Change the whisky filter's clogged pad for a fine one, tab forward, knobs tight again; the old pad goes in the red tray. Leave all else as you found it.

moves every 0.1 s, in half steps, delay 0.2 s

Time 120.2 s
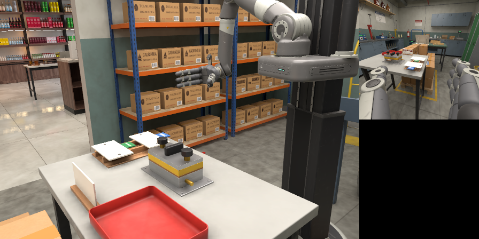C516 R519548589437507423423503563152t500408676i530590678m500590678r470590678e573447621

hold
B505500500
B517500500
B532500500
B544500500
B552500500
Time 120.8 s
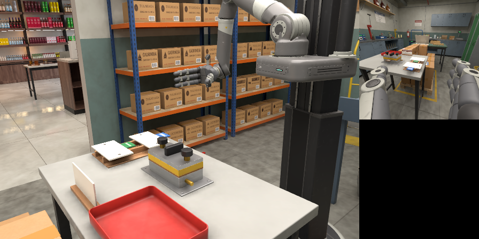C516 R515547588437507423423502563152t500408676i530590678m500590678r470590678e570447620

B554500500
B550500500
B541500501
B528500501
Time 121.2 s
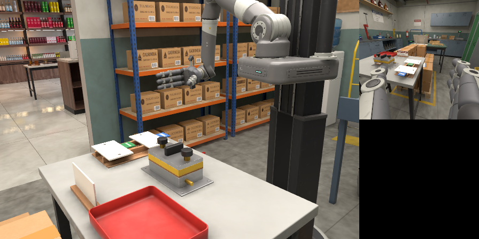C516 R493548580437507423423503563152t500408676i530590678m500590678r470590678e549447613

B512500500
hold
hold
hold
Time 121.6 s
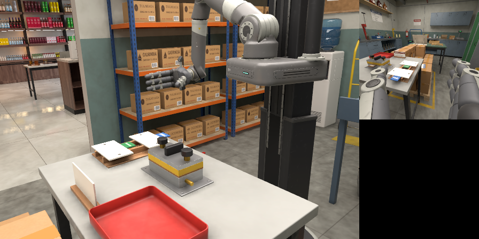C516 R483548577437507422422503563152t500408676i530590678m500590678r470590678e537447609

hold
hold
hold
hold
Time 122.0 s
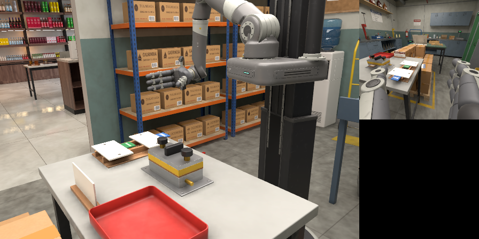C516 R484548577437507423422503563152t500408676i530590678m500590678r470590678e537447609

hold
R489500491499500492500t500507500i500493500m500493500r500493500
R474500482499502482500t500512500i500488500m500488500r500488500
R452502465499504466500t500511500i500489500m500489500r500489500
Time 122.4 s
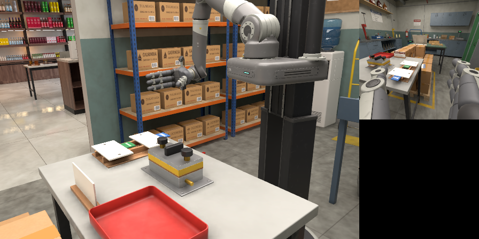C516 R484548577437507423423503563152t500408676i530590678m500590678r470590678e537447609

R437502448499506453500t500509499i500490499m500490499r500490499
R433502440498510448500t500507499i500489499m500489499r500489499e441442393
R435502437499514446500t500506500i500489500m500489500r500489500e454442387
R446502432499516446500t500506500i500488500m500488500r500488500
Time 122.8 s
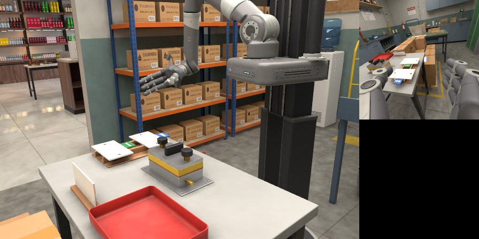C516 R472548568439524424429526565129t500422676i530574678m500574678r470574678e526439596

R456502427501520447500t500507500i500488500m500488500r500488500
R469504420502522446500t500508499i500488500m500488500r500488500
R484502414502524446500t500509499i500488500m500488500r500488500
R493502408504528450500t500510499i500488500m500488500r500488500
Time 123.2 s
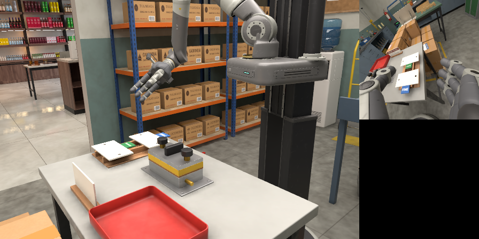C516 R461550553445547431454551573107t500429676i530559678m500559678r470559678e518427571

R501502404504530452500t500510500i500488500m500488500r500488500
R508504405504530452500t500511500i500488500m500488500r500488500
R514504411506530457500t500511500i500488500m500488500r500488500
R515502416507530462500t500511500i500490500m500490500r500490500
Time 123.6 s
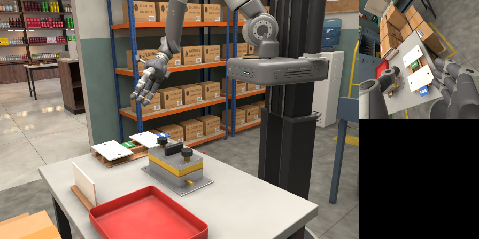C516 R461551533454568443492561579081t500440676i530544678m500544678r470544678e522416545

R515502423506528467500t500512500i500495500m500495500r500495500
R517502427506526469500t500512500i500497500m500497500r500497500
R516504431507526472500t500512500
R518504435507524475500t500501500
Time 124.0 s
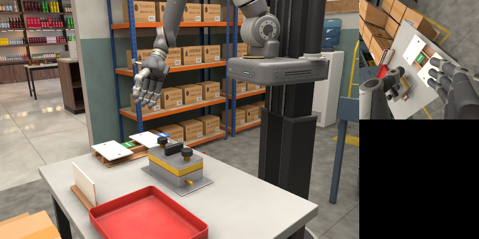C516 R464552517463581454522556580060t500451676i530534678m500534678r470534678e532409529

R518502438507522478500t500507499i500495499m500495499r500495499
R518502441508522481500t500503500i500499500m500499500r500499500
R517502442508524481500t500505500
R518502441508524481500t500504500i500499500m500499500r500499500
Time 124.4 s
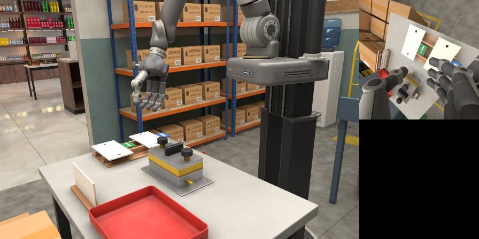C516 R468553501473590466549543576047t500461676i530531678m500531678r470531678e538407520

R518504441508524481500t500512498i500495499m500495499r500495499
R520504442508524483500t500501500i500501500m500501500r500501500
R521504440511524483500
R522504436511526483500t500496501
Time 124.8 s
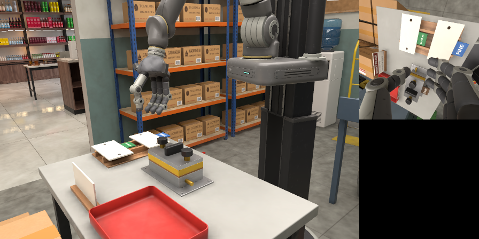C516 R473554489481595476567531568037t500469675i530529677m500529677r470529677e543408508

R523504434511528483500
R525504433512530484500
R528504425516532482500
R529506418516534482500
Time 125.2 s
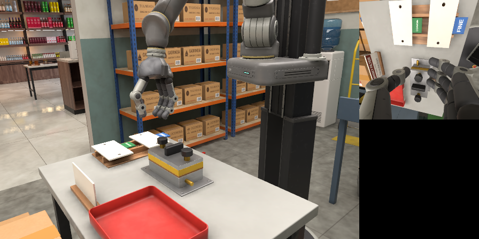C516 R478555475489599487582516555043t500466676i530532678m500532678r470532678e550412492

R521506435513526487500
R515504461507516491500
R507500485504508495500
hold
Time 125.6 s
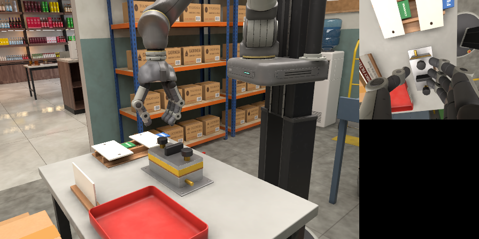C516 R483556460499600499593502537043t500465676i530532678m500532678r470532678e558421474

hold
hold
R502506501498514499500
R503516502498530499500t500504499i500498500m500498500r500498500
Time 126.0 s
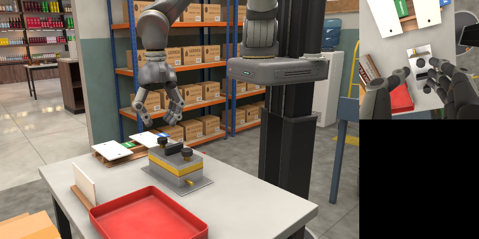C516 R484556459500600500594500535043t500465676i530532678m500532678r470532678e559423472

R506530502500546500500t500502500i500499500m500499500r500499500e513532464
R506540502500556500500t500505499i500498500m500498500r500498500e527556440
R504542501500542500500t500499500i500501500m500501500r500501500e525562439
R501540498499520502500t500499500i500500501m500500501r500500501e514552453
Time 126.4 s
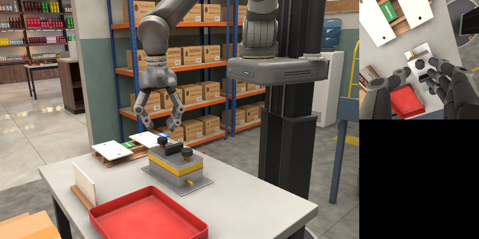C516 R485560459501600500600499509040t500467675i530531678m500531678r470531678e560427468

R500534500499508502500e506538469
R500526503500502500500i500499500m500499500r500499500e502528481
Re500516490
R500504500
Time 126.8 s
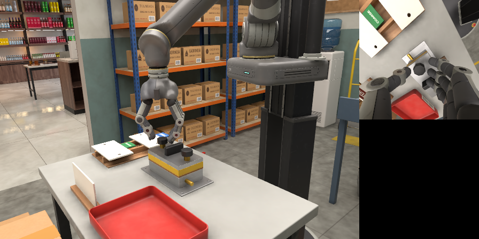C516 R485569459500600500600500493040t500468675i530531679m500531679r470531679e563438457

hold
hold
R500502500t500503501i500496500m500496500r500496500
R500506500t500510501i500495500m500495500r500495500
Ri500495500m500495500r500495500
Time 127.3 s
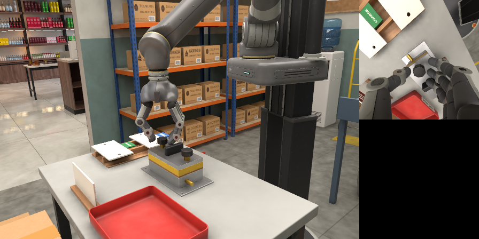C516 R485570459500600500600500493039t500467675i530530678m500530678r470530678e563440456

R500502500500496500500t500505500i500495500m500495500r500495500
R501500498500476500500t500499500i500495500m500499500r500495500
R501502498500452500500t500507498i500498499m500497499r500498499
R500502500500424500500t500519493i500494497m500492497r500494497
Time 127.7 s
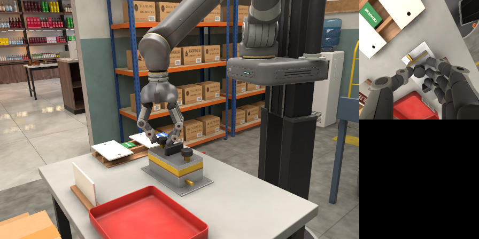C516 R485571459500600500600500495029t500474677i530525678m500526678r470524678e563441456

R500500503500400500500t500528488i500490496m500486495r500490496
R503500502500390500500
R505498504500390500500t500523491m500484496
R505498504500390500500t500520492i500499500r500499500
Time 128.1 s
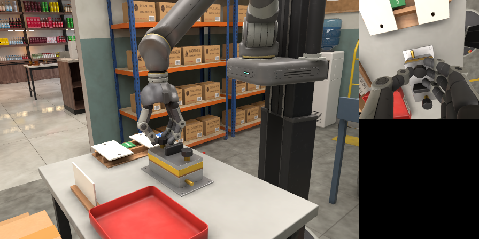C516 R485571459500600500588500548027t500477675i530517675m500527678r470517675e558435461

R503498505500388500500t500518493i500501501m500484496r500501501
R502498507500390500500t500516494i500502501m500486496r500502501
R502498507499390502500t500514495i500503501r500503501
R501498508499388502500t500513495
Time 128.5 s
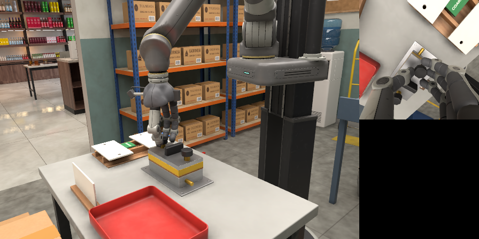C516 R485571458500600500523500597027t500478675i530513675m500528678r470513675e551429469

R499498507500388500500t500512496i500503501m500487497r500503501
R498498506500390500500m500488497
R496498505500390500500
R496498505500390500500
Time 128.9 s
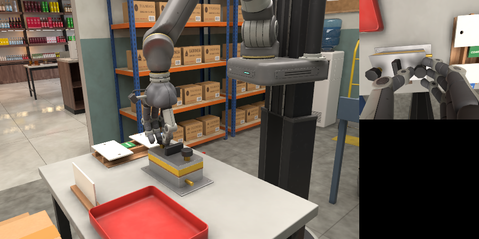C516 R486571459500600500442500581027t500477676i530516675m500528678r470516675e544424478

R495498503500390500500
R493498502500390500500
R494498501500388500500
R494498501500388500500
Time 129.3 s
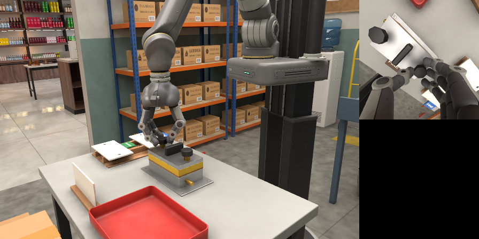C516 R486571459500600500401500511027t500477676i530517676m500528678r470517676e537421486

R494498498498390499500
R494498498498390499500
R495498496500390500500
R497498495499388502500
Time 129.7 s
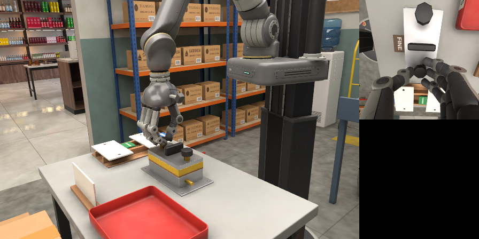C516 R486571460500600500426500433027t500477676i530517676m500527678r470517676e531421494

R498498496499388502500
R498500496500388500500
R499500494500388500500t500512496m500489497
R501498496500390500500
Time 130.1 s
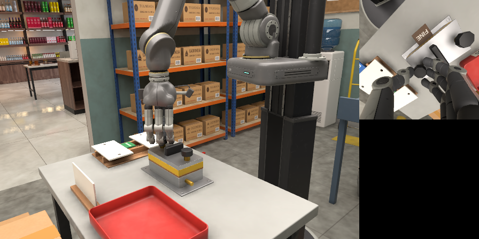C516 R485571460500600500501500400027t500477676i530517676m500527678r470517676e525421502

R502500497500390500500
R504500495500388500500
R504498495500388500500t500511496
R504500498500390500500i500501500r500501500
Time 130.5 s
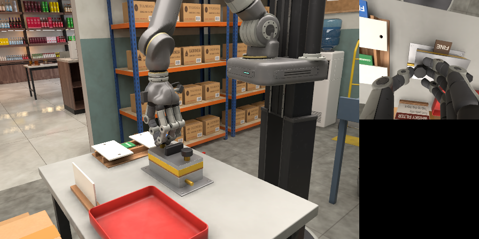C516 R485571460500600500576500434027t500477676i530517676m500527678r470517676e519423509

R504500498500390500500e480510525
R506500499500390500500
R504500501500392500500
R504500501500412500500t500513495i500499500r500499500
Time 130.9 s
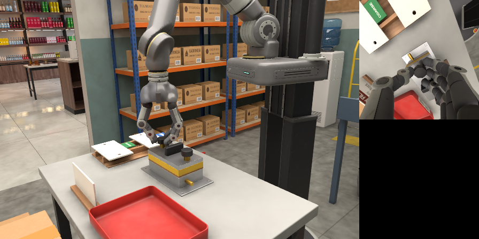C516 R485570459500600499599500513027t500476676i530518676m500527678r470518676e514425515

R504500501500438500500
R503500502500466500500
hold
Rm500488497
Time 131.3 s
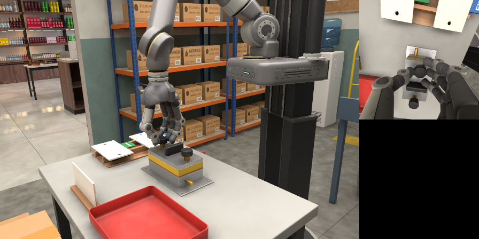C516 R485570459500600499570501572027t500477676i530517676m500527678r470517676e510428520

hold
Rt500509497m500491498
R503496505t500503499m500497499
R503494505t500499500i500501500m500501500r500501500
R502492504t500498500i500503500m500502500r500503500
R502490504501506498500t500498499i500504500m500504500r500504500
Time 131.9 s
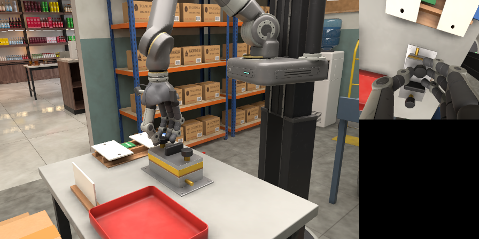C516 R485570459500600499566501575028t500476676i530517676m500527679r470517676e510428521

R502490501501526498500t500497499i500505500m500505500r500505500
R500490500500550500500t500493499i500509501r500509501
R500490500500578500500i500508502m500500499r500508502
R502490501500602500500t500496500i500507502r500507502
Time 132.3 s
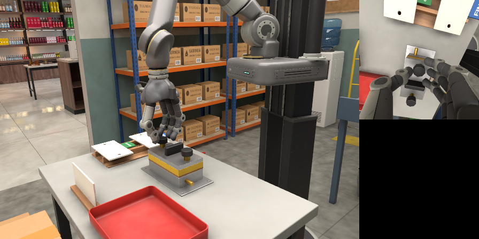C516 R485568459500600500572500569036t500472676i530521676m500531679r470521676e511426521

R500494500500610500500t500499500m500498500
R500498500500610500500
R500502500501612498500
R499500502501612498500
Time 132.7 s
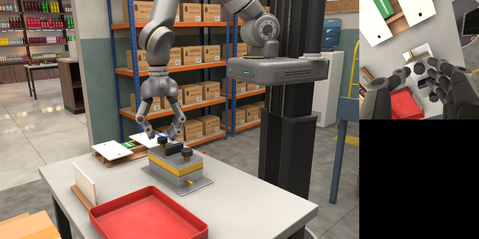C516 R485566459500600499600500506041t500467676i530529678m500531678r470529678e516423516

R500500500500612500500
R500500500500612500500
R500500500500614500500
R500500500500614500500
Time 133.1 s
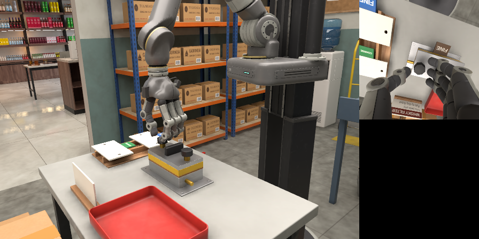C516 R485567459500600500569500428040t500467676i530530678m500530678r470530678e521420510

R502500501500612500500
R502500501500612500500
R500500500500614500500
R500500500500614500500
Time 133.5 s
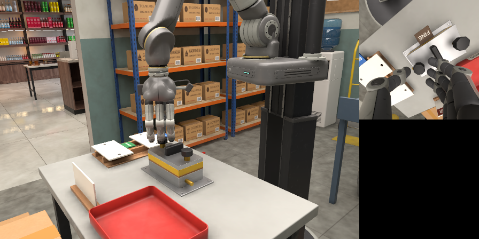C516 R485567459500600500490500401040t500467676i530530678m500530678r470530678e527419503

R500500500500612500500
R500500500500612500500e528502464
R500500500500614500500
R500500500500614500500
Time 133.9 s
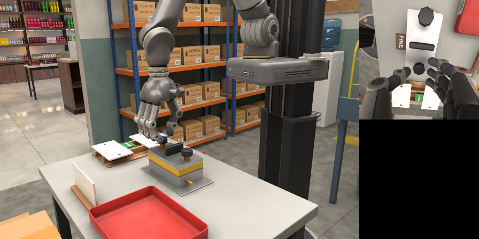C516 R485567459500600500417500444040t500467676i530530678m500530678r470530678e532419496

R500500500500612500500
R500500500500612500500
R502502501500612500500
R502502501500612500500
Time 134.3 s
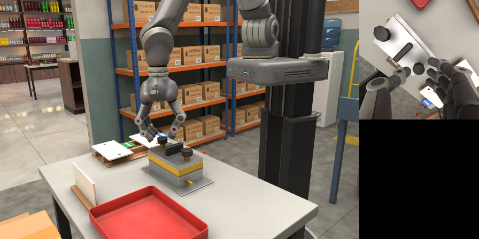C516 R485567459500600500404500527040t500467676i530530678m500530678r470530678e538420488

R500500500500614500500
R500500500500614500500
R500500500500612500500
R500500500500612500500
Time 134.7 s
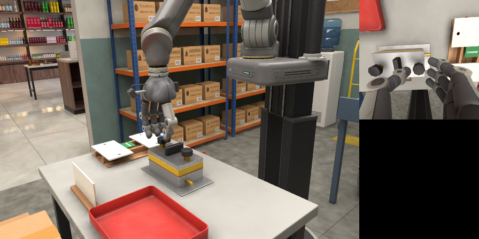C516 R485567459500600500459500591040t500467676i530530678m500530678r470530678e545422480

R499502502500612500500
R500502500500612500500
R500500500500614500500
R502500501501614498500
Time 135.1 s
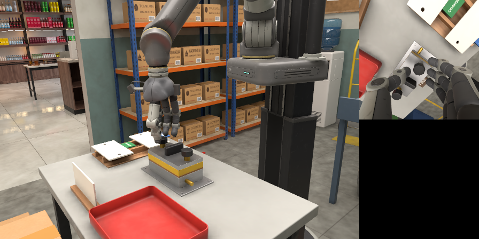C516 R485567459500600499543501590040t500467676i530530678m500530678r470530678e552426472

R502506501501612498500
R500510500500610500500e538552448
R500512500502590501500e542564444
R500510500500566500500e544574443
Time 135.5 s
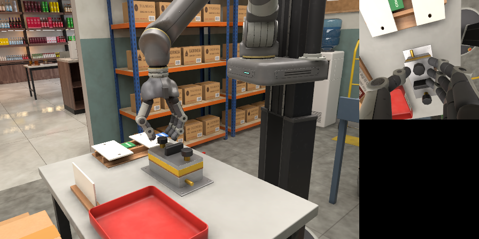C516 R485568459500600499597500525040t500467676i530530678m500530678r470530678e559433462

R500506500500536500500e530554462
hold
R499500502
hold
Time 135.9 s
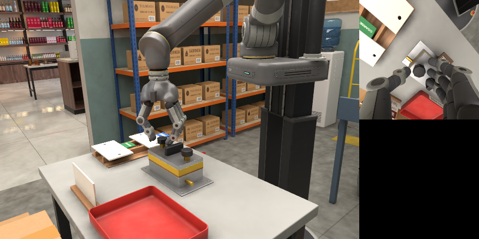C516 R485570459500600500596500473040t500467676i530530678m500530678r470530678e568447451

R500500500500500500500t500503500i500497500m500496500r500497500
R500502500t500510500i500495500m500494500r500495500e504508495
R500504500t500505500i500495500r500495500e507516491
R501504498t500505500i500495500m500494500r500495500e509518489
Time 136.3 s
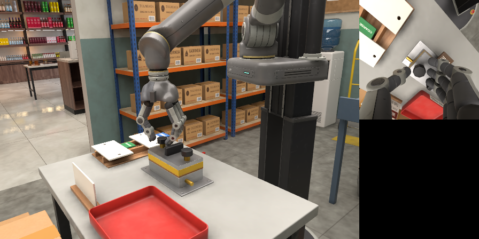C516 R485570459500600500596500473039t500467676i530529678m500530678r470529678e568447451

R500504500500496500500t500499500i500495500m500500499r500495500e507516491
R500502500500478500500t500510497i500496499m500494498r500496499e500502500
R500502500500454500500t500522492i500491497m500489496r500491497
R500500500500424500500t500529487i500488495m500484495r500488495
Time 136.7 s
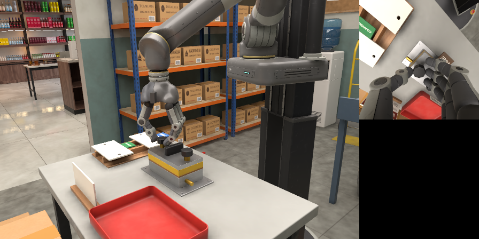C516 R485570459500600500597500474030t500473676i530523678m500526679r470523678e570450449

R503500500500400500500t500525489i500491496r500491496
R504500501500388500500t500523491i500495499m500482495r500495499
R506498502500386500500t500519493i500500501r500500501
R505500504500388500500t500518493i500502501m500483495r500502501e463448544
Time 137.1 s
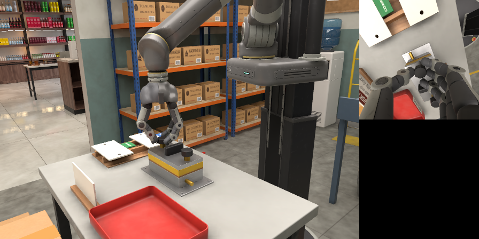C516 R485571459500600500596500527027t500477675i530512674m500527678r470512674e565444453

R505500504500390500500t500515494i500503501m500486497r500503501
R503500505500388500500t500513495i500504501m500487497r500504501
R503500505499386502500t500512496m500486497
R501500506499386502500t500511496
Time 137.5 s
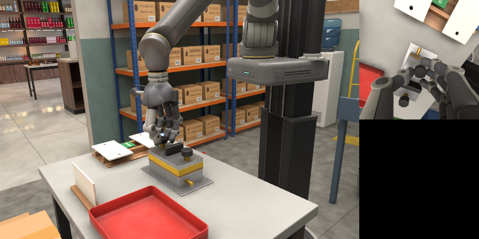C516 R485570458500600500544500590027t500477675i530513675m500527678r470513675e557434462

R501500506500386500500t500512496
R499500504500386500500
R499500504500386500500
R498500503500386500500
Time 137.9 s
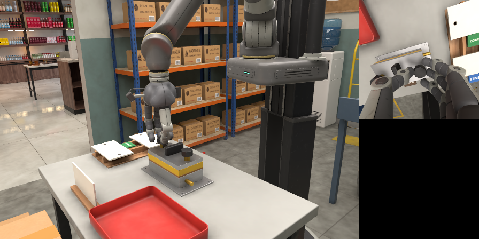C516 R486570459500600500460500591027t500476675i530515675m500527678r470515675e550427471

R498500503500386500500
R496500502498386499500
R496500502498386499500
R494500501500386500500
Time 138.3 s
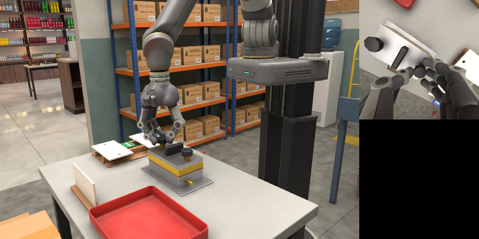C516 R486570459500600500404500529027t500476675i530515675m500527678r470515675e543423480

R496500499500386500500
R496500499500386500500m500488497
R497500498500384500500i500501501r500501501
R497500498498386499500t500512496
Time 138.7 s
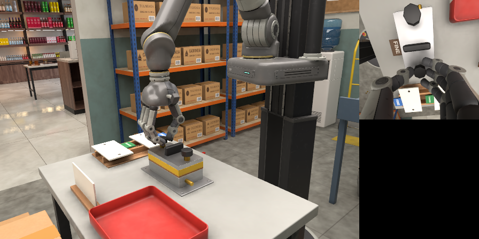C516 R486570459500600500416500446027t500476676i530515675m500527678r470515675e535421489

R498500496498386499500
R498500496500386500500
R498500496500384500500e476504527
R501500496500384500500t500511496
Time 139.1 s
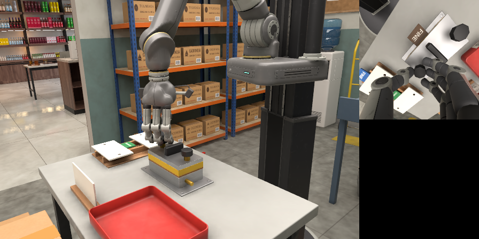C516 R485570460500600500486500401027t500476676i530516676m500527678r470516676e529420497

R501500496500386500500i500501500r500501500
R502500497500386500500m500489497
R502500497500386500500
R502500497500386500500
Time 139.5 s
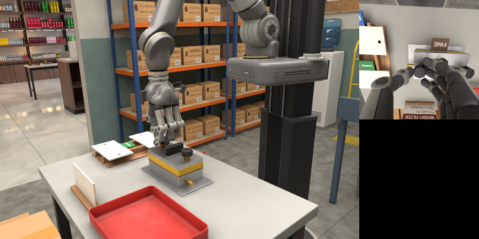C516 R485570460500600500567500426028t500476676i530517676m500526678r470517676e524421503

R504500498500386500500
R503500500500404500500t500513496i500499500m500488497r500499500
R503500500500430500500
R503500500500460500500
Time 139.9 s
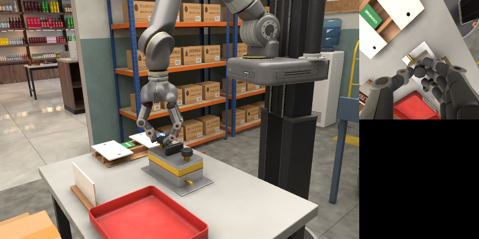C516 R485570459500600500600500503028t500476676i530517676m500526678r470517676e518423511

Rt500512496
Rt500511496
Rt500510497i500501500m500488497r500501500
Rt500508497m500490497
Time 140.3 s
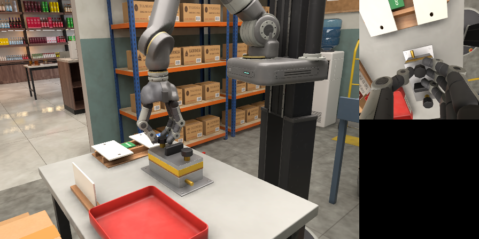C516 R485570459500600500593500536027t500476676i530516676m500527679r470516676e516424513

Rt500504499m500496499
R503498502t500499500m500501500
R503496502t500498500i500501500m500502500r500501500
R502492501t500498500i500503500m500503500r500503500
R500490503500518500500t500497499i500504500m500504500r500504500
R499490502500544500500t500494500i500510501m500505500r500510501
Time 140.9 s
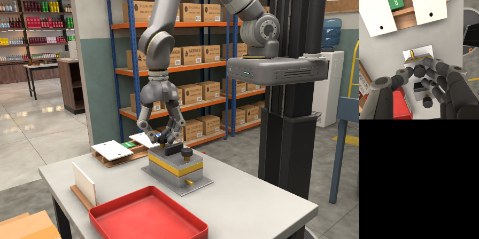C516 R485570459500600500593500536031t500473676i530517676m500528679r470517676e516424514

R500490500500574500500i500510501m500501499r500509501
R501490498500600500500t500497500r500508501e529484472
R500492500500612500500i500504501e530486468
R500498500500614500500e527490468
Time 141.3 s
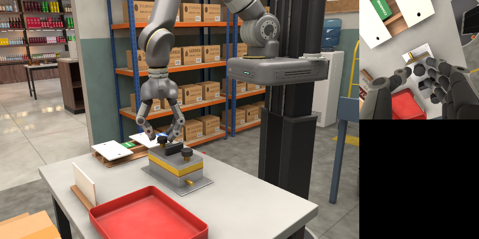C516 R485568459500600500600500504040t500468676i530526677m500532679r470526677e519422512

R500500500500614500500
R500500500500612500500
R500500500500612500500
R500500500500612500500
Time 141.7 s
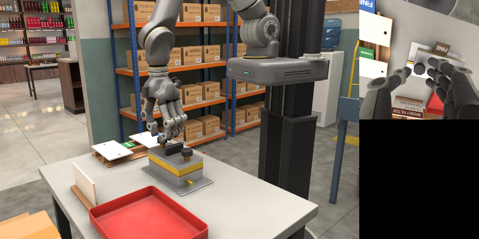C516 R485567459500600500568500426040t500468676i530530678m500531678r470530678e525419505

R500500500500614500500
R500500500500614500500
R500500500500614500500
R500500500500614500500e528502464
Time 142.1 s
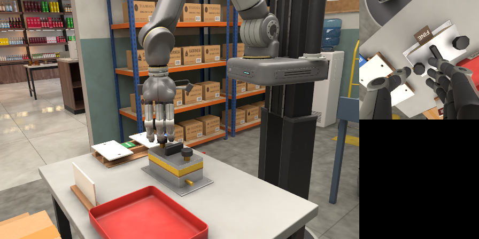C516 R485567459500600500488500401040t500468676i530530678m500531678r470530678e530419498

R502500501500614500500
R500500500500612500500
R499502502500612500500
R499502502500614500500
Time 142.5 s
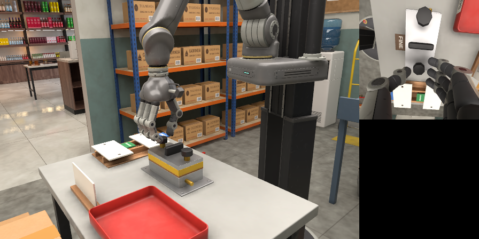C516 R485567459500600500416500446040t500468676i530530678m500531678r470530678e536419491

R502500501500612500500
R503500500500612500500e535512459
R500500500500614500500
R500502500500614500500
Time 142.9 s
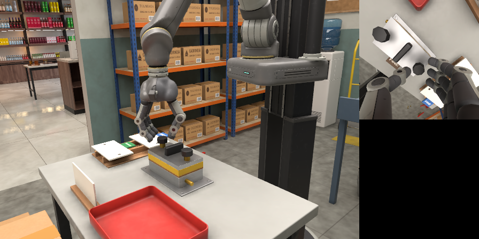C516 R485567459500600500404500530040t500468676i530530678m500531678r470530678e542421484

R500500500500612500500
R500500500500612500500
R500500500500614500500
R500502500500614500500
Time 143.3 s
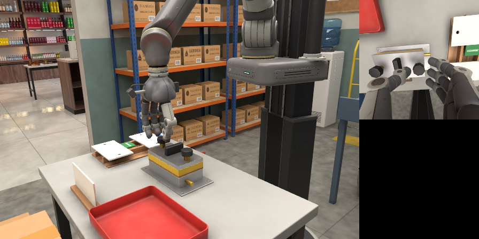C516 R485567459500600499461501592040t500468676i530530678m500531678r470530678e549424475

R500502500500612500500
R500500500501612498500
R500500500501614498500
R500502500500614500500
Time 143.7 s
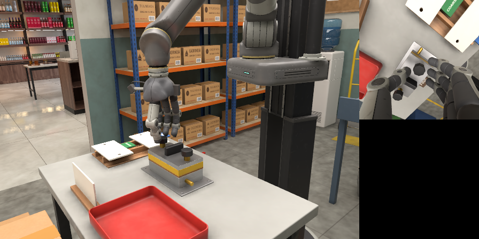C516 R485567459500600499546501589040t500468676i530530678m500531678r470530678e557430466

R502506501500614500500
R500508503500610500500
R499510502500594500500
R500510500500570500500e523552467
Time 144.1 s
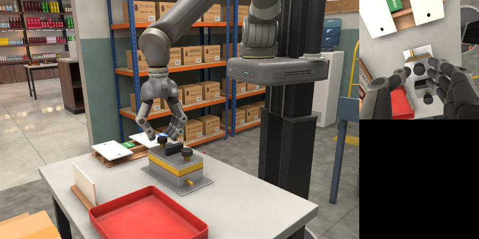C516 R485568459500600499598500522040t500468676i530530678m500531678r470530678e565440456

R500508500500538500500e517542475
R500504500500512500500
hold
hold
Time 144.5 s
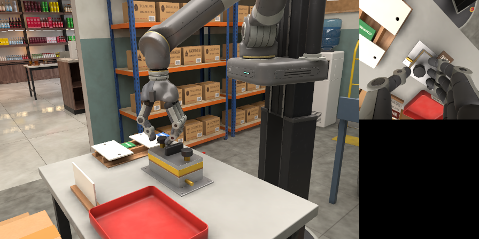C516 R485570459500600499595500468040t500468676i530530678m500531678r470530678e570450449

R500502500t500503500i500498500m500498500r500499500e504508495
Rt500505500i500495500m500490500r500491500e507516491
R501502498t500505500
R502502501500496500500t500505500i500495500m500495500r500496500e506518492
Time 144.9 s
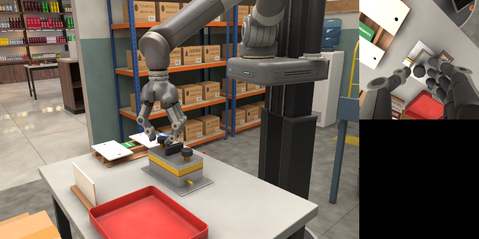C516 R485570459500600499595500468039t500468676i530530678m500531678r470530678e570451449

R500502500500476500500t500505500i500495500m500502500r500497500e501504498
R500502500500450500500t500501499i500501500m500498499r500501500e485470516
R500500500500420500500t500511496i500496499m500491498r500495499
R500500503500396500500t500521492i500491497m500485496r500490497
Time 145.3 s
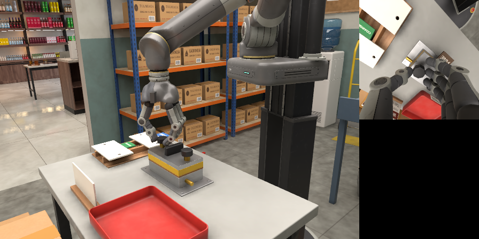C516 R485570459500600499597500475030t500472676i530524678m500526678r470522678e571453448

R500498500502386501500t500527488i500487495m500483494r500487495
R502498501502386501500t500525490i500491497r500491497
R503498502500384500500t500522491m500481494
R503498502500384500500t500519493i500500501m500481495r500500501
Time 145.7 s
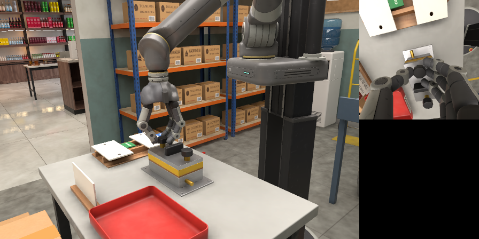C516 R485570459500600500589500546027t500476675i530515675m500526678r470513675e565443454

R502498504500384500500t500516494i500502501m500484496r500502501
R502498504499386502500t500514495i500503501m500485496r500503501
R501498506499386502500t500512496i500503501m500486497r500503501
R501498506500384500500t500511496i500503501m500487497r500503501
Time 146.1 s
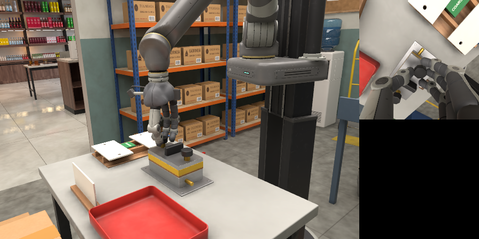C516 R485570458500600500521500598027t500477675i530512675m500527678r470510674e557433463

R499498504500384500500t500510496i500503501m500486496
R498498503500386500500t500510497r500502501
R498498503500384500500t500509497
R498500503498384499500t500510497
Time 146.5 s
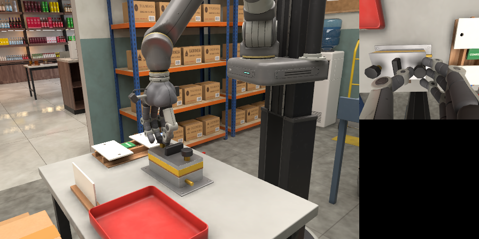C516 R486570459500600500438500578027t500476675i530516676m500527679r470514675e549426473

R496500502498386499500
R497498500500386500500
R497498500500384500500m500488497
R497500500500384500500
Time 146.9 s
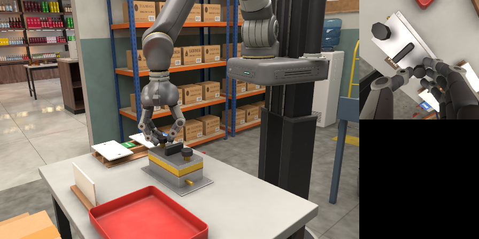C516 R486570459500600500400500502027t500475676i530517676m500526678r470515676e541422482

R498500499500384500500r500501500
R498500499500384500500
R498500499500386500500
R498500499500386500500e475500531
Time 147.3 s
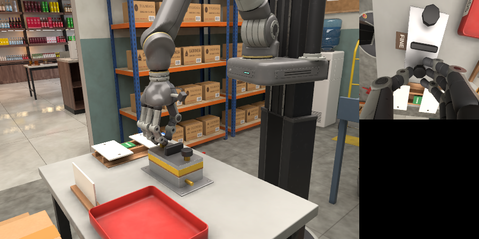C516 R486570459500600500435500424027t500475676i530517676m500526679r470515676e534421490

R500500497500384500500
R500500497500384500500
R500500497500384500500
R501500498500384500500
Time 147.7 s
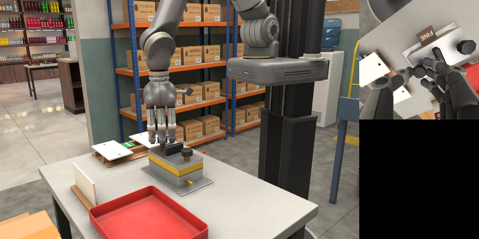C516 R485570459499600500518500402027t500475676i530517676m500526679r470515676e529420498

R501500498500386500500
R501500498501390498500e476506527
R501500498501408498500
R503500500500434500500t500509497i500501501
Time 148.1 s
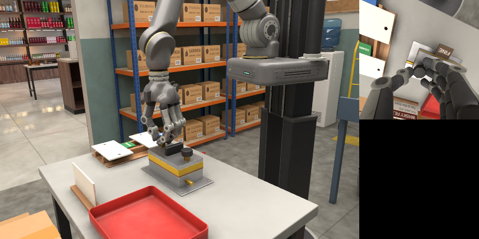C516 R485570459499600499587500451027t500475676i530517676m500526679r470515676e522421506

R503500500500466500500
R503500500500490500500
hold
hold
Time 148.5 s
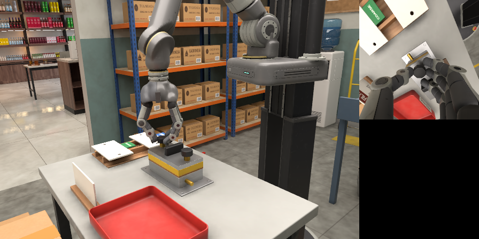C516 R485570459500600500600500501028t500475676i530518677m500526679r470515676e519422509

Rt500504499m500494499
R502498501t500501500m500499500
R502494501t500499500i500502500m500501500r500502500
R502492501500504500500t500497500i500503500m500503500r500503500
R502490501500524500500t500496499i500505500m500504499r500505500
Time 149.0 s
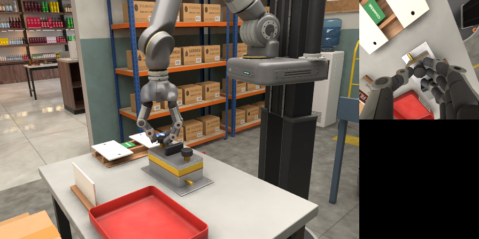C516 R485570459500600499600500501030t500474676i530518677m500527679r470516676e519422509

R502490501500548500500t500493499i500509500m500506499r500510501
R499490502500576500500t500495500i500509501m500503500r500510502
R500492500501598498500t500497500m500501500r500508502
R500496500501608498500m500499500r500505501
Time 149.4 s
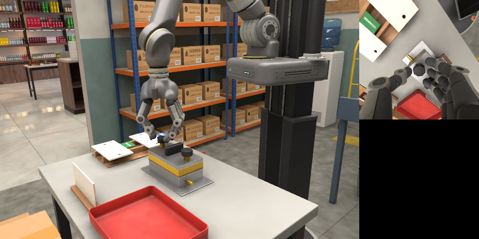C516 R485568459500600499597500475040t500469676i530525677m500532678r470523677e521421509

R500498500500610500500i500502500
R500500500500610500500r500502500
R500500500500608500500i500501500
R499500502500608500500e528498464
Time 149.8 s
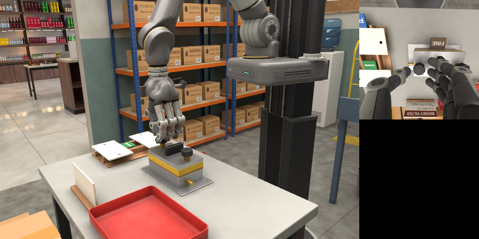C516 R485567459500600500548500412041t500467676i530530678m500531679r470530678e527419503

R500500500500608500500
R500500500500608500500
R502500501500608500500
R502500501500608500500
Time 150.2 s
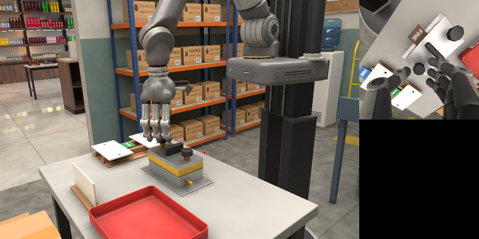C516 R485567459500600499467499406041t500467676i530530678m500531679r470530678e532419496

R500502500500610500500
R500502500500608500500
R500500500500608500500
R500500500500608500500
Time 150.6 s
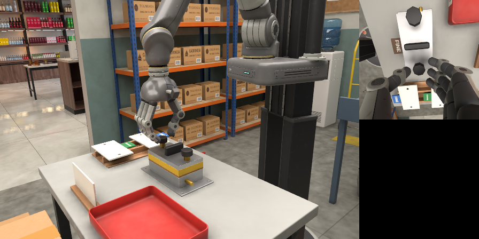C516 R485567459500600500408500462041t500467676i530530678m500531679r470530678e538419489

R500500500500608500500
R500500500500608500500e531514461
R502502501500608500500
R500502500500610500500
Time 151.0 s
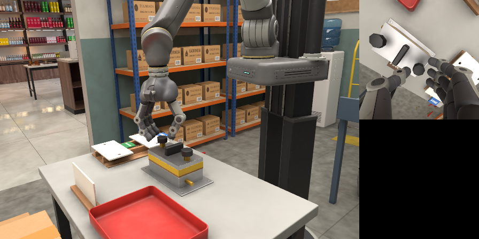C516 R485567459500600500409500542041t500467676i530530678m500531679r470530678e544421481

R500500500500610500500
R500500500500608500500
R500502500500608500500
R500506500500608500500
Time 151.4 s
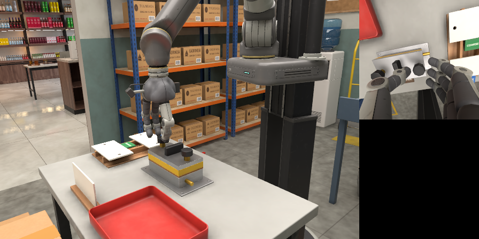C516 R485567459500600500471500596041t500467676i530530678m500531679r470530678e551425473

R500510500500604500500e533540455
R500510500500586500500
R500510500500560500500
R499506502500532500500
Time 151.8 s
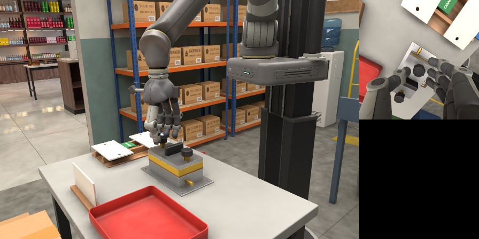C516 R485569459500600500549500587041t500467676i530530678m500531679r470530678e558432463

hold
hold
hold
R503504500t500505500i500496500m500494499r500495500
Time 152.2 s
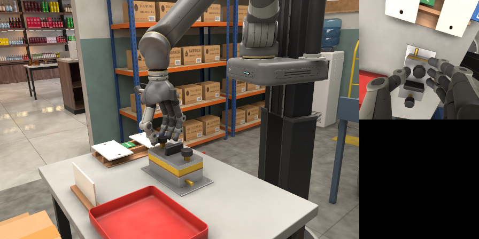C516 R485570459500600500566500575041t500467676i530530678m500531679r470530678e560436460

R501508498
R500508500t500505500i500496500m500494500r500495500
R500504500500496500500t500505500i500496500m500495500r500495500
R500500500500476500500t500505500i500496500m500501500r500496500
R500500500500450500500t500499500i500496501
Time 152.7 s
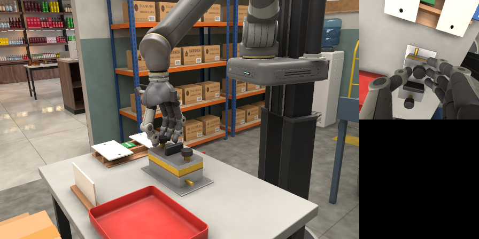C516 R485571459500600500566500575032t500471676i530527678m500526678r470526678e560437459

R500500500500420500500t500510496i500497499m500493498r500496498
R502500501500396500500t500520492i500492497m500486496r500491497
R500498503500388500500t500524490i500491496m500485496r500490496
R500498503500386500500t500521492r500493498
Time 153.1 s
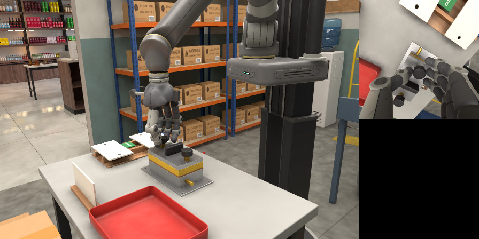C516 R485571459500600500534500594030t500473676i530522678m500527678r470522677e556433463

R499498504500386500500m500484495
R498498506499386502500t500517494i500500501m500484496r500500501
R496498505499386502500t500514495i500502501m500485496r500501501
R495498503500386500500t500513496m500487497r500502501
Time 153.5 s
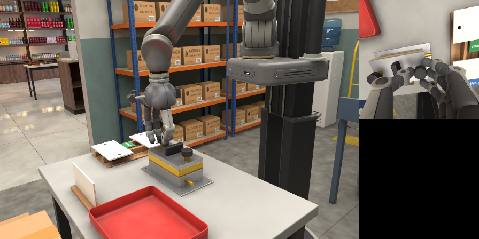C516 R486571459500600500450500587027t500477675i530514674m500527678r470512674e549427472

R496498502500386500500t500511496i500503501m500488497r500503501
R496498502498386499500t500510497i500503501r500503501
R494498501498386499500t500509497i500503501r500503501
R496500499500386500500t500508498e471494531
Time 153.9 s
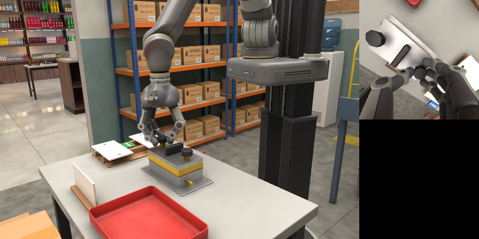C516 R486571459499600500402499518028t500476675i530516675m500527678r470514675e541423481

R496500499500386500500t500508497m500490497
R497500498500386500500r500501500
R497500498500386500500
R498500499500386500500
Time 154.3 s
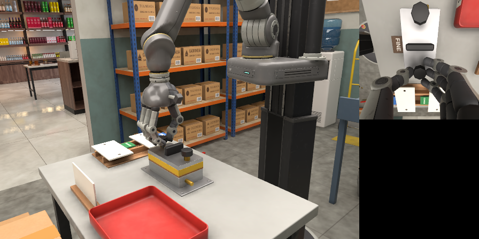C516 R486571459500600500423500436028t500475676i530518676m500526678r470517676e535421489

R500500497500386500500t500511496m500490497
R500500497500386500500t500512496i500499500m500489497r500499500
R500500497500386500500
R501500498500386500500
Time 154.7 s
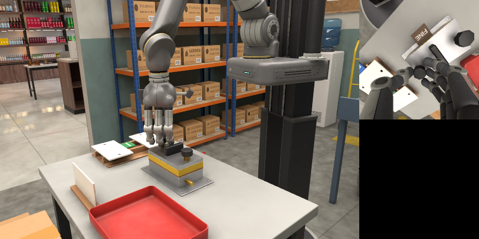C516 R485571460500600500489500401028t500475676i530519676m500526678r470517676e528421497

R502500497500386500500e477506530
R502500497500386500500
R504500498500386500500t500511496i500501500
R503500500501386498500
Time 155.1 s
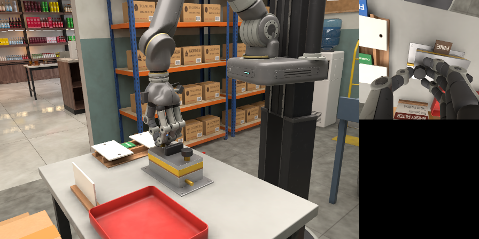C516 R485571459499600500577500436028t500475676i530518676m500526678r470516676e523422504

R503500500501386498500
R503500500500390500500
R502500501500410500500e486508522
R502500501500436500500
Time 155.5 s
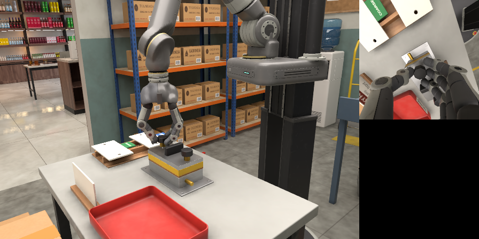C516 R485571459500600500598500518028t500476675i530518676m500527679r470516676e517424512

R503498500500466500500
hold
R502494501
R502492501t500510497i500499500m500487496
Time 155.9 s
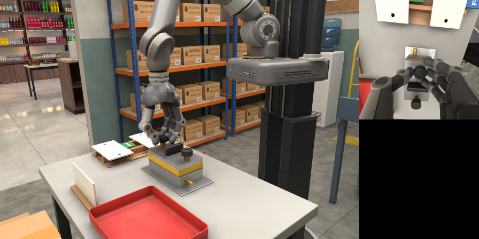C516 R485571459500600500577500563028t500476675i530519676m500527679r470516676e514425515

R502488501
R502484501
R502480501
R500480500
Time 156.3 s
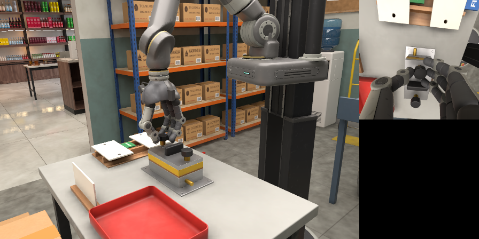C516 R485569459500600500577501563028t500476675i530518676m500527679r470516676e515424516

R500486500t500508498
R497490500
R499494502i500501500
Rt500507498r500501500
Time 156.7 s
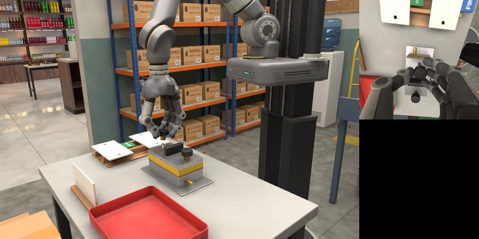C516 R486565459500600500577500563028t500477675i530518676m500528679r470516676e517422517

Rm500488497
Rt500506498
R500500500500504500500
R503498502500520500500
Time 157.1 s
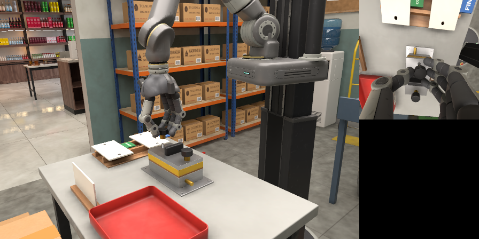C516 R485565459500600500577500563028t500476675i530519676m500528679r470517676e517422518

R507498508500540500500
R510498513500568500500
R514500518500590500500
R514498521500602500500
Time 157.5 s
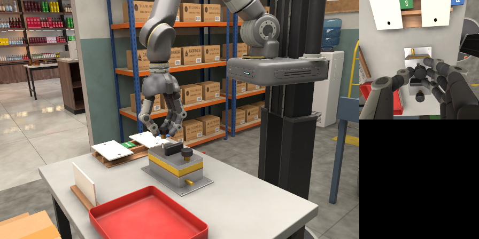C516 R486564460500600500590500544028t500476675i530519676m500527679r470517676e518421517

R515500520501606498500
R514498518501608498500
R515500520500608500500
R516500522500608500500
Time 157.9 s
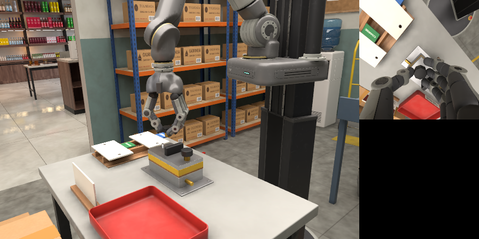C516 R489564465500600500595500468028t500476675i530519676m500527679r470517676e525417513

R516500522500608500500e533486478
R515498520500608500500m500487496e533486475
R517500521501608498500e530488478
R515500520500608500500
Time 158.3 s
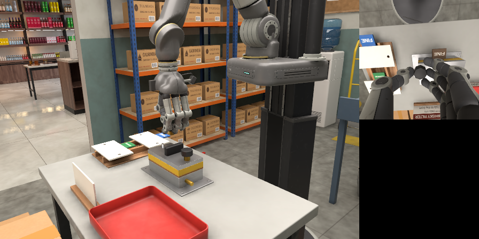C516 R493564469500600500540500408028t500476675i530519676m500527679r470517676e531414509

R514500521500608500500
R514498521500608500500
R517500521501608498500
R515500520500608500500
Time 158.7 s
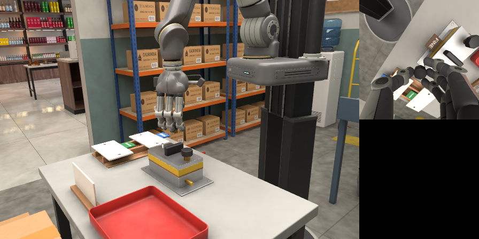C516 R496564474500600500459500409028t500476676i530519676m500527679r470517676e538411505

R515502520500608500500
R515502520500608500500
R517504521500608500500
R514506521500608500500
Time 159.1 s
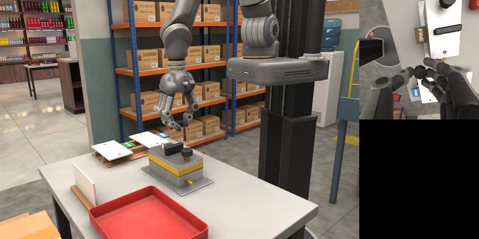C516 R499565478500600500405500469028t500476676i530519676m500527679r470517676e544410501

R514510521500608500500
R515522520500608500500
R515538520500600500500e498522458
R509564512500566500500
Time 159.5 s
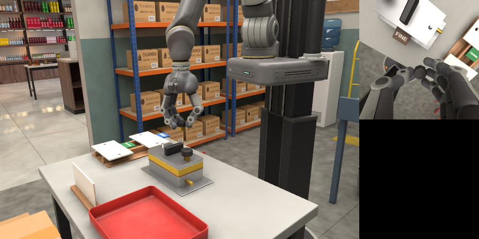C516 R503567483500600499413500549028t500476676i530519676m500527679r470517676e548410497

R503586505500526500500
R500584503500506500500
R500566500
R501544498
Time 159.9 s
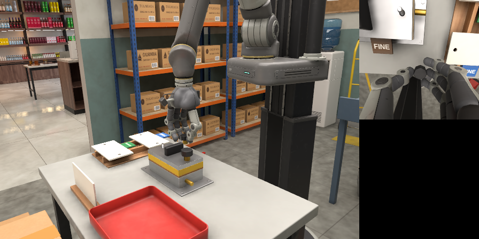C516 R504582485500600500441500580028t500476676i530519676m500527679r470517676e541418488

R501526498
R500512500
hold
hold
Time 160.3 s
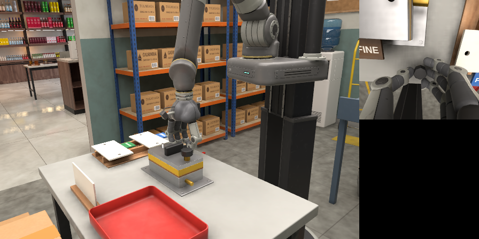C516 R504591485500600500440500580028t500476676i530519676m500527679r470517676e530426487

Rt500508498i500499500m500486496r500499500
R500500500500502500500t500506498m500490497
Rt500502499i500499500m500496499r500499500
R500498500t500499500i500501500m500501500r500501500
R499494502t500498500i500503500m500502500r500503500
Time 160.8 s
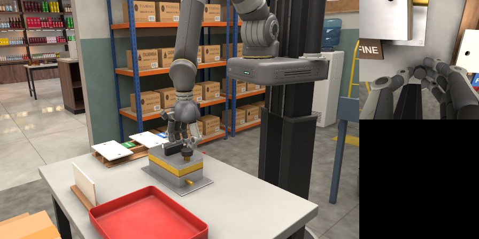C516 R504591485500600500441500581028t500476676i530518676m500527678r470517676e529426487

R500488500t500497500i500505500m500503500r500505500
R500472500t500496500i500506500m500504500r500506500
R500452500t500494500i500508501r500509501
R500426500i500507501m500500499r500508501
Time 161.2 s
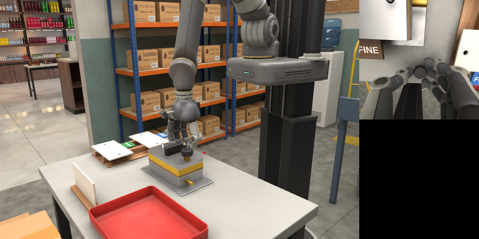C516 R504590485500600500441500581033t500473676i530520676m500529679r470519676e531425487

R500406497500502500500i500505501r500506501
R501408483501522498500i500503501r500504501e589452516
R502420466501544498500e582468506
R499446446501568498500e570492476
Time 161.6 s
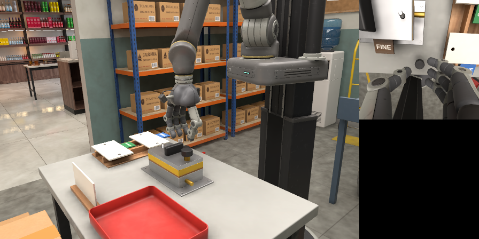C516 R504574485499600499441500581040t500468676i530528677m500531678r470528677e545415490

R500476429501588498500
R497494419501598498500
R497500416500602500500i500501500
R499500418500604500500
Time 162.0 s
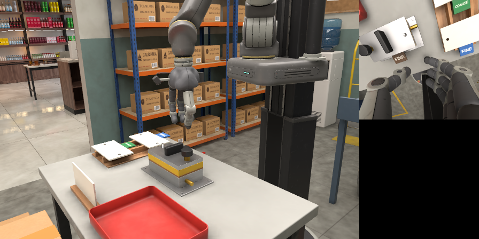C516 R505562474500600499486501599040t500467676i530530678m500531678r470530678e561412486

R500500419500604500500
R499500418500602500500
R497502419500602500500
R499504423499600502500
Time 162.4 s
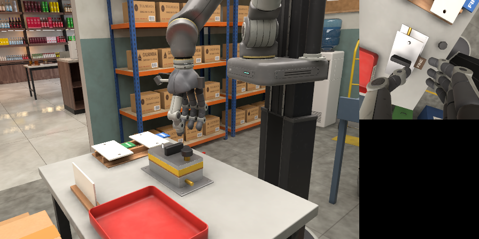C516 R504562456500600500561500579040t500467676i530531678m500531678r470530678e572423470

R500514432499588502500
R500526442500572500500
R497534465498546499500e517560462
R499534489e515548471
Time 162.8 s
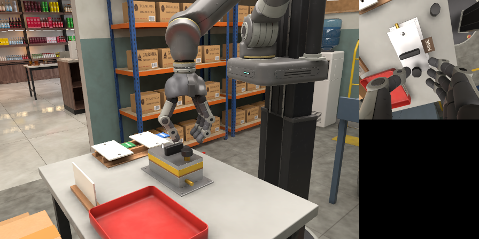C516 R504563439500600500598500518040t500467676i530531678m500531678r470530678e583437456

R500522503e510528485
Re504508495
R499500502499500502500
hold
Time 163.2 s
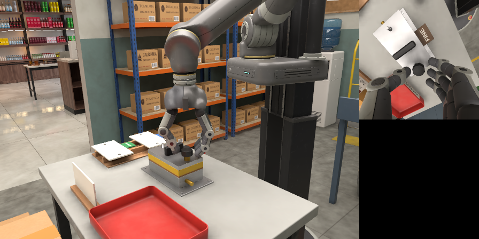C516 R504570434500600500600500497040t500467676i530531678m500531678r470530678e586448450

Rt500502500i500498500m500498500r500498500
R499502502t500510500i500490500m500490500r500490500
R499506502t500506499i500498500m500498500r500497500e502514494
R499506502t500501500i500499500m500499500r500499500e507522491
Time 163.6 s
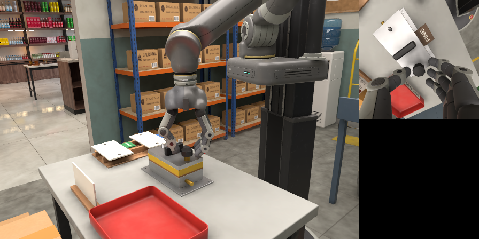C516 R504570434500600499600500497039t500468676i530530678m500530678r470530678e587448450

R500504500501498498500t500499500i500495500r500496500e509520492
R500502500500480500500i500495500
R500500500500456500500i500495500
R502500501500428500500t500510498i500497499m500495499r500496499
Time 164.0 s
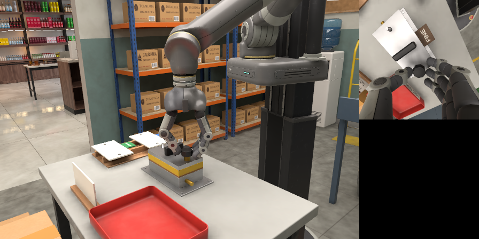C516 R504571434500600500600500498032t500472676i530525678m500527678r470525678e588452448

R500500500500402500500t500521493i500491497m500488497r500491497
R500500500500392500500t500531487i500486495m500483495r500486495
R502498501500392500500t500526488i500490496r500490496
R505498504500392500500t500523490i500494498m500481495r500494498e453450534
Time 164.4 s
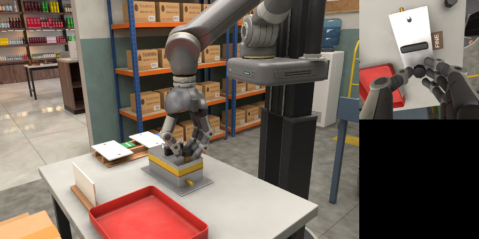C516 R504571434500600500588500548028t500475675i530519677m500526678r470518677e583445451

R503498505500388500500t500519493i500500501m500484496r500500501
R502498507500386500500t500516494i500503502m500485497r500503502
R502498507500388500500t500513495i500504502m500486497r500504502
R499498507500388500500t500511496i500504501m500488497r500504501
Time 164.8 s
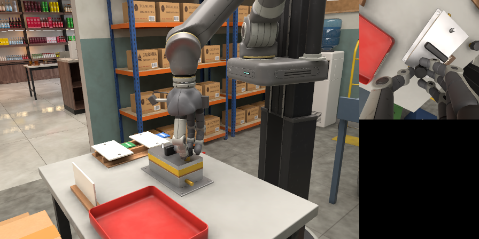C516 R504571433500600500523500597027t500478675i530509674m500528678r470508674e573436458

R498500506500388500500t500509497i500504501m500489497r500504501
R498500506498386499500t500508497i500504501r500504501
R496500505498386499500
R496500505500388500500m500489497
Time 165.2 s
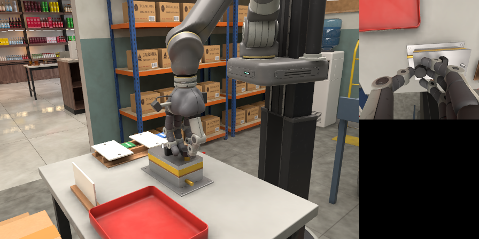C516 R504571434500600500441500581028t500477675i530513675m500528678r470513676e564429465

R496498502499388502500t500511496i500499500m500488497r500499500
R496500502500388500500t500514495i500498499m500488497r500498499
R497500500500388500500
R496500499500386500500
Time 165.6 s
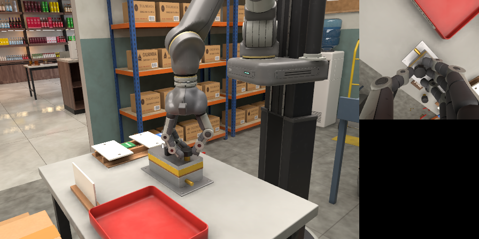C516 R504571434500600500400500508028t500476676i530516676m500527678r470515676e554425472

R496498499500386500500i500499500
R496498499500388500500e466496524
R497500498500388500500
R498500496500386500500
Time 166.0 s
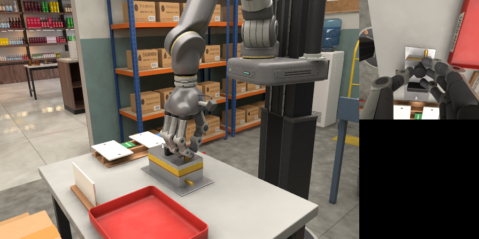C516 R504571435499600500430500429028t500476675i530514675m500527678r470513675e546423478

R498500496501386498500
R498500496501388498500
R499500494498388499500t500513496
R501500496498388499500
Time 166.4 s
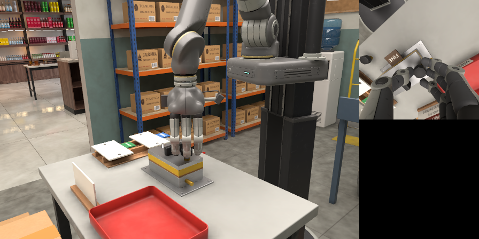C516 R504571435500600500508500400028t500476675i530513675m500527678r470513675e538423483

R501500496500386500500
R502500497500386500500e474506520
R502500497500388500500t500512496i500501501r500500501
R504500498500388500500t500511496r500501501
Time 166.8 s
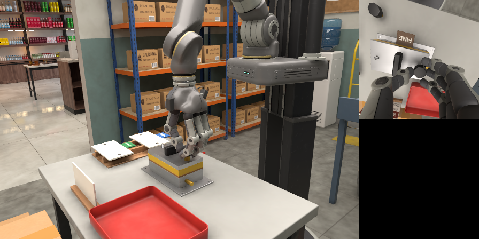C516 R503570435500600500581500441028t500476676i530513675m500527678r470513675e530424490

R504500498500386500500m500489497
R503500500500388500500t500510497i500501500
R504500501500388500500t500509497r500501500
R504500501500404500500i500501500
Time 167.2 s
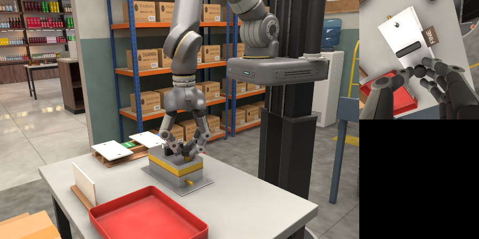C516 R503570434500600500597500523028t500476676i530514676m500527678r470514676e524426495

R503500502500428500500t500509497m500490497r500501500
R503500502500458500500
hold
hold
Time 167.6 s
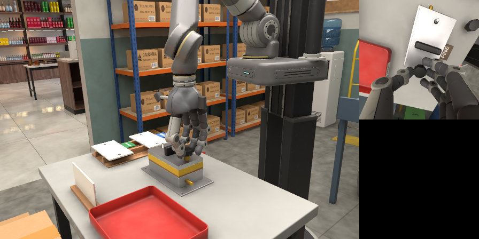C516 R504570434500600499558501581028t500476676i530515676m500527678r470515676e518428499

R503498502
R502496501t500504499m500496499
R502492501t500499500m500501500
R503488502500504500500t500498500i500502500m500502500r500502500
R502488501500524500500t500497500i500504500m500503500r500504500
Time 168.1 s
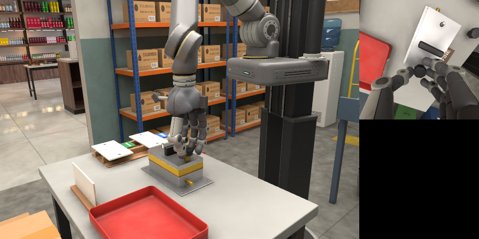C516 R504570434500600499552501585028t500476676i530515676m500527678r470515676e518428500

R502490501500550500500t500496500i500505500m500504500r500505500
R500490500501580498500t500494500i500511501m500506500r500511501
R500490500501602498500i500511501m500502499r500511501
R500494500500610500500i500508501m500499499r500509501e535484474
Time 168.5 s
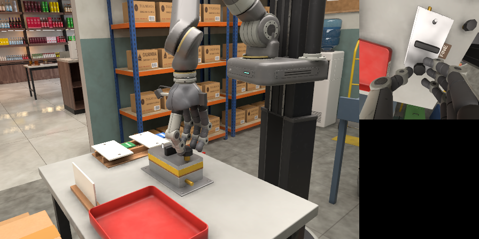C516 R504568434500600499568501574035t500472676i530519676m500530679r470518676e520426500

R500500500500612500500i500504501
R500500500500612500500i500502501m500498500r500502501
R499500502500612500500
R500500500500612500500i500501500
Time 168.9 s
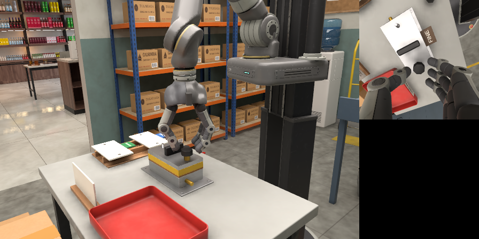C516 R504567434500600500600500501041t500468676i530529678m500532678r470529677e527423495

R500500500500612500500
R500500500501612498500
R502500501501612498500
R502500501500612500500
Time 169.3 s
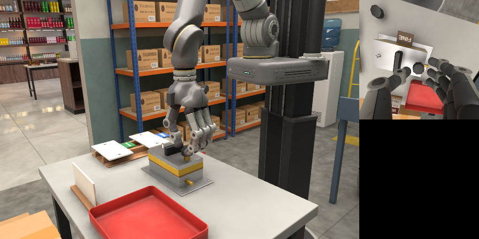C516 R504567434500600499566500425040t500467676i530530678m500531678r470530678e533421490

R500500500500612500500e541498471
R500500500500612500500
R500500500500612500500
R499500502500612500500
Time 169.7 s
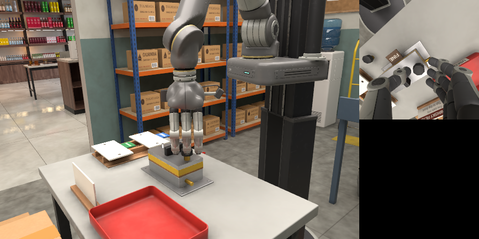C516 R504567434500600500486500401040t500467676i530530678m500530678r470530678e541421484

R499500502500612500500
R500500500500612500500
R503502500500612500500
R502502501500612500500
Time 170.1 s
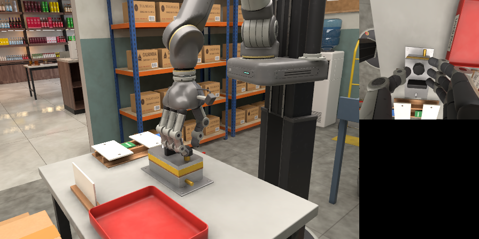C516 R504567434500600499416500447040t500467676i530530678m500530678r470530678e548421479

R500500500500612500500
R500500500500612500500
R500500500500612500500
R500500500500610500500
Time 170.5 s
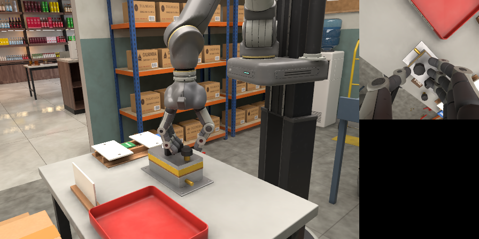C516 R504567434500600499404500529040t500467676i530530678m500530678r470530678e556423473

R500500500500610500500
R500502500500612500500e547528463
R500500500500612500500
R500500500500612500500
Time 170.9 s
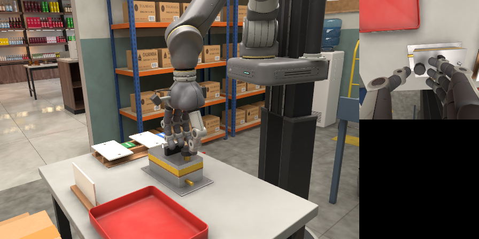C516 R504567434500600499459501591040t500467676i530530678m500530678r470530678e565427466

R499500502500612500500
R499502502501612498500
R500502500501612498500
R500506500500612500500
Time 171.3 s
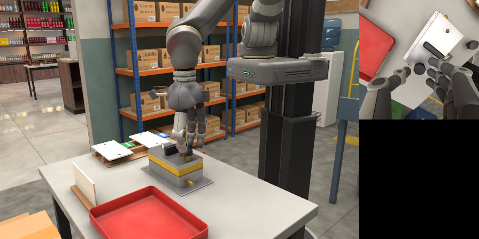C516 R504567434500600499543501590040t500467676i530530678m500530678r470530678e575434459

R502510501500608500500
R500510503502588501500
R499510502502562501500e538558471
R500506500500532500500e527546478
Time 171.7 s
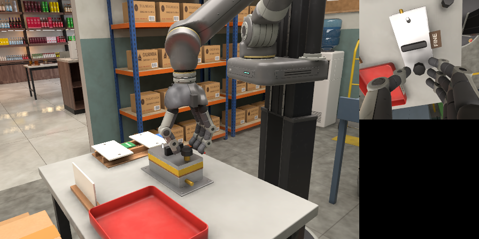C516 R504568434500600499596500527040t500467676i530530678m500530678r470530678e584444452

R500502500500510500500
R499500502
hold
Rt500505500i500496500m500496500r500496500
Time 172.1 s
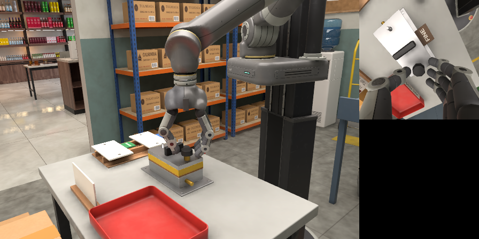C516 R504569434500600500600500497040t500467676i530530678m500530678r470530678e589452448

R500502500t500506500i500495500m500490500r500495500
R499504502t500506500i500495500m500495500r500495500
R499504502t500506500i500495500m500495500r500495500
R499504502500496500500t500501500i500495500m500501500r500495500
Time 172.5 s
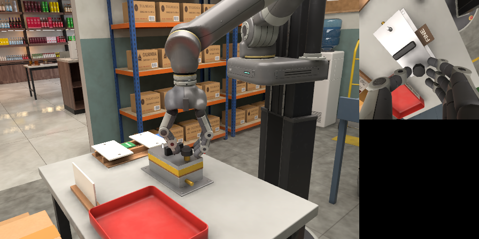C516 R504570434500600500600500497036t500469676i530529678m500528678r470528678e589452448

R499504502500476500500t500506498i500498499m500497499r500498499
R502502501500450500500t500516494i500494498m500490497r500494498
R502500501500420500500t500525489i500490496m500485495r500490496
R502500501500398500500t500523490
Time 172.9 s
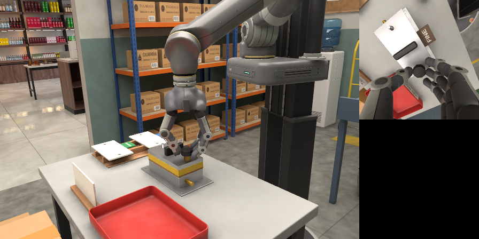C516 R504570434500600500600500505030t500473676i530522678m500526678r470522678e588451448

R502498501500388500500t500522491m500484495r500494498
R503498502500386500500t500519493i500499500r500498500
R502498504500386500500t500517494i500501501r500500501
R501498506500386500500t500516494m500484496r500502501
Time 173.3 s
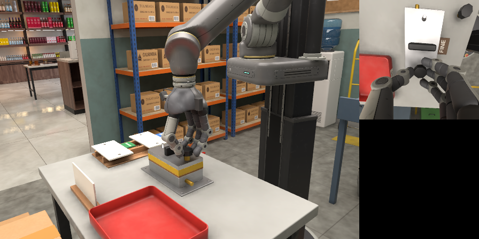C516 R503571434500600500572500569027t500477675i530513674m500527678r470513674e581442453

R501498506500386500500t500515495i500502501m500485496
R501498506500384500500t500513496i500502501m500487497r500502501
R499498504500384500500t500512496i500503501m500486497r500502501
R496500505500386500500t500511496m500487497r500502501
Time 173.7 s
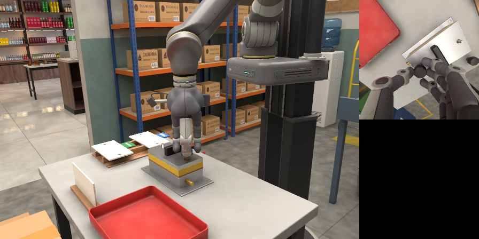C516 R504570434500600500494500600027t500477675i530514675m500527678r470513675e571434459

R496500505498386499500m500488497r500502501
R498500503498386499500t500510497i500502501e458480531
R496500502500386500500t500509497r500502500
R494500501500386500500
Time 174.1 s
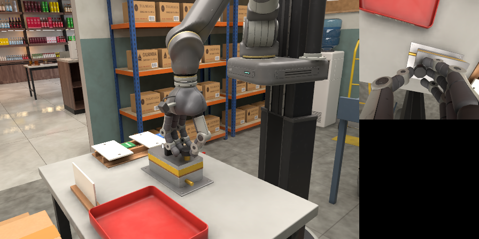C516 R504570434500600500427500568027t500476676i530517676m500527678r470515676e561428467

R496500499500386500500m500489497
R496500499498386499500
R496500499498386499500
R497500498500386500500t500512496m500488497
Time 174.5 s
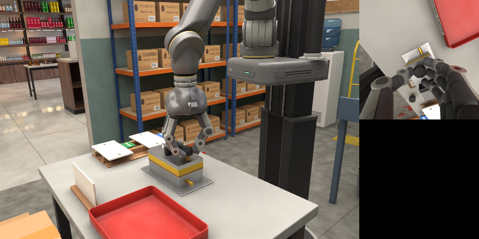C516 R504570434500600500403500477028t500475676i530518677m500526678r470517676e553424473

R497500498500386500500
R498500496500386500500i500499500r500499500
R498500496500384500500e467500525
R500500497498384499500
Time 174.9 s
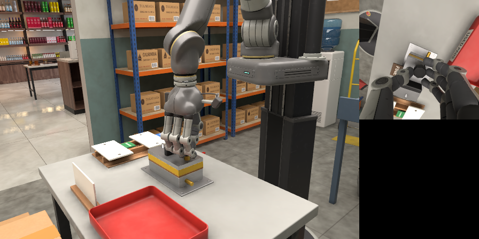C516 R504570435500600500454500411028t500475676i530518677m500526678r470517676e544423479

R501500496498386499500
R501500496500386500500
R502500497500386500500
R502500497500386500500t500511497i500501500m500489497r500501500e470504522
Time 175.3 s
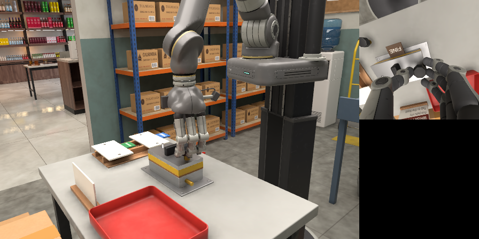C516 R504570435500600500539500408028t500475676i530517677m500526678r470517676e536423485

R501500498500386500500
R503500500500386500500t500510497
R503500500500386500500
R503500500500390500500
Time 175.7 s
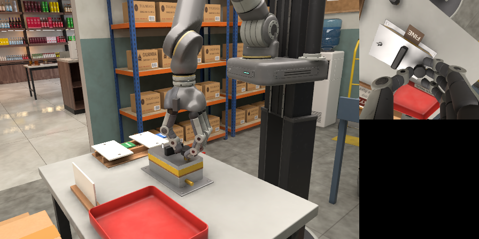C516 R503570434500600500595500470028t500475676i530518677m500526679r470517676e529424491

R503500500500410500500
R502500501500434500500
R502500501500464500500
hold
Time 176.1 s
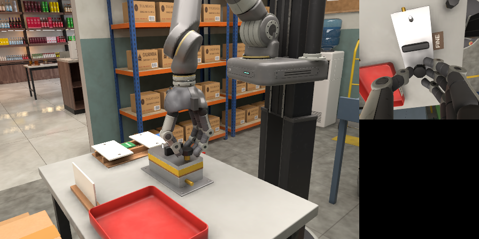C516 R504570434500600500588500547028t500475676i530518677m500526679r470517676e523426496

hold
Rt500507498m500492498
R502496501t500502499m500497499
R503494500t500499500i500501500m500501500r500501500
R503490500500504500500t500498500i500503500m500502500r500502500
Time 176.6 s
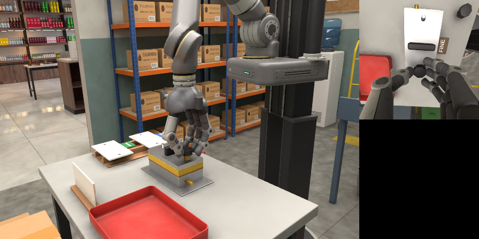C516 R504570434500600500580500560028t500475676i530518677m500526679r470517676e521426497

R502488501500524500500t500497500i500504500m500503500r500504500
R500488503500550500500t500496500i500505500m500505500r500505500
R500490500500580500500t500494500i500508501r500509501e532486482
R500492497500602500500t500496499i500508501m500501499r500508501
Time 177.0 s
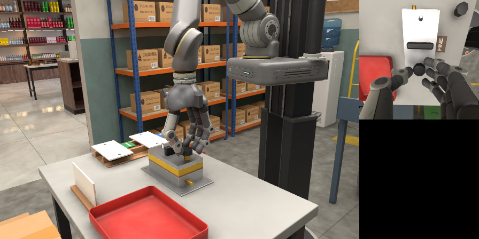C516 R504568434500600500584500554033t500472676i530520677m500528679r470519676e522425497

R500494500500612500500r500507501
R499498502500614500500
R499500502500614500500
R500500500501614498500
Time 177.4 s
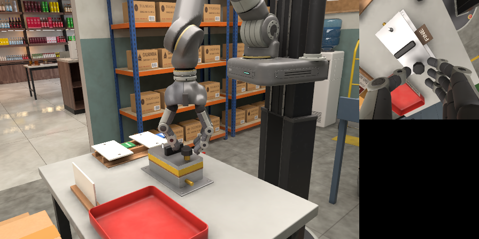C516 R504567434500600500599500485040t500468676i530529678m500531678r470528677e529422493

R500500500501614498500
R500500500500614500500i500501500
R502500501500612500500
R502500501500612500500e539498470
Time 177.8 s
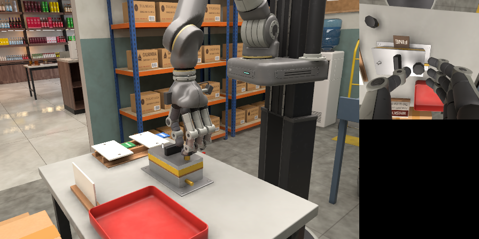C516 R504567434500600500551500414040t500467676i530530678m500531678r470530678e536421488

R500500500500614500500
R500500500500614500500
R500500500500614500500
R500500500500612500500
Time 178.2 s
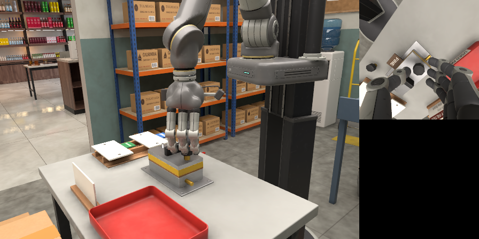C516 R504567434500600500467500405040t500467676i530530678m500531678r470530678e544421482

R500500500500612500500
R500502500500614500500
R500502500500614500500
R500500500500612500500
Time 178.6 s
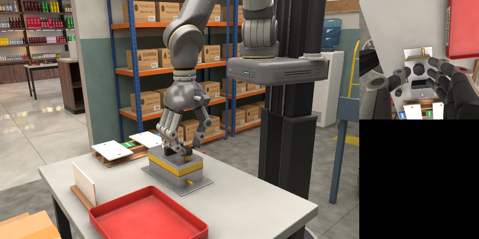C516 R504567434500600499407500464040t500467676i530530678m500531678r470530678e551422476

R502500501500612500500
R502500501500612500500e546520465
R500500500500614500500
R500502500500614500500
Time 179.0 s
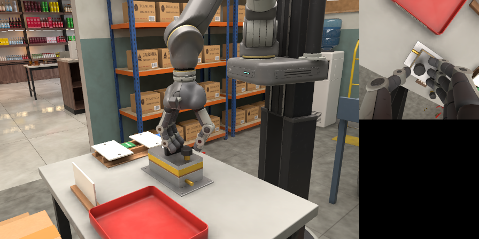C516 R504567434500600499413500548040t500467676i530530678m500531678r470530678e560424470

R499502502500612500500
R499500502500612500500
R500500500500614500500
R500502500501614498500
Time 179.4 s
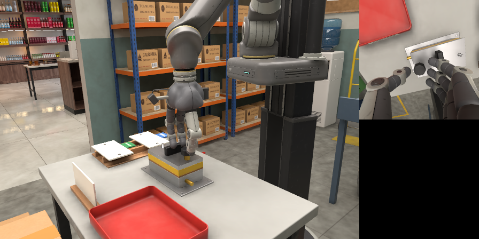C516 R504567434500600499481501598040t500467676i530530678m500531678r470530678e569430463

R500502500501612498500
R500502500502612501500
R502504501502614501500
R502508501500610500500
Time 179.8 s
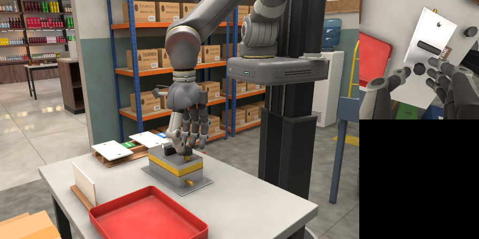C516 R504567434501600500563500578040t500467676i530530678m500531678r470530678e579438456

R499512502500590500500
R499512502500564500500e527550478
R500506500500532500500e520536485
R500500500500510500500
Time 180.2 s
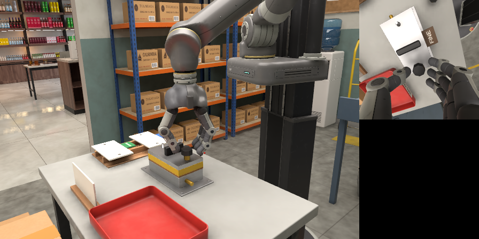C516 R504569434500600500600500509040t500467676i530530678m500531678r470530678e587448450

hold
R499500502
Rt500503500i500497500m500496500r500497500
R500502500t500507500i500494500m500494500r500495500
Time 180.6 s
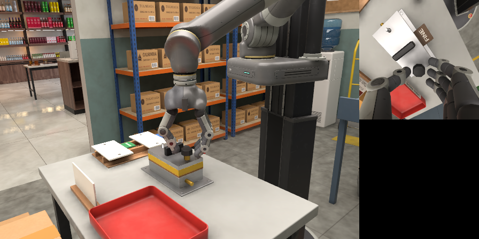C516 R504569434500600500600500494040t500467676i530530678m500531678r470530678e590453448

R499504502t500507499i500497500m500497500r500497500
Rt500502500i500498500m500498500
R500502503500496500500t500499500i500496500m500496500r500496500
R500500503500474500500m500501500
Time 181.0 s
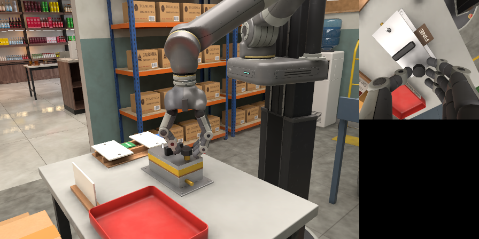C516 R504570434500600500600500494031t500472675i530526678m500526678r470527678e589453448

R499500502500450500500i500496500m500501500
R500500500500422500500t500504499i500499500m500497499r500499500
R500500500500398500500t500516495i500494498m500490498r500494498
R500498500500388500500t500526490i500488496m500484496r500488496
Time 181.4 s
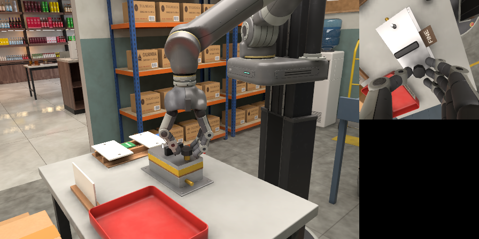C516 R504570434500600500599500514032t500471675i530523678m500527678r470523678e587450449

R500498500500386500500t500528487i500487495m500483494r500487495
R502498501500386500500t500527488i500490497m500480494r500490497
R502498504500384500500t500523490i500496499r500495499
R502498507500384500500t500520492i500500501m500479494r500500501
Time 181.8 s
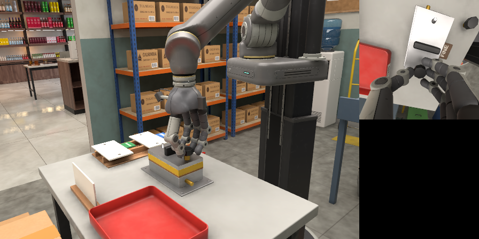C516 R504570434500600500566500575027t500476674i530514675m500526678r470515675e579440454

R501498506500384500500t500517493i500502501m500483495r500502501
R499498507498384499500t500515495i500503502m500484496r500504502
R498498506498384499500t500513495i500504501m500485496
R498498506497384500500t500512496i500503501m500484496r500503501e460476532
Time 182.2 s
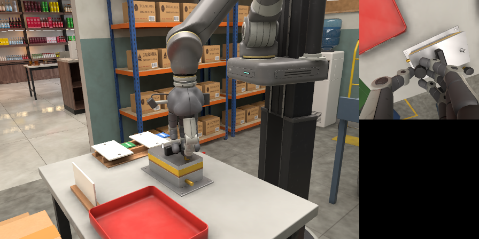C516 R504570433500600501473499596027t500477674i530509674m500527678r470509674e569432461

R498500503499384502500t500511496i500503501m500485496r500503501
R496500502500384500500
R496500502501384498500t500511497i500502501m500486497r500502501
R496500502500384500500t500510497
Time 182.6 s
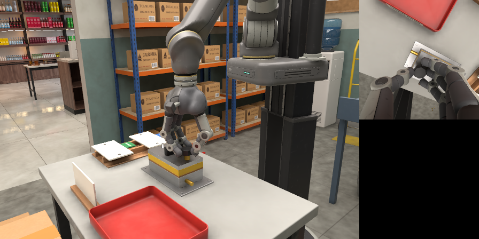C516 R504570434499600500408500540027t500476675i530513675m500527678r470513675e561427468

R497500500500384500500m500487496
R496500499500384500500i500501500m500488496r500501500
R496500499500384500500t500510496
R498500499501384498500t500509497i500501500m500489497r500502500
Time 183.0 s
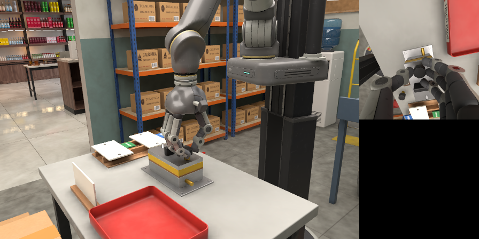C516 R504570434499600500411499454027t500475675i530514676m500526679r470515676e551424474

R498500499501384498500t500510497r500501500
R498500499498384499500t500511496
R500500497498384499500t500512496i500499500m500488497r500499500
R500500497500386500500t500513496r500498500e468502521
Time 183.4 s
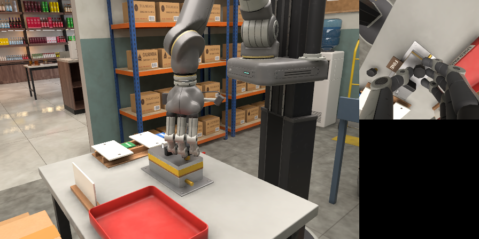C516 R504570435500600500480500402027t500475676i530515676m500526679r470516676e543422481

R500500497500384500500m500487496
R501500498500384500500
R501500498500384500500t500511496m500488496
R501500498500384500500i500501500r500501500
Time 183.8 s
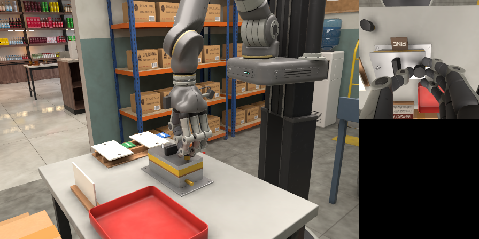C516 R504570434500600500563500422027t500475676i530515676m500526679r470515676e535423487

R501500498500386500500t500509497r500502500
R503500500500406500500m500489497
R503500500502432501500e488506509
R503500500502462501500m500488496
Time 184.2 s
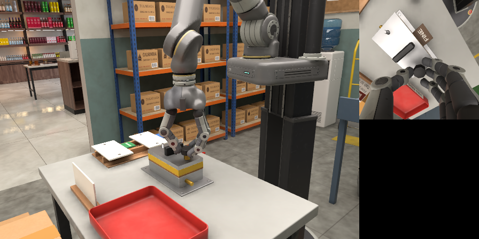C516 R503570434500600499599500489027t500475676i530515676m500526679r470515676e527424493

Rt500510497
Rr500499500
hold
Rt500508497m500490497
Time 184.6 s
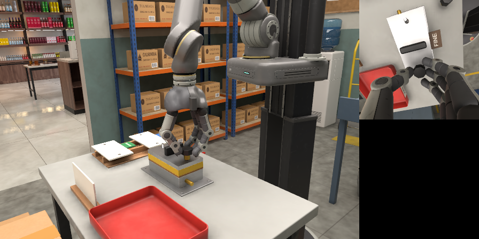C516 R504570434499600500595501532027t500475676i530515676m500526679r470516676e525425494

Rt500503499m500496499r500501500
R503498500t500499500i500501500m500501500
R503496500t500498500i500502500m500502500r500503500
R503492500500502500500t500497500i500504500m500503500r500504500
R501490498500522500500t500497500i500505500m500504500r500505500
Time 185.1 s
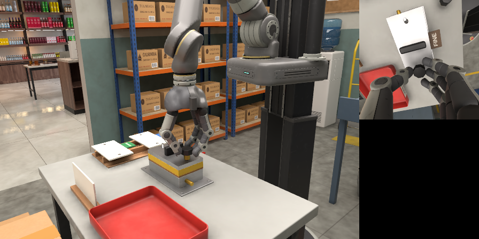C516 R504570434500600500595500532030t500473676i530516676m500527679r470516676e525425494

R500490500500546500500t500494500i500510501m500504500r500510501
R499490502500574500500i500510502m500502500r500509502
R499492502500600500500t500497500i500508502r500507502
R500494500500610500500i500505501m500500499r500504501
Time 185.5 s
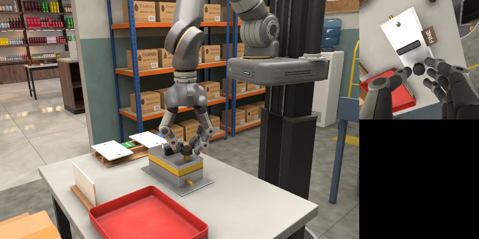C516 R504568434500600500600500508039t500469676i530524677m500531679r470524677e527423494

R500498500498610499500
R500500500500612500500e534494473
R499500502500612500500r500501500
R500500500500610500500
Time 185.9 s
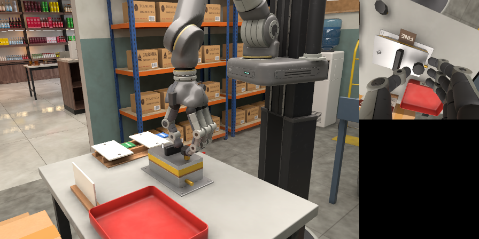C516 R504567434500600500573500431041t500467676i530530678m500531678r470530678e533421490

R502500501500610500500
R500500500500610500500
R500500500500610500500e537502473
R500500500500610500500
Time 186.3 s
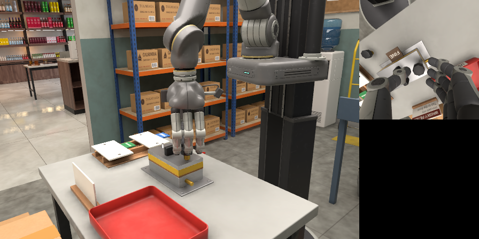C516 R504567434500600500496500400041t500467676i530530678m500531678r470530678e541421484

R500500500500610500500
R500500500500612500500
R502502501500612500500
R502502501500610500500
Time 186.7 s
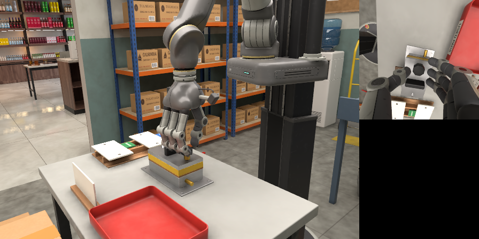C516 R504567434500600500422500437041t500467676i530530678m500531678r470530678e548421479

R500500500500610500500e542512469
R499500502500610500500
R500500500500610500500
R500500500500610500500
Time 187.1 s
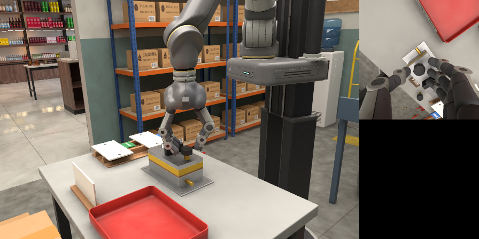C516 R504567434500600500402500518041t500467676i530530678m500531678r470530678e556423473

R500500500500610500500
R502502501500612500500
R500502500502612501500m500499500
R500502500502610501500
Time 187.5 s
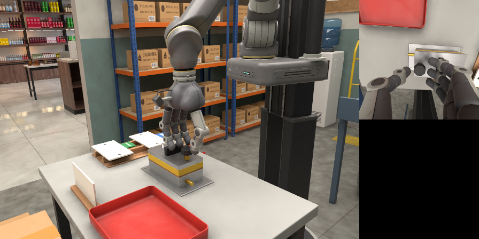C516 R504567434500600499449501586041t500467676i530530678m500531678r470530678e565427466

R500502500500610500500
R499504502500610500500
R499508502500608500500e544546463
R500510500500590500500
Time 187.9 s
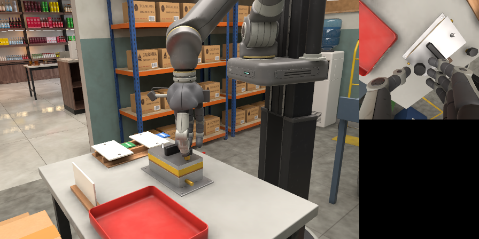C516 R504567434500600500531500595040t500467676i530530678m500530678r470530678e574433460

R501510498500566500500
R500506500500534500500
R499502502500510500500
hold
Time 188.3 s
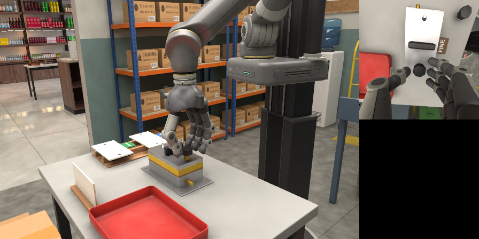C516 R504569434500600500580500560040t500467676i530530678m500530678r470530678e582442453

hold
R500504503t500506500i500495500m500495500r500495500
R500508503
R499508502t500506500i500495500m500495500r500495500
R497504500500496500500t500506500i500495500m500495500r500495500
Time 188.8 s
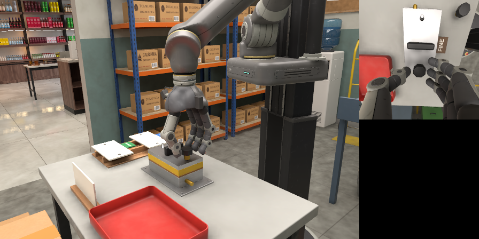C516 R504570434500600500581500559038t500468676i530529678m500529678r470529678e582443453

R499502502500476500500t500505498i500498499m500498499r500498499
R499500502500452500500t500516494i500493497m500491497r500493497
R502500501500424500500t500525489i500489496m500486495r500489496
R502500501500400500500t500523490i500491497
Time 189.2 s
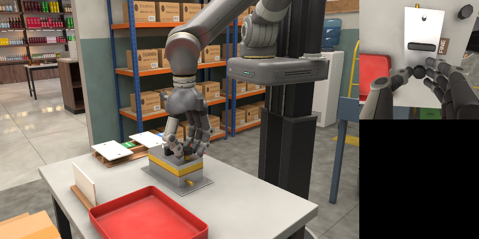C516 R504571434500600500576500565030t500473676i530523678m500526678r470523678e581442453

R502500504500390500500t500522491i500494498m500484495r500493498
R501498506500388500500t500519493i500498500r500498500
R501498506500388500500t500517494i500500501m500483496
R499498504499388502500t500515494i500501501m500484496r500502501
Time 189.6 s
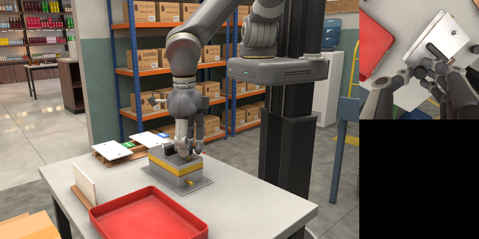C516 R504571434500600500527500596027t500477675i530514674m500527678r470514674e573436458

R498498506499388502500t500513495i500502501m500487497r500502501
R496500505500390500500t500511496i500503501m500488497r500503501
R496500505500388500500t500510497i500503501r500503501
R495498503498388499500t500509497i500503501r500503501
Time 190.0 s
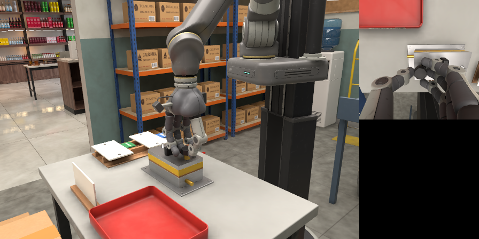C516 R504571434499600500437500578027t500477675i530514675m500527678r470514675e564429465

R496500502498388499500
R494500501500388500500
R496500499500390500500e466494524
R496500499500390500500
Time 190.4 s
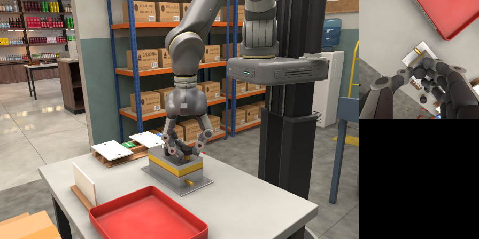C516 R504571434500600500400500504028t500476675i530517676m500527678r470517676e554425472

R497500498500388500500
R497500498500388500500
R497500498500388500500
R498500496500388500500
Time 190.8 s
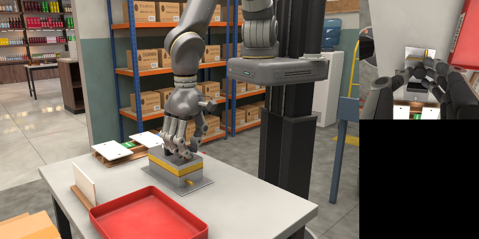C516 R504571435500600500431500428028t500475675i530517676m500526678r470517676e547423477

R498500496500388500500
R500500497500388500500
R501500496500388500500
R501500496501388498500e468504521
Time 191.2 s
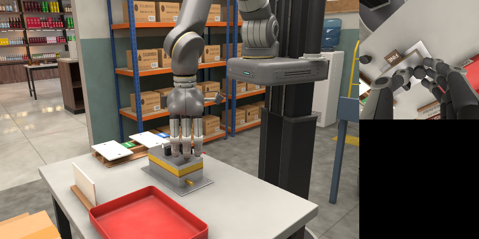C516 R504571435499600500508500400028t500475675i530517676m500526678r470517676e539423483

R502500497501388498500
R502500497500388500500
R501500498500388500500
R503500500500388500500
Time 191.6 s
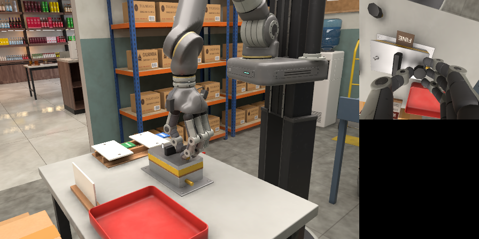C516 R503571434500600500580500440028t500475675i530517676m500526678r470517676e531424488

R503500500500388500500
R503500500500394500500
R503500500500414500500
R502500501501438498500
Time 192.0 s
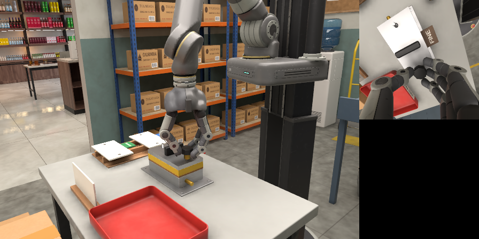C516 R504571434499600500598501522028t500476675i530517676m500527678r470517676e524425494

R502500501501466498500
R502498501
R502494501t500511497i500499500m500487497r500499500e508494499
R502492501
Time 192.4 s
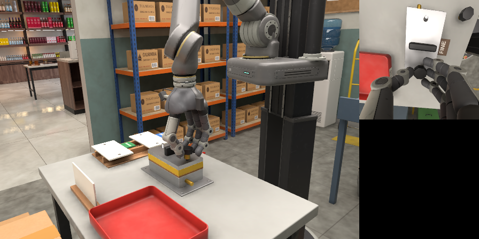C516 R504571434500600500576500565028t500476675i530517676m500527678r470517676e520427497

R502488501
R500484503t500509497
R500480503t500507498i500501501m500489497r500501501
R500480500t500505499i500502501m500490497r500502501
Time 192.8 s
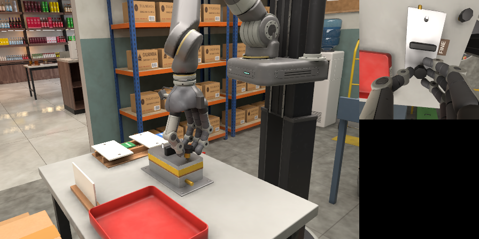C516 R504569434500600500576500565028t500477675i530517676m500527679r470516676e521426498

R498484499t500504499r500502501
R498488499t500504499i500502500m500491497r500502500
Rt500503499i500502500r500502500
Ri500502500r500502500
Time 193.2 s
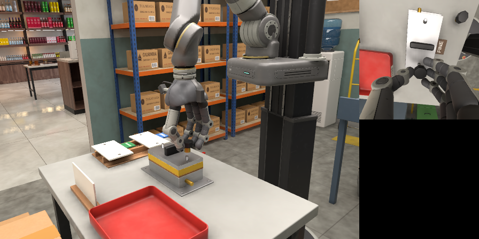C516 R504566434500600500576500565028t500476676i530518677m500528679r470517677e523424499

Rm500490497
Rt500506498i500499500m500490497r500499500
R502500501500504500500t500509498i500498500m500489497
R509498502500520500500t500509497r500498499
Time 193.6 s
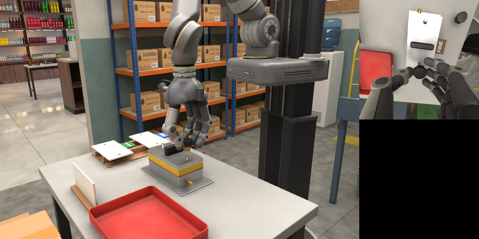C516 R504564434500600500576500565029t500475676i530520677m500527679r470520677e523424500

R518498504500542500500t500509497m500488496
R531498506500568500500t500508498m500489497r500499500
R541498509500590500500t500506498m500490497
R543498511500600500500
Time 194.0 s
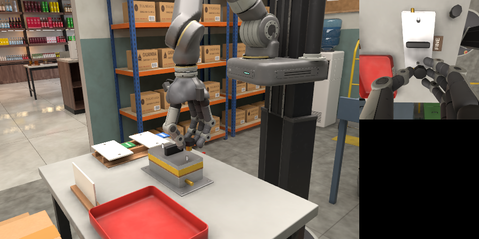C516 R506564435500600500585500552028t500476676i530518677m500527679r470518676e525423499

R543500511500600500500t500505498i500501500r500501500
R541500509500600500500t500504499m500491498
R541500509500602500500
R545500510501604498500t500505499m500489497
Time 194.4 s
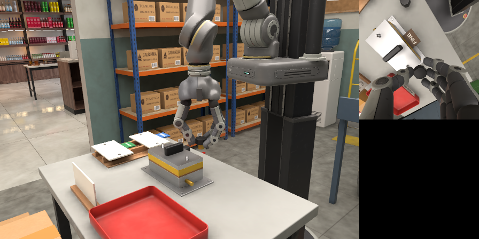C516 R515564437500600500598500483028t500476676i530518677m500527679r470518677e534418495

R545500510501604498500t500506498e556484480
R543500511500604500500e557486479
R544502509500604500500
R543512511500604500500
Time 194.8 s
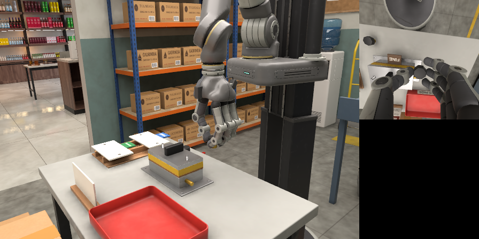C516 R524564439500600500557500418028t500475676i530519677m500527679r470519677e546414491

R543528511500604500500
R537550508500584500500
R520578503500546500500
R506590502501516498500
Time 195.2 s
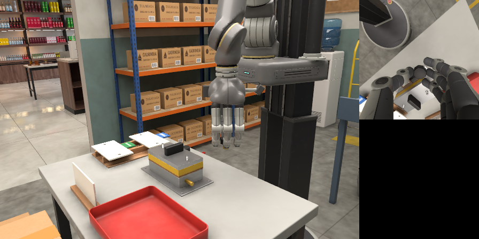C516 R534568441500600500480500402028t500475676i530519677m500527679r470519677e556413486

R499580502
R499558502
R500536500
R500520500
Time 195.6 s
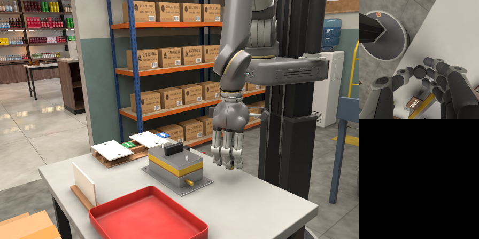C516 R536585441500600501460501408028t500475676i530519677m500527679r470519677e553424473

R500508500
hold
Rm500489497
Rt500507498i500499500
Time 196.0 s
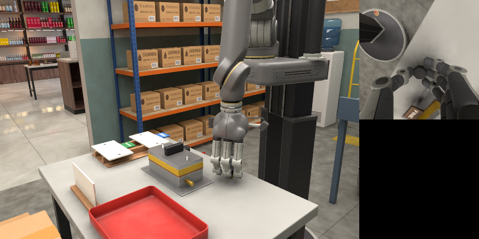C516 R536591441500600500460500408028t500475676i530519677m500526679r470519677e551428470

R502500501499502502500t500504499m500494498
Rt500501500i500501500m500499500
R500496500500500500500t500498500i500502500m500501500r500501500
R498494499t500497500i500504500m500502500r500503500
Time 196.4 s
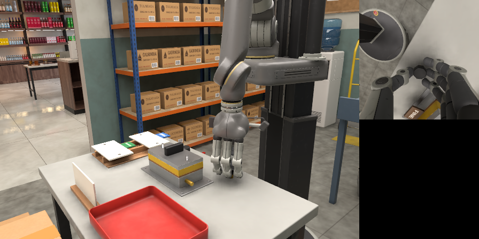C516 R537591442500600500460500409029t500475676i530519677m500527679r470519677e551428470

R498486499t500496500i500504500m500503500r500505500
R500474500t500493500i500509501m500506500r500509501
R500454500t500486500i500517501m500513500r500517501
R500430500t500479499i500523501m500520499r500523501
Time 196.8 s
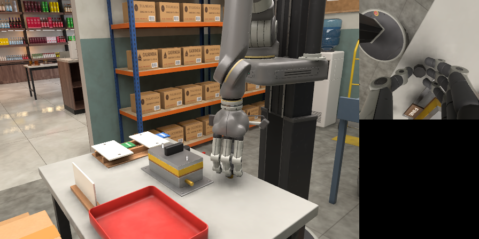C516 R536588441500600500460500408035t500471676i530523677m500530679r470523677e552427471

R492414504500502500500t500475499i500527500m500524499r500527500
R475412506500508500500t500475499i500525500m500523499r500526500
R448428508500518500500m500513500
R419462510501530498500t500490500
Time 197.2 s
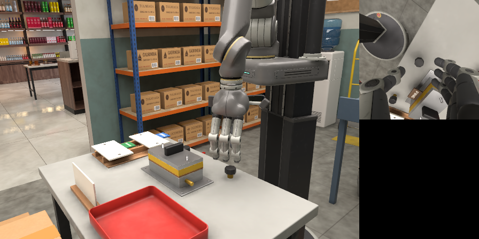C516 R535572442500600499459499409081t500449676i530550678m500553678r470550678e556417480

R399488512501536498500i500503500
R393500513500538500500
R395500514499538502500
R400504513499536502500
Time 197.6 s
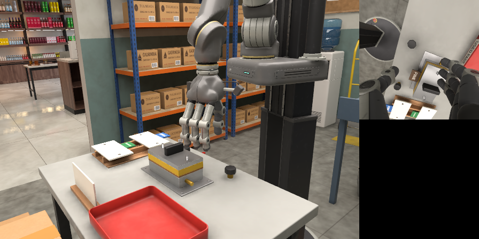C516 R520565444500600499442499419103t500436676i530562678m500562678r470562678e553413487

R417510511499530502500
R444520507499520502500
R471520505500510503500
R490510503500504503500
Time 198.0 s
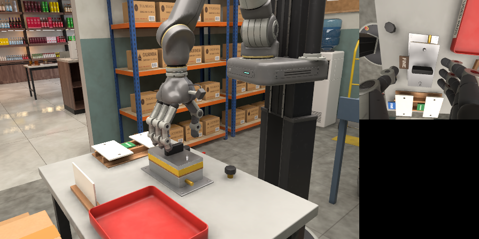C516 R497566446499600499421499438103t500436676i530562678m500562678r470562678e544418486

hold
hold
R500500500500500500500
hold
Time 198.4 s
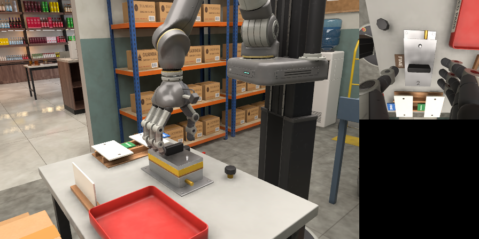C516 R495568447498600499419498441103t500436676i530562678m500562678r470562678e542420485

hold
R500514500e499510489
R500532500
R498546499
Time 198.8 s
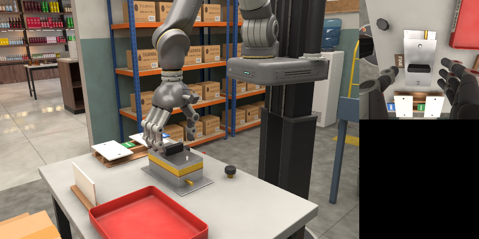C516 R495569447499600499419498441103t500436676i530562678m500562678r470562678e542420485

R499550502
R500542503
R500530500
R500516500
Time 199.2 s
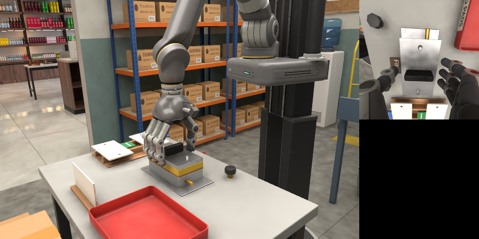C516 R495579447499600499419499441103t500436676i530562678m500562678r470562678e538426480

R500504500
hold
hold
Rt500506500i500496500m500497500r500495501
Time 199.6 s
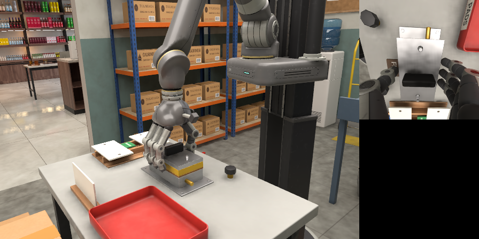C516 R494582447499600499419498441103t500436676i530562678m500562678r470562678e536428479

Rt500512500i500489500m500489500r500488501
Ri500489500r500489500
Rt500502500i500500499m500501500r500500499
Rt500511500i500497500m500498500r500497500
Rt500524497i500490499m500490499r500489499
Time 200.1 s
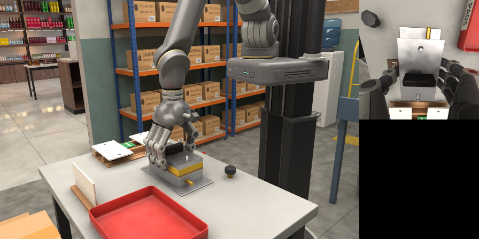C516 R495582447499600499419498441090t500442676i530555678m500556678r470555679e536428479

R500498500t500532495i500485499m500485499r500484499
R498486499t500529495
R498472499t500530494i500481498m500482498r500481498
R500462500t500527496i500483499m500484499r500482499
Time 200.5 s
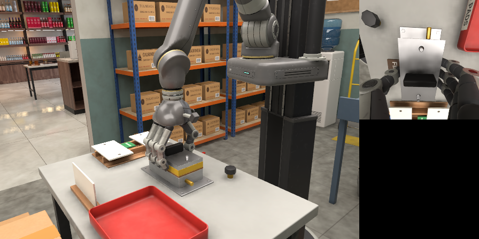C516 R495582447499600499419498441084t500447676i530554678m500554678r470554678e536428479

R500454500t500525496i500484499m500486499r500484499
R500454500t500523497i500486499m500487499r500485499
R499458502t500522497m500488499r500486499
R499460502t500521497i500487499r500487499
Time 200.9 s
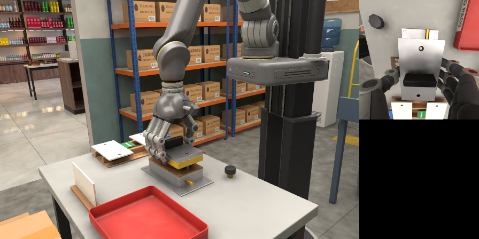C516 R495575447499600499419498441084t500446676i530553678m500554678r470554678e539424482

R500464500m500489499
R500476500t500520497i500488499
R500490500
hold
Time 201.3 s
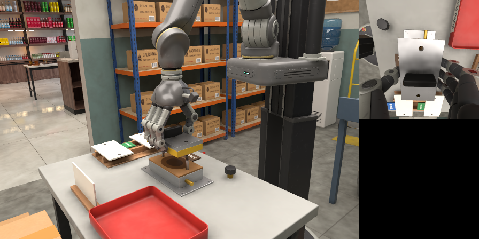C516 R494567447498600499419498441084t500446676i530553678m500554678r470554678e543419485

hold
R510486490
R521478476
R539480454
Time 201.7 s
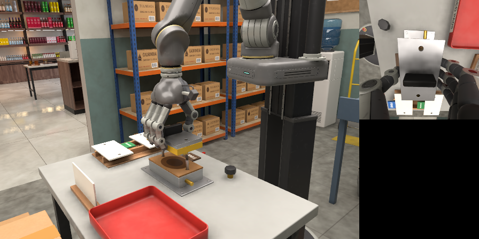C516 R494566447499600499419498441084t500446676i530553678m500553678r470553678e543419485

R554488438
R564494428
R566496425
R569496422
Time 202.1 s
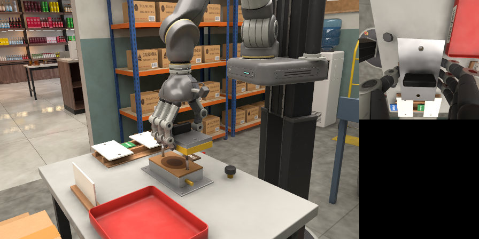C516 R502563437499600499419498441084t500446676i530553678m500553678r470553678e549418483

R567496421
R568500423
R564506425e538522461
R554534438
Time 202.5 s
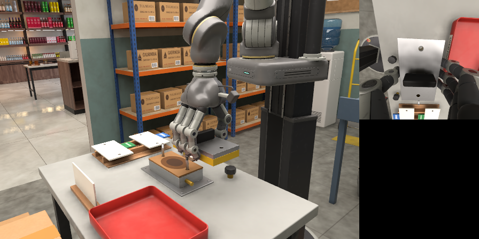C516 R517563420499600499419498441084t500446676i530553678m500553678r470553678e557421475

R543564452
R525586471
R511590486
R503580500
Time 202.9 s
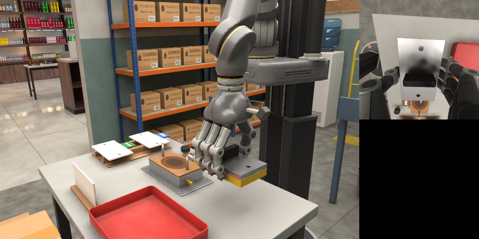C516 R529571406499600500419499441084t500446676i530553678m500553678r470553678e563429465

R499562502
R498540503
R499522502
R499508502497500500500
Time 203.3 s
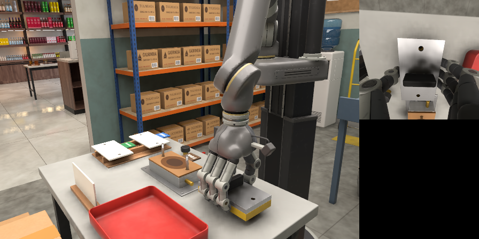C516 R531589404499600500419499441084t500446676i530553678m500553678r470553678e560441456

hold
R500496503
hold
R500500500t500515499i500492500m500493500r500491500
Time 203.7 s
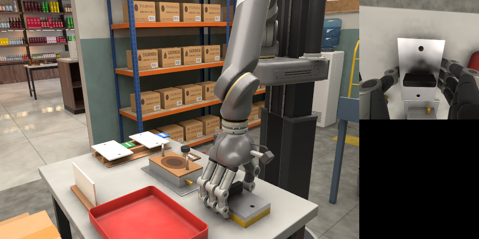C516 R531593404499600499419498441084t500446676i530553678m500553678r470553678e559443455

R500498500t500505500i500497500m500497500r500497500
Rt500499500i500501500m500501500r500501500
R500494500t500498500i500502500m500502500r500502500
R502488501t500497500i500503500m500503500r500503500
R500474503t500496500i500504500m500504500r500504500
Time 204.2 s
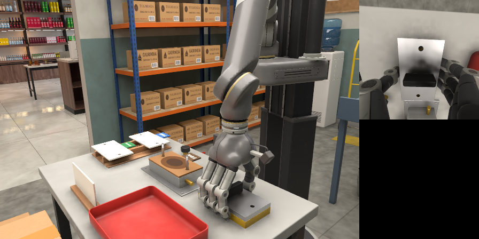C516 R531593404499600499419498441088t500444676i530555678m500555678r470555678e559443455

R499458502t500492500i500507500m500508500r500508500
R499434502m500506500r500506500
R495416506r500503500
R481414524t500498500
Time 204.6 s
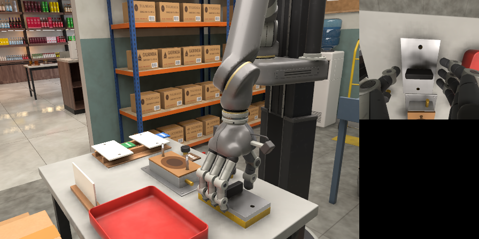C516 R531586404499600498419498441099t500438676i530560678m500561678r470561678e560439458

R464426543
R445456561
R435482573
R431498578
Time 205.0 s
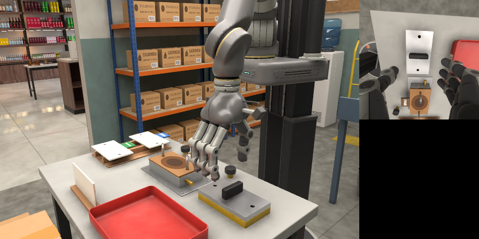C516 R525568411498600498419497441104t500436676i530562678m500563678r470562678e561427467

R431500578
R432502577502498501500
R437504570
R454510553
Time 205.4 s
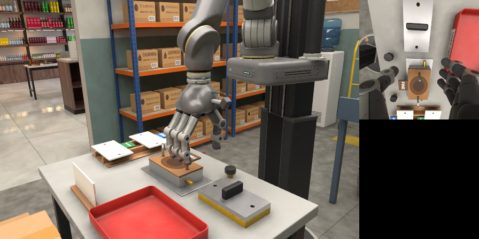C516 R510568428498600498420498441104t500436676i530562678m500563678r470562678e552422476

R471514533
R488510516
hold
R500500500500500500500
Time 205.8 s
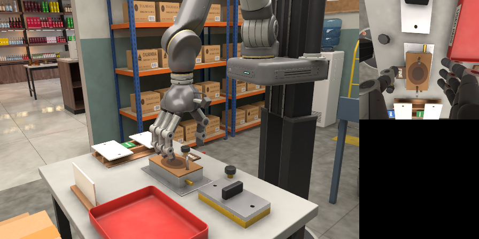C516 R501570438498600499420498440104t500436676i530562678m500563678r470562678e545422480

hold
hold
R500518500e498512486
R500538500
R498554499
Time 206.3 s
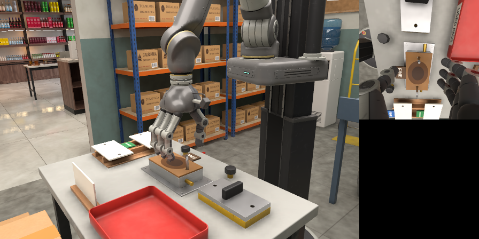C516 R501570438498600499420498440104t500436676i530562678m500563678r470562678e545422480

R498560499
R502552501
R502536501
R500516500
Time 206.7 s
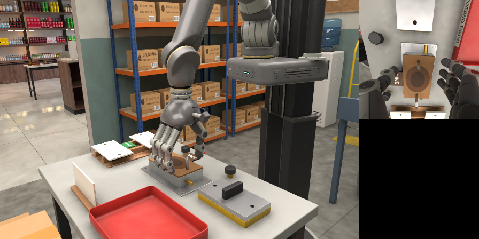C516 R501581438499600499420498440104t500436676i530562678m500563678r470562678e541428475

R500504500
hold
hold
Rt500509500i500491500m500492500r500492500
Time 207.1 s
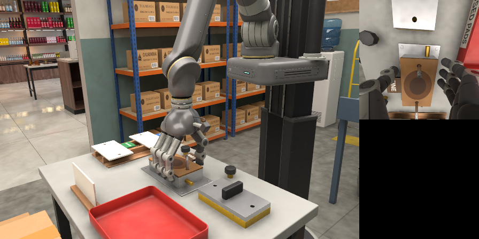C516 R501586438498600499420498440104t500436676i530562678m500563678r470562678e539432473

Rt500513500i500488500m500489500r500488500
Ri500489500m500489500r500489500
Rt500504500i500499500m500499500r500499500
Rt500516499i500494500m500495500r500495500
Rt500529496i500487499m500489499r500488499
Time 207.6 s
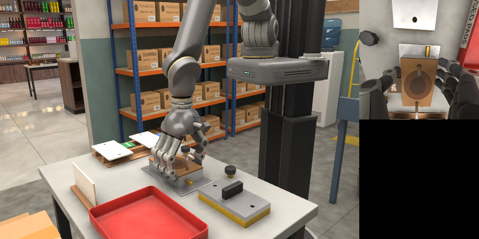C516 R501586438498600499420498440087t500443676i530554678m500554678r470553678e539432473

R500498500t500530495i500485499m500486499r500486499
R498496499502502501500t500533494i500479498m500481498r500480498
R498492499503502502500t500531494i500480498m500482498r500481498
R498488499505500504500t500529495i500482498m500484498r500483498
R498486499505500504500t500527496i500483499m500485499r500484499
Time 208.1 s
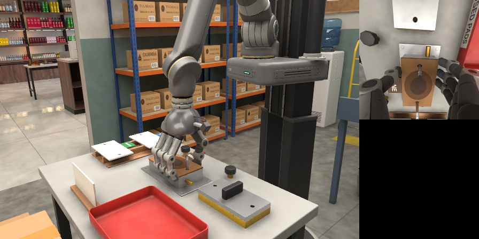C516 R501586438498600499420498441084t500446676i530553678m500553678r470553678e540431473

R500486500505500504500t500526497i500484499m500486499r500485499
R500484500t500525497i500485499m500487499r500486499
R500480500t500524497
R500476500i500486499r500487499
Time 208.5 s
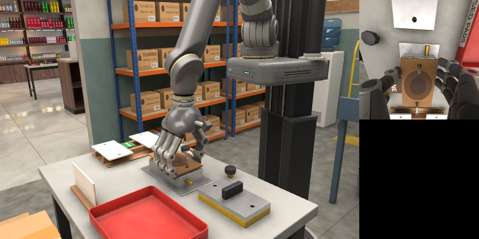C516 R501583438495600503420498440084t500445676i530553678m500553678r470552678e544431471

R500476500
R500476500
R500476500
R500474500
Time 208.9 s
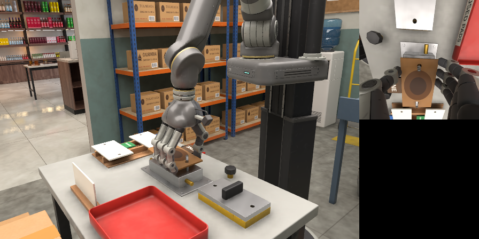C516 R501579438495600503420498440084t500445676i530553678m500553678r470552678e546428472

R499476502
R499472502
R500468500
R500474500
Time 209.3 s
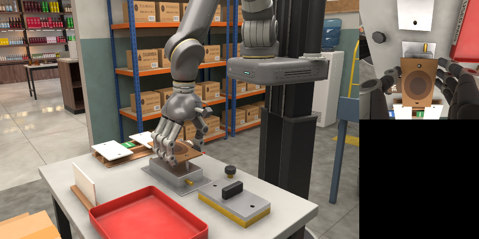C516 R501574438495600503420498440084t500445676i530553678m500553678r470552678e548425475

R502490501
R500500500
hold
hold
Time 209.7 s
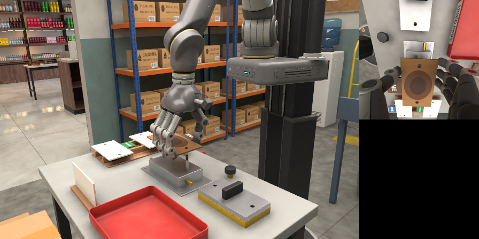C516 R501569438495600503420498440084t500445676i530553678m500553678r470552678e549422477

R497494488
R491488470498500499500
R482488445497500498500
R474494426495500496500
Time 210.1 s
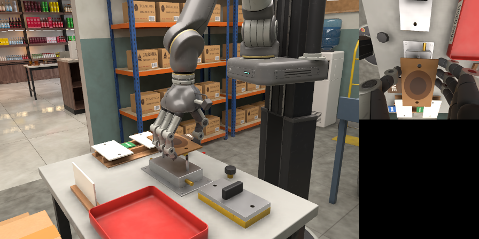C516 R501569437495600503420498440084t500445676i530553678m500553678r470552678e549422477

R468498414495500496500
R468500408494500495500
R469500407494500495500
R468500408492500497500
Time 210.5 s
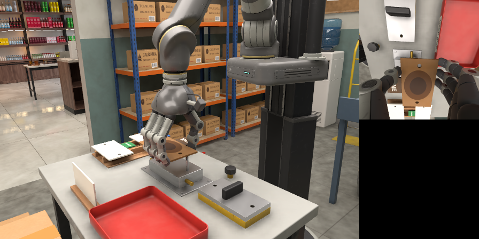C516 R495567422498600500420498441084t500445676i530553678m500553678r470552678e546428472

R469500407491500495500
R469500407491500495500
R466502407492500497500
R469508410492500497500
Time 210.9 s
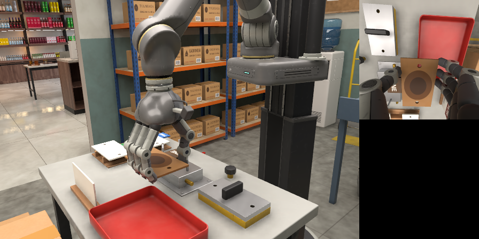C516 R489567401502600496420499441084t500445676i530553678m500553678r470552678e539440465

R474530426492500497500
R481548447494500498500
R488550470496500499500
R497538488
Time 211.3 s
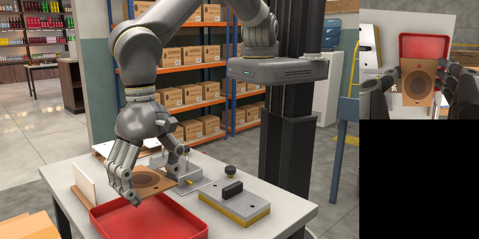C516 R482570382505600492420499441084t500445676i530553678m500553678r470552678e533458458

R501520498
hold
R499500502
hold
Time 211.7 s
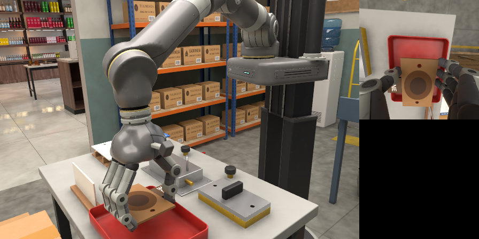C516 R481578377506599490420499441084t500445676i530553678m500553678r470552678e531468456

hold
hold
R500516500
R500532500
R500546500
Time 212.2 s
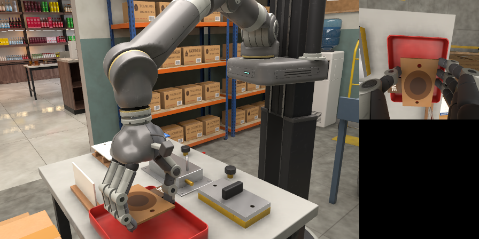C516 R481578378506599490420498441084t500445676i530553678m500553678r470552678e531467456

R500546500499500502500
R502540501
R500526500
R500512500
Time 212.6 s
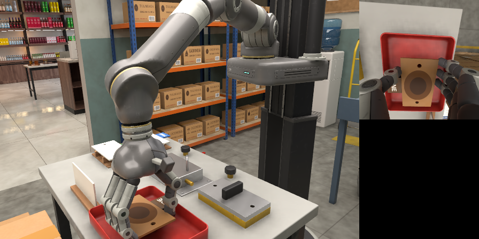C516 R481587378505599490420498440084t500445676i530553678m500553678r470552678e530473455

hold
hold
hold
Rt500518498i500489499m500490499r500490499
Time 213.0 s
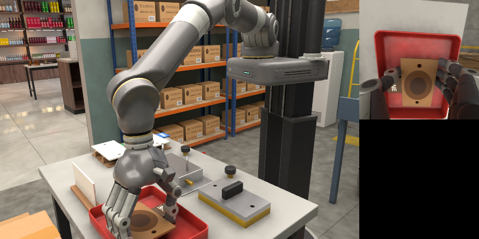C516 R481591377505599490420498441084t500445676i530553678m500553678r470552678e530476455

R500498500t500506500i500496500m500497500r500497500
R500494500t500499500i500501500m500501500r500501500
R500488500t500498500i500502500m500502500r500502500
R499476502t500497500i500503500m500503500r500503500
R499460502t500497500i500504500m500504500r500504500
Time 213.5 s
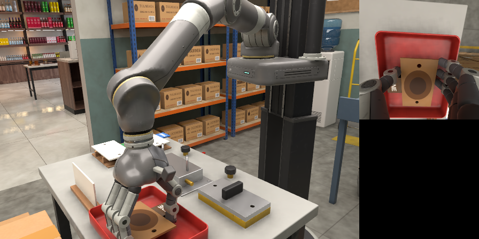C516 R481590377505599489420498441087t500443676i530554678m500554678r470554678e530475455

R500434503t500497500i500504500m500504500r500504500
R501414506500502500500
R499408527501508498500i500501500e519424518
R496420553504516498500
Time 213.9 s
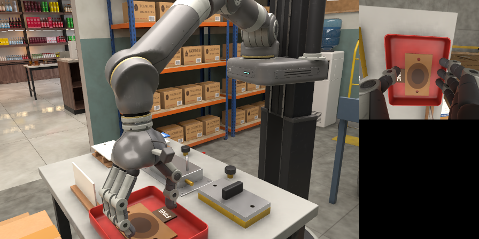C516 R481579378505599489419497441094t500440676i530558678m500558678r470558678e531469456

R494450579504526498500
R492480601505534497500
R492496608505536497500
R492500608505536497500
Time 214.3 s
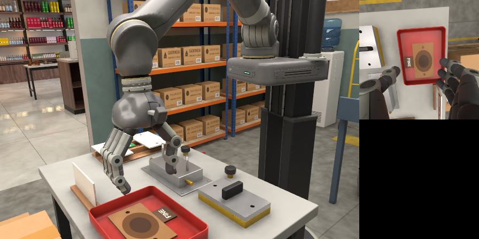C516 R480565391504599490411499454096t500440676i530558678m500558678r470558678e534450462

R493500606505536497500
R492500608506536499500
R492500608506536499500
R494500605505536497500
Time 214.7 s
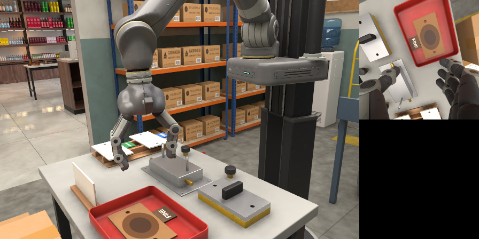C516 R478564415504600492402502480096t500440676i530558678m500558678r470558678e536437470

R493500606505536497500
R492500608506536499500
R493500606506534499500
R493500606504534498500
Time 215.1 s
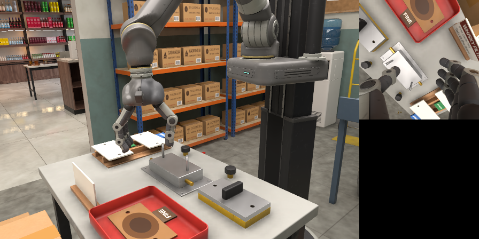C516 R476565439503600494400503508096t500440676i530558678m500558678r470558678e537428478

R493500606503536500500
R493500606504536501500e503482522
R493500606506536499500
R491500605506536499500
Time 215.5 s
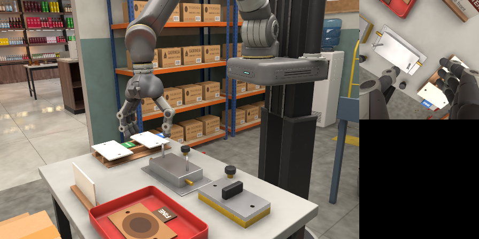C516 R475565459502600495405503532096t500440676i530558678m500558678r470558678e537422485

R490500607504536501500
R492500608503536500500
R493500606503536500500
R494506602504534501500
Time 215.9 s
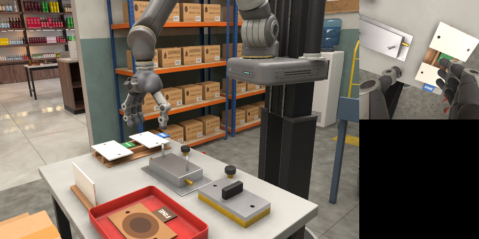C516 R473565486500600498420502560096t500440676i530558678m500558678r470558678e536419491

R494524592504530501500
R496542573503524500500
R498546544503516500500
R498538516502506501500
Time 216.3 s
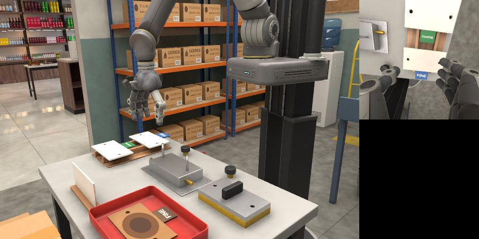C516 R472568507500600500437500578096t500440676i530558678m500558678r470558678e531419497

R500522503
hold
R500500500
hold
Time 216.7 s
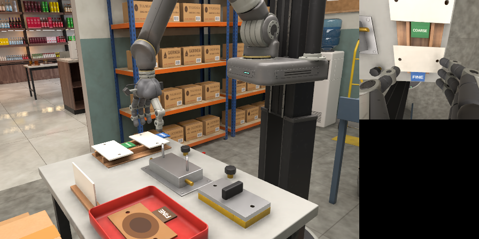C516 R471575511500600500441500581096t500440676i530558678m500559678r470558678e524423498

hold
R500500500
Rt500496500i500504500m500503500r500504500
Rt500481499i500519499m500519499r500519499
Rt500461493i500540493m500540493r500540493
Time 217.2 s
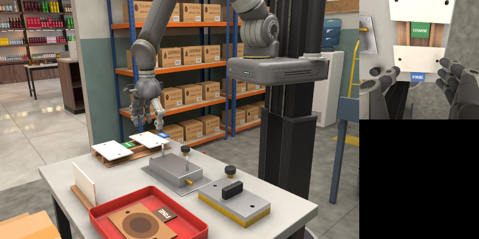C516 R471575511500600500441500581096t500440676i530558678m500559678r470558678e524423498

Rt500451484i500544487m500545487r500545487
Rt500459481i500539483m500539483r500539483
Ri500524487m500523487r500523487
Rt500488491i500512493
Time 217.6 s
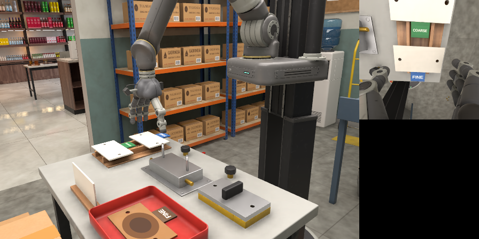C516 R471575511500600500441500581152t500406671i530595673m500595673r470595673e524423498

Rt500494495
hold
R500508500t500509508i500491505m500491506r500491506
R500524500t500512511i500487509m500487509r500487509
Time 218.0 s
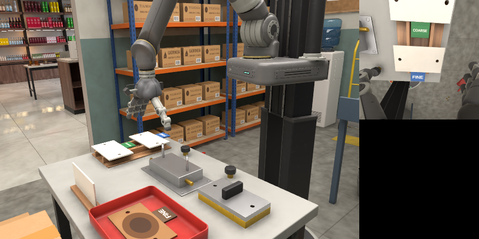C516 R471575511500600500441500580152t500383657i530618660m500616661r470617661e524423498

R498540499t500512510i500488508r500488508
R498550499t500513509i500490506m500492505r500492505
R500550500t500507505i500492505m500494504r500493504
R501538498t500505504m500495504r500495504
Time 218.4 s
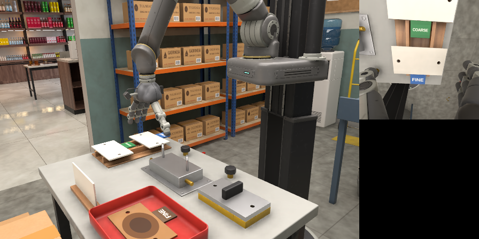C516 R471580511500600500441500580152t500390665i530607668m500606669r470606668e521426498

R501522498t500504503i500496503m500496503r500496503
R500508500t500501501i500501500m500499501r500501500
Rt500506503i500497502m500496502r500497501
Rt500502501i500498501m500498501r500498501
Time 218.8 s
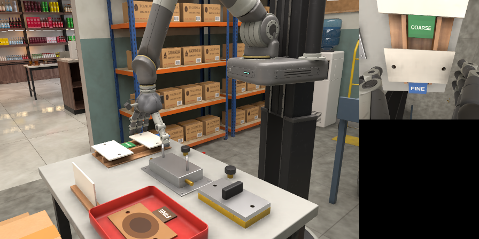C516 R471589511500600501441500580152t500398670i530600672m500600673r470600673e515432498

R500500500
Rt500508504i500492505m500492504r500493505
Rt500511504i500489505m500489504r500489505
Rt500505502i500500499m500499500r500499500
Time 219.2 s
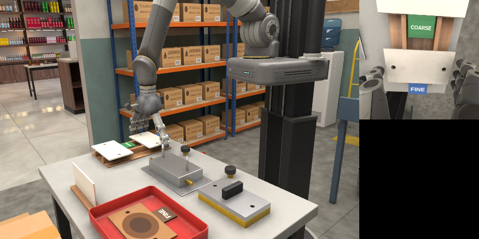C516 R471589510500600500441500580152t500401672i530598674m500597674r470598674e515432498

Rt500506503i500498501m500498502r500497501
Rt500517507i500492503m500491504r500492503
Rt500534509i500481507m500480507r500481507
Rt500534508i500482506m500481506r500481506
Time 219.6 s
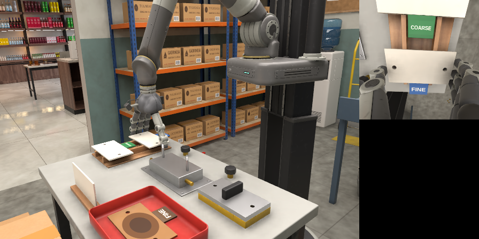C516 R471589511500600500441500580152t500409676i530592677m500592677r470592677e515432498

Ri500482506m500480505r500481506
R500496500t500531507m500481505r500482505
R500488500i500483505m500482505r500483505
R500472500t500530507i500484505m500483505
R500456500t500530507i500485505m500484505r500485505
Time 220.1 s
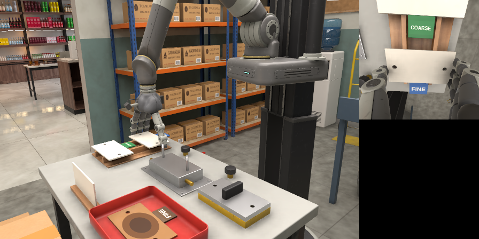C516 R471588511500600500441500580152t500411677i530589678m500589678r470589678e515431498

R500452500t500529507i500486505
R500458500
R500472500
R500488500
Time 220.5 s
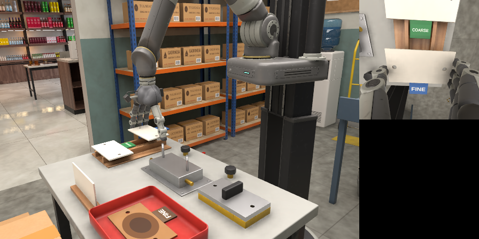C516 R471581511500600500441500581152t500411677i530589678m500589678r470589678e521426498

hold
R500500500
hold
R501490498
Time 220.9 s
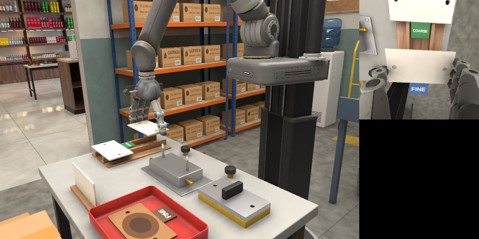C516 R471576511500600500441500581152t500411677i530590679m500589678r470590678e523424498

R502474497
R508460483
R516452460
R527458433
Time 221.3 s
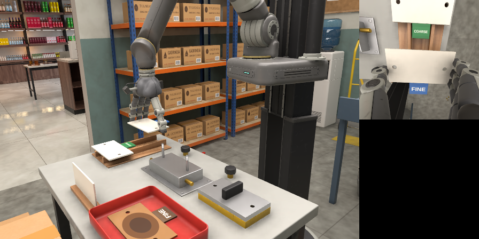C516 R472573510500600500441500580152t500411677i530590679m500589678r470590678e525422498

R535478413e556490458
R540496404
R541500402
R541500402
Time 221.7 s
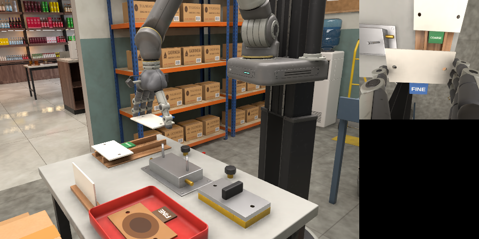C516 R478565494500600500441499581152t500411677i530590679m500589678r470590678e537418492

R541500402
R540500404
R538500403
R538504406
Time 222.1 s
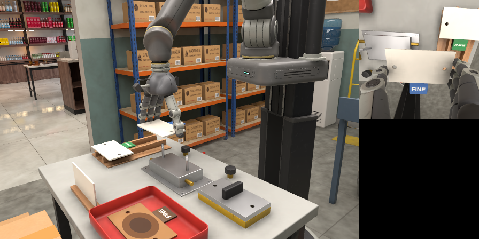C516 R487566473500600501441499581152t500411677i530590679m500589678r470590678e547419483

R538506410499500502500
R530514429
R520524455
R509526479
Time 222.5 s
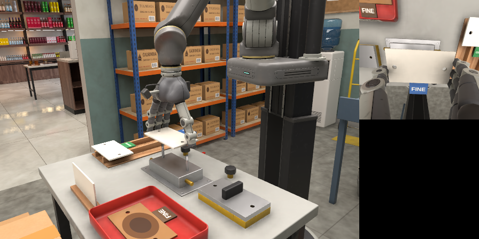C516 R495567452499600501441499581152t500411677i530590679m500589678r470589678e556422475

R502520494
R499514502
R499510502
R500508500
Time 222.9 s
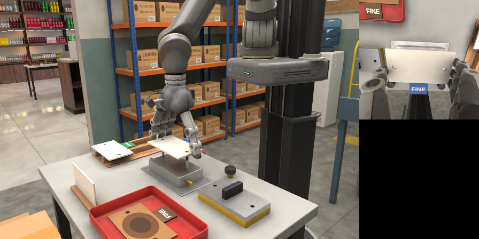C516 R497572448499600501441499581152t500411677i530590679m500589678r470589678e556426470

R500506500
R502506501
R500506500
R500504500
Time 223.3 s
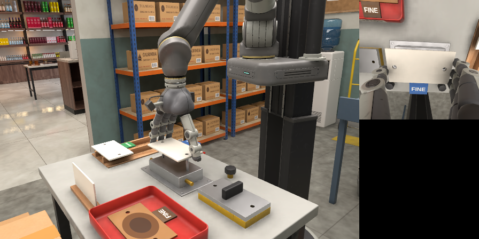C516 R497573448499600500441499581152t500411677i530590679m500589678r470589678e555427470

hold
hold
R499506502i500486504m500482505
R499512502
R499518502
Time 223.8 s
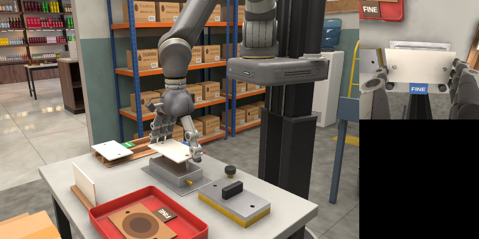C516 R497574448499600500441499581152t500411677i530590679m500589678r470589678e555427469

R502522501
R502526501
R500528500t500528507i500487504m500483505
R500528500r500485505
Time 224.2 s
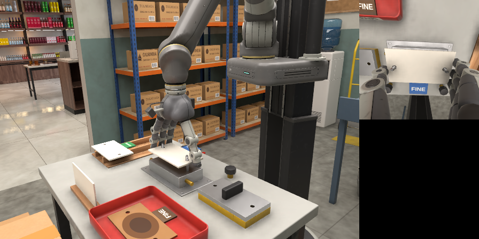C516 R497579448499600500441499581152t500411677i530589678m500589678r470589678e553429468

R500524500i500488504
R500518500
R500510500
R500504500
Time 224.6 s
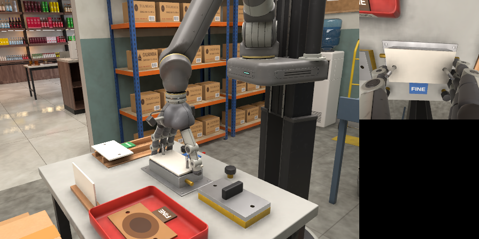C516 R497585448499600501441499581152t500411677i530589678m500589678r470589678e550433466

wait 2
Rt500514504i500494502m500492502r500493502
R500500500t500499500i500500501m500500501r500500501
R500496500t500499500i500501500m500501500r500501500
R500490500t500498499i500502499m500502499r500502499
R500478500t500497499i500503498m500503498r500503498
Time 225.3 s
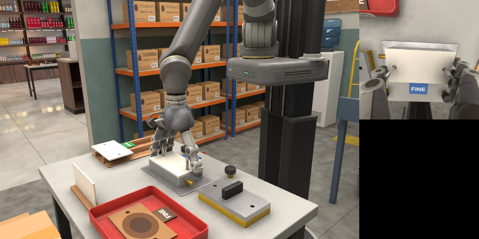C516 R497585448499600500441499581152t500409676i530591678m500591678r470591678e549434465

R500462500t500494497i500505497m500506497r500506497
R501438498t500494497r500504498
R505422494500492500500
R526436467500464500500r500501499
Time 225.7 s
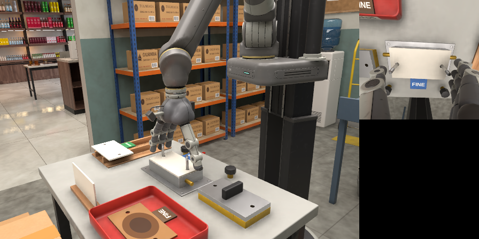C516 R497579448499600500441499581152t500405675i530594676m500595676r470595676e552431467

R547460437500436500500
R559482419501422498500
R561496416503416500500
R563500417502414501500e520508485
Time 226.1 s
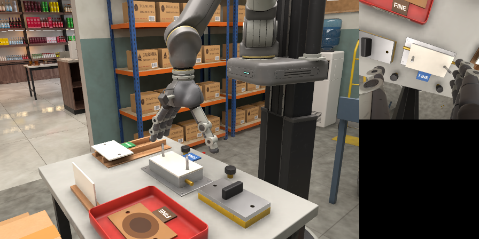C516 R504567439499600499417499556152t500402673i530596675m500597675r470596675e559423473

R564500415500414500500e517508485
R564500415500414500500e510510485
R560504420500418500500e505516484
R554516425498426499500e500524477
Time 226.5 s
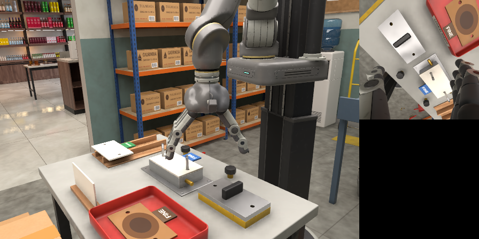C516 R518566420498600500400498494152t500401673i530596675m500597675r470596675e563424470

R547532437498436499500
R528538461500460500500
R512536484500484500500
R502520497
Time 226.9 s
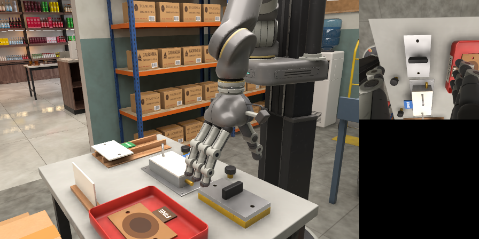C516 R529571405499600500418499443152t500401673i530596675m500597675r470596675e564429465

R500506500
R499500502
hold
hold
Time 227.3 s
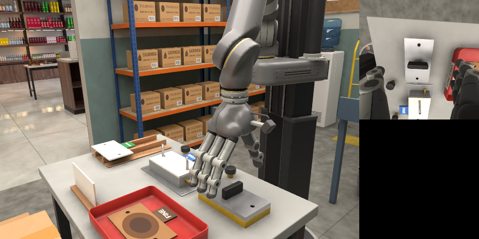C516 R530575404499600500420499440152t500401673i530596675m500597675r470596675e563432462

hold
R500520500t500511503i500492503m500490503r500492503
R500542500t500514503i500488503m500487503r500488503
R500562500t500510502
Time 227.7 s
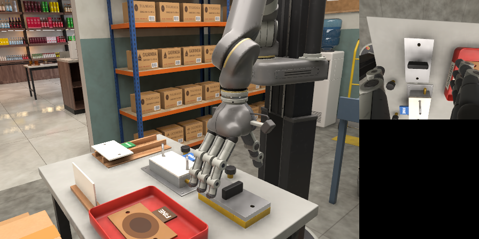C516 R530575404499600499419499441152t500402673i530596675m500596675r470596675e563432462

R500568500t500498501i500489501m500490501r500489501
R502558501t500492499i500488500m500487500r500487500
R503540500t500501500i500488500m500488500r500488500
R502518501t500512500i500489500m500488500r500488500
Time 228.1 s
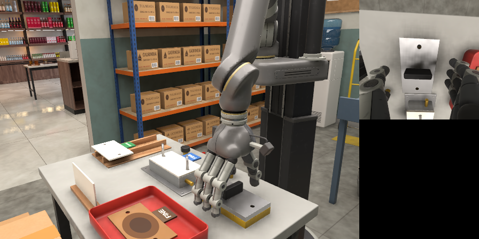C516 R530589404499600500419499441147t500410676i530580678m500580678r470581678e561440457

Rt500513500i500489500m500490500r500489500
R500500500t500511500i500495500m500495500r500495500
R500500500t500511500i500495500m500496500r500496500
Rt500511500
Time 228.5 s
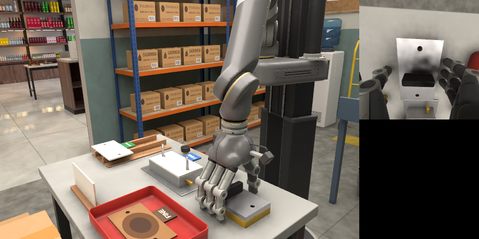C516 R530593404499600499419499441122t500419676i530566678m500565678r470565678e560444455

Rt500512499i500498500
Rt500504500i500497500m500496500r500496500
Rt500501500i500497500
Rt500507500i500489500m500489500r500489500
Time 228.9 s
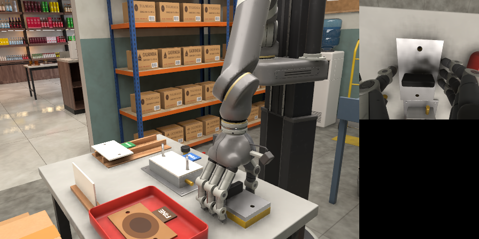C516 R530593404499600499419499441107t500432676i530563678m500563678r470563678e560444455

Rt500512500i500489500m500489500r500489500
Rt500512500i500495500m500495500r500495500
Rt500509500i500496500m500497500r500496500
Rt500501500m500497500
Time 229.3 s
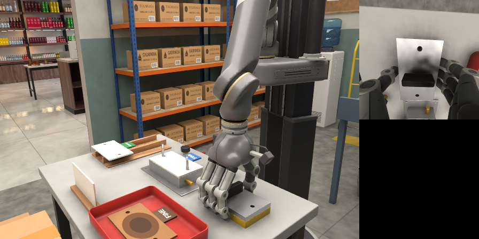C516 R530593404499600499419499441090t500440676i530553678m500552678r470553678e560444455

Rt500513499i500490499m500490499r500490499
Rt500526497i500484498m500483498r500484498
R500494500t500530496i500483498m500482498r500483498
R500484500t500530496i500481498m500480498r500480498
R500466500t500528496i500483498m500482498r500482498
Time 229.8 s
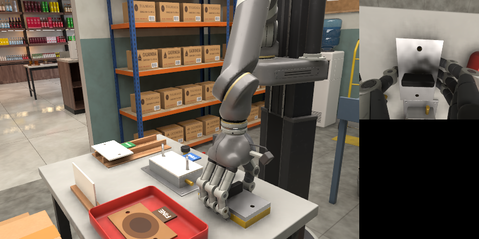C516 R530593404499600500419499441085t500443676i530550678m500550678r470550678e560444455

R500446500t500525497i500485499m500484499r500484499
R500436500t500523498i500487499m500486499r500486499
R500444500t500522498i500488499m500487499r500487499
R502464501500500500500t500521498
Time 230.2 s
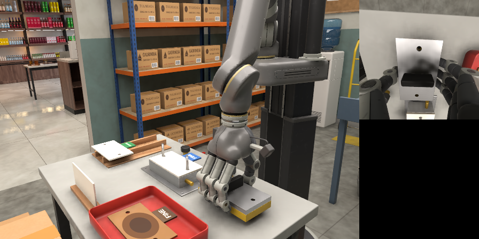C516 R530587404499600499419499441084t500442676i530549678m500549678r470549678e561439457

R500484500m500488499r500488499
R499494502t500520499i500489499
hold
hold
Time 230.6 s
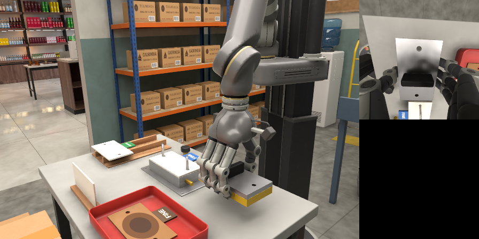C516 R531579404499600499419498441084t500442676i530549678m500549678r470549678e562434460

hold
R500482500
R499466502t500521498
R494442508
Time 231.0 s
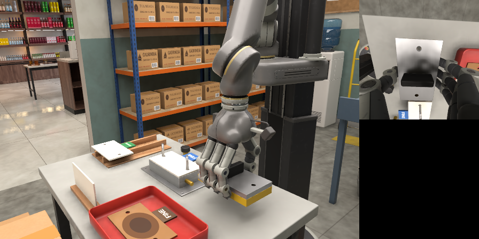C516 R530579404499600499419498441084t500442676i530549678m500549678r470549678e562434460

R487430520
R468436538
R452452559
R441474568
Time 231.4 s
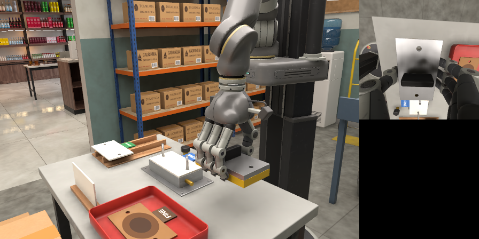C516 R528567407498600499420498441084t500442676i530549678m500549678r470549678e563428466

R438490573
R436496575
R436496575
R437496577
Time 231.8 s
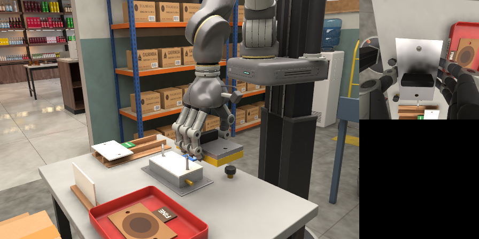C516 R515563422499600499420498441084t500442676i530549678m500549678r470549678e557421475

R438498576
R440502570
R448508563
R464516543
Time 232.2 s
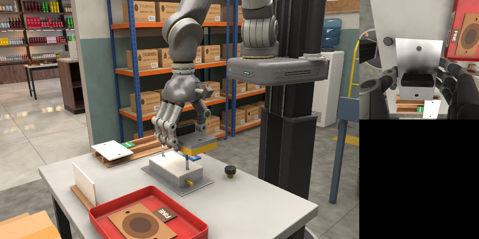C516 R501563438499600499420498441084t500442676i530549678m500549678r470549678e549418482

R483522522
R495520506
R499514502
R500508500
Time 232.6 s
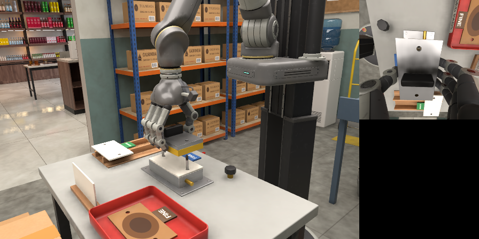C516 R494568446499600499419498441084t500442676i530549678m500549678r470549678e542420485

R502504501499500502500
R502502501
R502502501
R500504500
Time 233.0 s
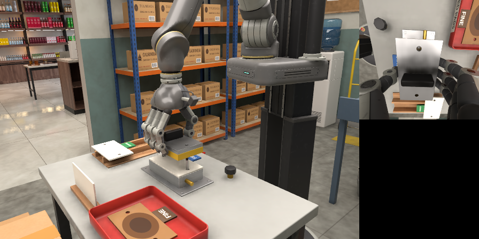C516 R494570446498600499420498441084t500442676i530549678m500549678r470549678e541421484

R500504500
hold
hold
hold
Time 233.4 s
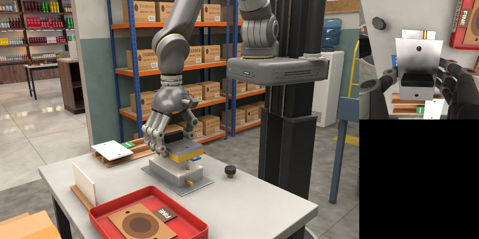C516 R494572446498600499420498441084t500442676i530549678m500549678r470549678e540422483

hold
R500502500
R500510500e499510489
R499518502
R500524500
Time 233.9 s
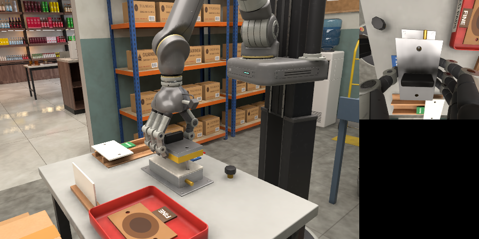C516 R494573446498600499419498441084t500442676i530549678m500549678r470549678e540422483

R502528501
R502526501
R500518500
R500510500
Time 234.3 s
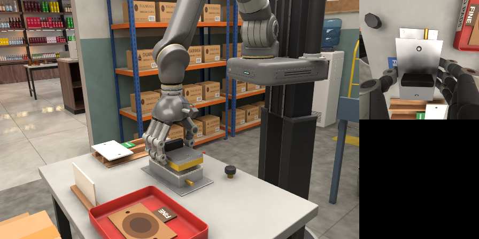C516 R494579446498600499419498441084t500442676i530549678m500549678r470549678e538426480

R500502500
hold
hold
R502500501t500515499i500492499m500491499r500491499
R502498501t500505500i500497500m500497500r500497500
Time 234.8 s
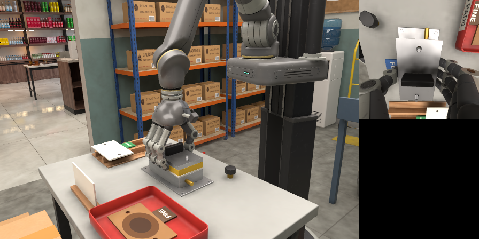C516 R494581446498600499420498441084t500442676i530549678m500549678r470549678e537428478

R502494501t500499500i500501500m500501500r500501500
R499490502t500498500i500502500m500502500r500502500
R499474502t500497500i500503500m500503500r500503500
R502458501t500497500i500504500m500504500r500504500
R510438500500496500500t500494500i500509500m500509500r500509500
R524428499501492498500t500496500
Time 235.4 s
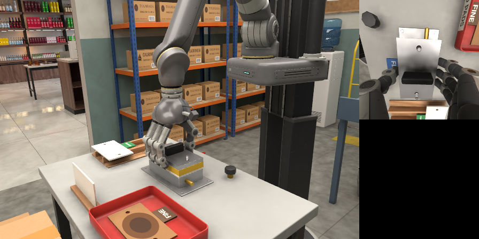C516 R494579446498600499419498441090t500439676i530552678m500552678r470552678e538427479

R556444493501482498500t500501500
R588472488501474498500
R605492486503468500500
R608500486503466500500
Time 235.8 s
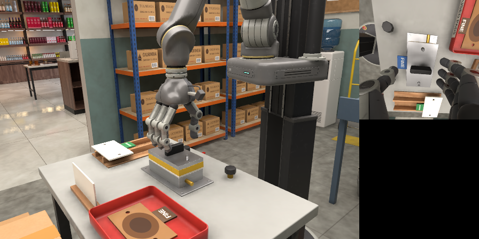C516 R500566446499600498424498435102t500435676i530560678m500560678r470560678e546417486

R605506486501468498500
R598516488502470497500
R576540491501476498500
R552562492501484498500
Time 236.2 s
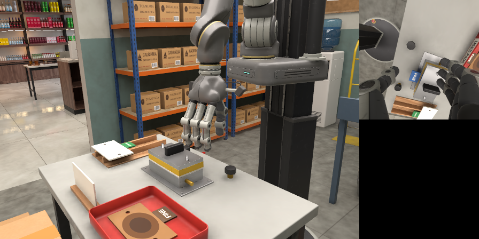C516 R521565443499600499440499420100t500437676i530560678m500560678r470560678e556413486

R528560497500492497500
R508544499498496499500
R500522503
hold
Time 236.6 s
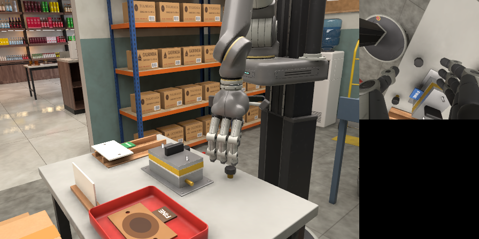C516 R536576441500600500454500411100t500437676i530560678m500560678r470560678e557418479

hold
hold
R500514500t500507500i500496500m500496500r500496500
R502528501t500515500i500488500m500488500r500488500
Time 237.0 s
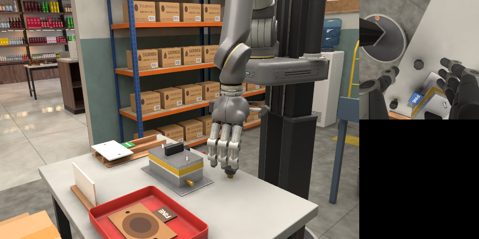C516 R536579441500600500454500411100t500437676i530560678m500560678r470560678e556420477

R500540500500502500500t500513500i500488500r500488500
R500544500t500508500i500488500m500488500r500488500
R500538500500502500500t500506500i500488500m500488500r500488500
R500528500t500511500i500488500m500488500r500488500
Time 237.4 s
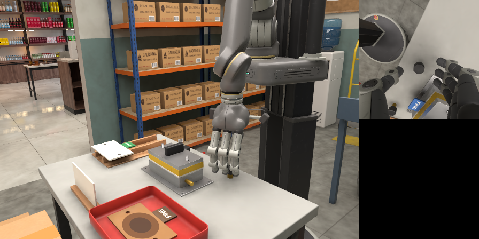C516 R536586441500600500454500411077t500449676i530549678m500550678r470549678e554424473

Rt500511500i500489500m500489500r500489500
R500504503t500511500i500495500m500495500r500495500
R500500503t500505500i500496500m500496500r500496500
hold
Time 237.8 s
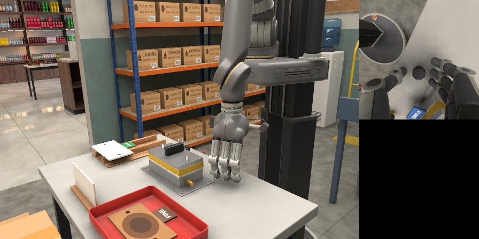C516 R536591441500600500453500412054t500459676i530536678m500536678r470536678e552428469

Rt500503500i500496500m500496500r500497500
Rt500511500i500495500m500494500r500495500
Rt500511500i500495500r500495500
Rt500505500i500495500m500494500r500495500
Rt500504500i500495500m500495500r500495500
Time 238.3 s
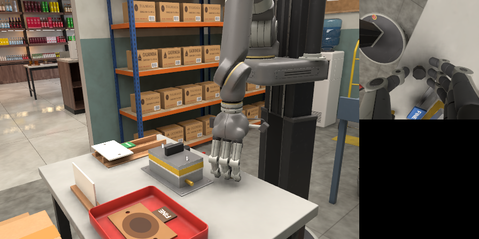C516 R536591441500600500453500412043t500466676i530531678m500531678r470532678e552428469

Rt500504498i500498499m500498499r500498499
Rt500512496i500495498m500495498r500495498
Rt500518494i500492498m500491497r500492498
R500498500i500493498m500490497
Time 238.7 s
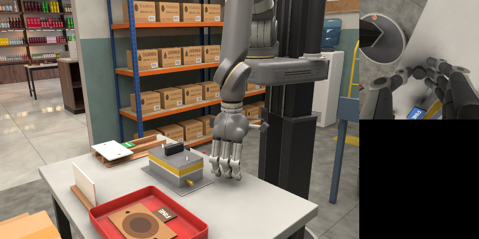C516 R536591441500600500453500412031t500472676i530526678m500527678r470526678e552428469

R500490500t500512496m500486496
R500480500t500507498i500498500m500487497
R500466500t500504500i500501501m500489498r500501501
R500456500t500502500i500503501m500490498r500503501
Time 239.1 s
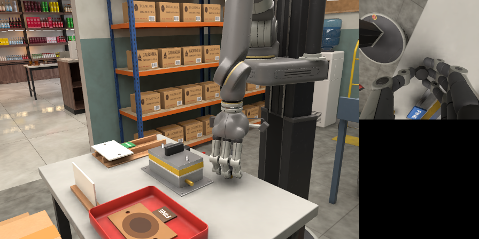C516 R536590441500600500453500412028t500479674i530519676m500530679r470519676e552428470

R500458500t500501500i500504501m500491498r500504501
R500466500t500501500i500504501m500493498r500504501
R500482500t500500499
Rt500500499i500502501m500494499r500502501
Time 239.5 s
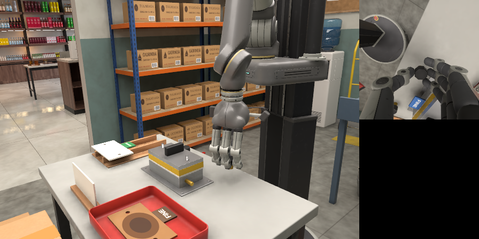C516 R536582441500600500453500412029t500477675i530521677m500529679r470521677e555422475

Rt500501500i500502501m500495499r500502500
Ri500501500m500494499r500501500
R502496501t500505499i500499499m500492498r500499499
R502482501t500511496i500495498m500490497r500495498
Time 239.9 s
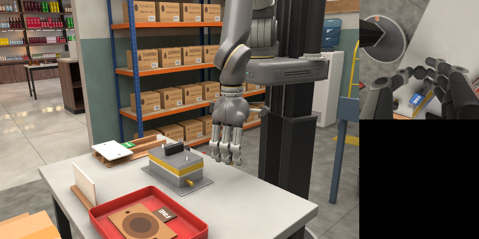C516 R536580441500600500453500412030t500475676i530524678m500528679r470524678e556420477

R499464502500498500500t500517494i500493498m500487496r500493498
R493442499500486500500
R487428497500470500500t500514495e516462551
R477440494500438500500t500511496e498472544
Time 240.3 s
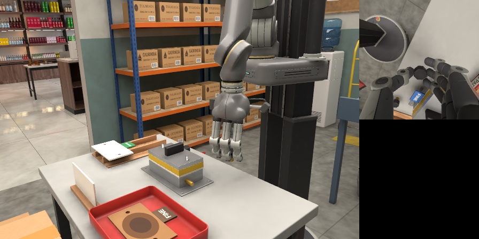C516 R536576441500600500454500411028t500477675i530520676m500528678r470520676e557418479

R468464493500408500500t500508498i500500501m500486497
R461482492500396500500t500506498i500501501m500487497r500501501
R458490492500394500500t500505499i500502501m500488497r500502501
R461496492502396501500t500504499i500502501m500489497r500502501
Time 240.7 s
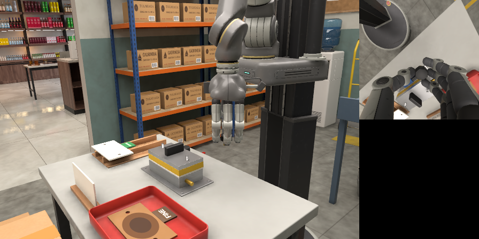C516 R532563440500600499497499400028t500479675i530517676m500530679r470517676e556412489

R461500492502396501500t500503499i500503500r500503500
R461500492500396500500t500502500i500503501m500490498r500503501
R461500492500394500500m500491498
R461500492500394500500t500503499m500489497
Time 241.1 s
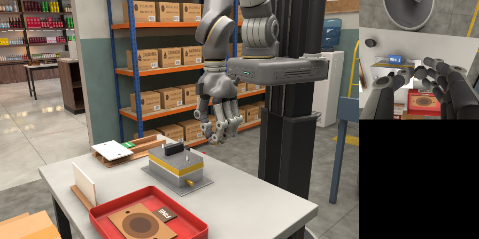C516 R523562438500600500570500428029t500477676i530519677m500529679r470520677e545414493

R461500492500396500500m500492498e456516517
R461502492500398500500t500503499i500501500m500493498r500501500e458518515
R465502493500400500500t500503499e456520517
R465506493500402500500e456522517
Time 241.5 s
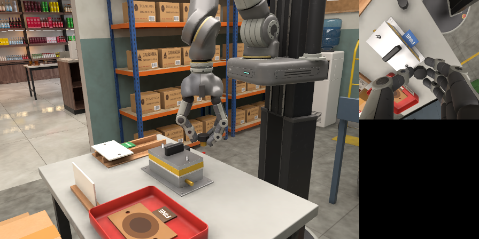C516 R514562436500600500600500501029t500476676i530521678m500528679r470522677e534417496

R465510493499408502500m500491498e458524515
R474514495497428500500t500505499i500499500r500499500e464522510
R482518496500452500500t500505498
R493518499500476500500t500506498
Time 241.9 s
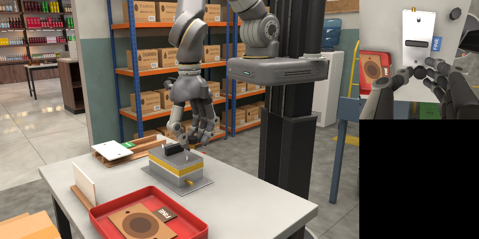C516 R506564435500600500573500568029t500475676i530522678m500527679r470522677e524422500

R498512499t500505498m500493498
hold
Rt500504499
R500500500m500491497
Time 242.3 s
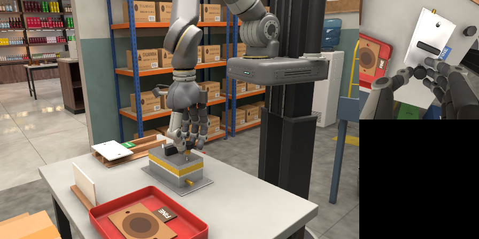C516 R504567434500600500556500583029t500475676i530521678m500527679r470522677e520426500

Rt500505499
R500500500500498500500
R498502499503498500500
R497506498506500499500m500493498
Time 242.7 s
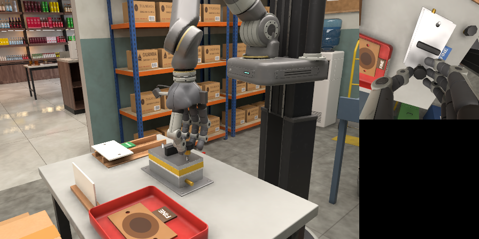C516 R504567434500600500556500583029t500475676i530521678m500527679r470522677e520426500

R498508496504500498500
R498508499
R499506502t500504498i500501500m500493498r500501500
R500508500
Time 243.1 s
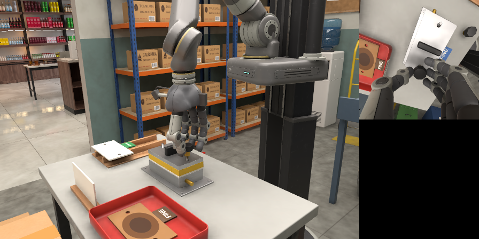C516 R504568433501600502555498583029t500475676i530521678m500527679r470522677e520427498

R501508498t500504499
R500508500500504500500t500506499i500499500m500491498r500499500
R499504502500522500500t500509497i500497499m500489497r500497499
R500502500500546500500
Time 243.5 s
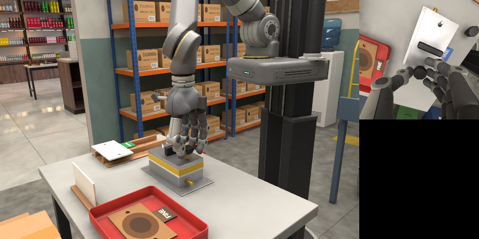C516 R503570434501600502555498583029t500475676i530522678m500527679r470522677e519429497

R499502502500576500500t500507498m500490498
R499500502500600500500i500501500
R500500503500610500500t500506498i500501500m500491497r500501500
R500500503500612500500t500505498
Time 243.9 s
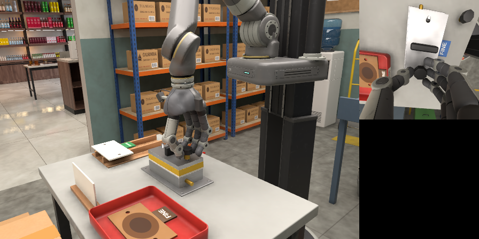C516 R503571434502600502580497560028t500476676i530519677m500528679r470520677e520428496

R500500503500612500500t500505499m500491498
R502500501500610500500t500506498m500489497e536488477
R502500501500612500500t500507498i500499500m500488497r500499500
R502500501500612500500
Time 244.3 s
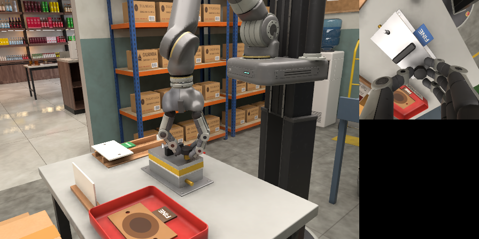C516 R503571435503600500598497479029t500476676i530520677m500528679r470521677e526425492

R502500501500612500500m500489497
R502500501500612500500m500490497
R503500500500612500500
R503500500500612500500t500506498i500501500m500491497r500501500
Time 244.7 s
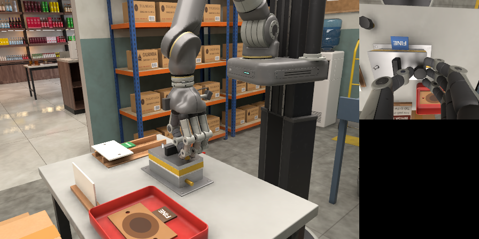C516 R504571435502600498557497418028t500476676i530520677m500527679r470520677e534423487

R503500500500610500500e546500467
R503500500500610500500
R504500498500612500500m500490497
R501500498500612500500t500507498i500499500m500489497r500499500
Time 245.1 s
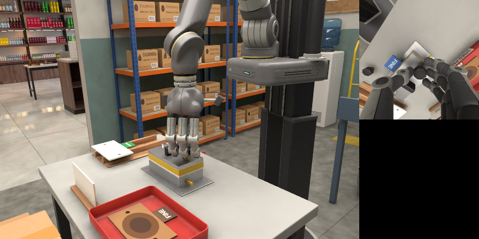C516 R504571435500600497465497406028t500476676i530520677m500527679r470520677e543422481

R501500498500612500500t500508498
R501500496500610500500
R500500497500610500500
R500500497502612501500t500507498m500491498e552522460
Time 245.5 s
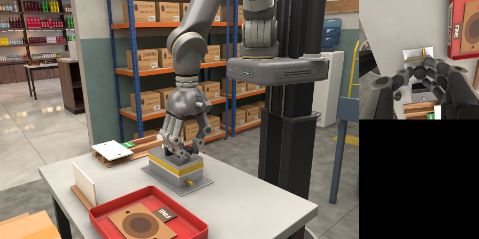C516 R505571434498600498406497465028t500476676i530520677m500527678r470520677e553424474

R500502497502612501500t500506498i500501500r500501500
R498500499500612500500t500505499
R497500500500612500500t500504499m500491498r500501501
R496502499500610500500
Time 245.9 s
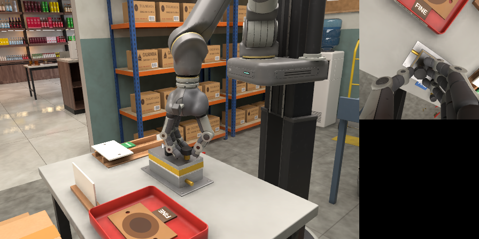C516 R505571434498600501412497548029t500476676i530519677m500528679r470520677e563428466

R498502499502610501500i500501501m500492498
R497502500502612501500t500504499r500501500
R497502500500612500500m500493498e542542466
R497502500499612502500t500503499i500501500
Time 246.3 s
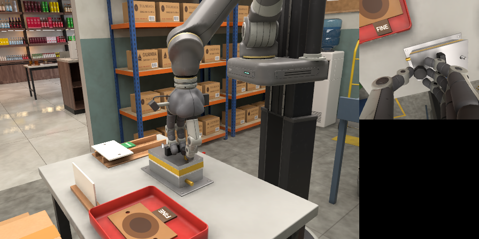C516 R504571434499600502468498595029t500476676i530520677m500528679r470521677e572435459

R499502502500612500500r500501500
R498500503500612500500m500493498
R498502503500612500500m500492498
R500502503500608500500t500504499i500499500m500491498r500499500
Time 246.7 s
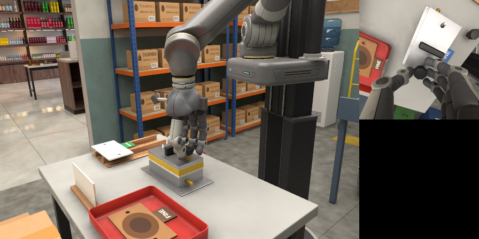C516 R503571434501600502551498586029t500476676i530522678m500528679r470522677e580444452

R499500502500590500500t500505499
R499500502500566500500m500491498
R499502502500536500500m500492498
R500502500t500504499m500493498
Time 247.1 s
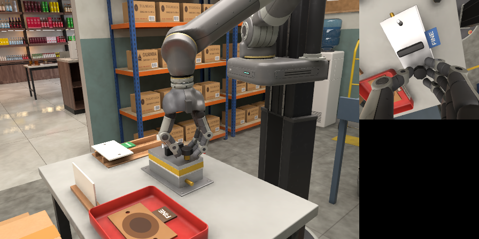C516 R503571434502600501599498514029t500475676i530521678m500528679r470522677e586453447

Rt500503499i500501500r500501500
Rt500502499m500494498
R500500500500500500500m500495499
R503496500t500501500m500498500
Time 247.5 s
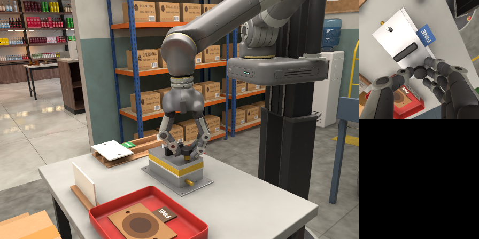C516 R503571434502600500600498498029t500475676i530522678m500528679r470522677e588455447

R504492498500500503500t500499500m500501500
R504488498499500504500t500499500i500502500m500502500r500502500
R504486501499498504500t500498500i500503500m500504500r500503500
R503488502499480502500t500497500i500504500m500505500r500504500
R502490501500454500500t500493499i500506500r500506500
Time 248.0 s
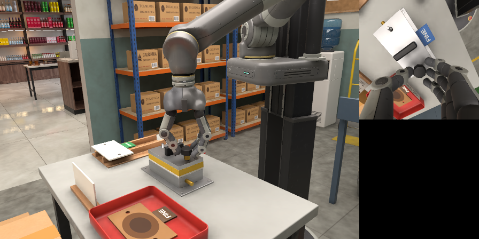C516 R504570434501600500600499497032t500473677i530522678m500528679r470523677e590454447

R500490500500424500500i500506500m500500499
R498490499500400500500t500496499m500498499r500504500
R499492502500390500500t500499499
R499496502500390500500t500501500
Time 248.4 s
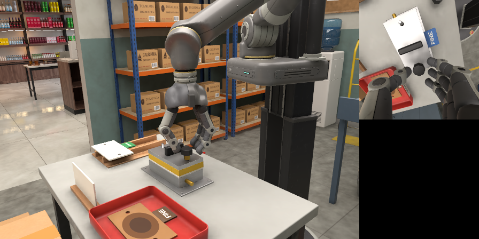C516 R504567434500600500595500531042t500468676i530528678m500533679r470528678e588448450

R500500500500390500500
R501500498500388500500
R500500500500388500500
R499500502500390500500e462470526
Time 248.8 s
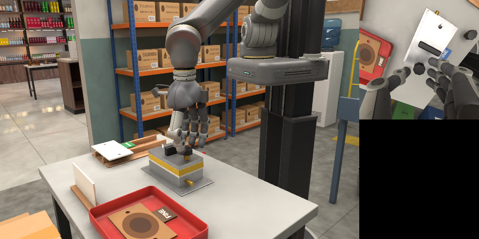C516 R504567434500600500540500592041t500467676i530530678m500531678r470530678e579437457

R500500500500390500500
R501500498500388500500
R500500500500388500500
R499500502500390500500
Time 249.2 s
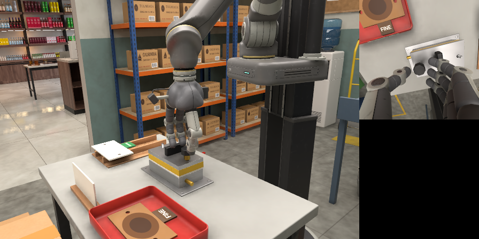C516 R504567434500600500457500590041t500467676i530530678m500531678r470530678e570430463

R502498501500390500500
R502498501500390500500
R499500502500390500500
R499500502500390500500
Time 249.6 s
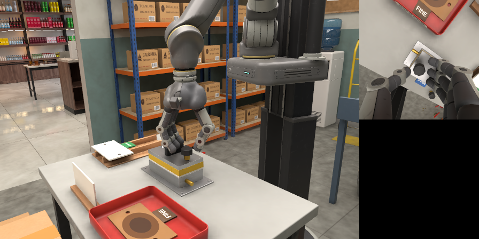C516 R504567434500600500404500527040t500467676i530531678m500531678r470530678e561425470

R500500500501390498500e466492524
R500500500501388498500
R500500500500388500500
R500500500498390499500
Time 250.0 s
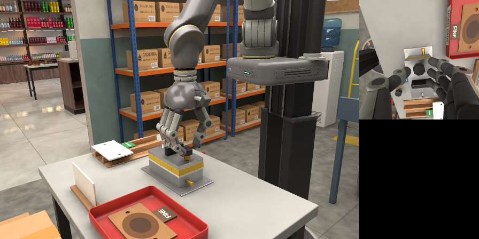C516 R504567434500600500416500445040t500467676i530531678m500531678r470530678e552422476

R502500501500390500500
R500500500500390500500
R500500500500390500500e470502522
R499500502500390500500
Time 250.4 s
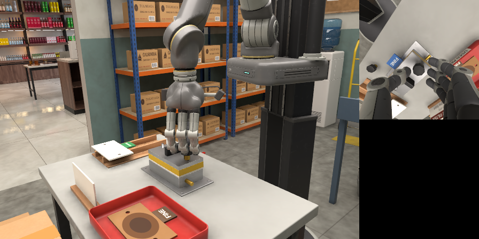C516 R504567434500600500487500401040t500467676i530531678m500531678r470530678e544421482

R500500500500390500500
R500500500500388500500
R500502500500388500500
R500502500500390500500
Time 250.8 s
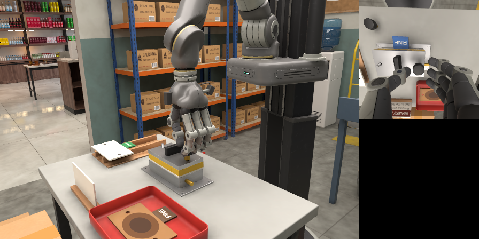C516 R504567434500600500566500425040t500467676i530531678m500531678r470530678e537421487

R500500500500390500500e472506519
R499500502500390500500
R500504500500388500500
R500508500500390500500
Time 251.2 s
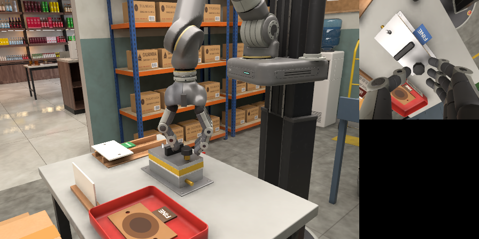C516 R504567434500600500600500500040t500467676i530531678m500531678r470530678e530422492

R499510502500412500500
R500510500500436500500
R500508500500464500500
hold
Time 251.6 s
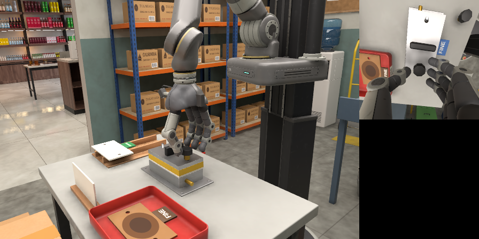C516 R504569434500600500570500571040t500467676i530531678m500531678r470530678e523425497

hold
R502498501
Rt500504500i500497500m500497500r500498500
R500500500t500505500i500490500m500490500r500490500
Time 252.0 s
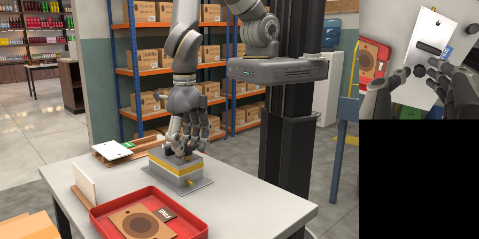C516 R504570434500600500558500581040t500467676i530531678m500531678r470530678e521426497

R500502500t500505500i500495500m500495500
R499504502t500505500i500496500m500495500r500496500
R499502502500502500500t500505500i500497500m500500499r500498500
R500500500500522500500t500504499i500498500m500497499
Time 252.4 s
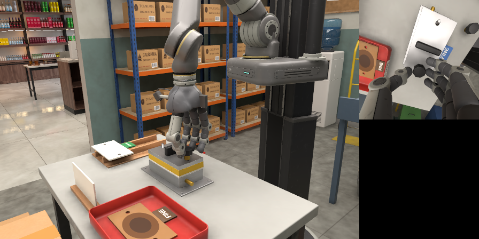C516 R504570434500600500558500581031t500471676i530524678m500526678r470523678e521426497

R500500500500546500500t500515494i500493498m500490497r500493498
R499502502500576500500t500524489i500489496m500484495r500488496
R502500501500600500500
R503500502500610500500t500521491i500493498m500483495r500493498
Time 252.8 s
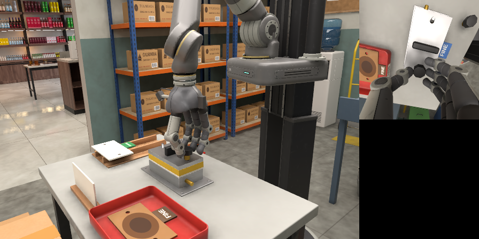C516 R504570434500600500572500570028t500474676i530521677m500526678r470520677e522426496

R503500502500614500500t500519493i500498500r500498500
R504498501500614500500t500517494i500500501m500483496
R504500501500614500500t500516495i500502501m500484496r500502501
R504500501500614500500t500514495i500502501m500486497r500502501
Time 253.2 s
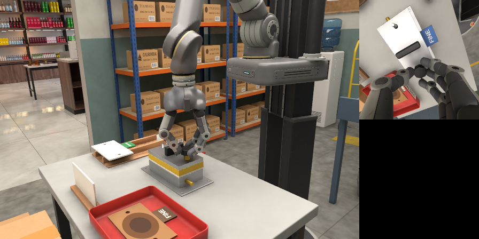C516 R503570434500600500600500497027t500477675i530511674m500527678r470510674e528424492

R506500499500614500500t500512496i500503501m500488497r500503501
R504500498500612500500t500510497i500504501m500489497r500504501
R504500498500612500500t500508497
R502500497503612500500i500503501r500503501e542500466
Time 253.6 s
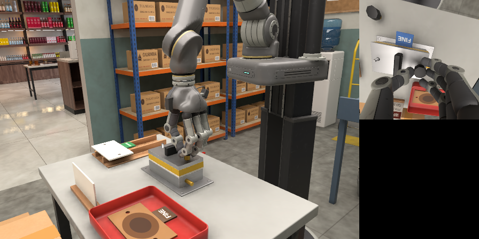C516 R503570435500600499562499422027t500476675i530513675m500527678r470512675e535423487

R502500497501614498500t500508497
R502500497500614500500t500509497m500488497
R502500497500612500500t500512496i500499500r500499500
R501500496500612500500
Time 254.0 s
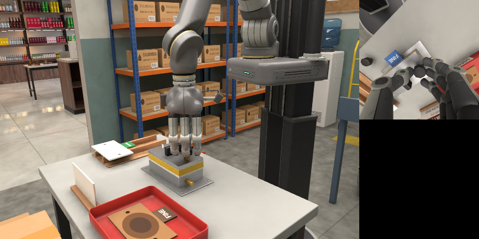C516 R504570435501600500482500402028t500475676i530517676m500526678r470515676e542423481

R500500497502614501500t500513496m500488497r500498500
R500500497502614501500t500512496
R500502497500612500500e544514466
R498502499500612500500t500510497r500501500
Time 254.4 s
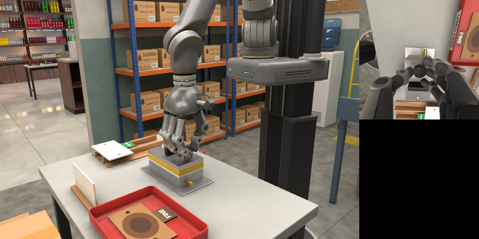C516 R504570435500600500419500441027t500475676i530516676m500526678r470515676e550424475

R497500498500614500500m500489497
R498500499500614500500t500509497i500501500
R497502500500612500500r500501500
R497502500500612500500
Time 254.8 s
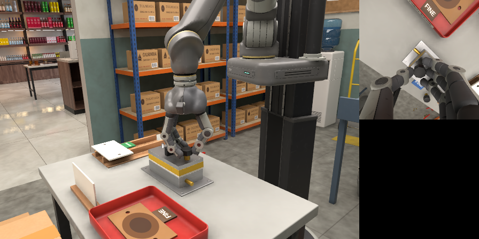C516 R504570434500600500406500533027t500475676i530516676m500526678r470515676e560427468

R497500500502612501500
R499502502502614501500
R499502502500614500500
R498500503500612500500t500511497i500499500r500499500e547540466
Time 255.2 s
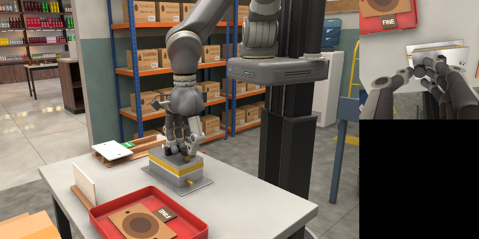C516 R504570434500600500464500593028t500475676i530517676m500526678r470515676e569432462

R499502502500612500500
R500502503500612500500
R500502503500612500500
R502502504500612500500t500509497i500501500m500489497r500501500
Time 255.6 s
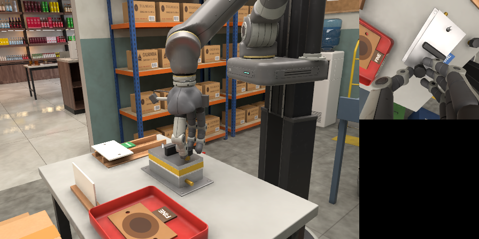C516 R504570434500600500547500588027t500476676i530516676m500526678r470515676e579440454

R502502504500610500500t500507497m500490497
R502502501501592498500t500507498m500490498r500502501
R502502501501568498500e528546481
R502502501500536500500t500509497m500489497r500500501
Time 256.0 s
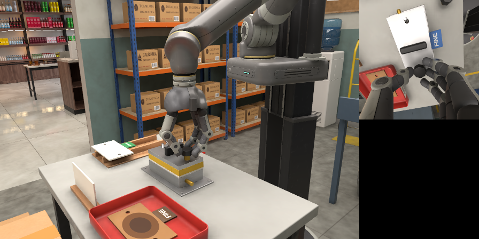C516 R504570434500600499597500522028t500475676i530517676m500526678r470515676e587450449

R502502501500512500500r500499500
Rt500508497r500500499
Rm500490497
Rt500506498m500493498
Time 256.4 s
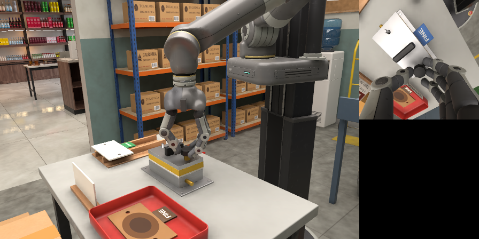C516 R504570434500600500599500489028t500475676i530517676m500526679r470516677e591456446

R503498500t500502499m500497499
R503496500t500499500i500501500m500501500r500500501
R503494500t500499500i500502500m500502500r500502501
R503490500500496500500t500498500i500504500m500504500r500503501
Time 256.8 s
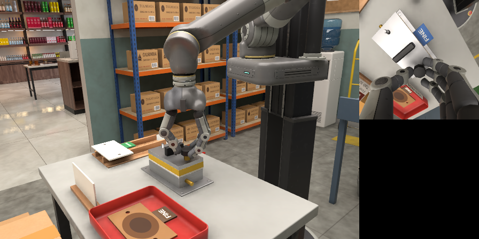C516 R504570434500600500599500490028t500474676i530517676m500526679r470516676e591456446

R500488500500478500500t500497500i500505500m500505500r500505500
R500488500500454500500t500494500i500510501m500505500r500512501
R499488502500424500500i500509501m500501499
R500490500500400500500t500498499i500507501
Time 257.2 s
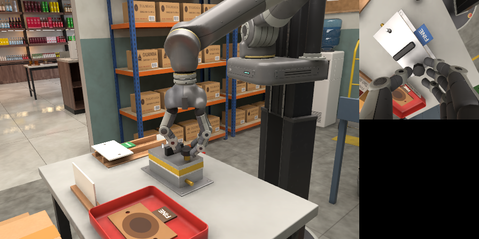C516 R504568434500600500600500497036t500471676i530520676m500530679r470519677e591454447

R499494502500390500500r500504500e470452525
R500498500500388500500
R500500500500388500500
R500500500500388500500
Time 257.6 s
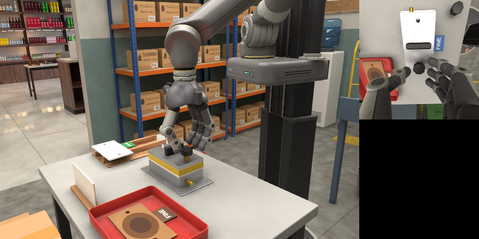C516 R504567434500600500579500562040t500467676i530529678m500531678r470529678e585444452

R499500502500386500500
R500500500500388500500
R500498500500388500500
R500500500500388500500
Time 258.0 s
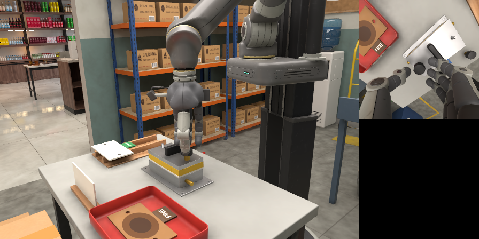C516 R504567434500600500515500599040t500467675i530530678m500530678r470531678e576434459

R502500501500388500500
R500500500498388499500
R500500500498388499500
R499500502500388500500e465484526
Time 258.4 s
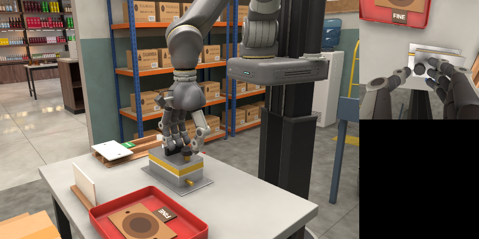C516 R504567434500600500426500568040t500467675i530530678m500530678r470531678e566427466

R499500502500388500500
R502500501500388500500
R500498500500388500500
R500500500500388500500
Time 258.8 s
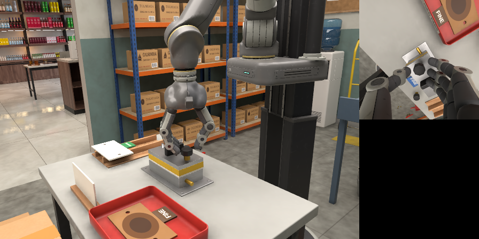C516 R504567434500600500401500488040t500467675i530530678m500530678r470531678e557424472

R500500500500388500500
R500500503501390498500
R499500502500390500500e469498524
R498500499500388500500
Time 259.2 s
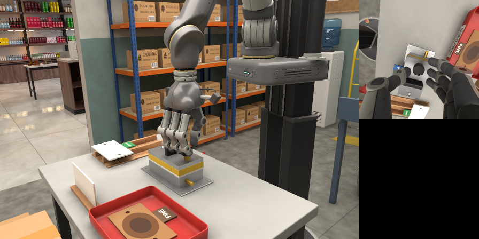C516 R504567434500600500445500417040t500467675i530530678m500530678r470531678e549421478

R501500498500388500500
R500500500500388500500
R499500502500388500500
R500500500500388500500
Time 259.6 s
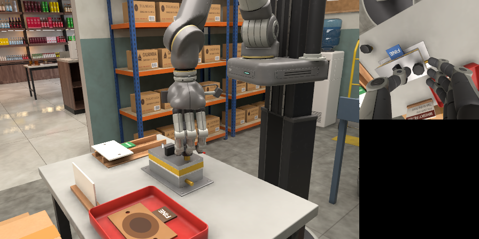C516 R504567434500600500516500401040t500467675i530530678m500530678r470531678e541421484

R500500500500388500500e471504521
R502502501500388500500
R502502501500388500500
R499500502500388500500
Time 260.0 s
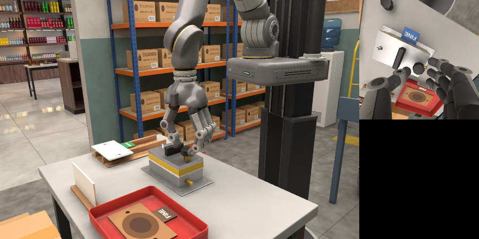C516 R504567434500600500591500458040t500467675i530530678m500530678r470531678e534421489

R499504502500388500500
R500508500500392500500
R501510498500410500500
R500510500500434500500
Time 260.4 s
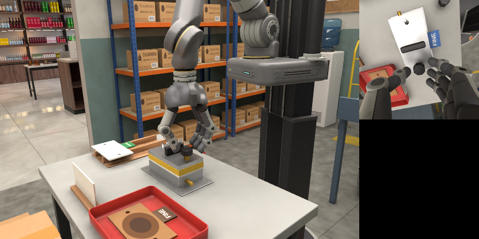C516 R504567434500600500591500541040t500467675i530530678m500531678r470531678e527423495

R500506500500464500500
R500502500
R500500500500500500500
hold
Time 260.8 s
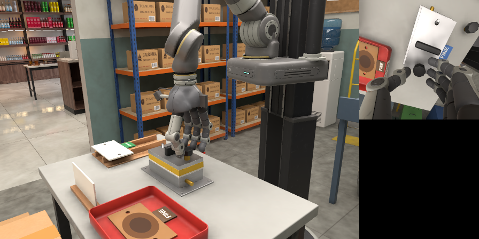C516 R504569434500600500558500581040t500467675i530530678m500531678r470531678e522426497

Rt500502500i500498500m500497500r500497500
R499502502t500510500i500496500m500490500r500490500
R499504502m500495500r500495500
Rt500504500i500496500m500496500r500495500
R499502502500502500500t500498500i500496500m500501500r500497500
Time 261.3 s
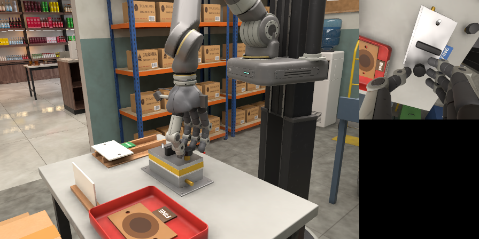C516 R504570434500600500558500581034t500470675i530528678m500527678r470527678e522426497

R499502502500522500500i500496500
R500502500500546500500t500501500i500500501r500501500
R500500500500576500500t500511497i500497499m500494499r500496499
R503500500500600500500t500523492i500491497m500487497r500490497
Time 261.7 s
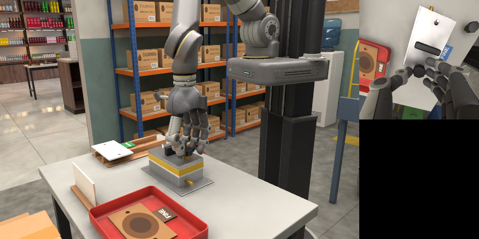C516 R504570434500600500564500577032t500472676i530523678m500527678r470522678e522426497

R502500501500610500500t500530486i500486494m500482494r500485494
R502500501500612500500t500526489i500490497m500483495r500490496
R504500501500612500500t500522491r500495499
R507498501500614500500t500518493i500501501m500484496r500500501
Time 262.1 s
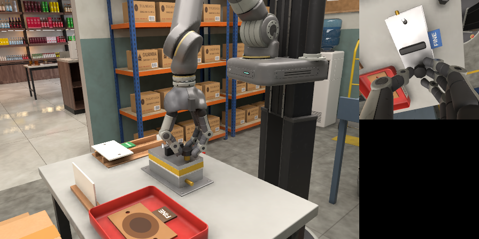C516 R503570434500600500598500518026t500477675i530515675m500527678r470513675e527425493

R507500498500614500500t500514495i500503502m500485497r500503502
R507500498500612500500t500512496i500505502m500487497r500504502e540494468
R505500497500612500500t500510497m500488497r500504502
R504500495500612500500t500508497i500504501m500489497r500504501
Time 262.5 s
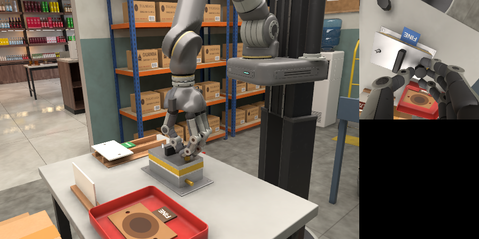C516 R503570435500600500577500437027t500478675i530512674m500528679r470510674e533423488

R502500494500612500500t500507498i500504501m500490498
R502500494500612500500t500507498m500490497r500503501
R501500496500612500500
R501502496500612500500t500509497r500501500
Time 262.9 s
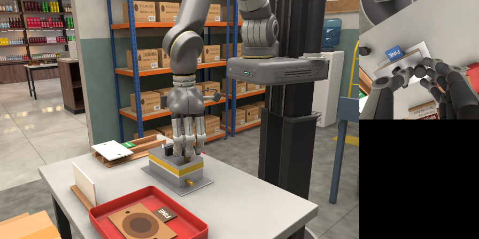C516 R504570435500600500503500400027t500476675i530517676m500527679r470514676e541423482

R500502497500612500500e544508466
R498500496500614500500
R498500496502612501500t500510496i500499500m500490497
R497502498502612501500r500499500
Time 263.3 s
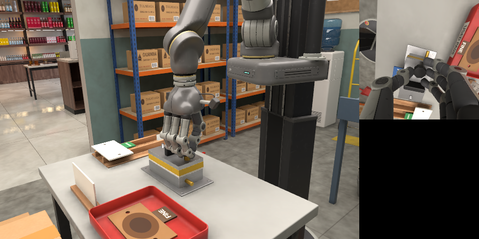C516 R504570435500600500426500433027t500476676i530518676m500526678r470516676e549423475

R497502498500612500500t500511496
R497500500500612500500t500512496m500489497
R497500500500612500500i500499500r500499500
R497500500502612501500
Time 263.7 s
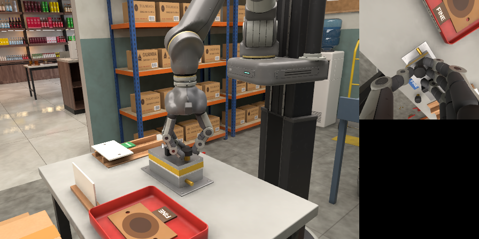C516 R504570434501600500401501512027t500476675i530518676m500526678r470515676e558426469

R496500502502614501500
R498502503500614500500t500511497
R498500503500612500500t500510497i500501500m500489497e549534467
R499500504502612501500r500501500
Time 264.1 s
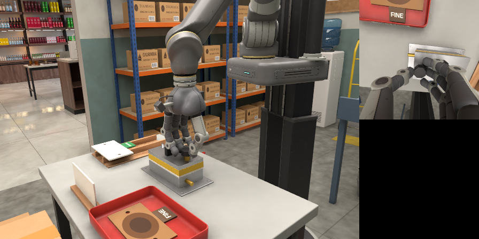C516 R504570434500600500445500583027t500476675i530517676m500527679r470514676e567431462

R499502504502614501500t500509497m500490497
R499502504500612500500i500501500
R501502506500612500500
R502502504500614500500
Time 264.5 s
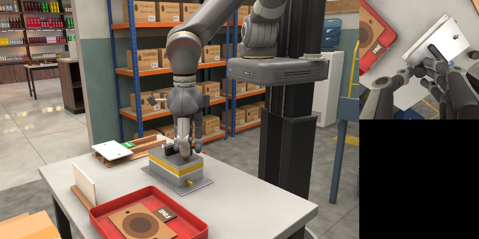C516 R504570434500600500528500596027t500476676i530518676m500527679r470515676e577439455

R502502504501614498500
R503502502501610498500
R503502502500590500500
R504500501500566500500t500511497i500499500m500489497r500499500
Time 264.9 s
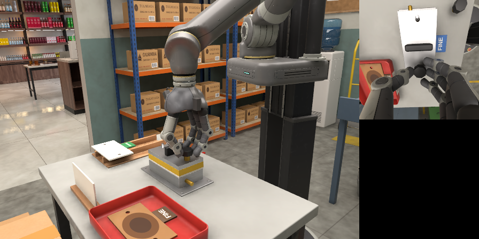C516 R503570434500600500591500541028t500476676i530518676m500527679r470515676e586449450

R503500500501538498500
R503502500
hold
Rt500508497m500491497r500501500
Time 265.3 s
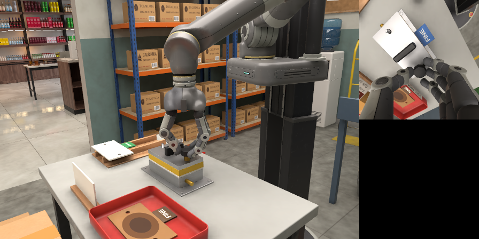C516 R503570434500600500600500490027t500476676i530518676m500527679r470515676e590456447

Rt500506498i500501500m500493498
R504498501t500502499m500497499e507506498
R506496499t500499500m500501500e511512496
R504492498t500499500i500502500m500502500r500502500e514514495
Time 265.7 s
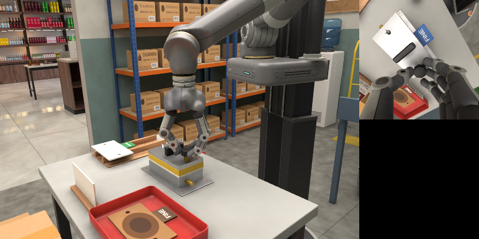C516 R503570434500600500599500490028t500476676i530518676m500527679r470515676e590456447

R503490500500496500500t500498500i500503500m500504500r500503500e512510497
R502490501500478500500t500497499i500505500m500505500r500504500e503494502
R502490501500454500500t500494499i500509501m500505500r500511501
R500490500500426500500i500508501m500501499r500511501
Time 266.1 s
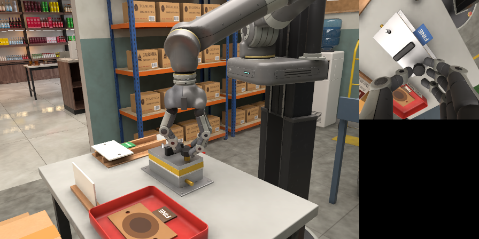C516 R504569434500600500600500493034t500472676i530520676m500529679r470517676e593459446

R499490502500404500500t500497500i500506501r500509501
R499494502500392500500m500498500r500505501
R500498500500390500500i500502501
R500500500500390500500
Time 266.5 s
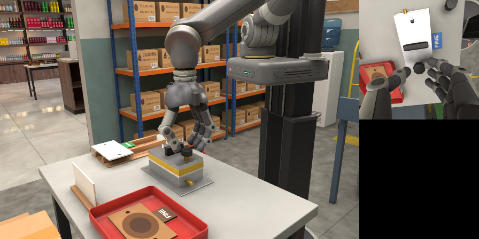C516 R504567434500600500586500551041t500467676i530529677m500531678r470528677e589450449

R500500500500392500500
R499500502500392500500e453452534
R500498500500392500500
R500498500500392500500
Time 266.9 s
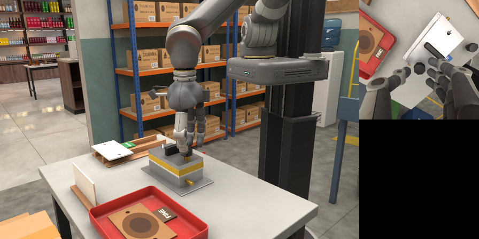C516 R504567434500600500519500598040t500467676i530530678m500530678r470530678e581439455

R502500501500390500500
R502500501500390500500
R500500500500392500500
R500500500500392500500
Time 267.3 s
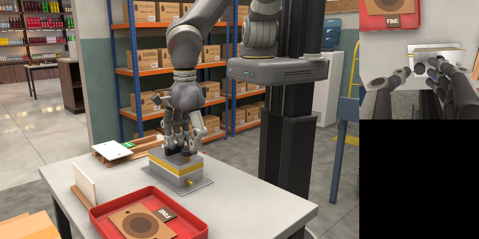C516 R504567434500600500439500579040t500467676i530530678m500530678r470530678e570430463

R500500500500392500500
R499500502500392500500
R499500502500392500500
R500500500501392498500e466490524
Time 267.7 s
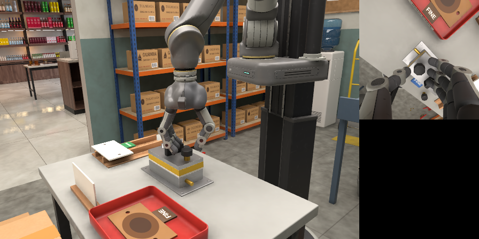C516 R504567434499600500400500508040t500467676i530530678m500530678r470530678e561425469

R502500501501392498500
R502500501500390500500
R499500502500390500500
R499500502500392500500
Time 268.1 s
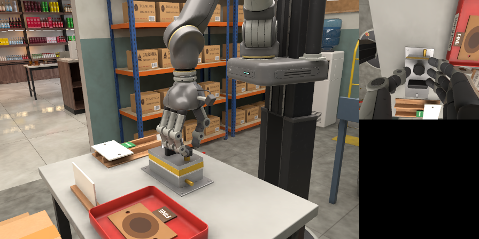C516 R504567434500600500427500432040t500467676i530530678m500530678r470530678e553422475

R500500500500392500500e468496521
R500500500500392500500
R500500500500392500500
R500504500500392500500
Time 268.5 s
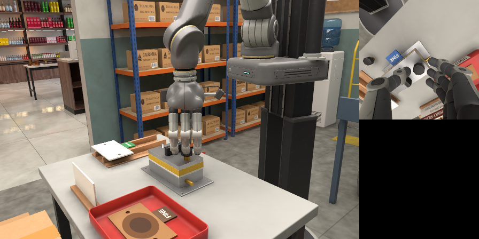C516 R504567434500600500503500400040t500467676i530530678m500530678r470530678e545421481

R500508500501394498500
R500512500501412498500
R500510500500436500500
R500506500500466500500
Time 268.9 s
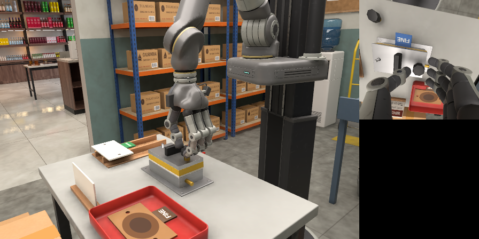C516 R504568434500600500574500433040t500467676i530530678m500530678r470530678e537422486

R502502501500490500500
hold
hold
R499502502t500503500i500496500m500496500r500497500
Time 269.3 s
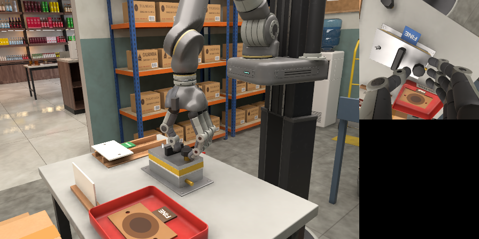C516 R504570434500600500587500451040t500467676i530530678m500530678r470530678e534423487

R499506502t500511500i500488500m500488500r500489500
Rt500502500i500499500m500499500r500499500
R499502502500504500500t500508498i500496499m500496499r500496499
R500502500500522500500t500518493i500493497m500490496r500493497e512500491
R500502500500546500500t500528488i500485495m500483494r500486495
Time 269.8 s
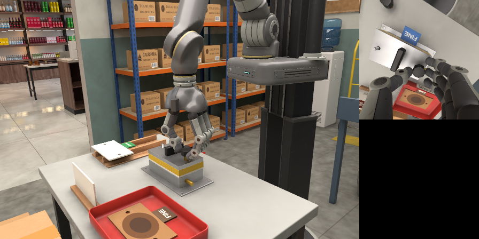C516 R504570434500600500587500451030t500472676i530523678m500525679r470524678e534423487

R503500500500576500500t500527488m500483494r500488496
R504498498500600500500t500527488i500490497m500479493r500490497
R504498495500610500500m500477493
R504498495500610500500t500525489m500476493
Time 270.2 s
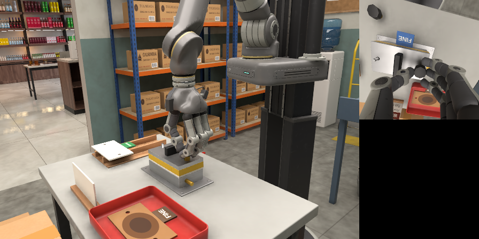C516 R503571435500600500565500424027t500477674i530512674m500527678r470513674e537423484

R502498494499610502500r500498500e542502469
R501498493502610501500i500499500m500475492
R501498493502610501500
R498500493500610500500t500524490r500500501
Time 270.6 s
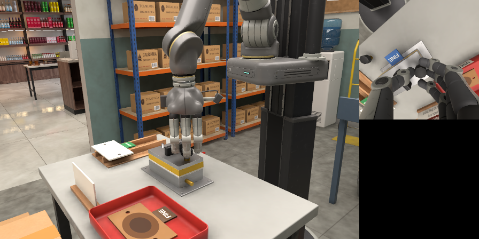C516 R504571435501600500488500401026t500478674i530507673m500528678r470508672e544423479

R498500493500610500500t500523491i500501501m500476493r500501501
R497498495502612501500t500522491m500477493
R497500495502612501500t500521491r500501500e546516465
R495500496500610500500t500519492i500502501m500478494r500502501
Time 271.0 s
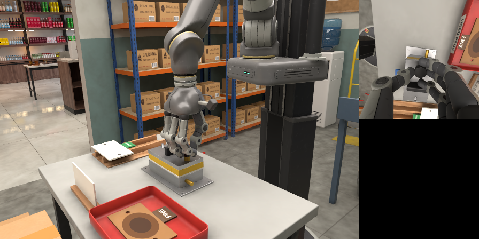C516 R505571435501600500418500442026t500478675i530507673m500528678r470508673e552424474

R494500498500610500500t500518493r500503501
R493500499500610500500i500503501m500479494
R494500501500610500500t500517493
R494500501500612500500m500480494e544528466
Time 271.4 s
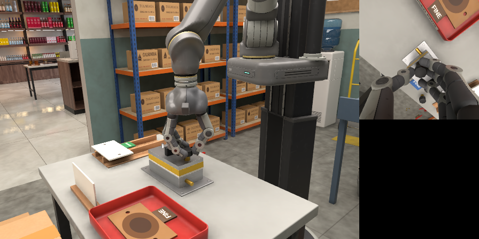C516 R505571434500600500403500522027t500478675i530509674m500527679r470509674e561427467

R495500503500612500500r500501500
R495500503500610500500
R496500505500612500500
R498500506500612500500
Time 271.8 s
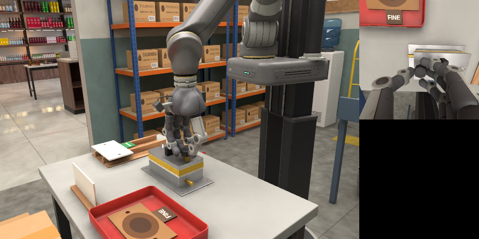C516 R504571434500600500451500587027t500477675i530510675m500527679r470511674e570433460

R498500506500610500500
R499500507500610500500e545550469
R501500506500612500500
R501500506500612500500
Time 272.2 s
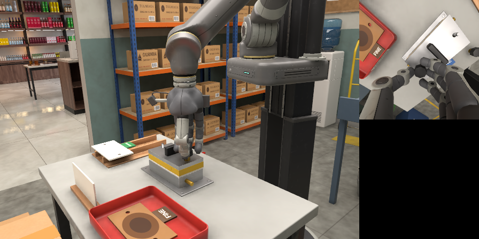C516 R504571434500600500522500597027t500477675i530511675m500527679r470511674e579441454

R499500507500612500500
R500500510501608498500
R499500512501588498500t500518493
R500500513500566500500
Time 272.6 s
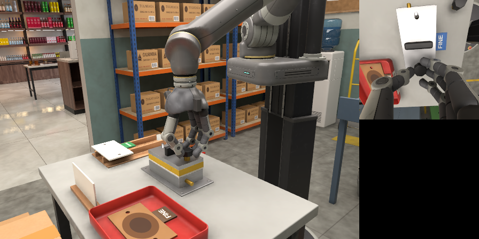C516 R504571433500600499592500540025t500477675i530511675m500526679r470511674e588452448

R502500514502538501500
hold
Rt500517493
hold
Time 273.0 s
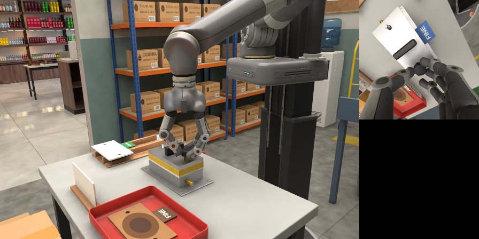C516 R503571433500600499600500493025t500477675i530510674m500525678r470511674e592459446

Rt500513495m500486496
R506498512t500504499m500495499
R506496512t500499500m500501500r500501500
R504494511t500499500i500502500m500502500r500502500
R502490507t500498499i500504500m500503499r500504500
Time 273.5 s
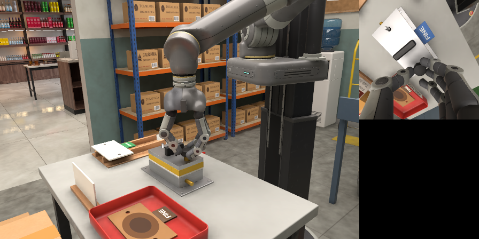C516 R503570433500600499600500491027t500476676i530510675m500526679r470511674e592459446

R502478504t500498499i500505500m500504499r500505500
R501468506500496500500t500492500i500515502m500506500r500514502
R499466530500468500500t500493500i500515503m500503500r500514503
R499470560501436498500t500496501i500512503r500511503
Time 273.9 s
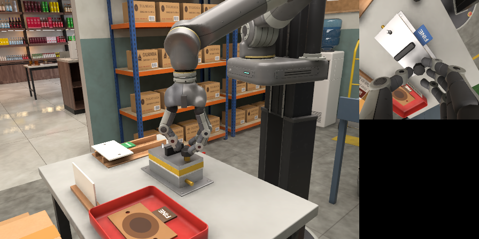C516 R504567434500600500600500491034t500472675i530515675m500530678r470516675e593457446

R500482578501420498500i500507502r500506502
R500492584500414500500r500503501
R501498582500410500500i500502500r500502500
R500500584500406500500
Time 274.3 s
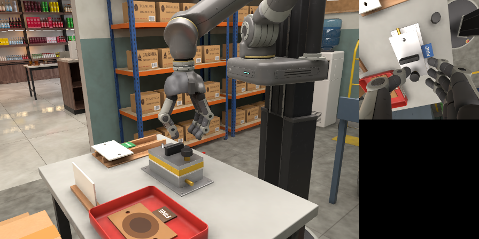C516 R504562448500600500592500539041t500467676i530529678m500532678r470529678e589444453

R499500588500406500500r500501500
R499500588502406501500
R500506584503408500500
R501522580503414500500
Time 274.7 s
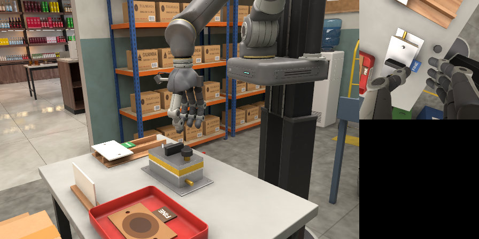C516 R504562464500600499552501585041t500467676i530531678m500532678r470531678e578427464

R500538571500424500500
R500556548500446500500
R499566527500470500500
R501558511502486501500
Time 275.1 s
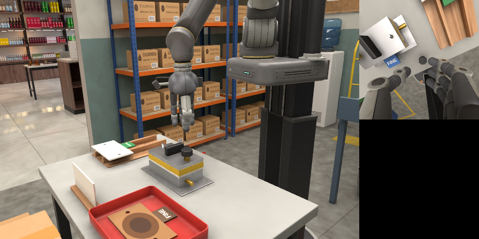C516 R504568483500600499485501599041t500467676i530531678m500532678r470531678e563418476

R502536504
R502516501500500500500
hold
hold
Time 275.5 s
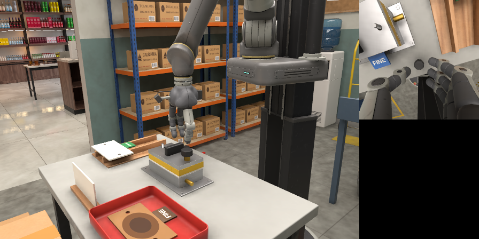C516 R504579485500600500475500597041t500467676i530531678m500532678r470531678e552423475

hold
R500512500t500497500i500503500m500502500r500503500e495512491
R500528500
R500540500500502500500
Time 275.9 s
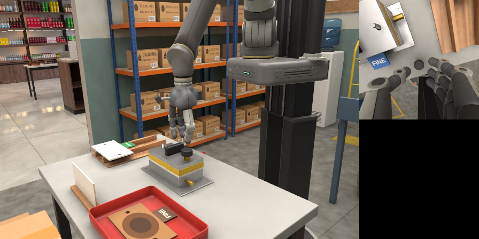C516 R504579485500600500475500597041t500467676i530531678m500532678r470531678e551424474

R498544499
R500538500
R500528500
R500514500
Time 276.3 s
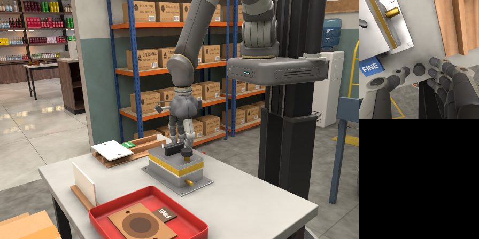C516 R504588485500600500476500597046t500464676i530534678m500533678r470534678e546429471

hold
hold
Rt500505500i500496500m500495500r500496500
Rt500506500i500495500r500495500
Rt500506500i500495500m500495500r500495500
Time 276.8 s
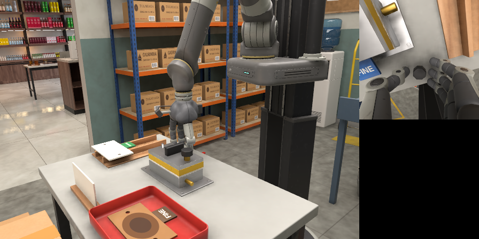C516 R504591485500600500476500597046t500464676i530534678m500534678r470534678e543432470

Rt500506500i500495500m500495500r500495500
Ri500495500m500495500r500495500
Rt500503499i500499500m500498500r500499500
Rt500509497i500497499m500496499r500497499
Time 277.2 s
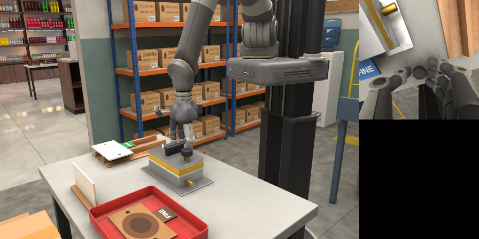C516 R504591485500600500476500597034t500471676i530528678m500528678r470528678e543432471

Rt500514495i500495498m500493497r500495498
Rt500511497m500493498
R499490502i500496499m500490497
R499480502t500506498m500488497
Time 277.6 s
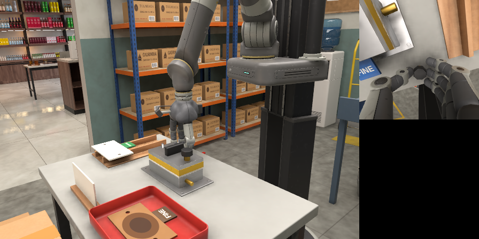C516 R504591485500600500476500597029t500476675i530524677m500528679r470524677e543432471

R502466501t500505499i500500501m500491498r500499501
R503456500t500503499r500500501
R500458500t500502500i500502501m500492498r500501501
R498468499t500501500m500493499r500502501
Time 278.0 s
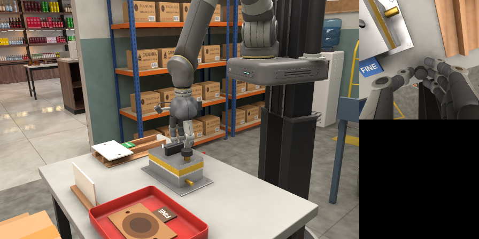C516 R504587485500600500476500597028t500477675i530520676m500529679r470521676e546429472

R498484499t500501500i500502501r500502501
Rt500501500m500495499r500502501
R500500500t500501500i500502500r500502500
Rt500501500i500502500
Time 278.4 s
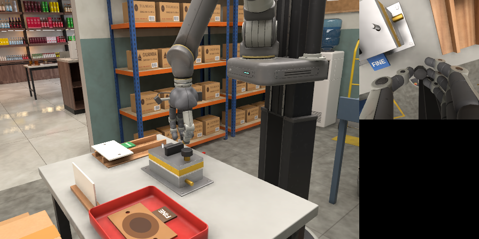C516 R504580485500600500476500597029t500475676i530522677m500528679r470522678e551424474

R502496501i500501500m500494499
R502480501t500505498i500499499m500492497r500499499
R500462500500496500500t500510496i500496499m500490497r500496499
R497442498500478500500t500512496i500495499m500490497r500495499
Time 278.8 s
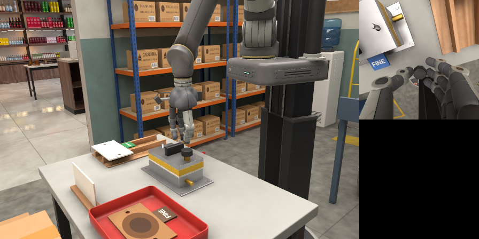C516 R504579485500600500476500597030t500474676i530524678m500527679r470524678e551424474

R493432492500454500500t500513496i500495499m500488497r500495499
R490446487500424500500t500512496m500487496
R488468483501402498500i500497499m500485496r500497499
R483484479501392498500t500508497i500499500m500487497r500499500
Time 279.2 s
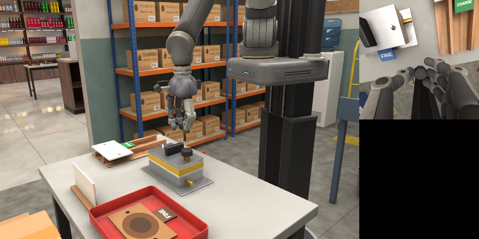C516 R503568484500600499459500591028t500477675i530520677m500528679r470520677e558416481

R483490479500388500500t500507498m500488497r500501500e479490527
R485492480500388500500t500505499i500502501m500489497r500502501
R488494480500390500500t500504499
R486498479500390500500t500504499i500502501m500490497r500502501
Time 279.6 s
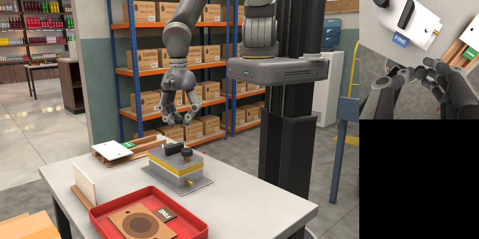C516 R500563480500600500406500534028t500477675i530518676m500529679r470518676e555412488

R485500480498390499500t500503499i500502500
R486500482498390499500i500502500r500502500
R486498482500390500500t500503499m500491498
R485498480499388502500m500490497
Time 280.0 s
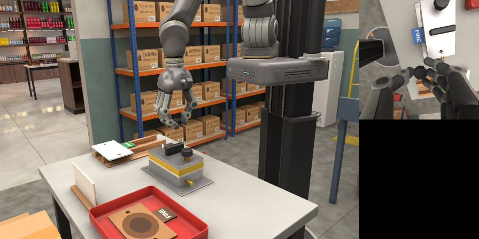C516 R497562475500600500413500451029t500476676i530520677m500528679r470520677e549411494

R486500479497388500500t500506498i500499500m500489497r500499500e475504516
R486500482500390500500t500508498m500489497e475506513
R485500480500390500500i500498500r500498500e472506516
R485500480500390500500m500489497
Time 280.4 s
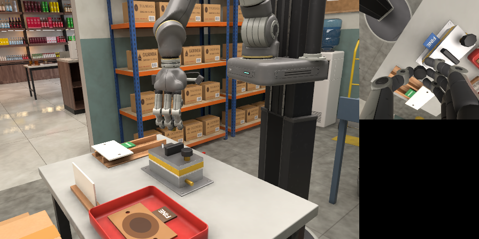C516 R494562471500600500480500402029t500475676i530521677m500527679r470521677e543412498

R486500482500388500500t500507498m500490498
R488500480500388500500t500505498i500501500m500491498r500501500
R486500479499390502500t500504499i500502500
R485502480499390502500t500503499m500492497r500502500
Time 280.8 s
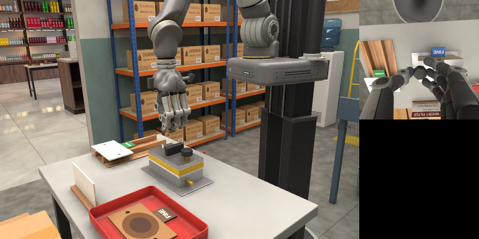C516 R491562467500600500560500420028t500476676i530519677m500528679r470519677e537413502

R486504482500390500500m500492498
R486508482500392500500e466516514
R488510483500400500500t500506498m500490497
R493514487500424500500t500507498i500499500m500489497r500499500e464520517
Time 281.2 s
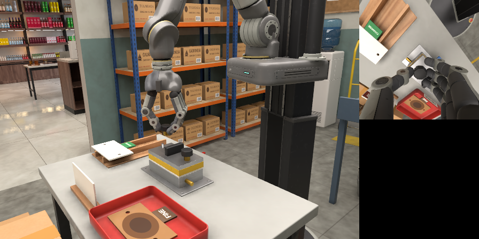C516 R488563462500600500600500493029t500475676i530521677m500527679r470521677e530416507

R493516489498448499500e461522523
R495514496498474499500e472518519
R500510500r500499500e484510510
R503504500499500502500m500490497e493504505
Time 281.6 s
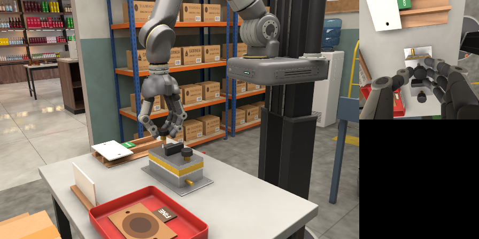C516 R486566459500600500586500550028t500475676i530520677m500527679r470521677e522420510

R500502500t500506498m500491497
Rr500501500
Rt500505498
Ri500501500
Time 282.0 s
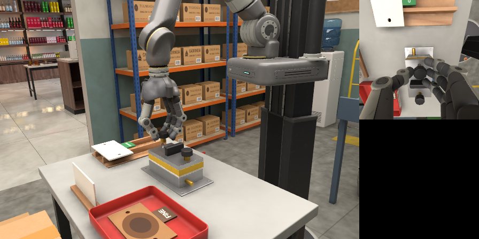C516 R486567459500600499585500553028t500475676i530520677m500527679r470520677e519421512

R498502499502500497500m500490497
R497506498504500495500t500507498i500499500m500489497r500499500
R497510498t500509498m500488497r500498500
R498508499i500498500
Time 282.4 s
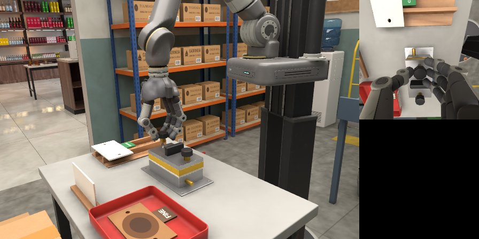C516 R485567459501600500585499553029t500475676i530521677m500527678r470521677e519422512

R500508500
R500508500t500507498m500490497
R500508500t500504498i500501500r500501500
R500508500500502500500t500503499i500503500m500492498r500502500
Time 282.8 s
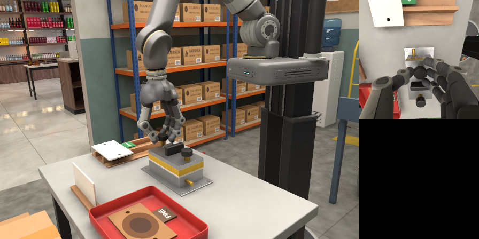C516 R485569459502600501585498553028t500476676i530519677m500528679r470519677e517424511

R500504500500522500500t500502499r500503500
R500502500500548500500t500503499
R499502502500578500500t500506498i500499500m500490497r500500501
R500500503500600500500t500509498i500498500m500489498r500498500
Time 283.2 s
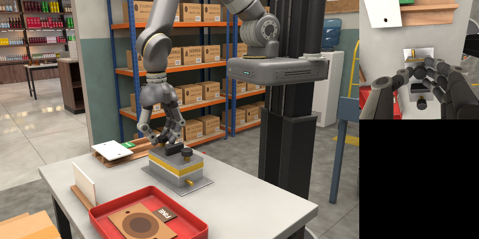C516 R485571459502600501588498547029t500475676i530521677m500527679r470521677e517424510

R500502503500610500500t500510497i500497499m500488497r500497499
R500502503500612500500t500509497
R502502501500612500500t500507498i500499500m500490498r500499500e529492467
R502502501500610500500t500506499i500501501r500501501
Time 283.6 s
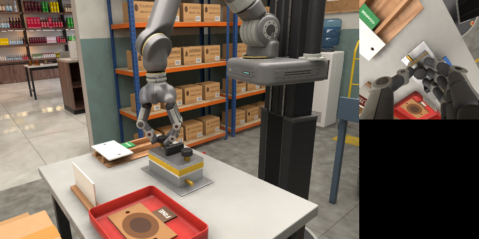C516 R485571459502600499598498479028t500476676i530520677m500527679r470520677e521423506

R502502501500610500500t500505499m500491498
R502502501500612500500t500504498i500501500r500501500
R503502500500612500500t500503499i500502500m500492498r500501500
R503502500500612500500m500493498r500502500
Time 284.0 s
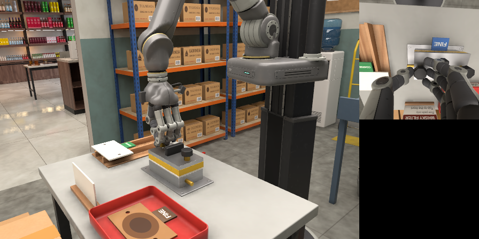C516 R485571460501600497549497413028t500476676i530520677m500527679r470520677e527421499

R503502500501610498500t500504499m500491498r500501500e536502454
R503502500501610498500t500506498i500499500m500490497
R503502500502612501500t500507498r500498500
R503502500502612501500t500508498i500498500
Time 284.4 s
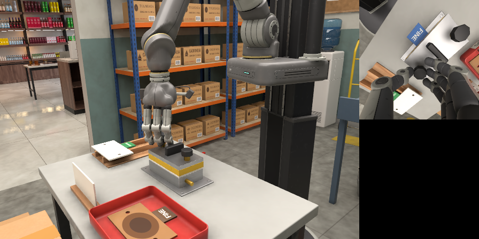C516 R486571460499600497467497406029t500475676i530521677m500527679r470521677e534421491

R501502498500610500500
R501502498500610500500t500507498m500491498
R501502498500612500500t500506498i500501500r500501500
R501502498500612500500t500505499m500492498
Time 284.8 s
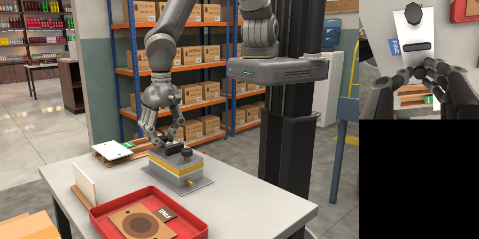C516 R486571459498600499407497463028t500476676i530520677m500527679r470520677e542422482

R498502499500610500500t500504499e538526451
R498502499500610500500i500501500r500501500
R498502499500610500500t500504499
R498502499501610498500
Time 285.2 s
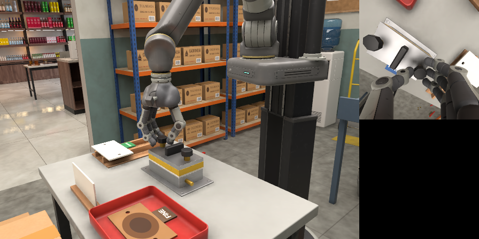C516 R486571459498600501411498546029t500475676i530520677m500527679r470521677e550426472

R498502499501612498500
R498502499500612500500t500505499m500491498
R499502502500610500500
R499502502500610500500m500492498e531548458
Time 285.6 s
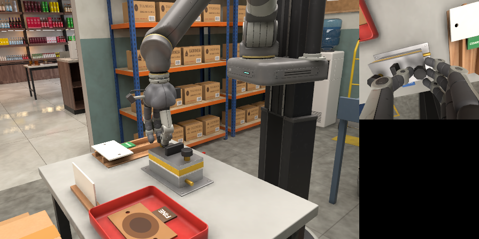C516 R485571459500600502476498597029t500475676i530521677m500527679r470521677e557434462

R499502502500610500500
R499502502500610500500t500504498
R499502502500610500500
R499502502501610498500t500504499
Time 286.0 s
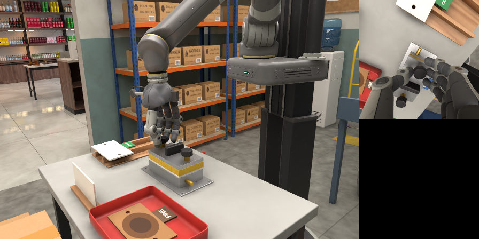C516 R485571459501600501556498583029t500475677i530521677m500527679r470521677e564443454

R499502502500612500500t500505499m500491498
R499502502500608500500t500507498i500499500m500490497r500499500
R500500503500586500500
R499502502500562500500
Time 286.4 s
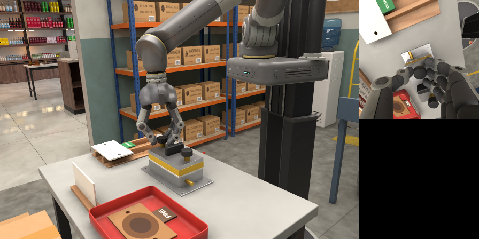C516 R485571459502600500599498512029t500475676i530521677m500527679r470521677e569454448

R499502502500534500500t500506498m500491498
Rt500505499
Rm500492498r500501500
Rt500504499i500501500
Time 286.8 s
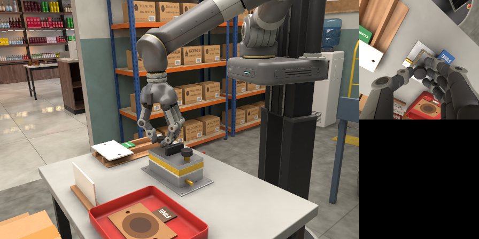C516 R485571459502600499593498463029t500475676i530520677m500527679r470520677e572460445

R500500500t500503499m500494498
R503496500502500501500t500501500i500501500m500498500r500499500
R503492500500500503500t500499500m500501500r500501500
R503488500500500503500t500498500i500502500m500502500r500502500
R502484501500496503500t500497499i500503500m500504500r500504500
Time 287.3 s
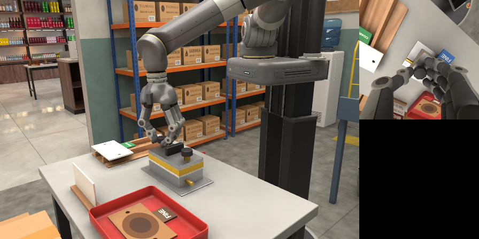C516 R485571459502600499593498463030t500475676i530521677m500528679r470521677e572460445

R502486501502476501500t500496499i500505500m500505500r500505500
R500490500502450501500t500494499i500507500r500507500
R500490500500420500500i500506501m500500499
R500490500500398500500t500497500
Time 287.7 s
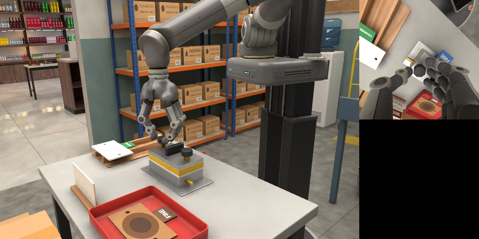C516 R485568459500600500595500470037t500471676i530524677m500531679r470524677e574458445

R500494500500390500500t500499500
R499498502500388500500i500501500m500499500r500501501e473452532
R500500500500388500500
R500500500500388500500
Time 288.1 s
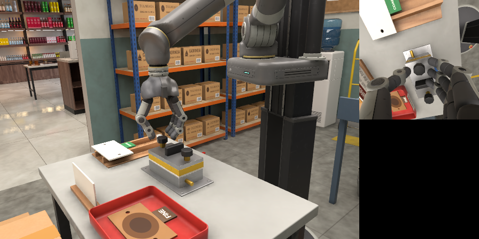C516 R485567459500600500592500540041t500467676i530530678m500531678r470530677e569446451

R500498500500388500500
R500500500500388500500
R500500500500388500500
R500500500500388500500
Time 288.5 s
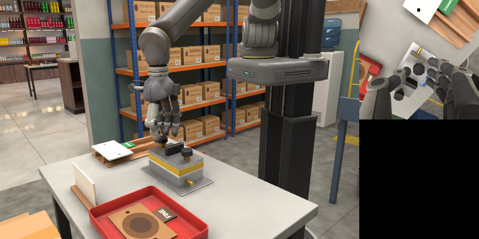C516 R485567459500600500529500596040t500467676i530530678m500531678r470530678e563436459

R500500500500388500500
R500500500500388500500
R500500500500388500500
R500500503500388500500e469480537
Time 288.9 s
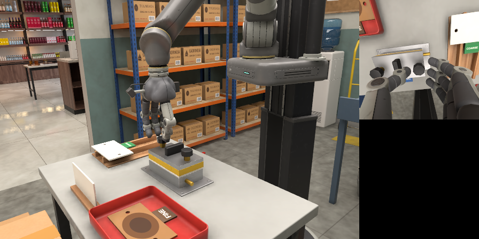C516 R485567459500600500446500584040t500467676i530530678m500531678r470530678e555428469

R500500503500388500500
R500500500500388500500
R500500500501388498500
R500498500501388498500
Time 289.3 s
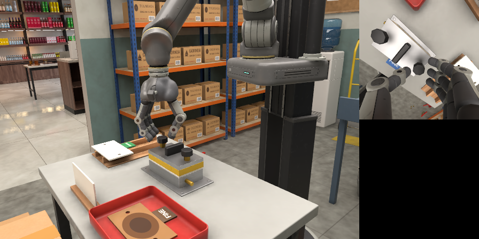C516 R485567459499600500401499514040t500467676i530530678m500531678r470530678e547423477

R500500500498388499500
R500500500498388499500
R499500502500388500500e477494530
R500500500500390500500
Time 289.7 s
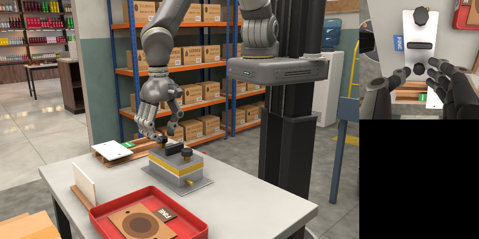C516 R485567459500600500425500434040t500467676i530530678m500531678r470530678e540420486

R503500500500390500500
R499500502500388500500
R499500502500388500500
R500500500500388500500
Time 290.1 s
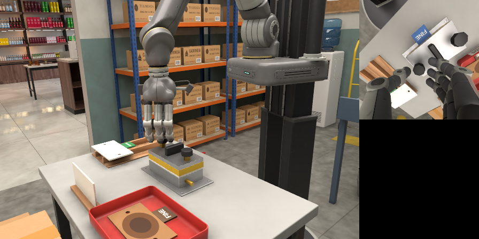C516 R485567459500600500501500400040t500467676i530530678m500531678r470530678e535419493

R500500500500388500500
R500500500500388500500e477504526
R500500500500388500500
R500502500500388500500
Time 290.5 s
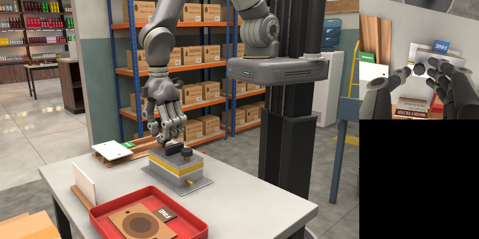C516 R485567459500600500577500436040t500467676i530530678m500531678r470530678e528419501

R500506500500390500500
R500510500500394500500
R502510501500412500500
R502510501500436500500e468516531
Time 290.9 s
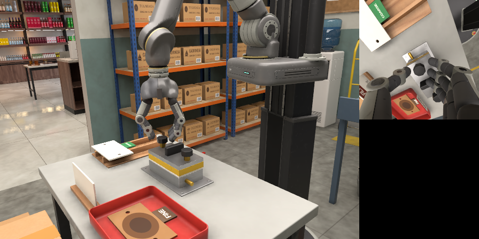C516 R485567459500600500600500506040t500467676i530530678m500531678r470530678e523420507

R500506500500466500500e475514526
hold
hold
hold
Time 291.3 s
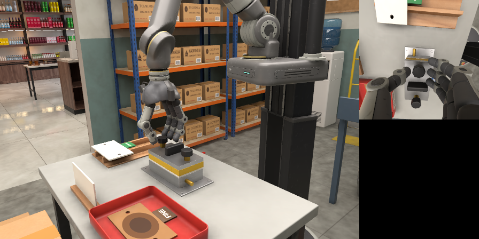C516 R485569459500600500578500562040t500467676i530530678m500531678r470530678e517423513

hold
R502502501t500504500i500496500m500496500r500495500
Rt500510500i500495500m500495500r500494500
R501502498t500505500i500495500m500495500r500494500
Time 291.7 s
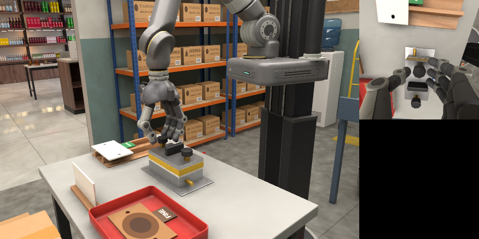C516 R485569459500600500578500562040t500467676i530530678m500531678r470530678e517423513

R500502500500504500500t500505500i500495500m500495500r500494500
R500502500500524500500t500499500i500495500m500499500
R500500500500550500500t500506498i500498499m500497499r500497499
R500500500500578500500t500517494i500494498m500491497r500493497
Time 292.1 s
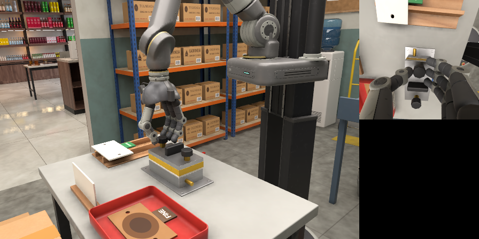C516 R485570459500600500579500561030t500473676i530525678m500526678r470524678e517424513

R500500500500600500500t500527489i500490496m500486495r500488495
R502500501500612500500m500485495
R504500501500614500500i500493498m500483495
R507498501500612500500t500520492i500498500r500498500e528492464
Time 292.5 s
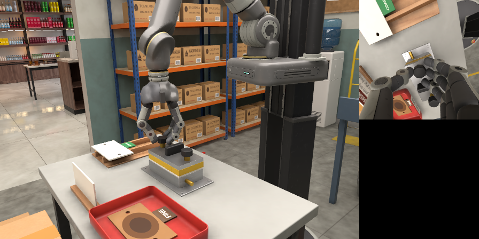C516 R485570459500600500598500521028t500475675i530520677m500526678r470518676e520422508

R506498499500612500500t500517494i500501501m500483496r500501501
R507498498500614500500t500515494i500503501m500485496r500503501
R505498497500612500500t500513495i500503501m500487497r500503501
R504500495500612500500t500511496i500503501m500489497r500503501
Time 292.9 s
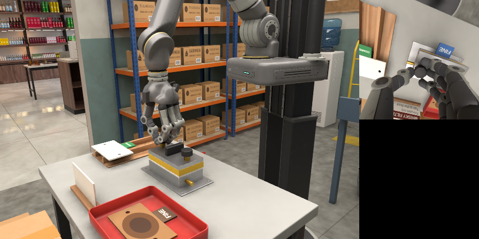C516 R485570460500600500572500431027t500477675i530512674m500527678r470510674e525421501

R504500495500612500500i500503501m500487497r500503502e532500459
R502500494500612500500t500510497m500488497
R501500496500612500500
R501500496500612500500
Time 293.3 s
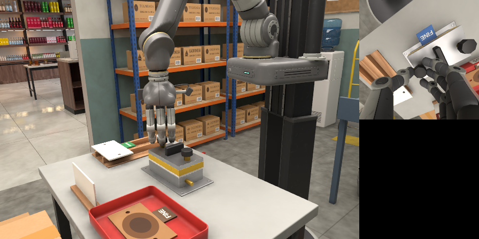C516 R485570460500600500494500400027t500477675i530516676m500527678r470514675e531420494

R500500497502612501500m500489497
R498500496502612501500
R498500496500614500500t500510497r500501500
R497500498500614500500
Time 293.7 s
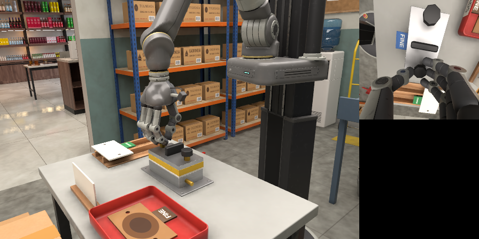C516 R486570460500600500421500439028t500476676i530517676m500527678r470515676e537421487

R497500498500612500500
R496500499500612500500e536518457
R497500500500614500500
R497500500502612501500
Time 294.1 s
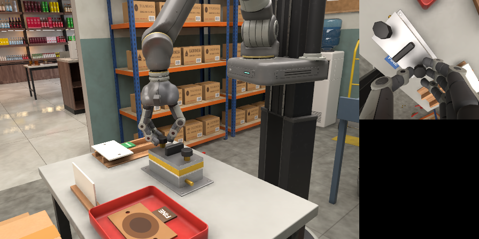C516 R486570459501600500402501521028t500476676i530517676m500527678r470516677e544424479

R496500502502612501500
R498500503502612501500
R498500503500614500500
R498500503500614500500
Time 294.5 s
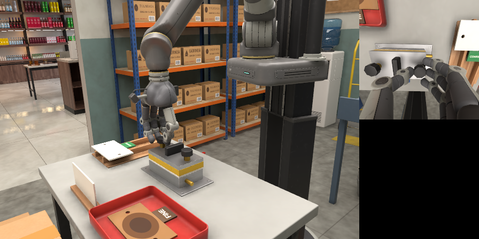C516 R486570459500600500452500588028t500476676i530517676m500527678r470516677e552428469

R499500504500612500500t500510497i500501501
R499500504502612501500
R501500506502612501500
R502500504500614500500m500490498
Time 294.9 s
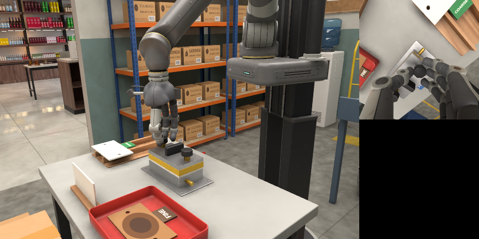C516 R485570459500600499536501593028t500476676i530517676m500527678r470516677e559435461

R502502504500614500500
R502502504501612498500t500509497i500501500r500501500e532558462
R503500502501608498500t500508497m500491497
R503502502500588500500
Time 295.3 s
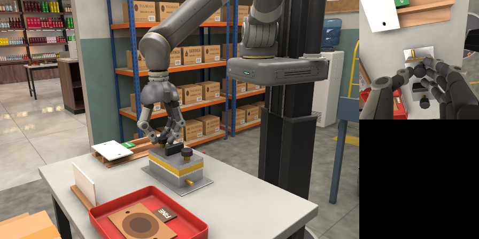C516 R485570459499600500594501533028t500475676i530518677m500526679r470516677e567445452

R503502502500564500500
R504500501498534499500t500509497
Rt500511496i500499499m500490497r500499499
Rt500512496i500498499
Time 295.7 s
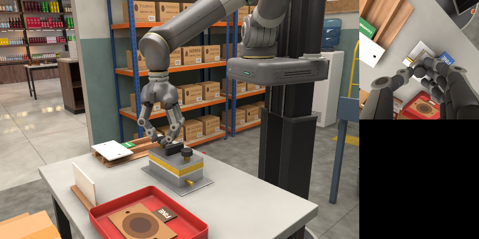C516 R485570459500600500595500468028t500475676i530519677m500526678r470517677e572455447

R503500500501500498500t500513496m500489497r500498500
Ri500498500m500488497
hold
Rt500510497m500491498
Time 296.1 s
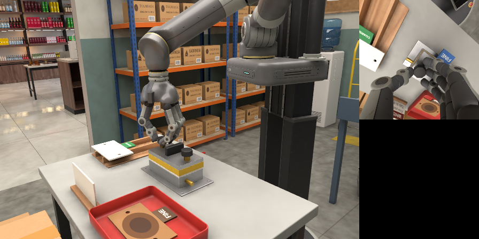C516 R485570459500600500593500463028t500475676i530517676m500526678r470515676e572456446

R504498501t500503499i500501500m500497499
R503496502t500499500i500502500m500501500r500501500
R503492502t500498500i500503500m500502500r500503500
R502490501500494500500t500497500i500504500m500503500r500505500
R502490501500474500500t500496500i500505500m500504500r500506500
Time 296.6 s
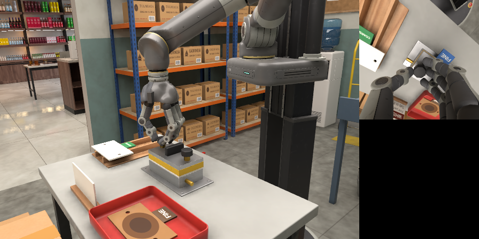C516 R485570459500600500593500463030t500474676i530517676m500527679r470515676e572456446

R500490500500450500500t500494499i500509501m500504499r500511501
R499490502500420500500i500509501m500501499r500510501
R499490502500398500500i500507501r500508501
R500494500500388500500t500499500i500504501
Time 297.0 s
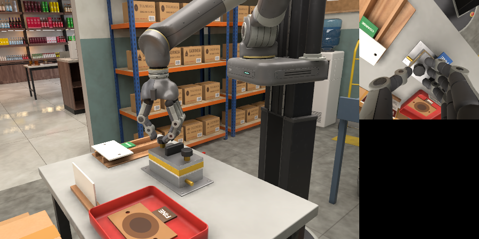C516 R485568459500600500598500482038t500470676i530523676m500531679r470522677e571451448

R500498500500386500500
R500500500500388500500
R500500500500388500500
R502500501500386500500
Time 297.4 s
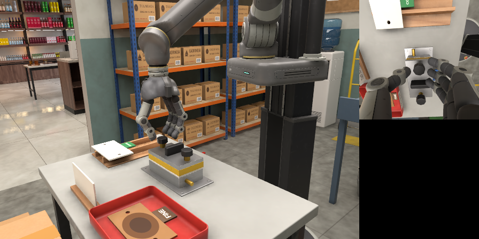C516 R485567459500600500580500560041t500467676i530530678m500531678r470529677e565439456

R500498500500386500500
R500498500500388500500
R500500500500388500500e469472537
R500500500500386500500
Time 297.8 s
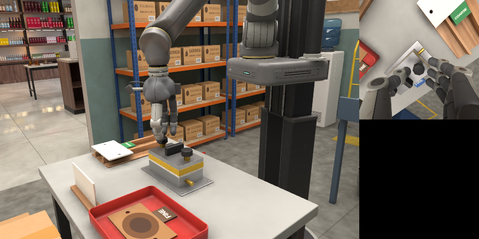C516 R485567459500600500506500600041t500467676i530530678m500531678r470530677e557430466

R500500500500386500500
R499500502500388500500
R500500503500388500500
R500500500498388499500
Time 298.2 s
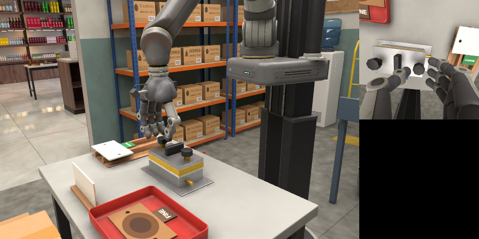C516 R485567459500600500427500569041t500467676i530530678m500531678r470530677e550424474

R500500500500386497500
R500500500500388500500
R500500500500388500500
R502500501500388500500e477494530
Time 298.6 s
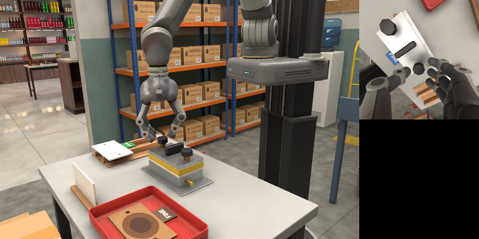C516 R485567459500600500401500489041t500467676i530530678m500531678r470530677e542421483

R500500500500386500500
R500500500500386500500
R499500502500388500500
R500500503500388500500
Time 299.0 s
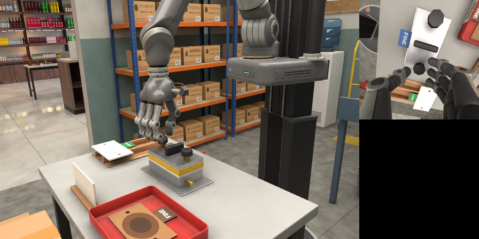C516 R485567459500600500444500417041t500467676i530530678m500531678r470530677e537419490

R500500500500386500500
R500500500500386500500
R500500500500388500500
R500500500500388500500e477504526
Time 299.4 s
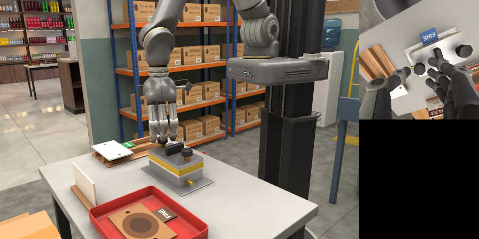C516 R485567459500600500528500404041t500467676i530530678m500531678r470530677e530419498

R500500500500388500500
R500502500500388500500
R500502500500386500500
R500504500500386500500
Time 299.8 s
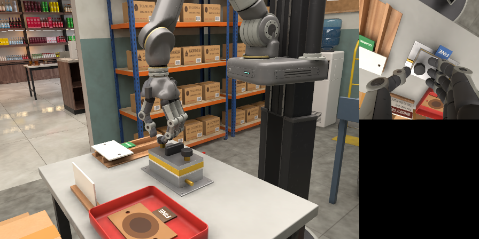C516 R485567459500600500591500459041t500467676i530530678m500531678r470530677e525419505

R500508500500392500500
R500512500500412500500
R500510500500436500500e476516521
R500506500500466500500e482512519
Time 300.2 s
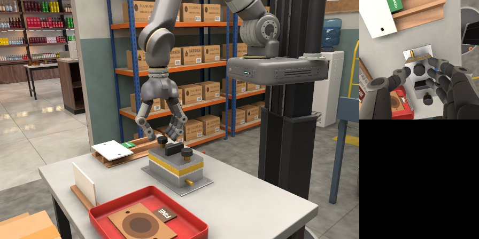C516 R485568459500600500591500542041t500467676i530530678m500531678r470530677e519422512

hold
hold
hold
R502502501t500508500i500496500m500492500r500493500
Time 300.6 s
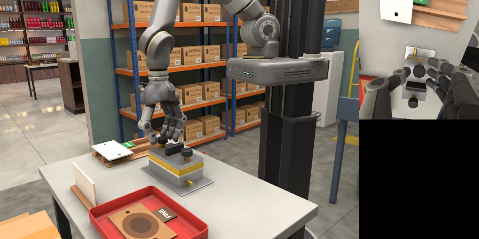C516 R485570459500600500573500568041t500467676i530530678m500531678r470530677e515424515

R502504501t500510500m500490500r500491500e492504507
Rt500504500i500496500m500495500r500496500e488508509
R500502500500504500500t500499500i500496500m500499500r500496500
R500502500500524500500i500496501
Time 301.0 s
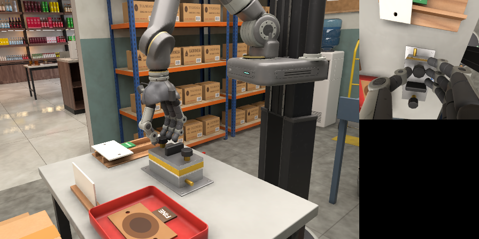C516 R485570459500600500574500567030t500472676i530527678m500525678r470524678e514425515

R501502498500550500500i500496501
R501500498500580500500t500507498i500499499m500496499
R500500500500602500500t500519494i500494497m500490497r500494498
R500498500500612500500t500528489i500489495m500484495r500488496
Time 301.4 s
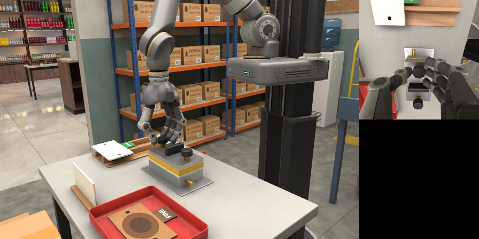C516 R486570459500600500585500552031t500471676i530523679m500526678r470521678e515425515

R500498500500614500500t500527488i500489496m500483494r500489496
R504498501500614500500t500525490i500492498m500480494r500492498
R506498499500614500500t500520492i500498500m500480494r500498500
R505498497500612500500t500517494i500501501m500483496r500501501
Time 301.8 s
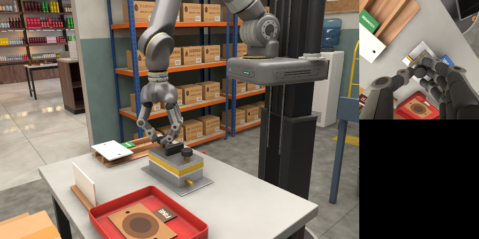C516 R485570459500600500596500473027t500477675i530513674m500527678r470511674e519423508

R505498497500612500500t500514495i500504501m500485496r500504501
R504498495500614500500t500511496i500505502m500487497r500505502
R504500495500614500500t500509497i500505502m500488497r500505502
R501500496500612500500t500509497m500487496
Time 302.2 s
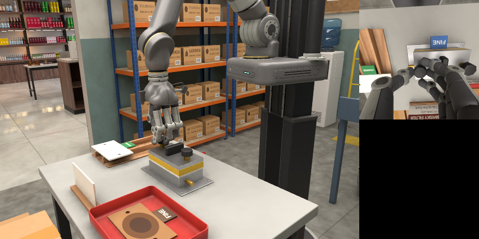C516 R485570460500600500541500409027t500477675i530512674m500527679r470510674e524421502

R501500496500612500500t500509498i500502501m500487497
R500500497502614501500t500509497m500488497
R500500497500614500500t500509497i500501500r500501500
R500500497500614500500t500509497i500501500m500489497e532506459
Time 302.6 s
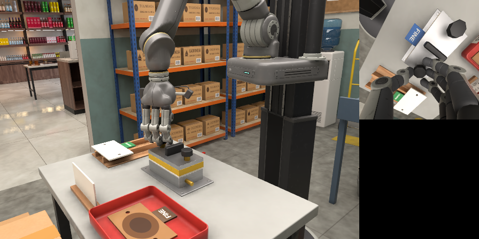C516 R486570460500600499457500410028t500475676i530517676m500526679r470515676e530421495

R498500499500614500500t500508497r500502500
R498500499500614500500i500501500
R498500499500614500500t500509497
R498500499500614500500t500511497i500499500m500488497r500499500
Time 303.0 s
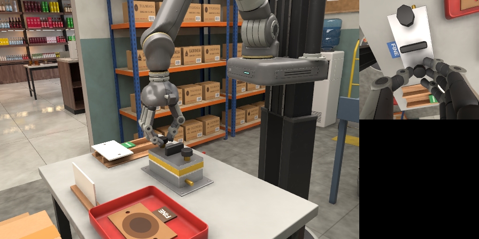C516 R486570459500600500403500475028t500475676i530518676m500526679r470516676e537421487

R497500500500614500500t500512496r500498500
R499500502500612500500
R499500502500612500500i500499500m500487496
R499500502501614498500
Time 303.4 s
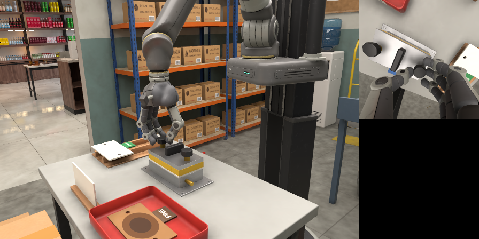C516 R486570459500600499419500558028t500475676i530517676m500526679r470516676e543424479

R499500502501614498500t500510497m500488497
R500500503502612501500t500509497i500501500m500489497r500501500
R500500503502612501500e541532454
R500502503500612500500t500508497
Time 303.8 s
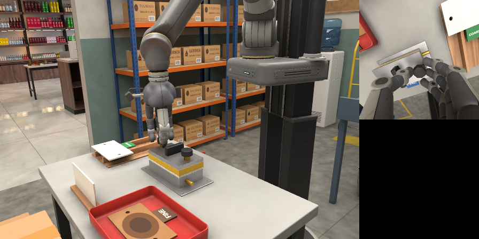C516 R485570459501600500492500600028t500475676i530517676m500526679r470515676e551428470

R500502503500610500500e542546449
R502500504500610500500t500509497
R502500501500612500500t500510497
R502502501500612500500t500511497i500499500m500488497r500499500
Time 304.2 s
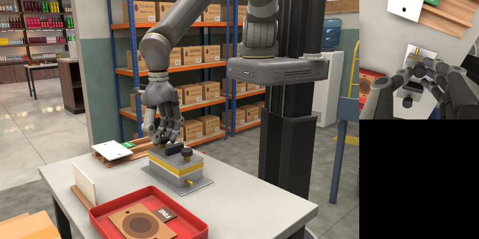C516 R485570459500600500570500572028t500475676i530518676m500526679r470516676e559436460

R502500501500610500500
R502500501500592500500e529548469
R502502501500568500500e530558468
R502500501500536500500t500509497i500501500m500490497r500501500e524546476
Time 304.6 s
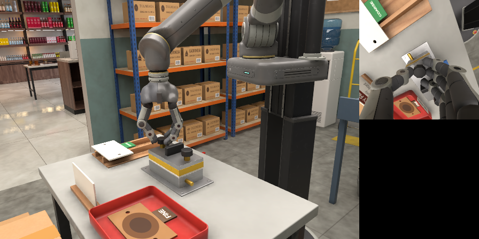C516 R485570459500600500600500495028t500475676i530517676m500526679r470515676e567447451

R503500500500512500500t500507497i500502500
Rt500507498m500491497r500502501
Rm500490497
Rt500507498m500492497r500501500
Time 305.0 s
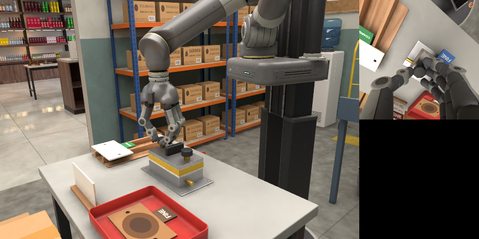C516 R485570459500600500593500462028t500475676i530518676m500526679r470515676e572455447

R502498501t500503499m500497499r500499499
R500494503t500499500m500501500r500500499
R500492503t500498500i500502500m500502500r500502500e503500500
R499488502500496500500t500497500i500503500m500503500r500504500e508508496
R500488500501478498500t500496500i500505500m500504500r500505500e505508497
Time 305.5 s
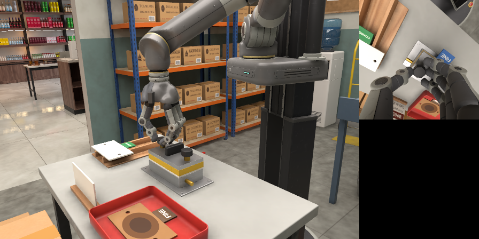C516 R485570459500600500593500463030t500473676i530519676m500526679r470516676e572455447

R500490500501454498500t500495500i500508501m500504500r500511501e494478511
R500492500500424500500i500508501m500502499e479446527
R499490502500398500500i500506501r500508501e473436535
R500492503500388500500r500504501e472440536
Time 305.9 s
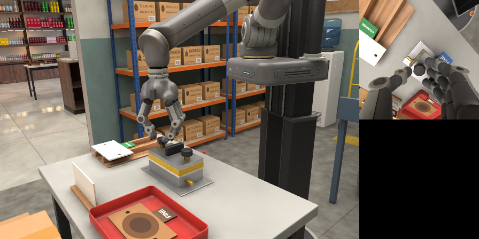C516 R485568459500600500598500480038t500469676i530524677m500530679r470522677e573454447

R500498500500386500500i500502501
R500500500500386500500
R500500500500388500500
R500500500500388500500
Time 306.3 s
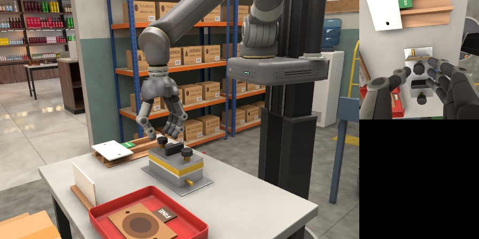C516 R485567459500600500582500558041t500467676i530530678m500531678r470530678e566441455

R500500500500386500500
R500498500500388500500
R500498500500388500500
R500500500498388499500
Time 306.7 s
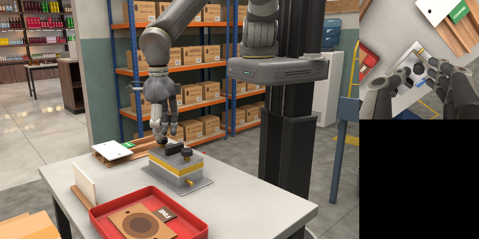C516 R485567459500600500509500600041t500467676i530530678m500531678r470530678e558431464

R500500500498388499500
R499500502500388500500
R502500501500386500500e473484535
R500500500500386500500
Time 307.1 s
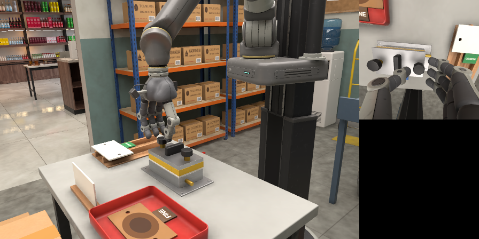C516 R485567459500600500430500571041t500467676i530530678m500531678r470530678e550424474

R500500500500388500500
R500500500500388500500
R502500501500388500500
R500500500500388500500
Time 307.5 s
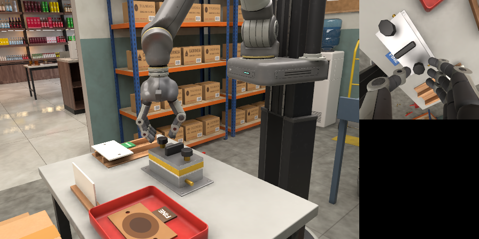C516 R485567459500600500400500492041t500467676i530530678m500531678r470530678e544421482

R499500502501388498500
R499502502501388498500
R500500500500388500500
R500500500498386499500e477498530
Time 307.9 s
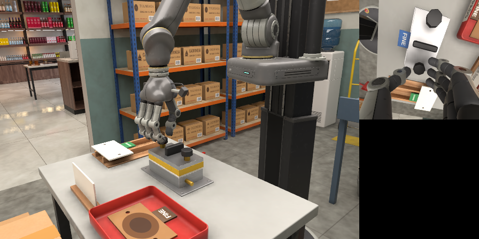C516 R485567459500600500442500419041t500467676i530530678m500531678r470530678e537419490

R500500500498386499500
R500504500500386500500
R500508500500390500500
R500512500500410500500
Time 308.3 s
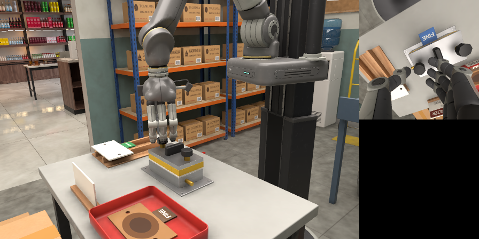C516 R485567459500600500525500403041t500467676i530530678m500531678r470530678e531419497

R500510500500434500500
R502506501500464500500
hold
hold
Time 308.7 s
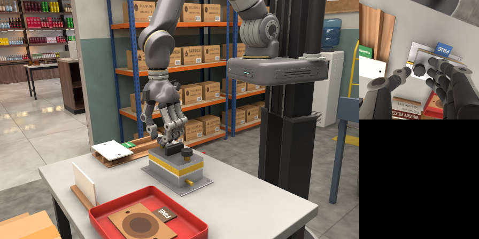C516 R485569459500600500581500442041t500467676i530530678m500531678r470530678e526421502

hold
R500504500t500509500i500492500m500492500r500493500
R501506498t500512500i500488500m500488500r500489500
Rt500504499i500498500m500498500r500499500
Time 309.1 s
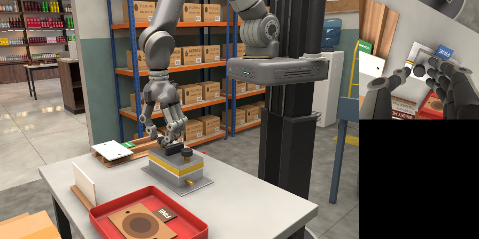C516 R485569459500600500584500446041t500467676i530530678m500531678r470530678e525421502

R500502500500504500500t500513495i500494498m500494498r500495498
R500502500500524500500t500524489i500490495m500488495r500490496
R501502498500548500500t500530486i500486494m500483494r500485495
R502500497500578500500t500527487i500490496m500482494
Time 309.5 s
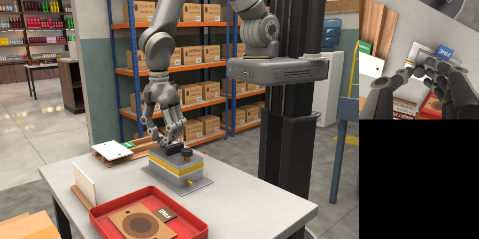C516 R485570459500600500583500444029t500474676i530523678m500526678r470524678e525421502

R504498495500602500500t500527488i500494499m500479494r500493498
R504498495500612500500m500477493
R502498494502616501500i500498500e533498458
R501498493502616501500t500525489
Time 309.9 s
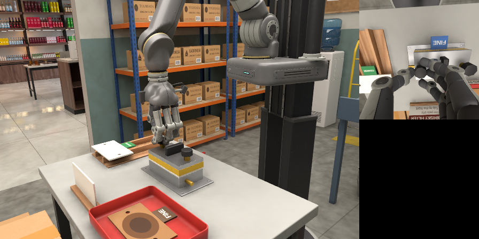C516 R485571460501600500541500409026t500478674i530509673m500528678r470509673e528421498

R499498492502614501500t500523490m500477493r500501501
R498500493502614501500i500501501m500478494
R497500495502616501500t500522491m500479494r500502501
R497500495502616501500t500521491i500502501e536510457
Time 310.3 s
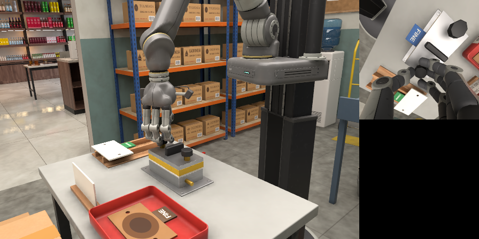C516 R486571460501600500457500410026t500478675i530508673m500528678r470508673e534421490

R495500496500614500500t500520492m500480495r500502501
R494500498500614500500t500519492
R493500499500614500500i500501500
R494500501502616501500i500501500m500481494r500501500e536520454
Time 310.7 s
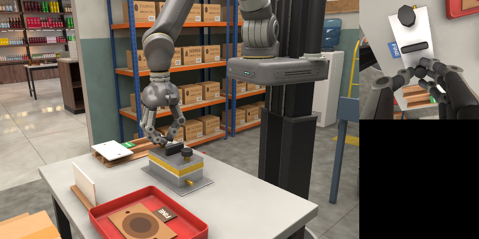C516 R486571459500600500403500475026t500478675i530509674m500528678r470510674e541423482

R494500501502616501500
R495500503500616500500t500518493i500501501
R496500505500614500500
R495500506500614500500i500501500r500501500e536532454
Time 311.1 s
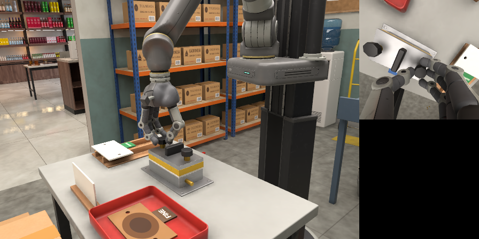C516 R486571459500600500418500557026t500478675i530510674m500527678r470511674e548426473

R498500506500616500500m500482495e539536454
R499500507500616500500
R499500507500616500500
R502500507500614500500
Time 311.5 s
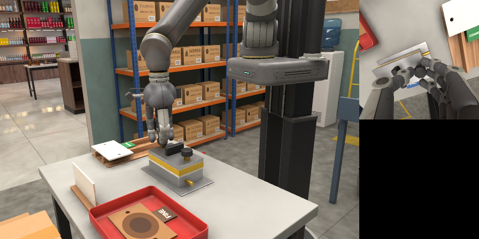C516 R485571458500600500491500600026t500478675i530511674m500527678r470511674e556433464

R502500507500614500500
R503500505500616500500
R503500505500616500500
R505500504498616499500
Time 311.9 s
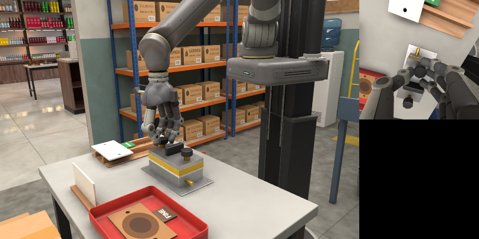C516 R485571459500600500570500571026t500477675i530511674m500527678r470512674e564442455

R506500502498612499500
R505500507501592498500t500519492m500482494
R505500509501568498500
R507500513500538500500i500499500e514526488
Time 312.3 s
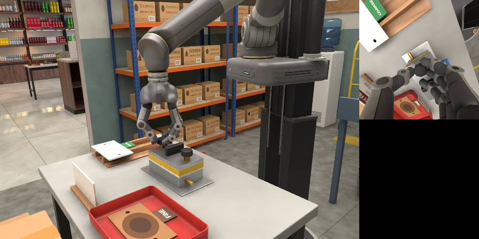C516 R485571458500600499600500494026t500477675i530511674m500526678r470512674e570452448

Re511514493
R509500512503506500500
Rt500520491i500501500m500487496
hold
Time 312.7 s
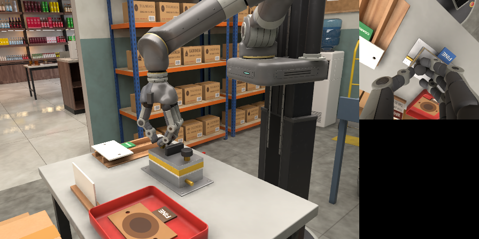C516 R484571458500600499594500465024t500478675i530511674m500525678r470512674e573458445

Rt500515494m500490497
R509498512t500505498i500500501m500496499
R509494512t500499500i500501500m500501500r500501500
R509492512t500498500i500502500m500501500r500502500
R507488508t500498500i500503500m500502500r500504500
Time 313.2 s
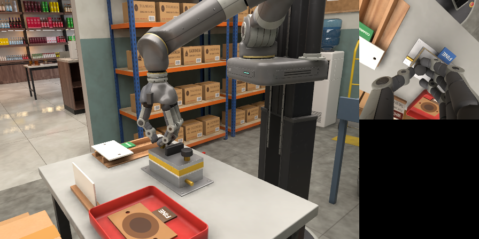C516 R484571458500600499593500464025t500477675i530511674m500526678r470512674e573458445

R503474502t500497499i500505500m500503499r500505500
R503460500499500502500t500492500i500514502m500506500r500513502e519486505
R502442501494500508500t500493500i500514503m500503500r500513503e538488504
R503432502488500516500i500512503m500501500r500511503e550474511
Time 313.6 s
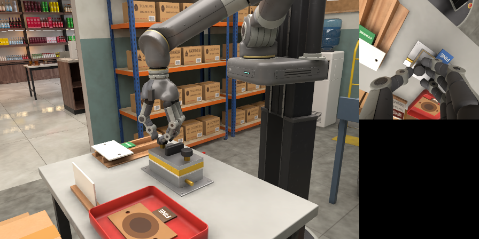C516 R485567459500600500593500463032t500474675i530514674m500529678r470515674e574456446

R503440502481500524500r500506502e558462517
R502454504478500528500i500504501r500504501e558466520
R502462504477500530500e558472520
R505464504477500530500e554478519
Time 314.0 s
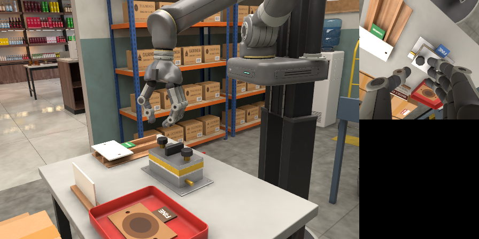C516 R486554459488599491593507463041t500467675i530529678m500532678r470529678e584451448

R505464504478500528500e547472524
R503466502478500528500e541472525
R503470502478500528500
R502472504480500525500
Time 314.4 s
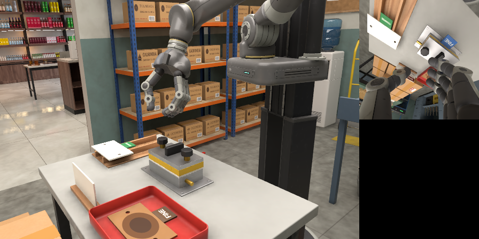C516 R486546459467591474589521460042t500467675i530531678m500532678r470531678e596444453

R502478501485500519500
R500486500490500513500
hold
R500498500
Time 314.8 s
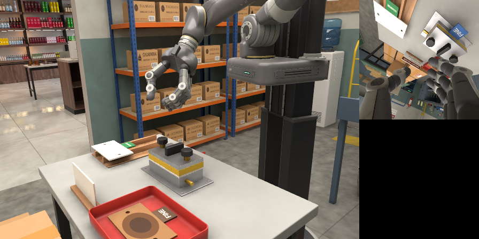C516 R486539460452579461585530457042t500467675i530531678m500532678r470531678e603443456

hold
hold
hold
hold
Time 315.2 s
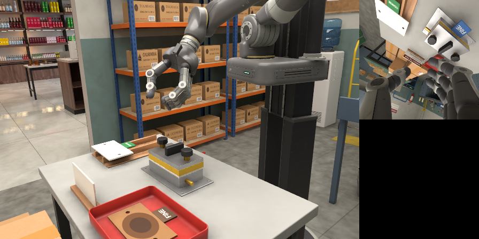C516 R486538460450577460584532456042t500467675i530531678m500532678r470531678e604444456

hold
hold
hold
hold
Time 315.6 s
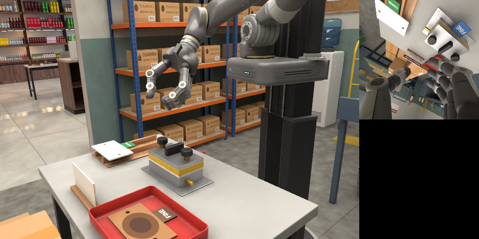C516 R486539460450577460584532456042t500467675i530531678m500532678r470531678e604444456

hold
hold
hold
hold
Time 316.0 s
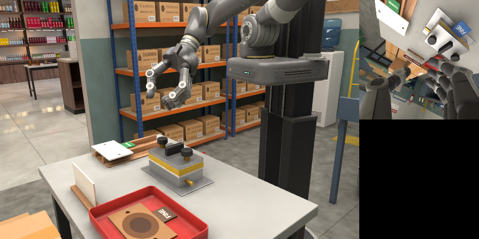C516 R486539460450577460584532456042t500467675i530531678m500532678r470531678e604444456

done
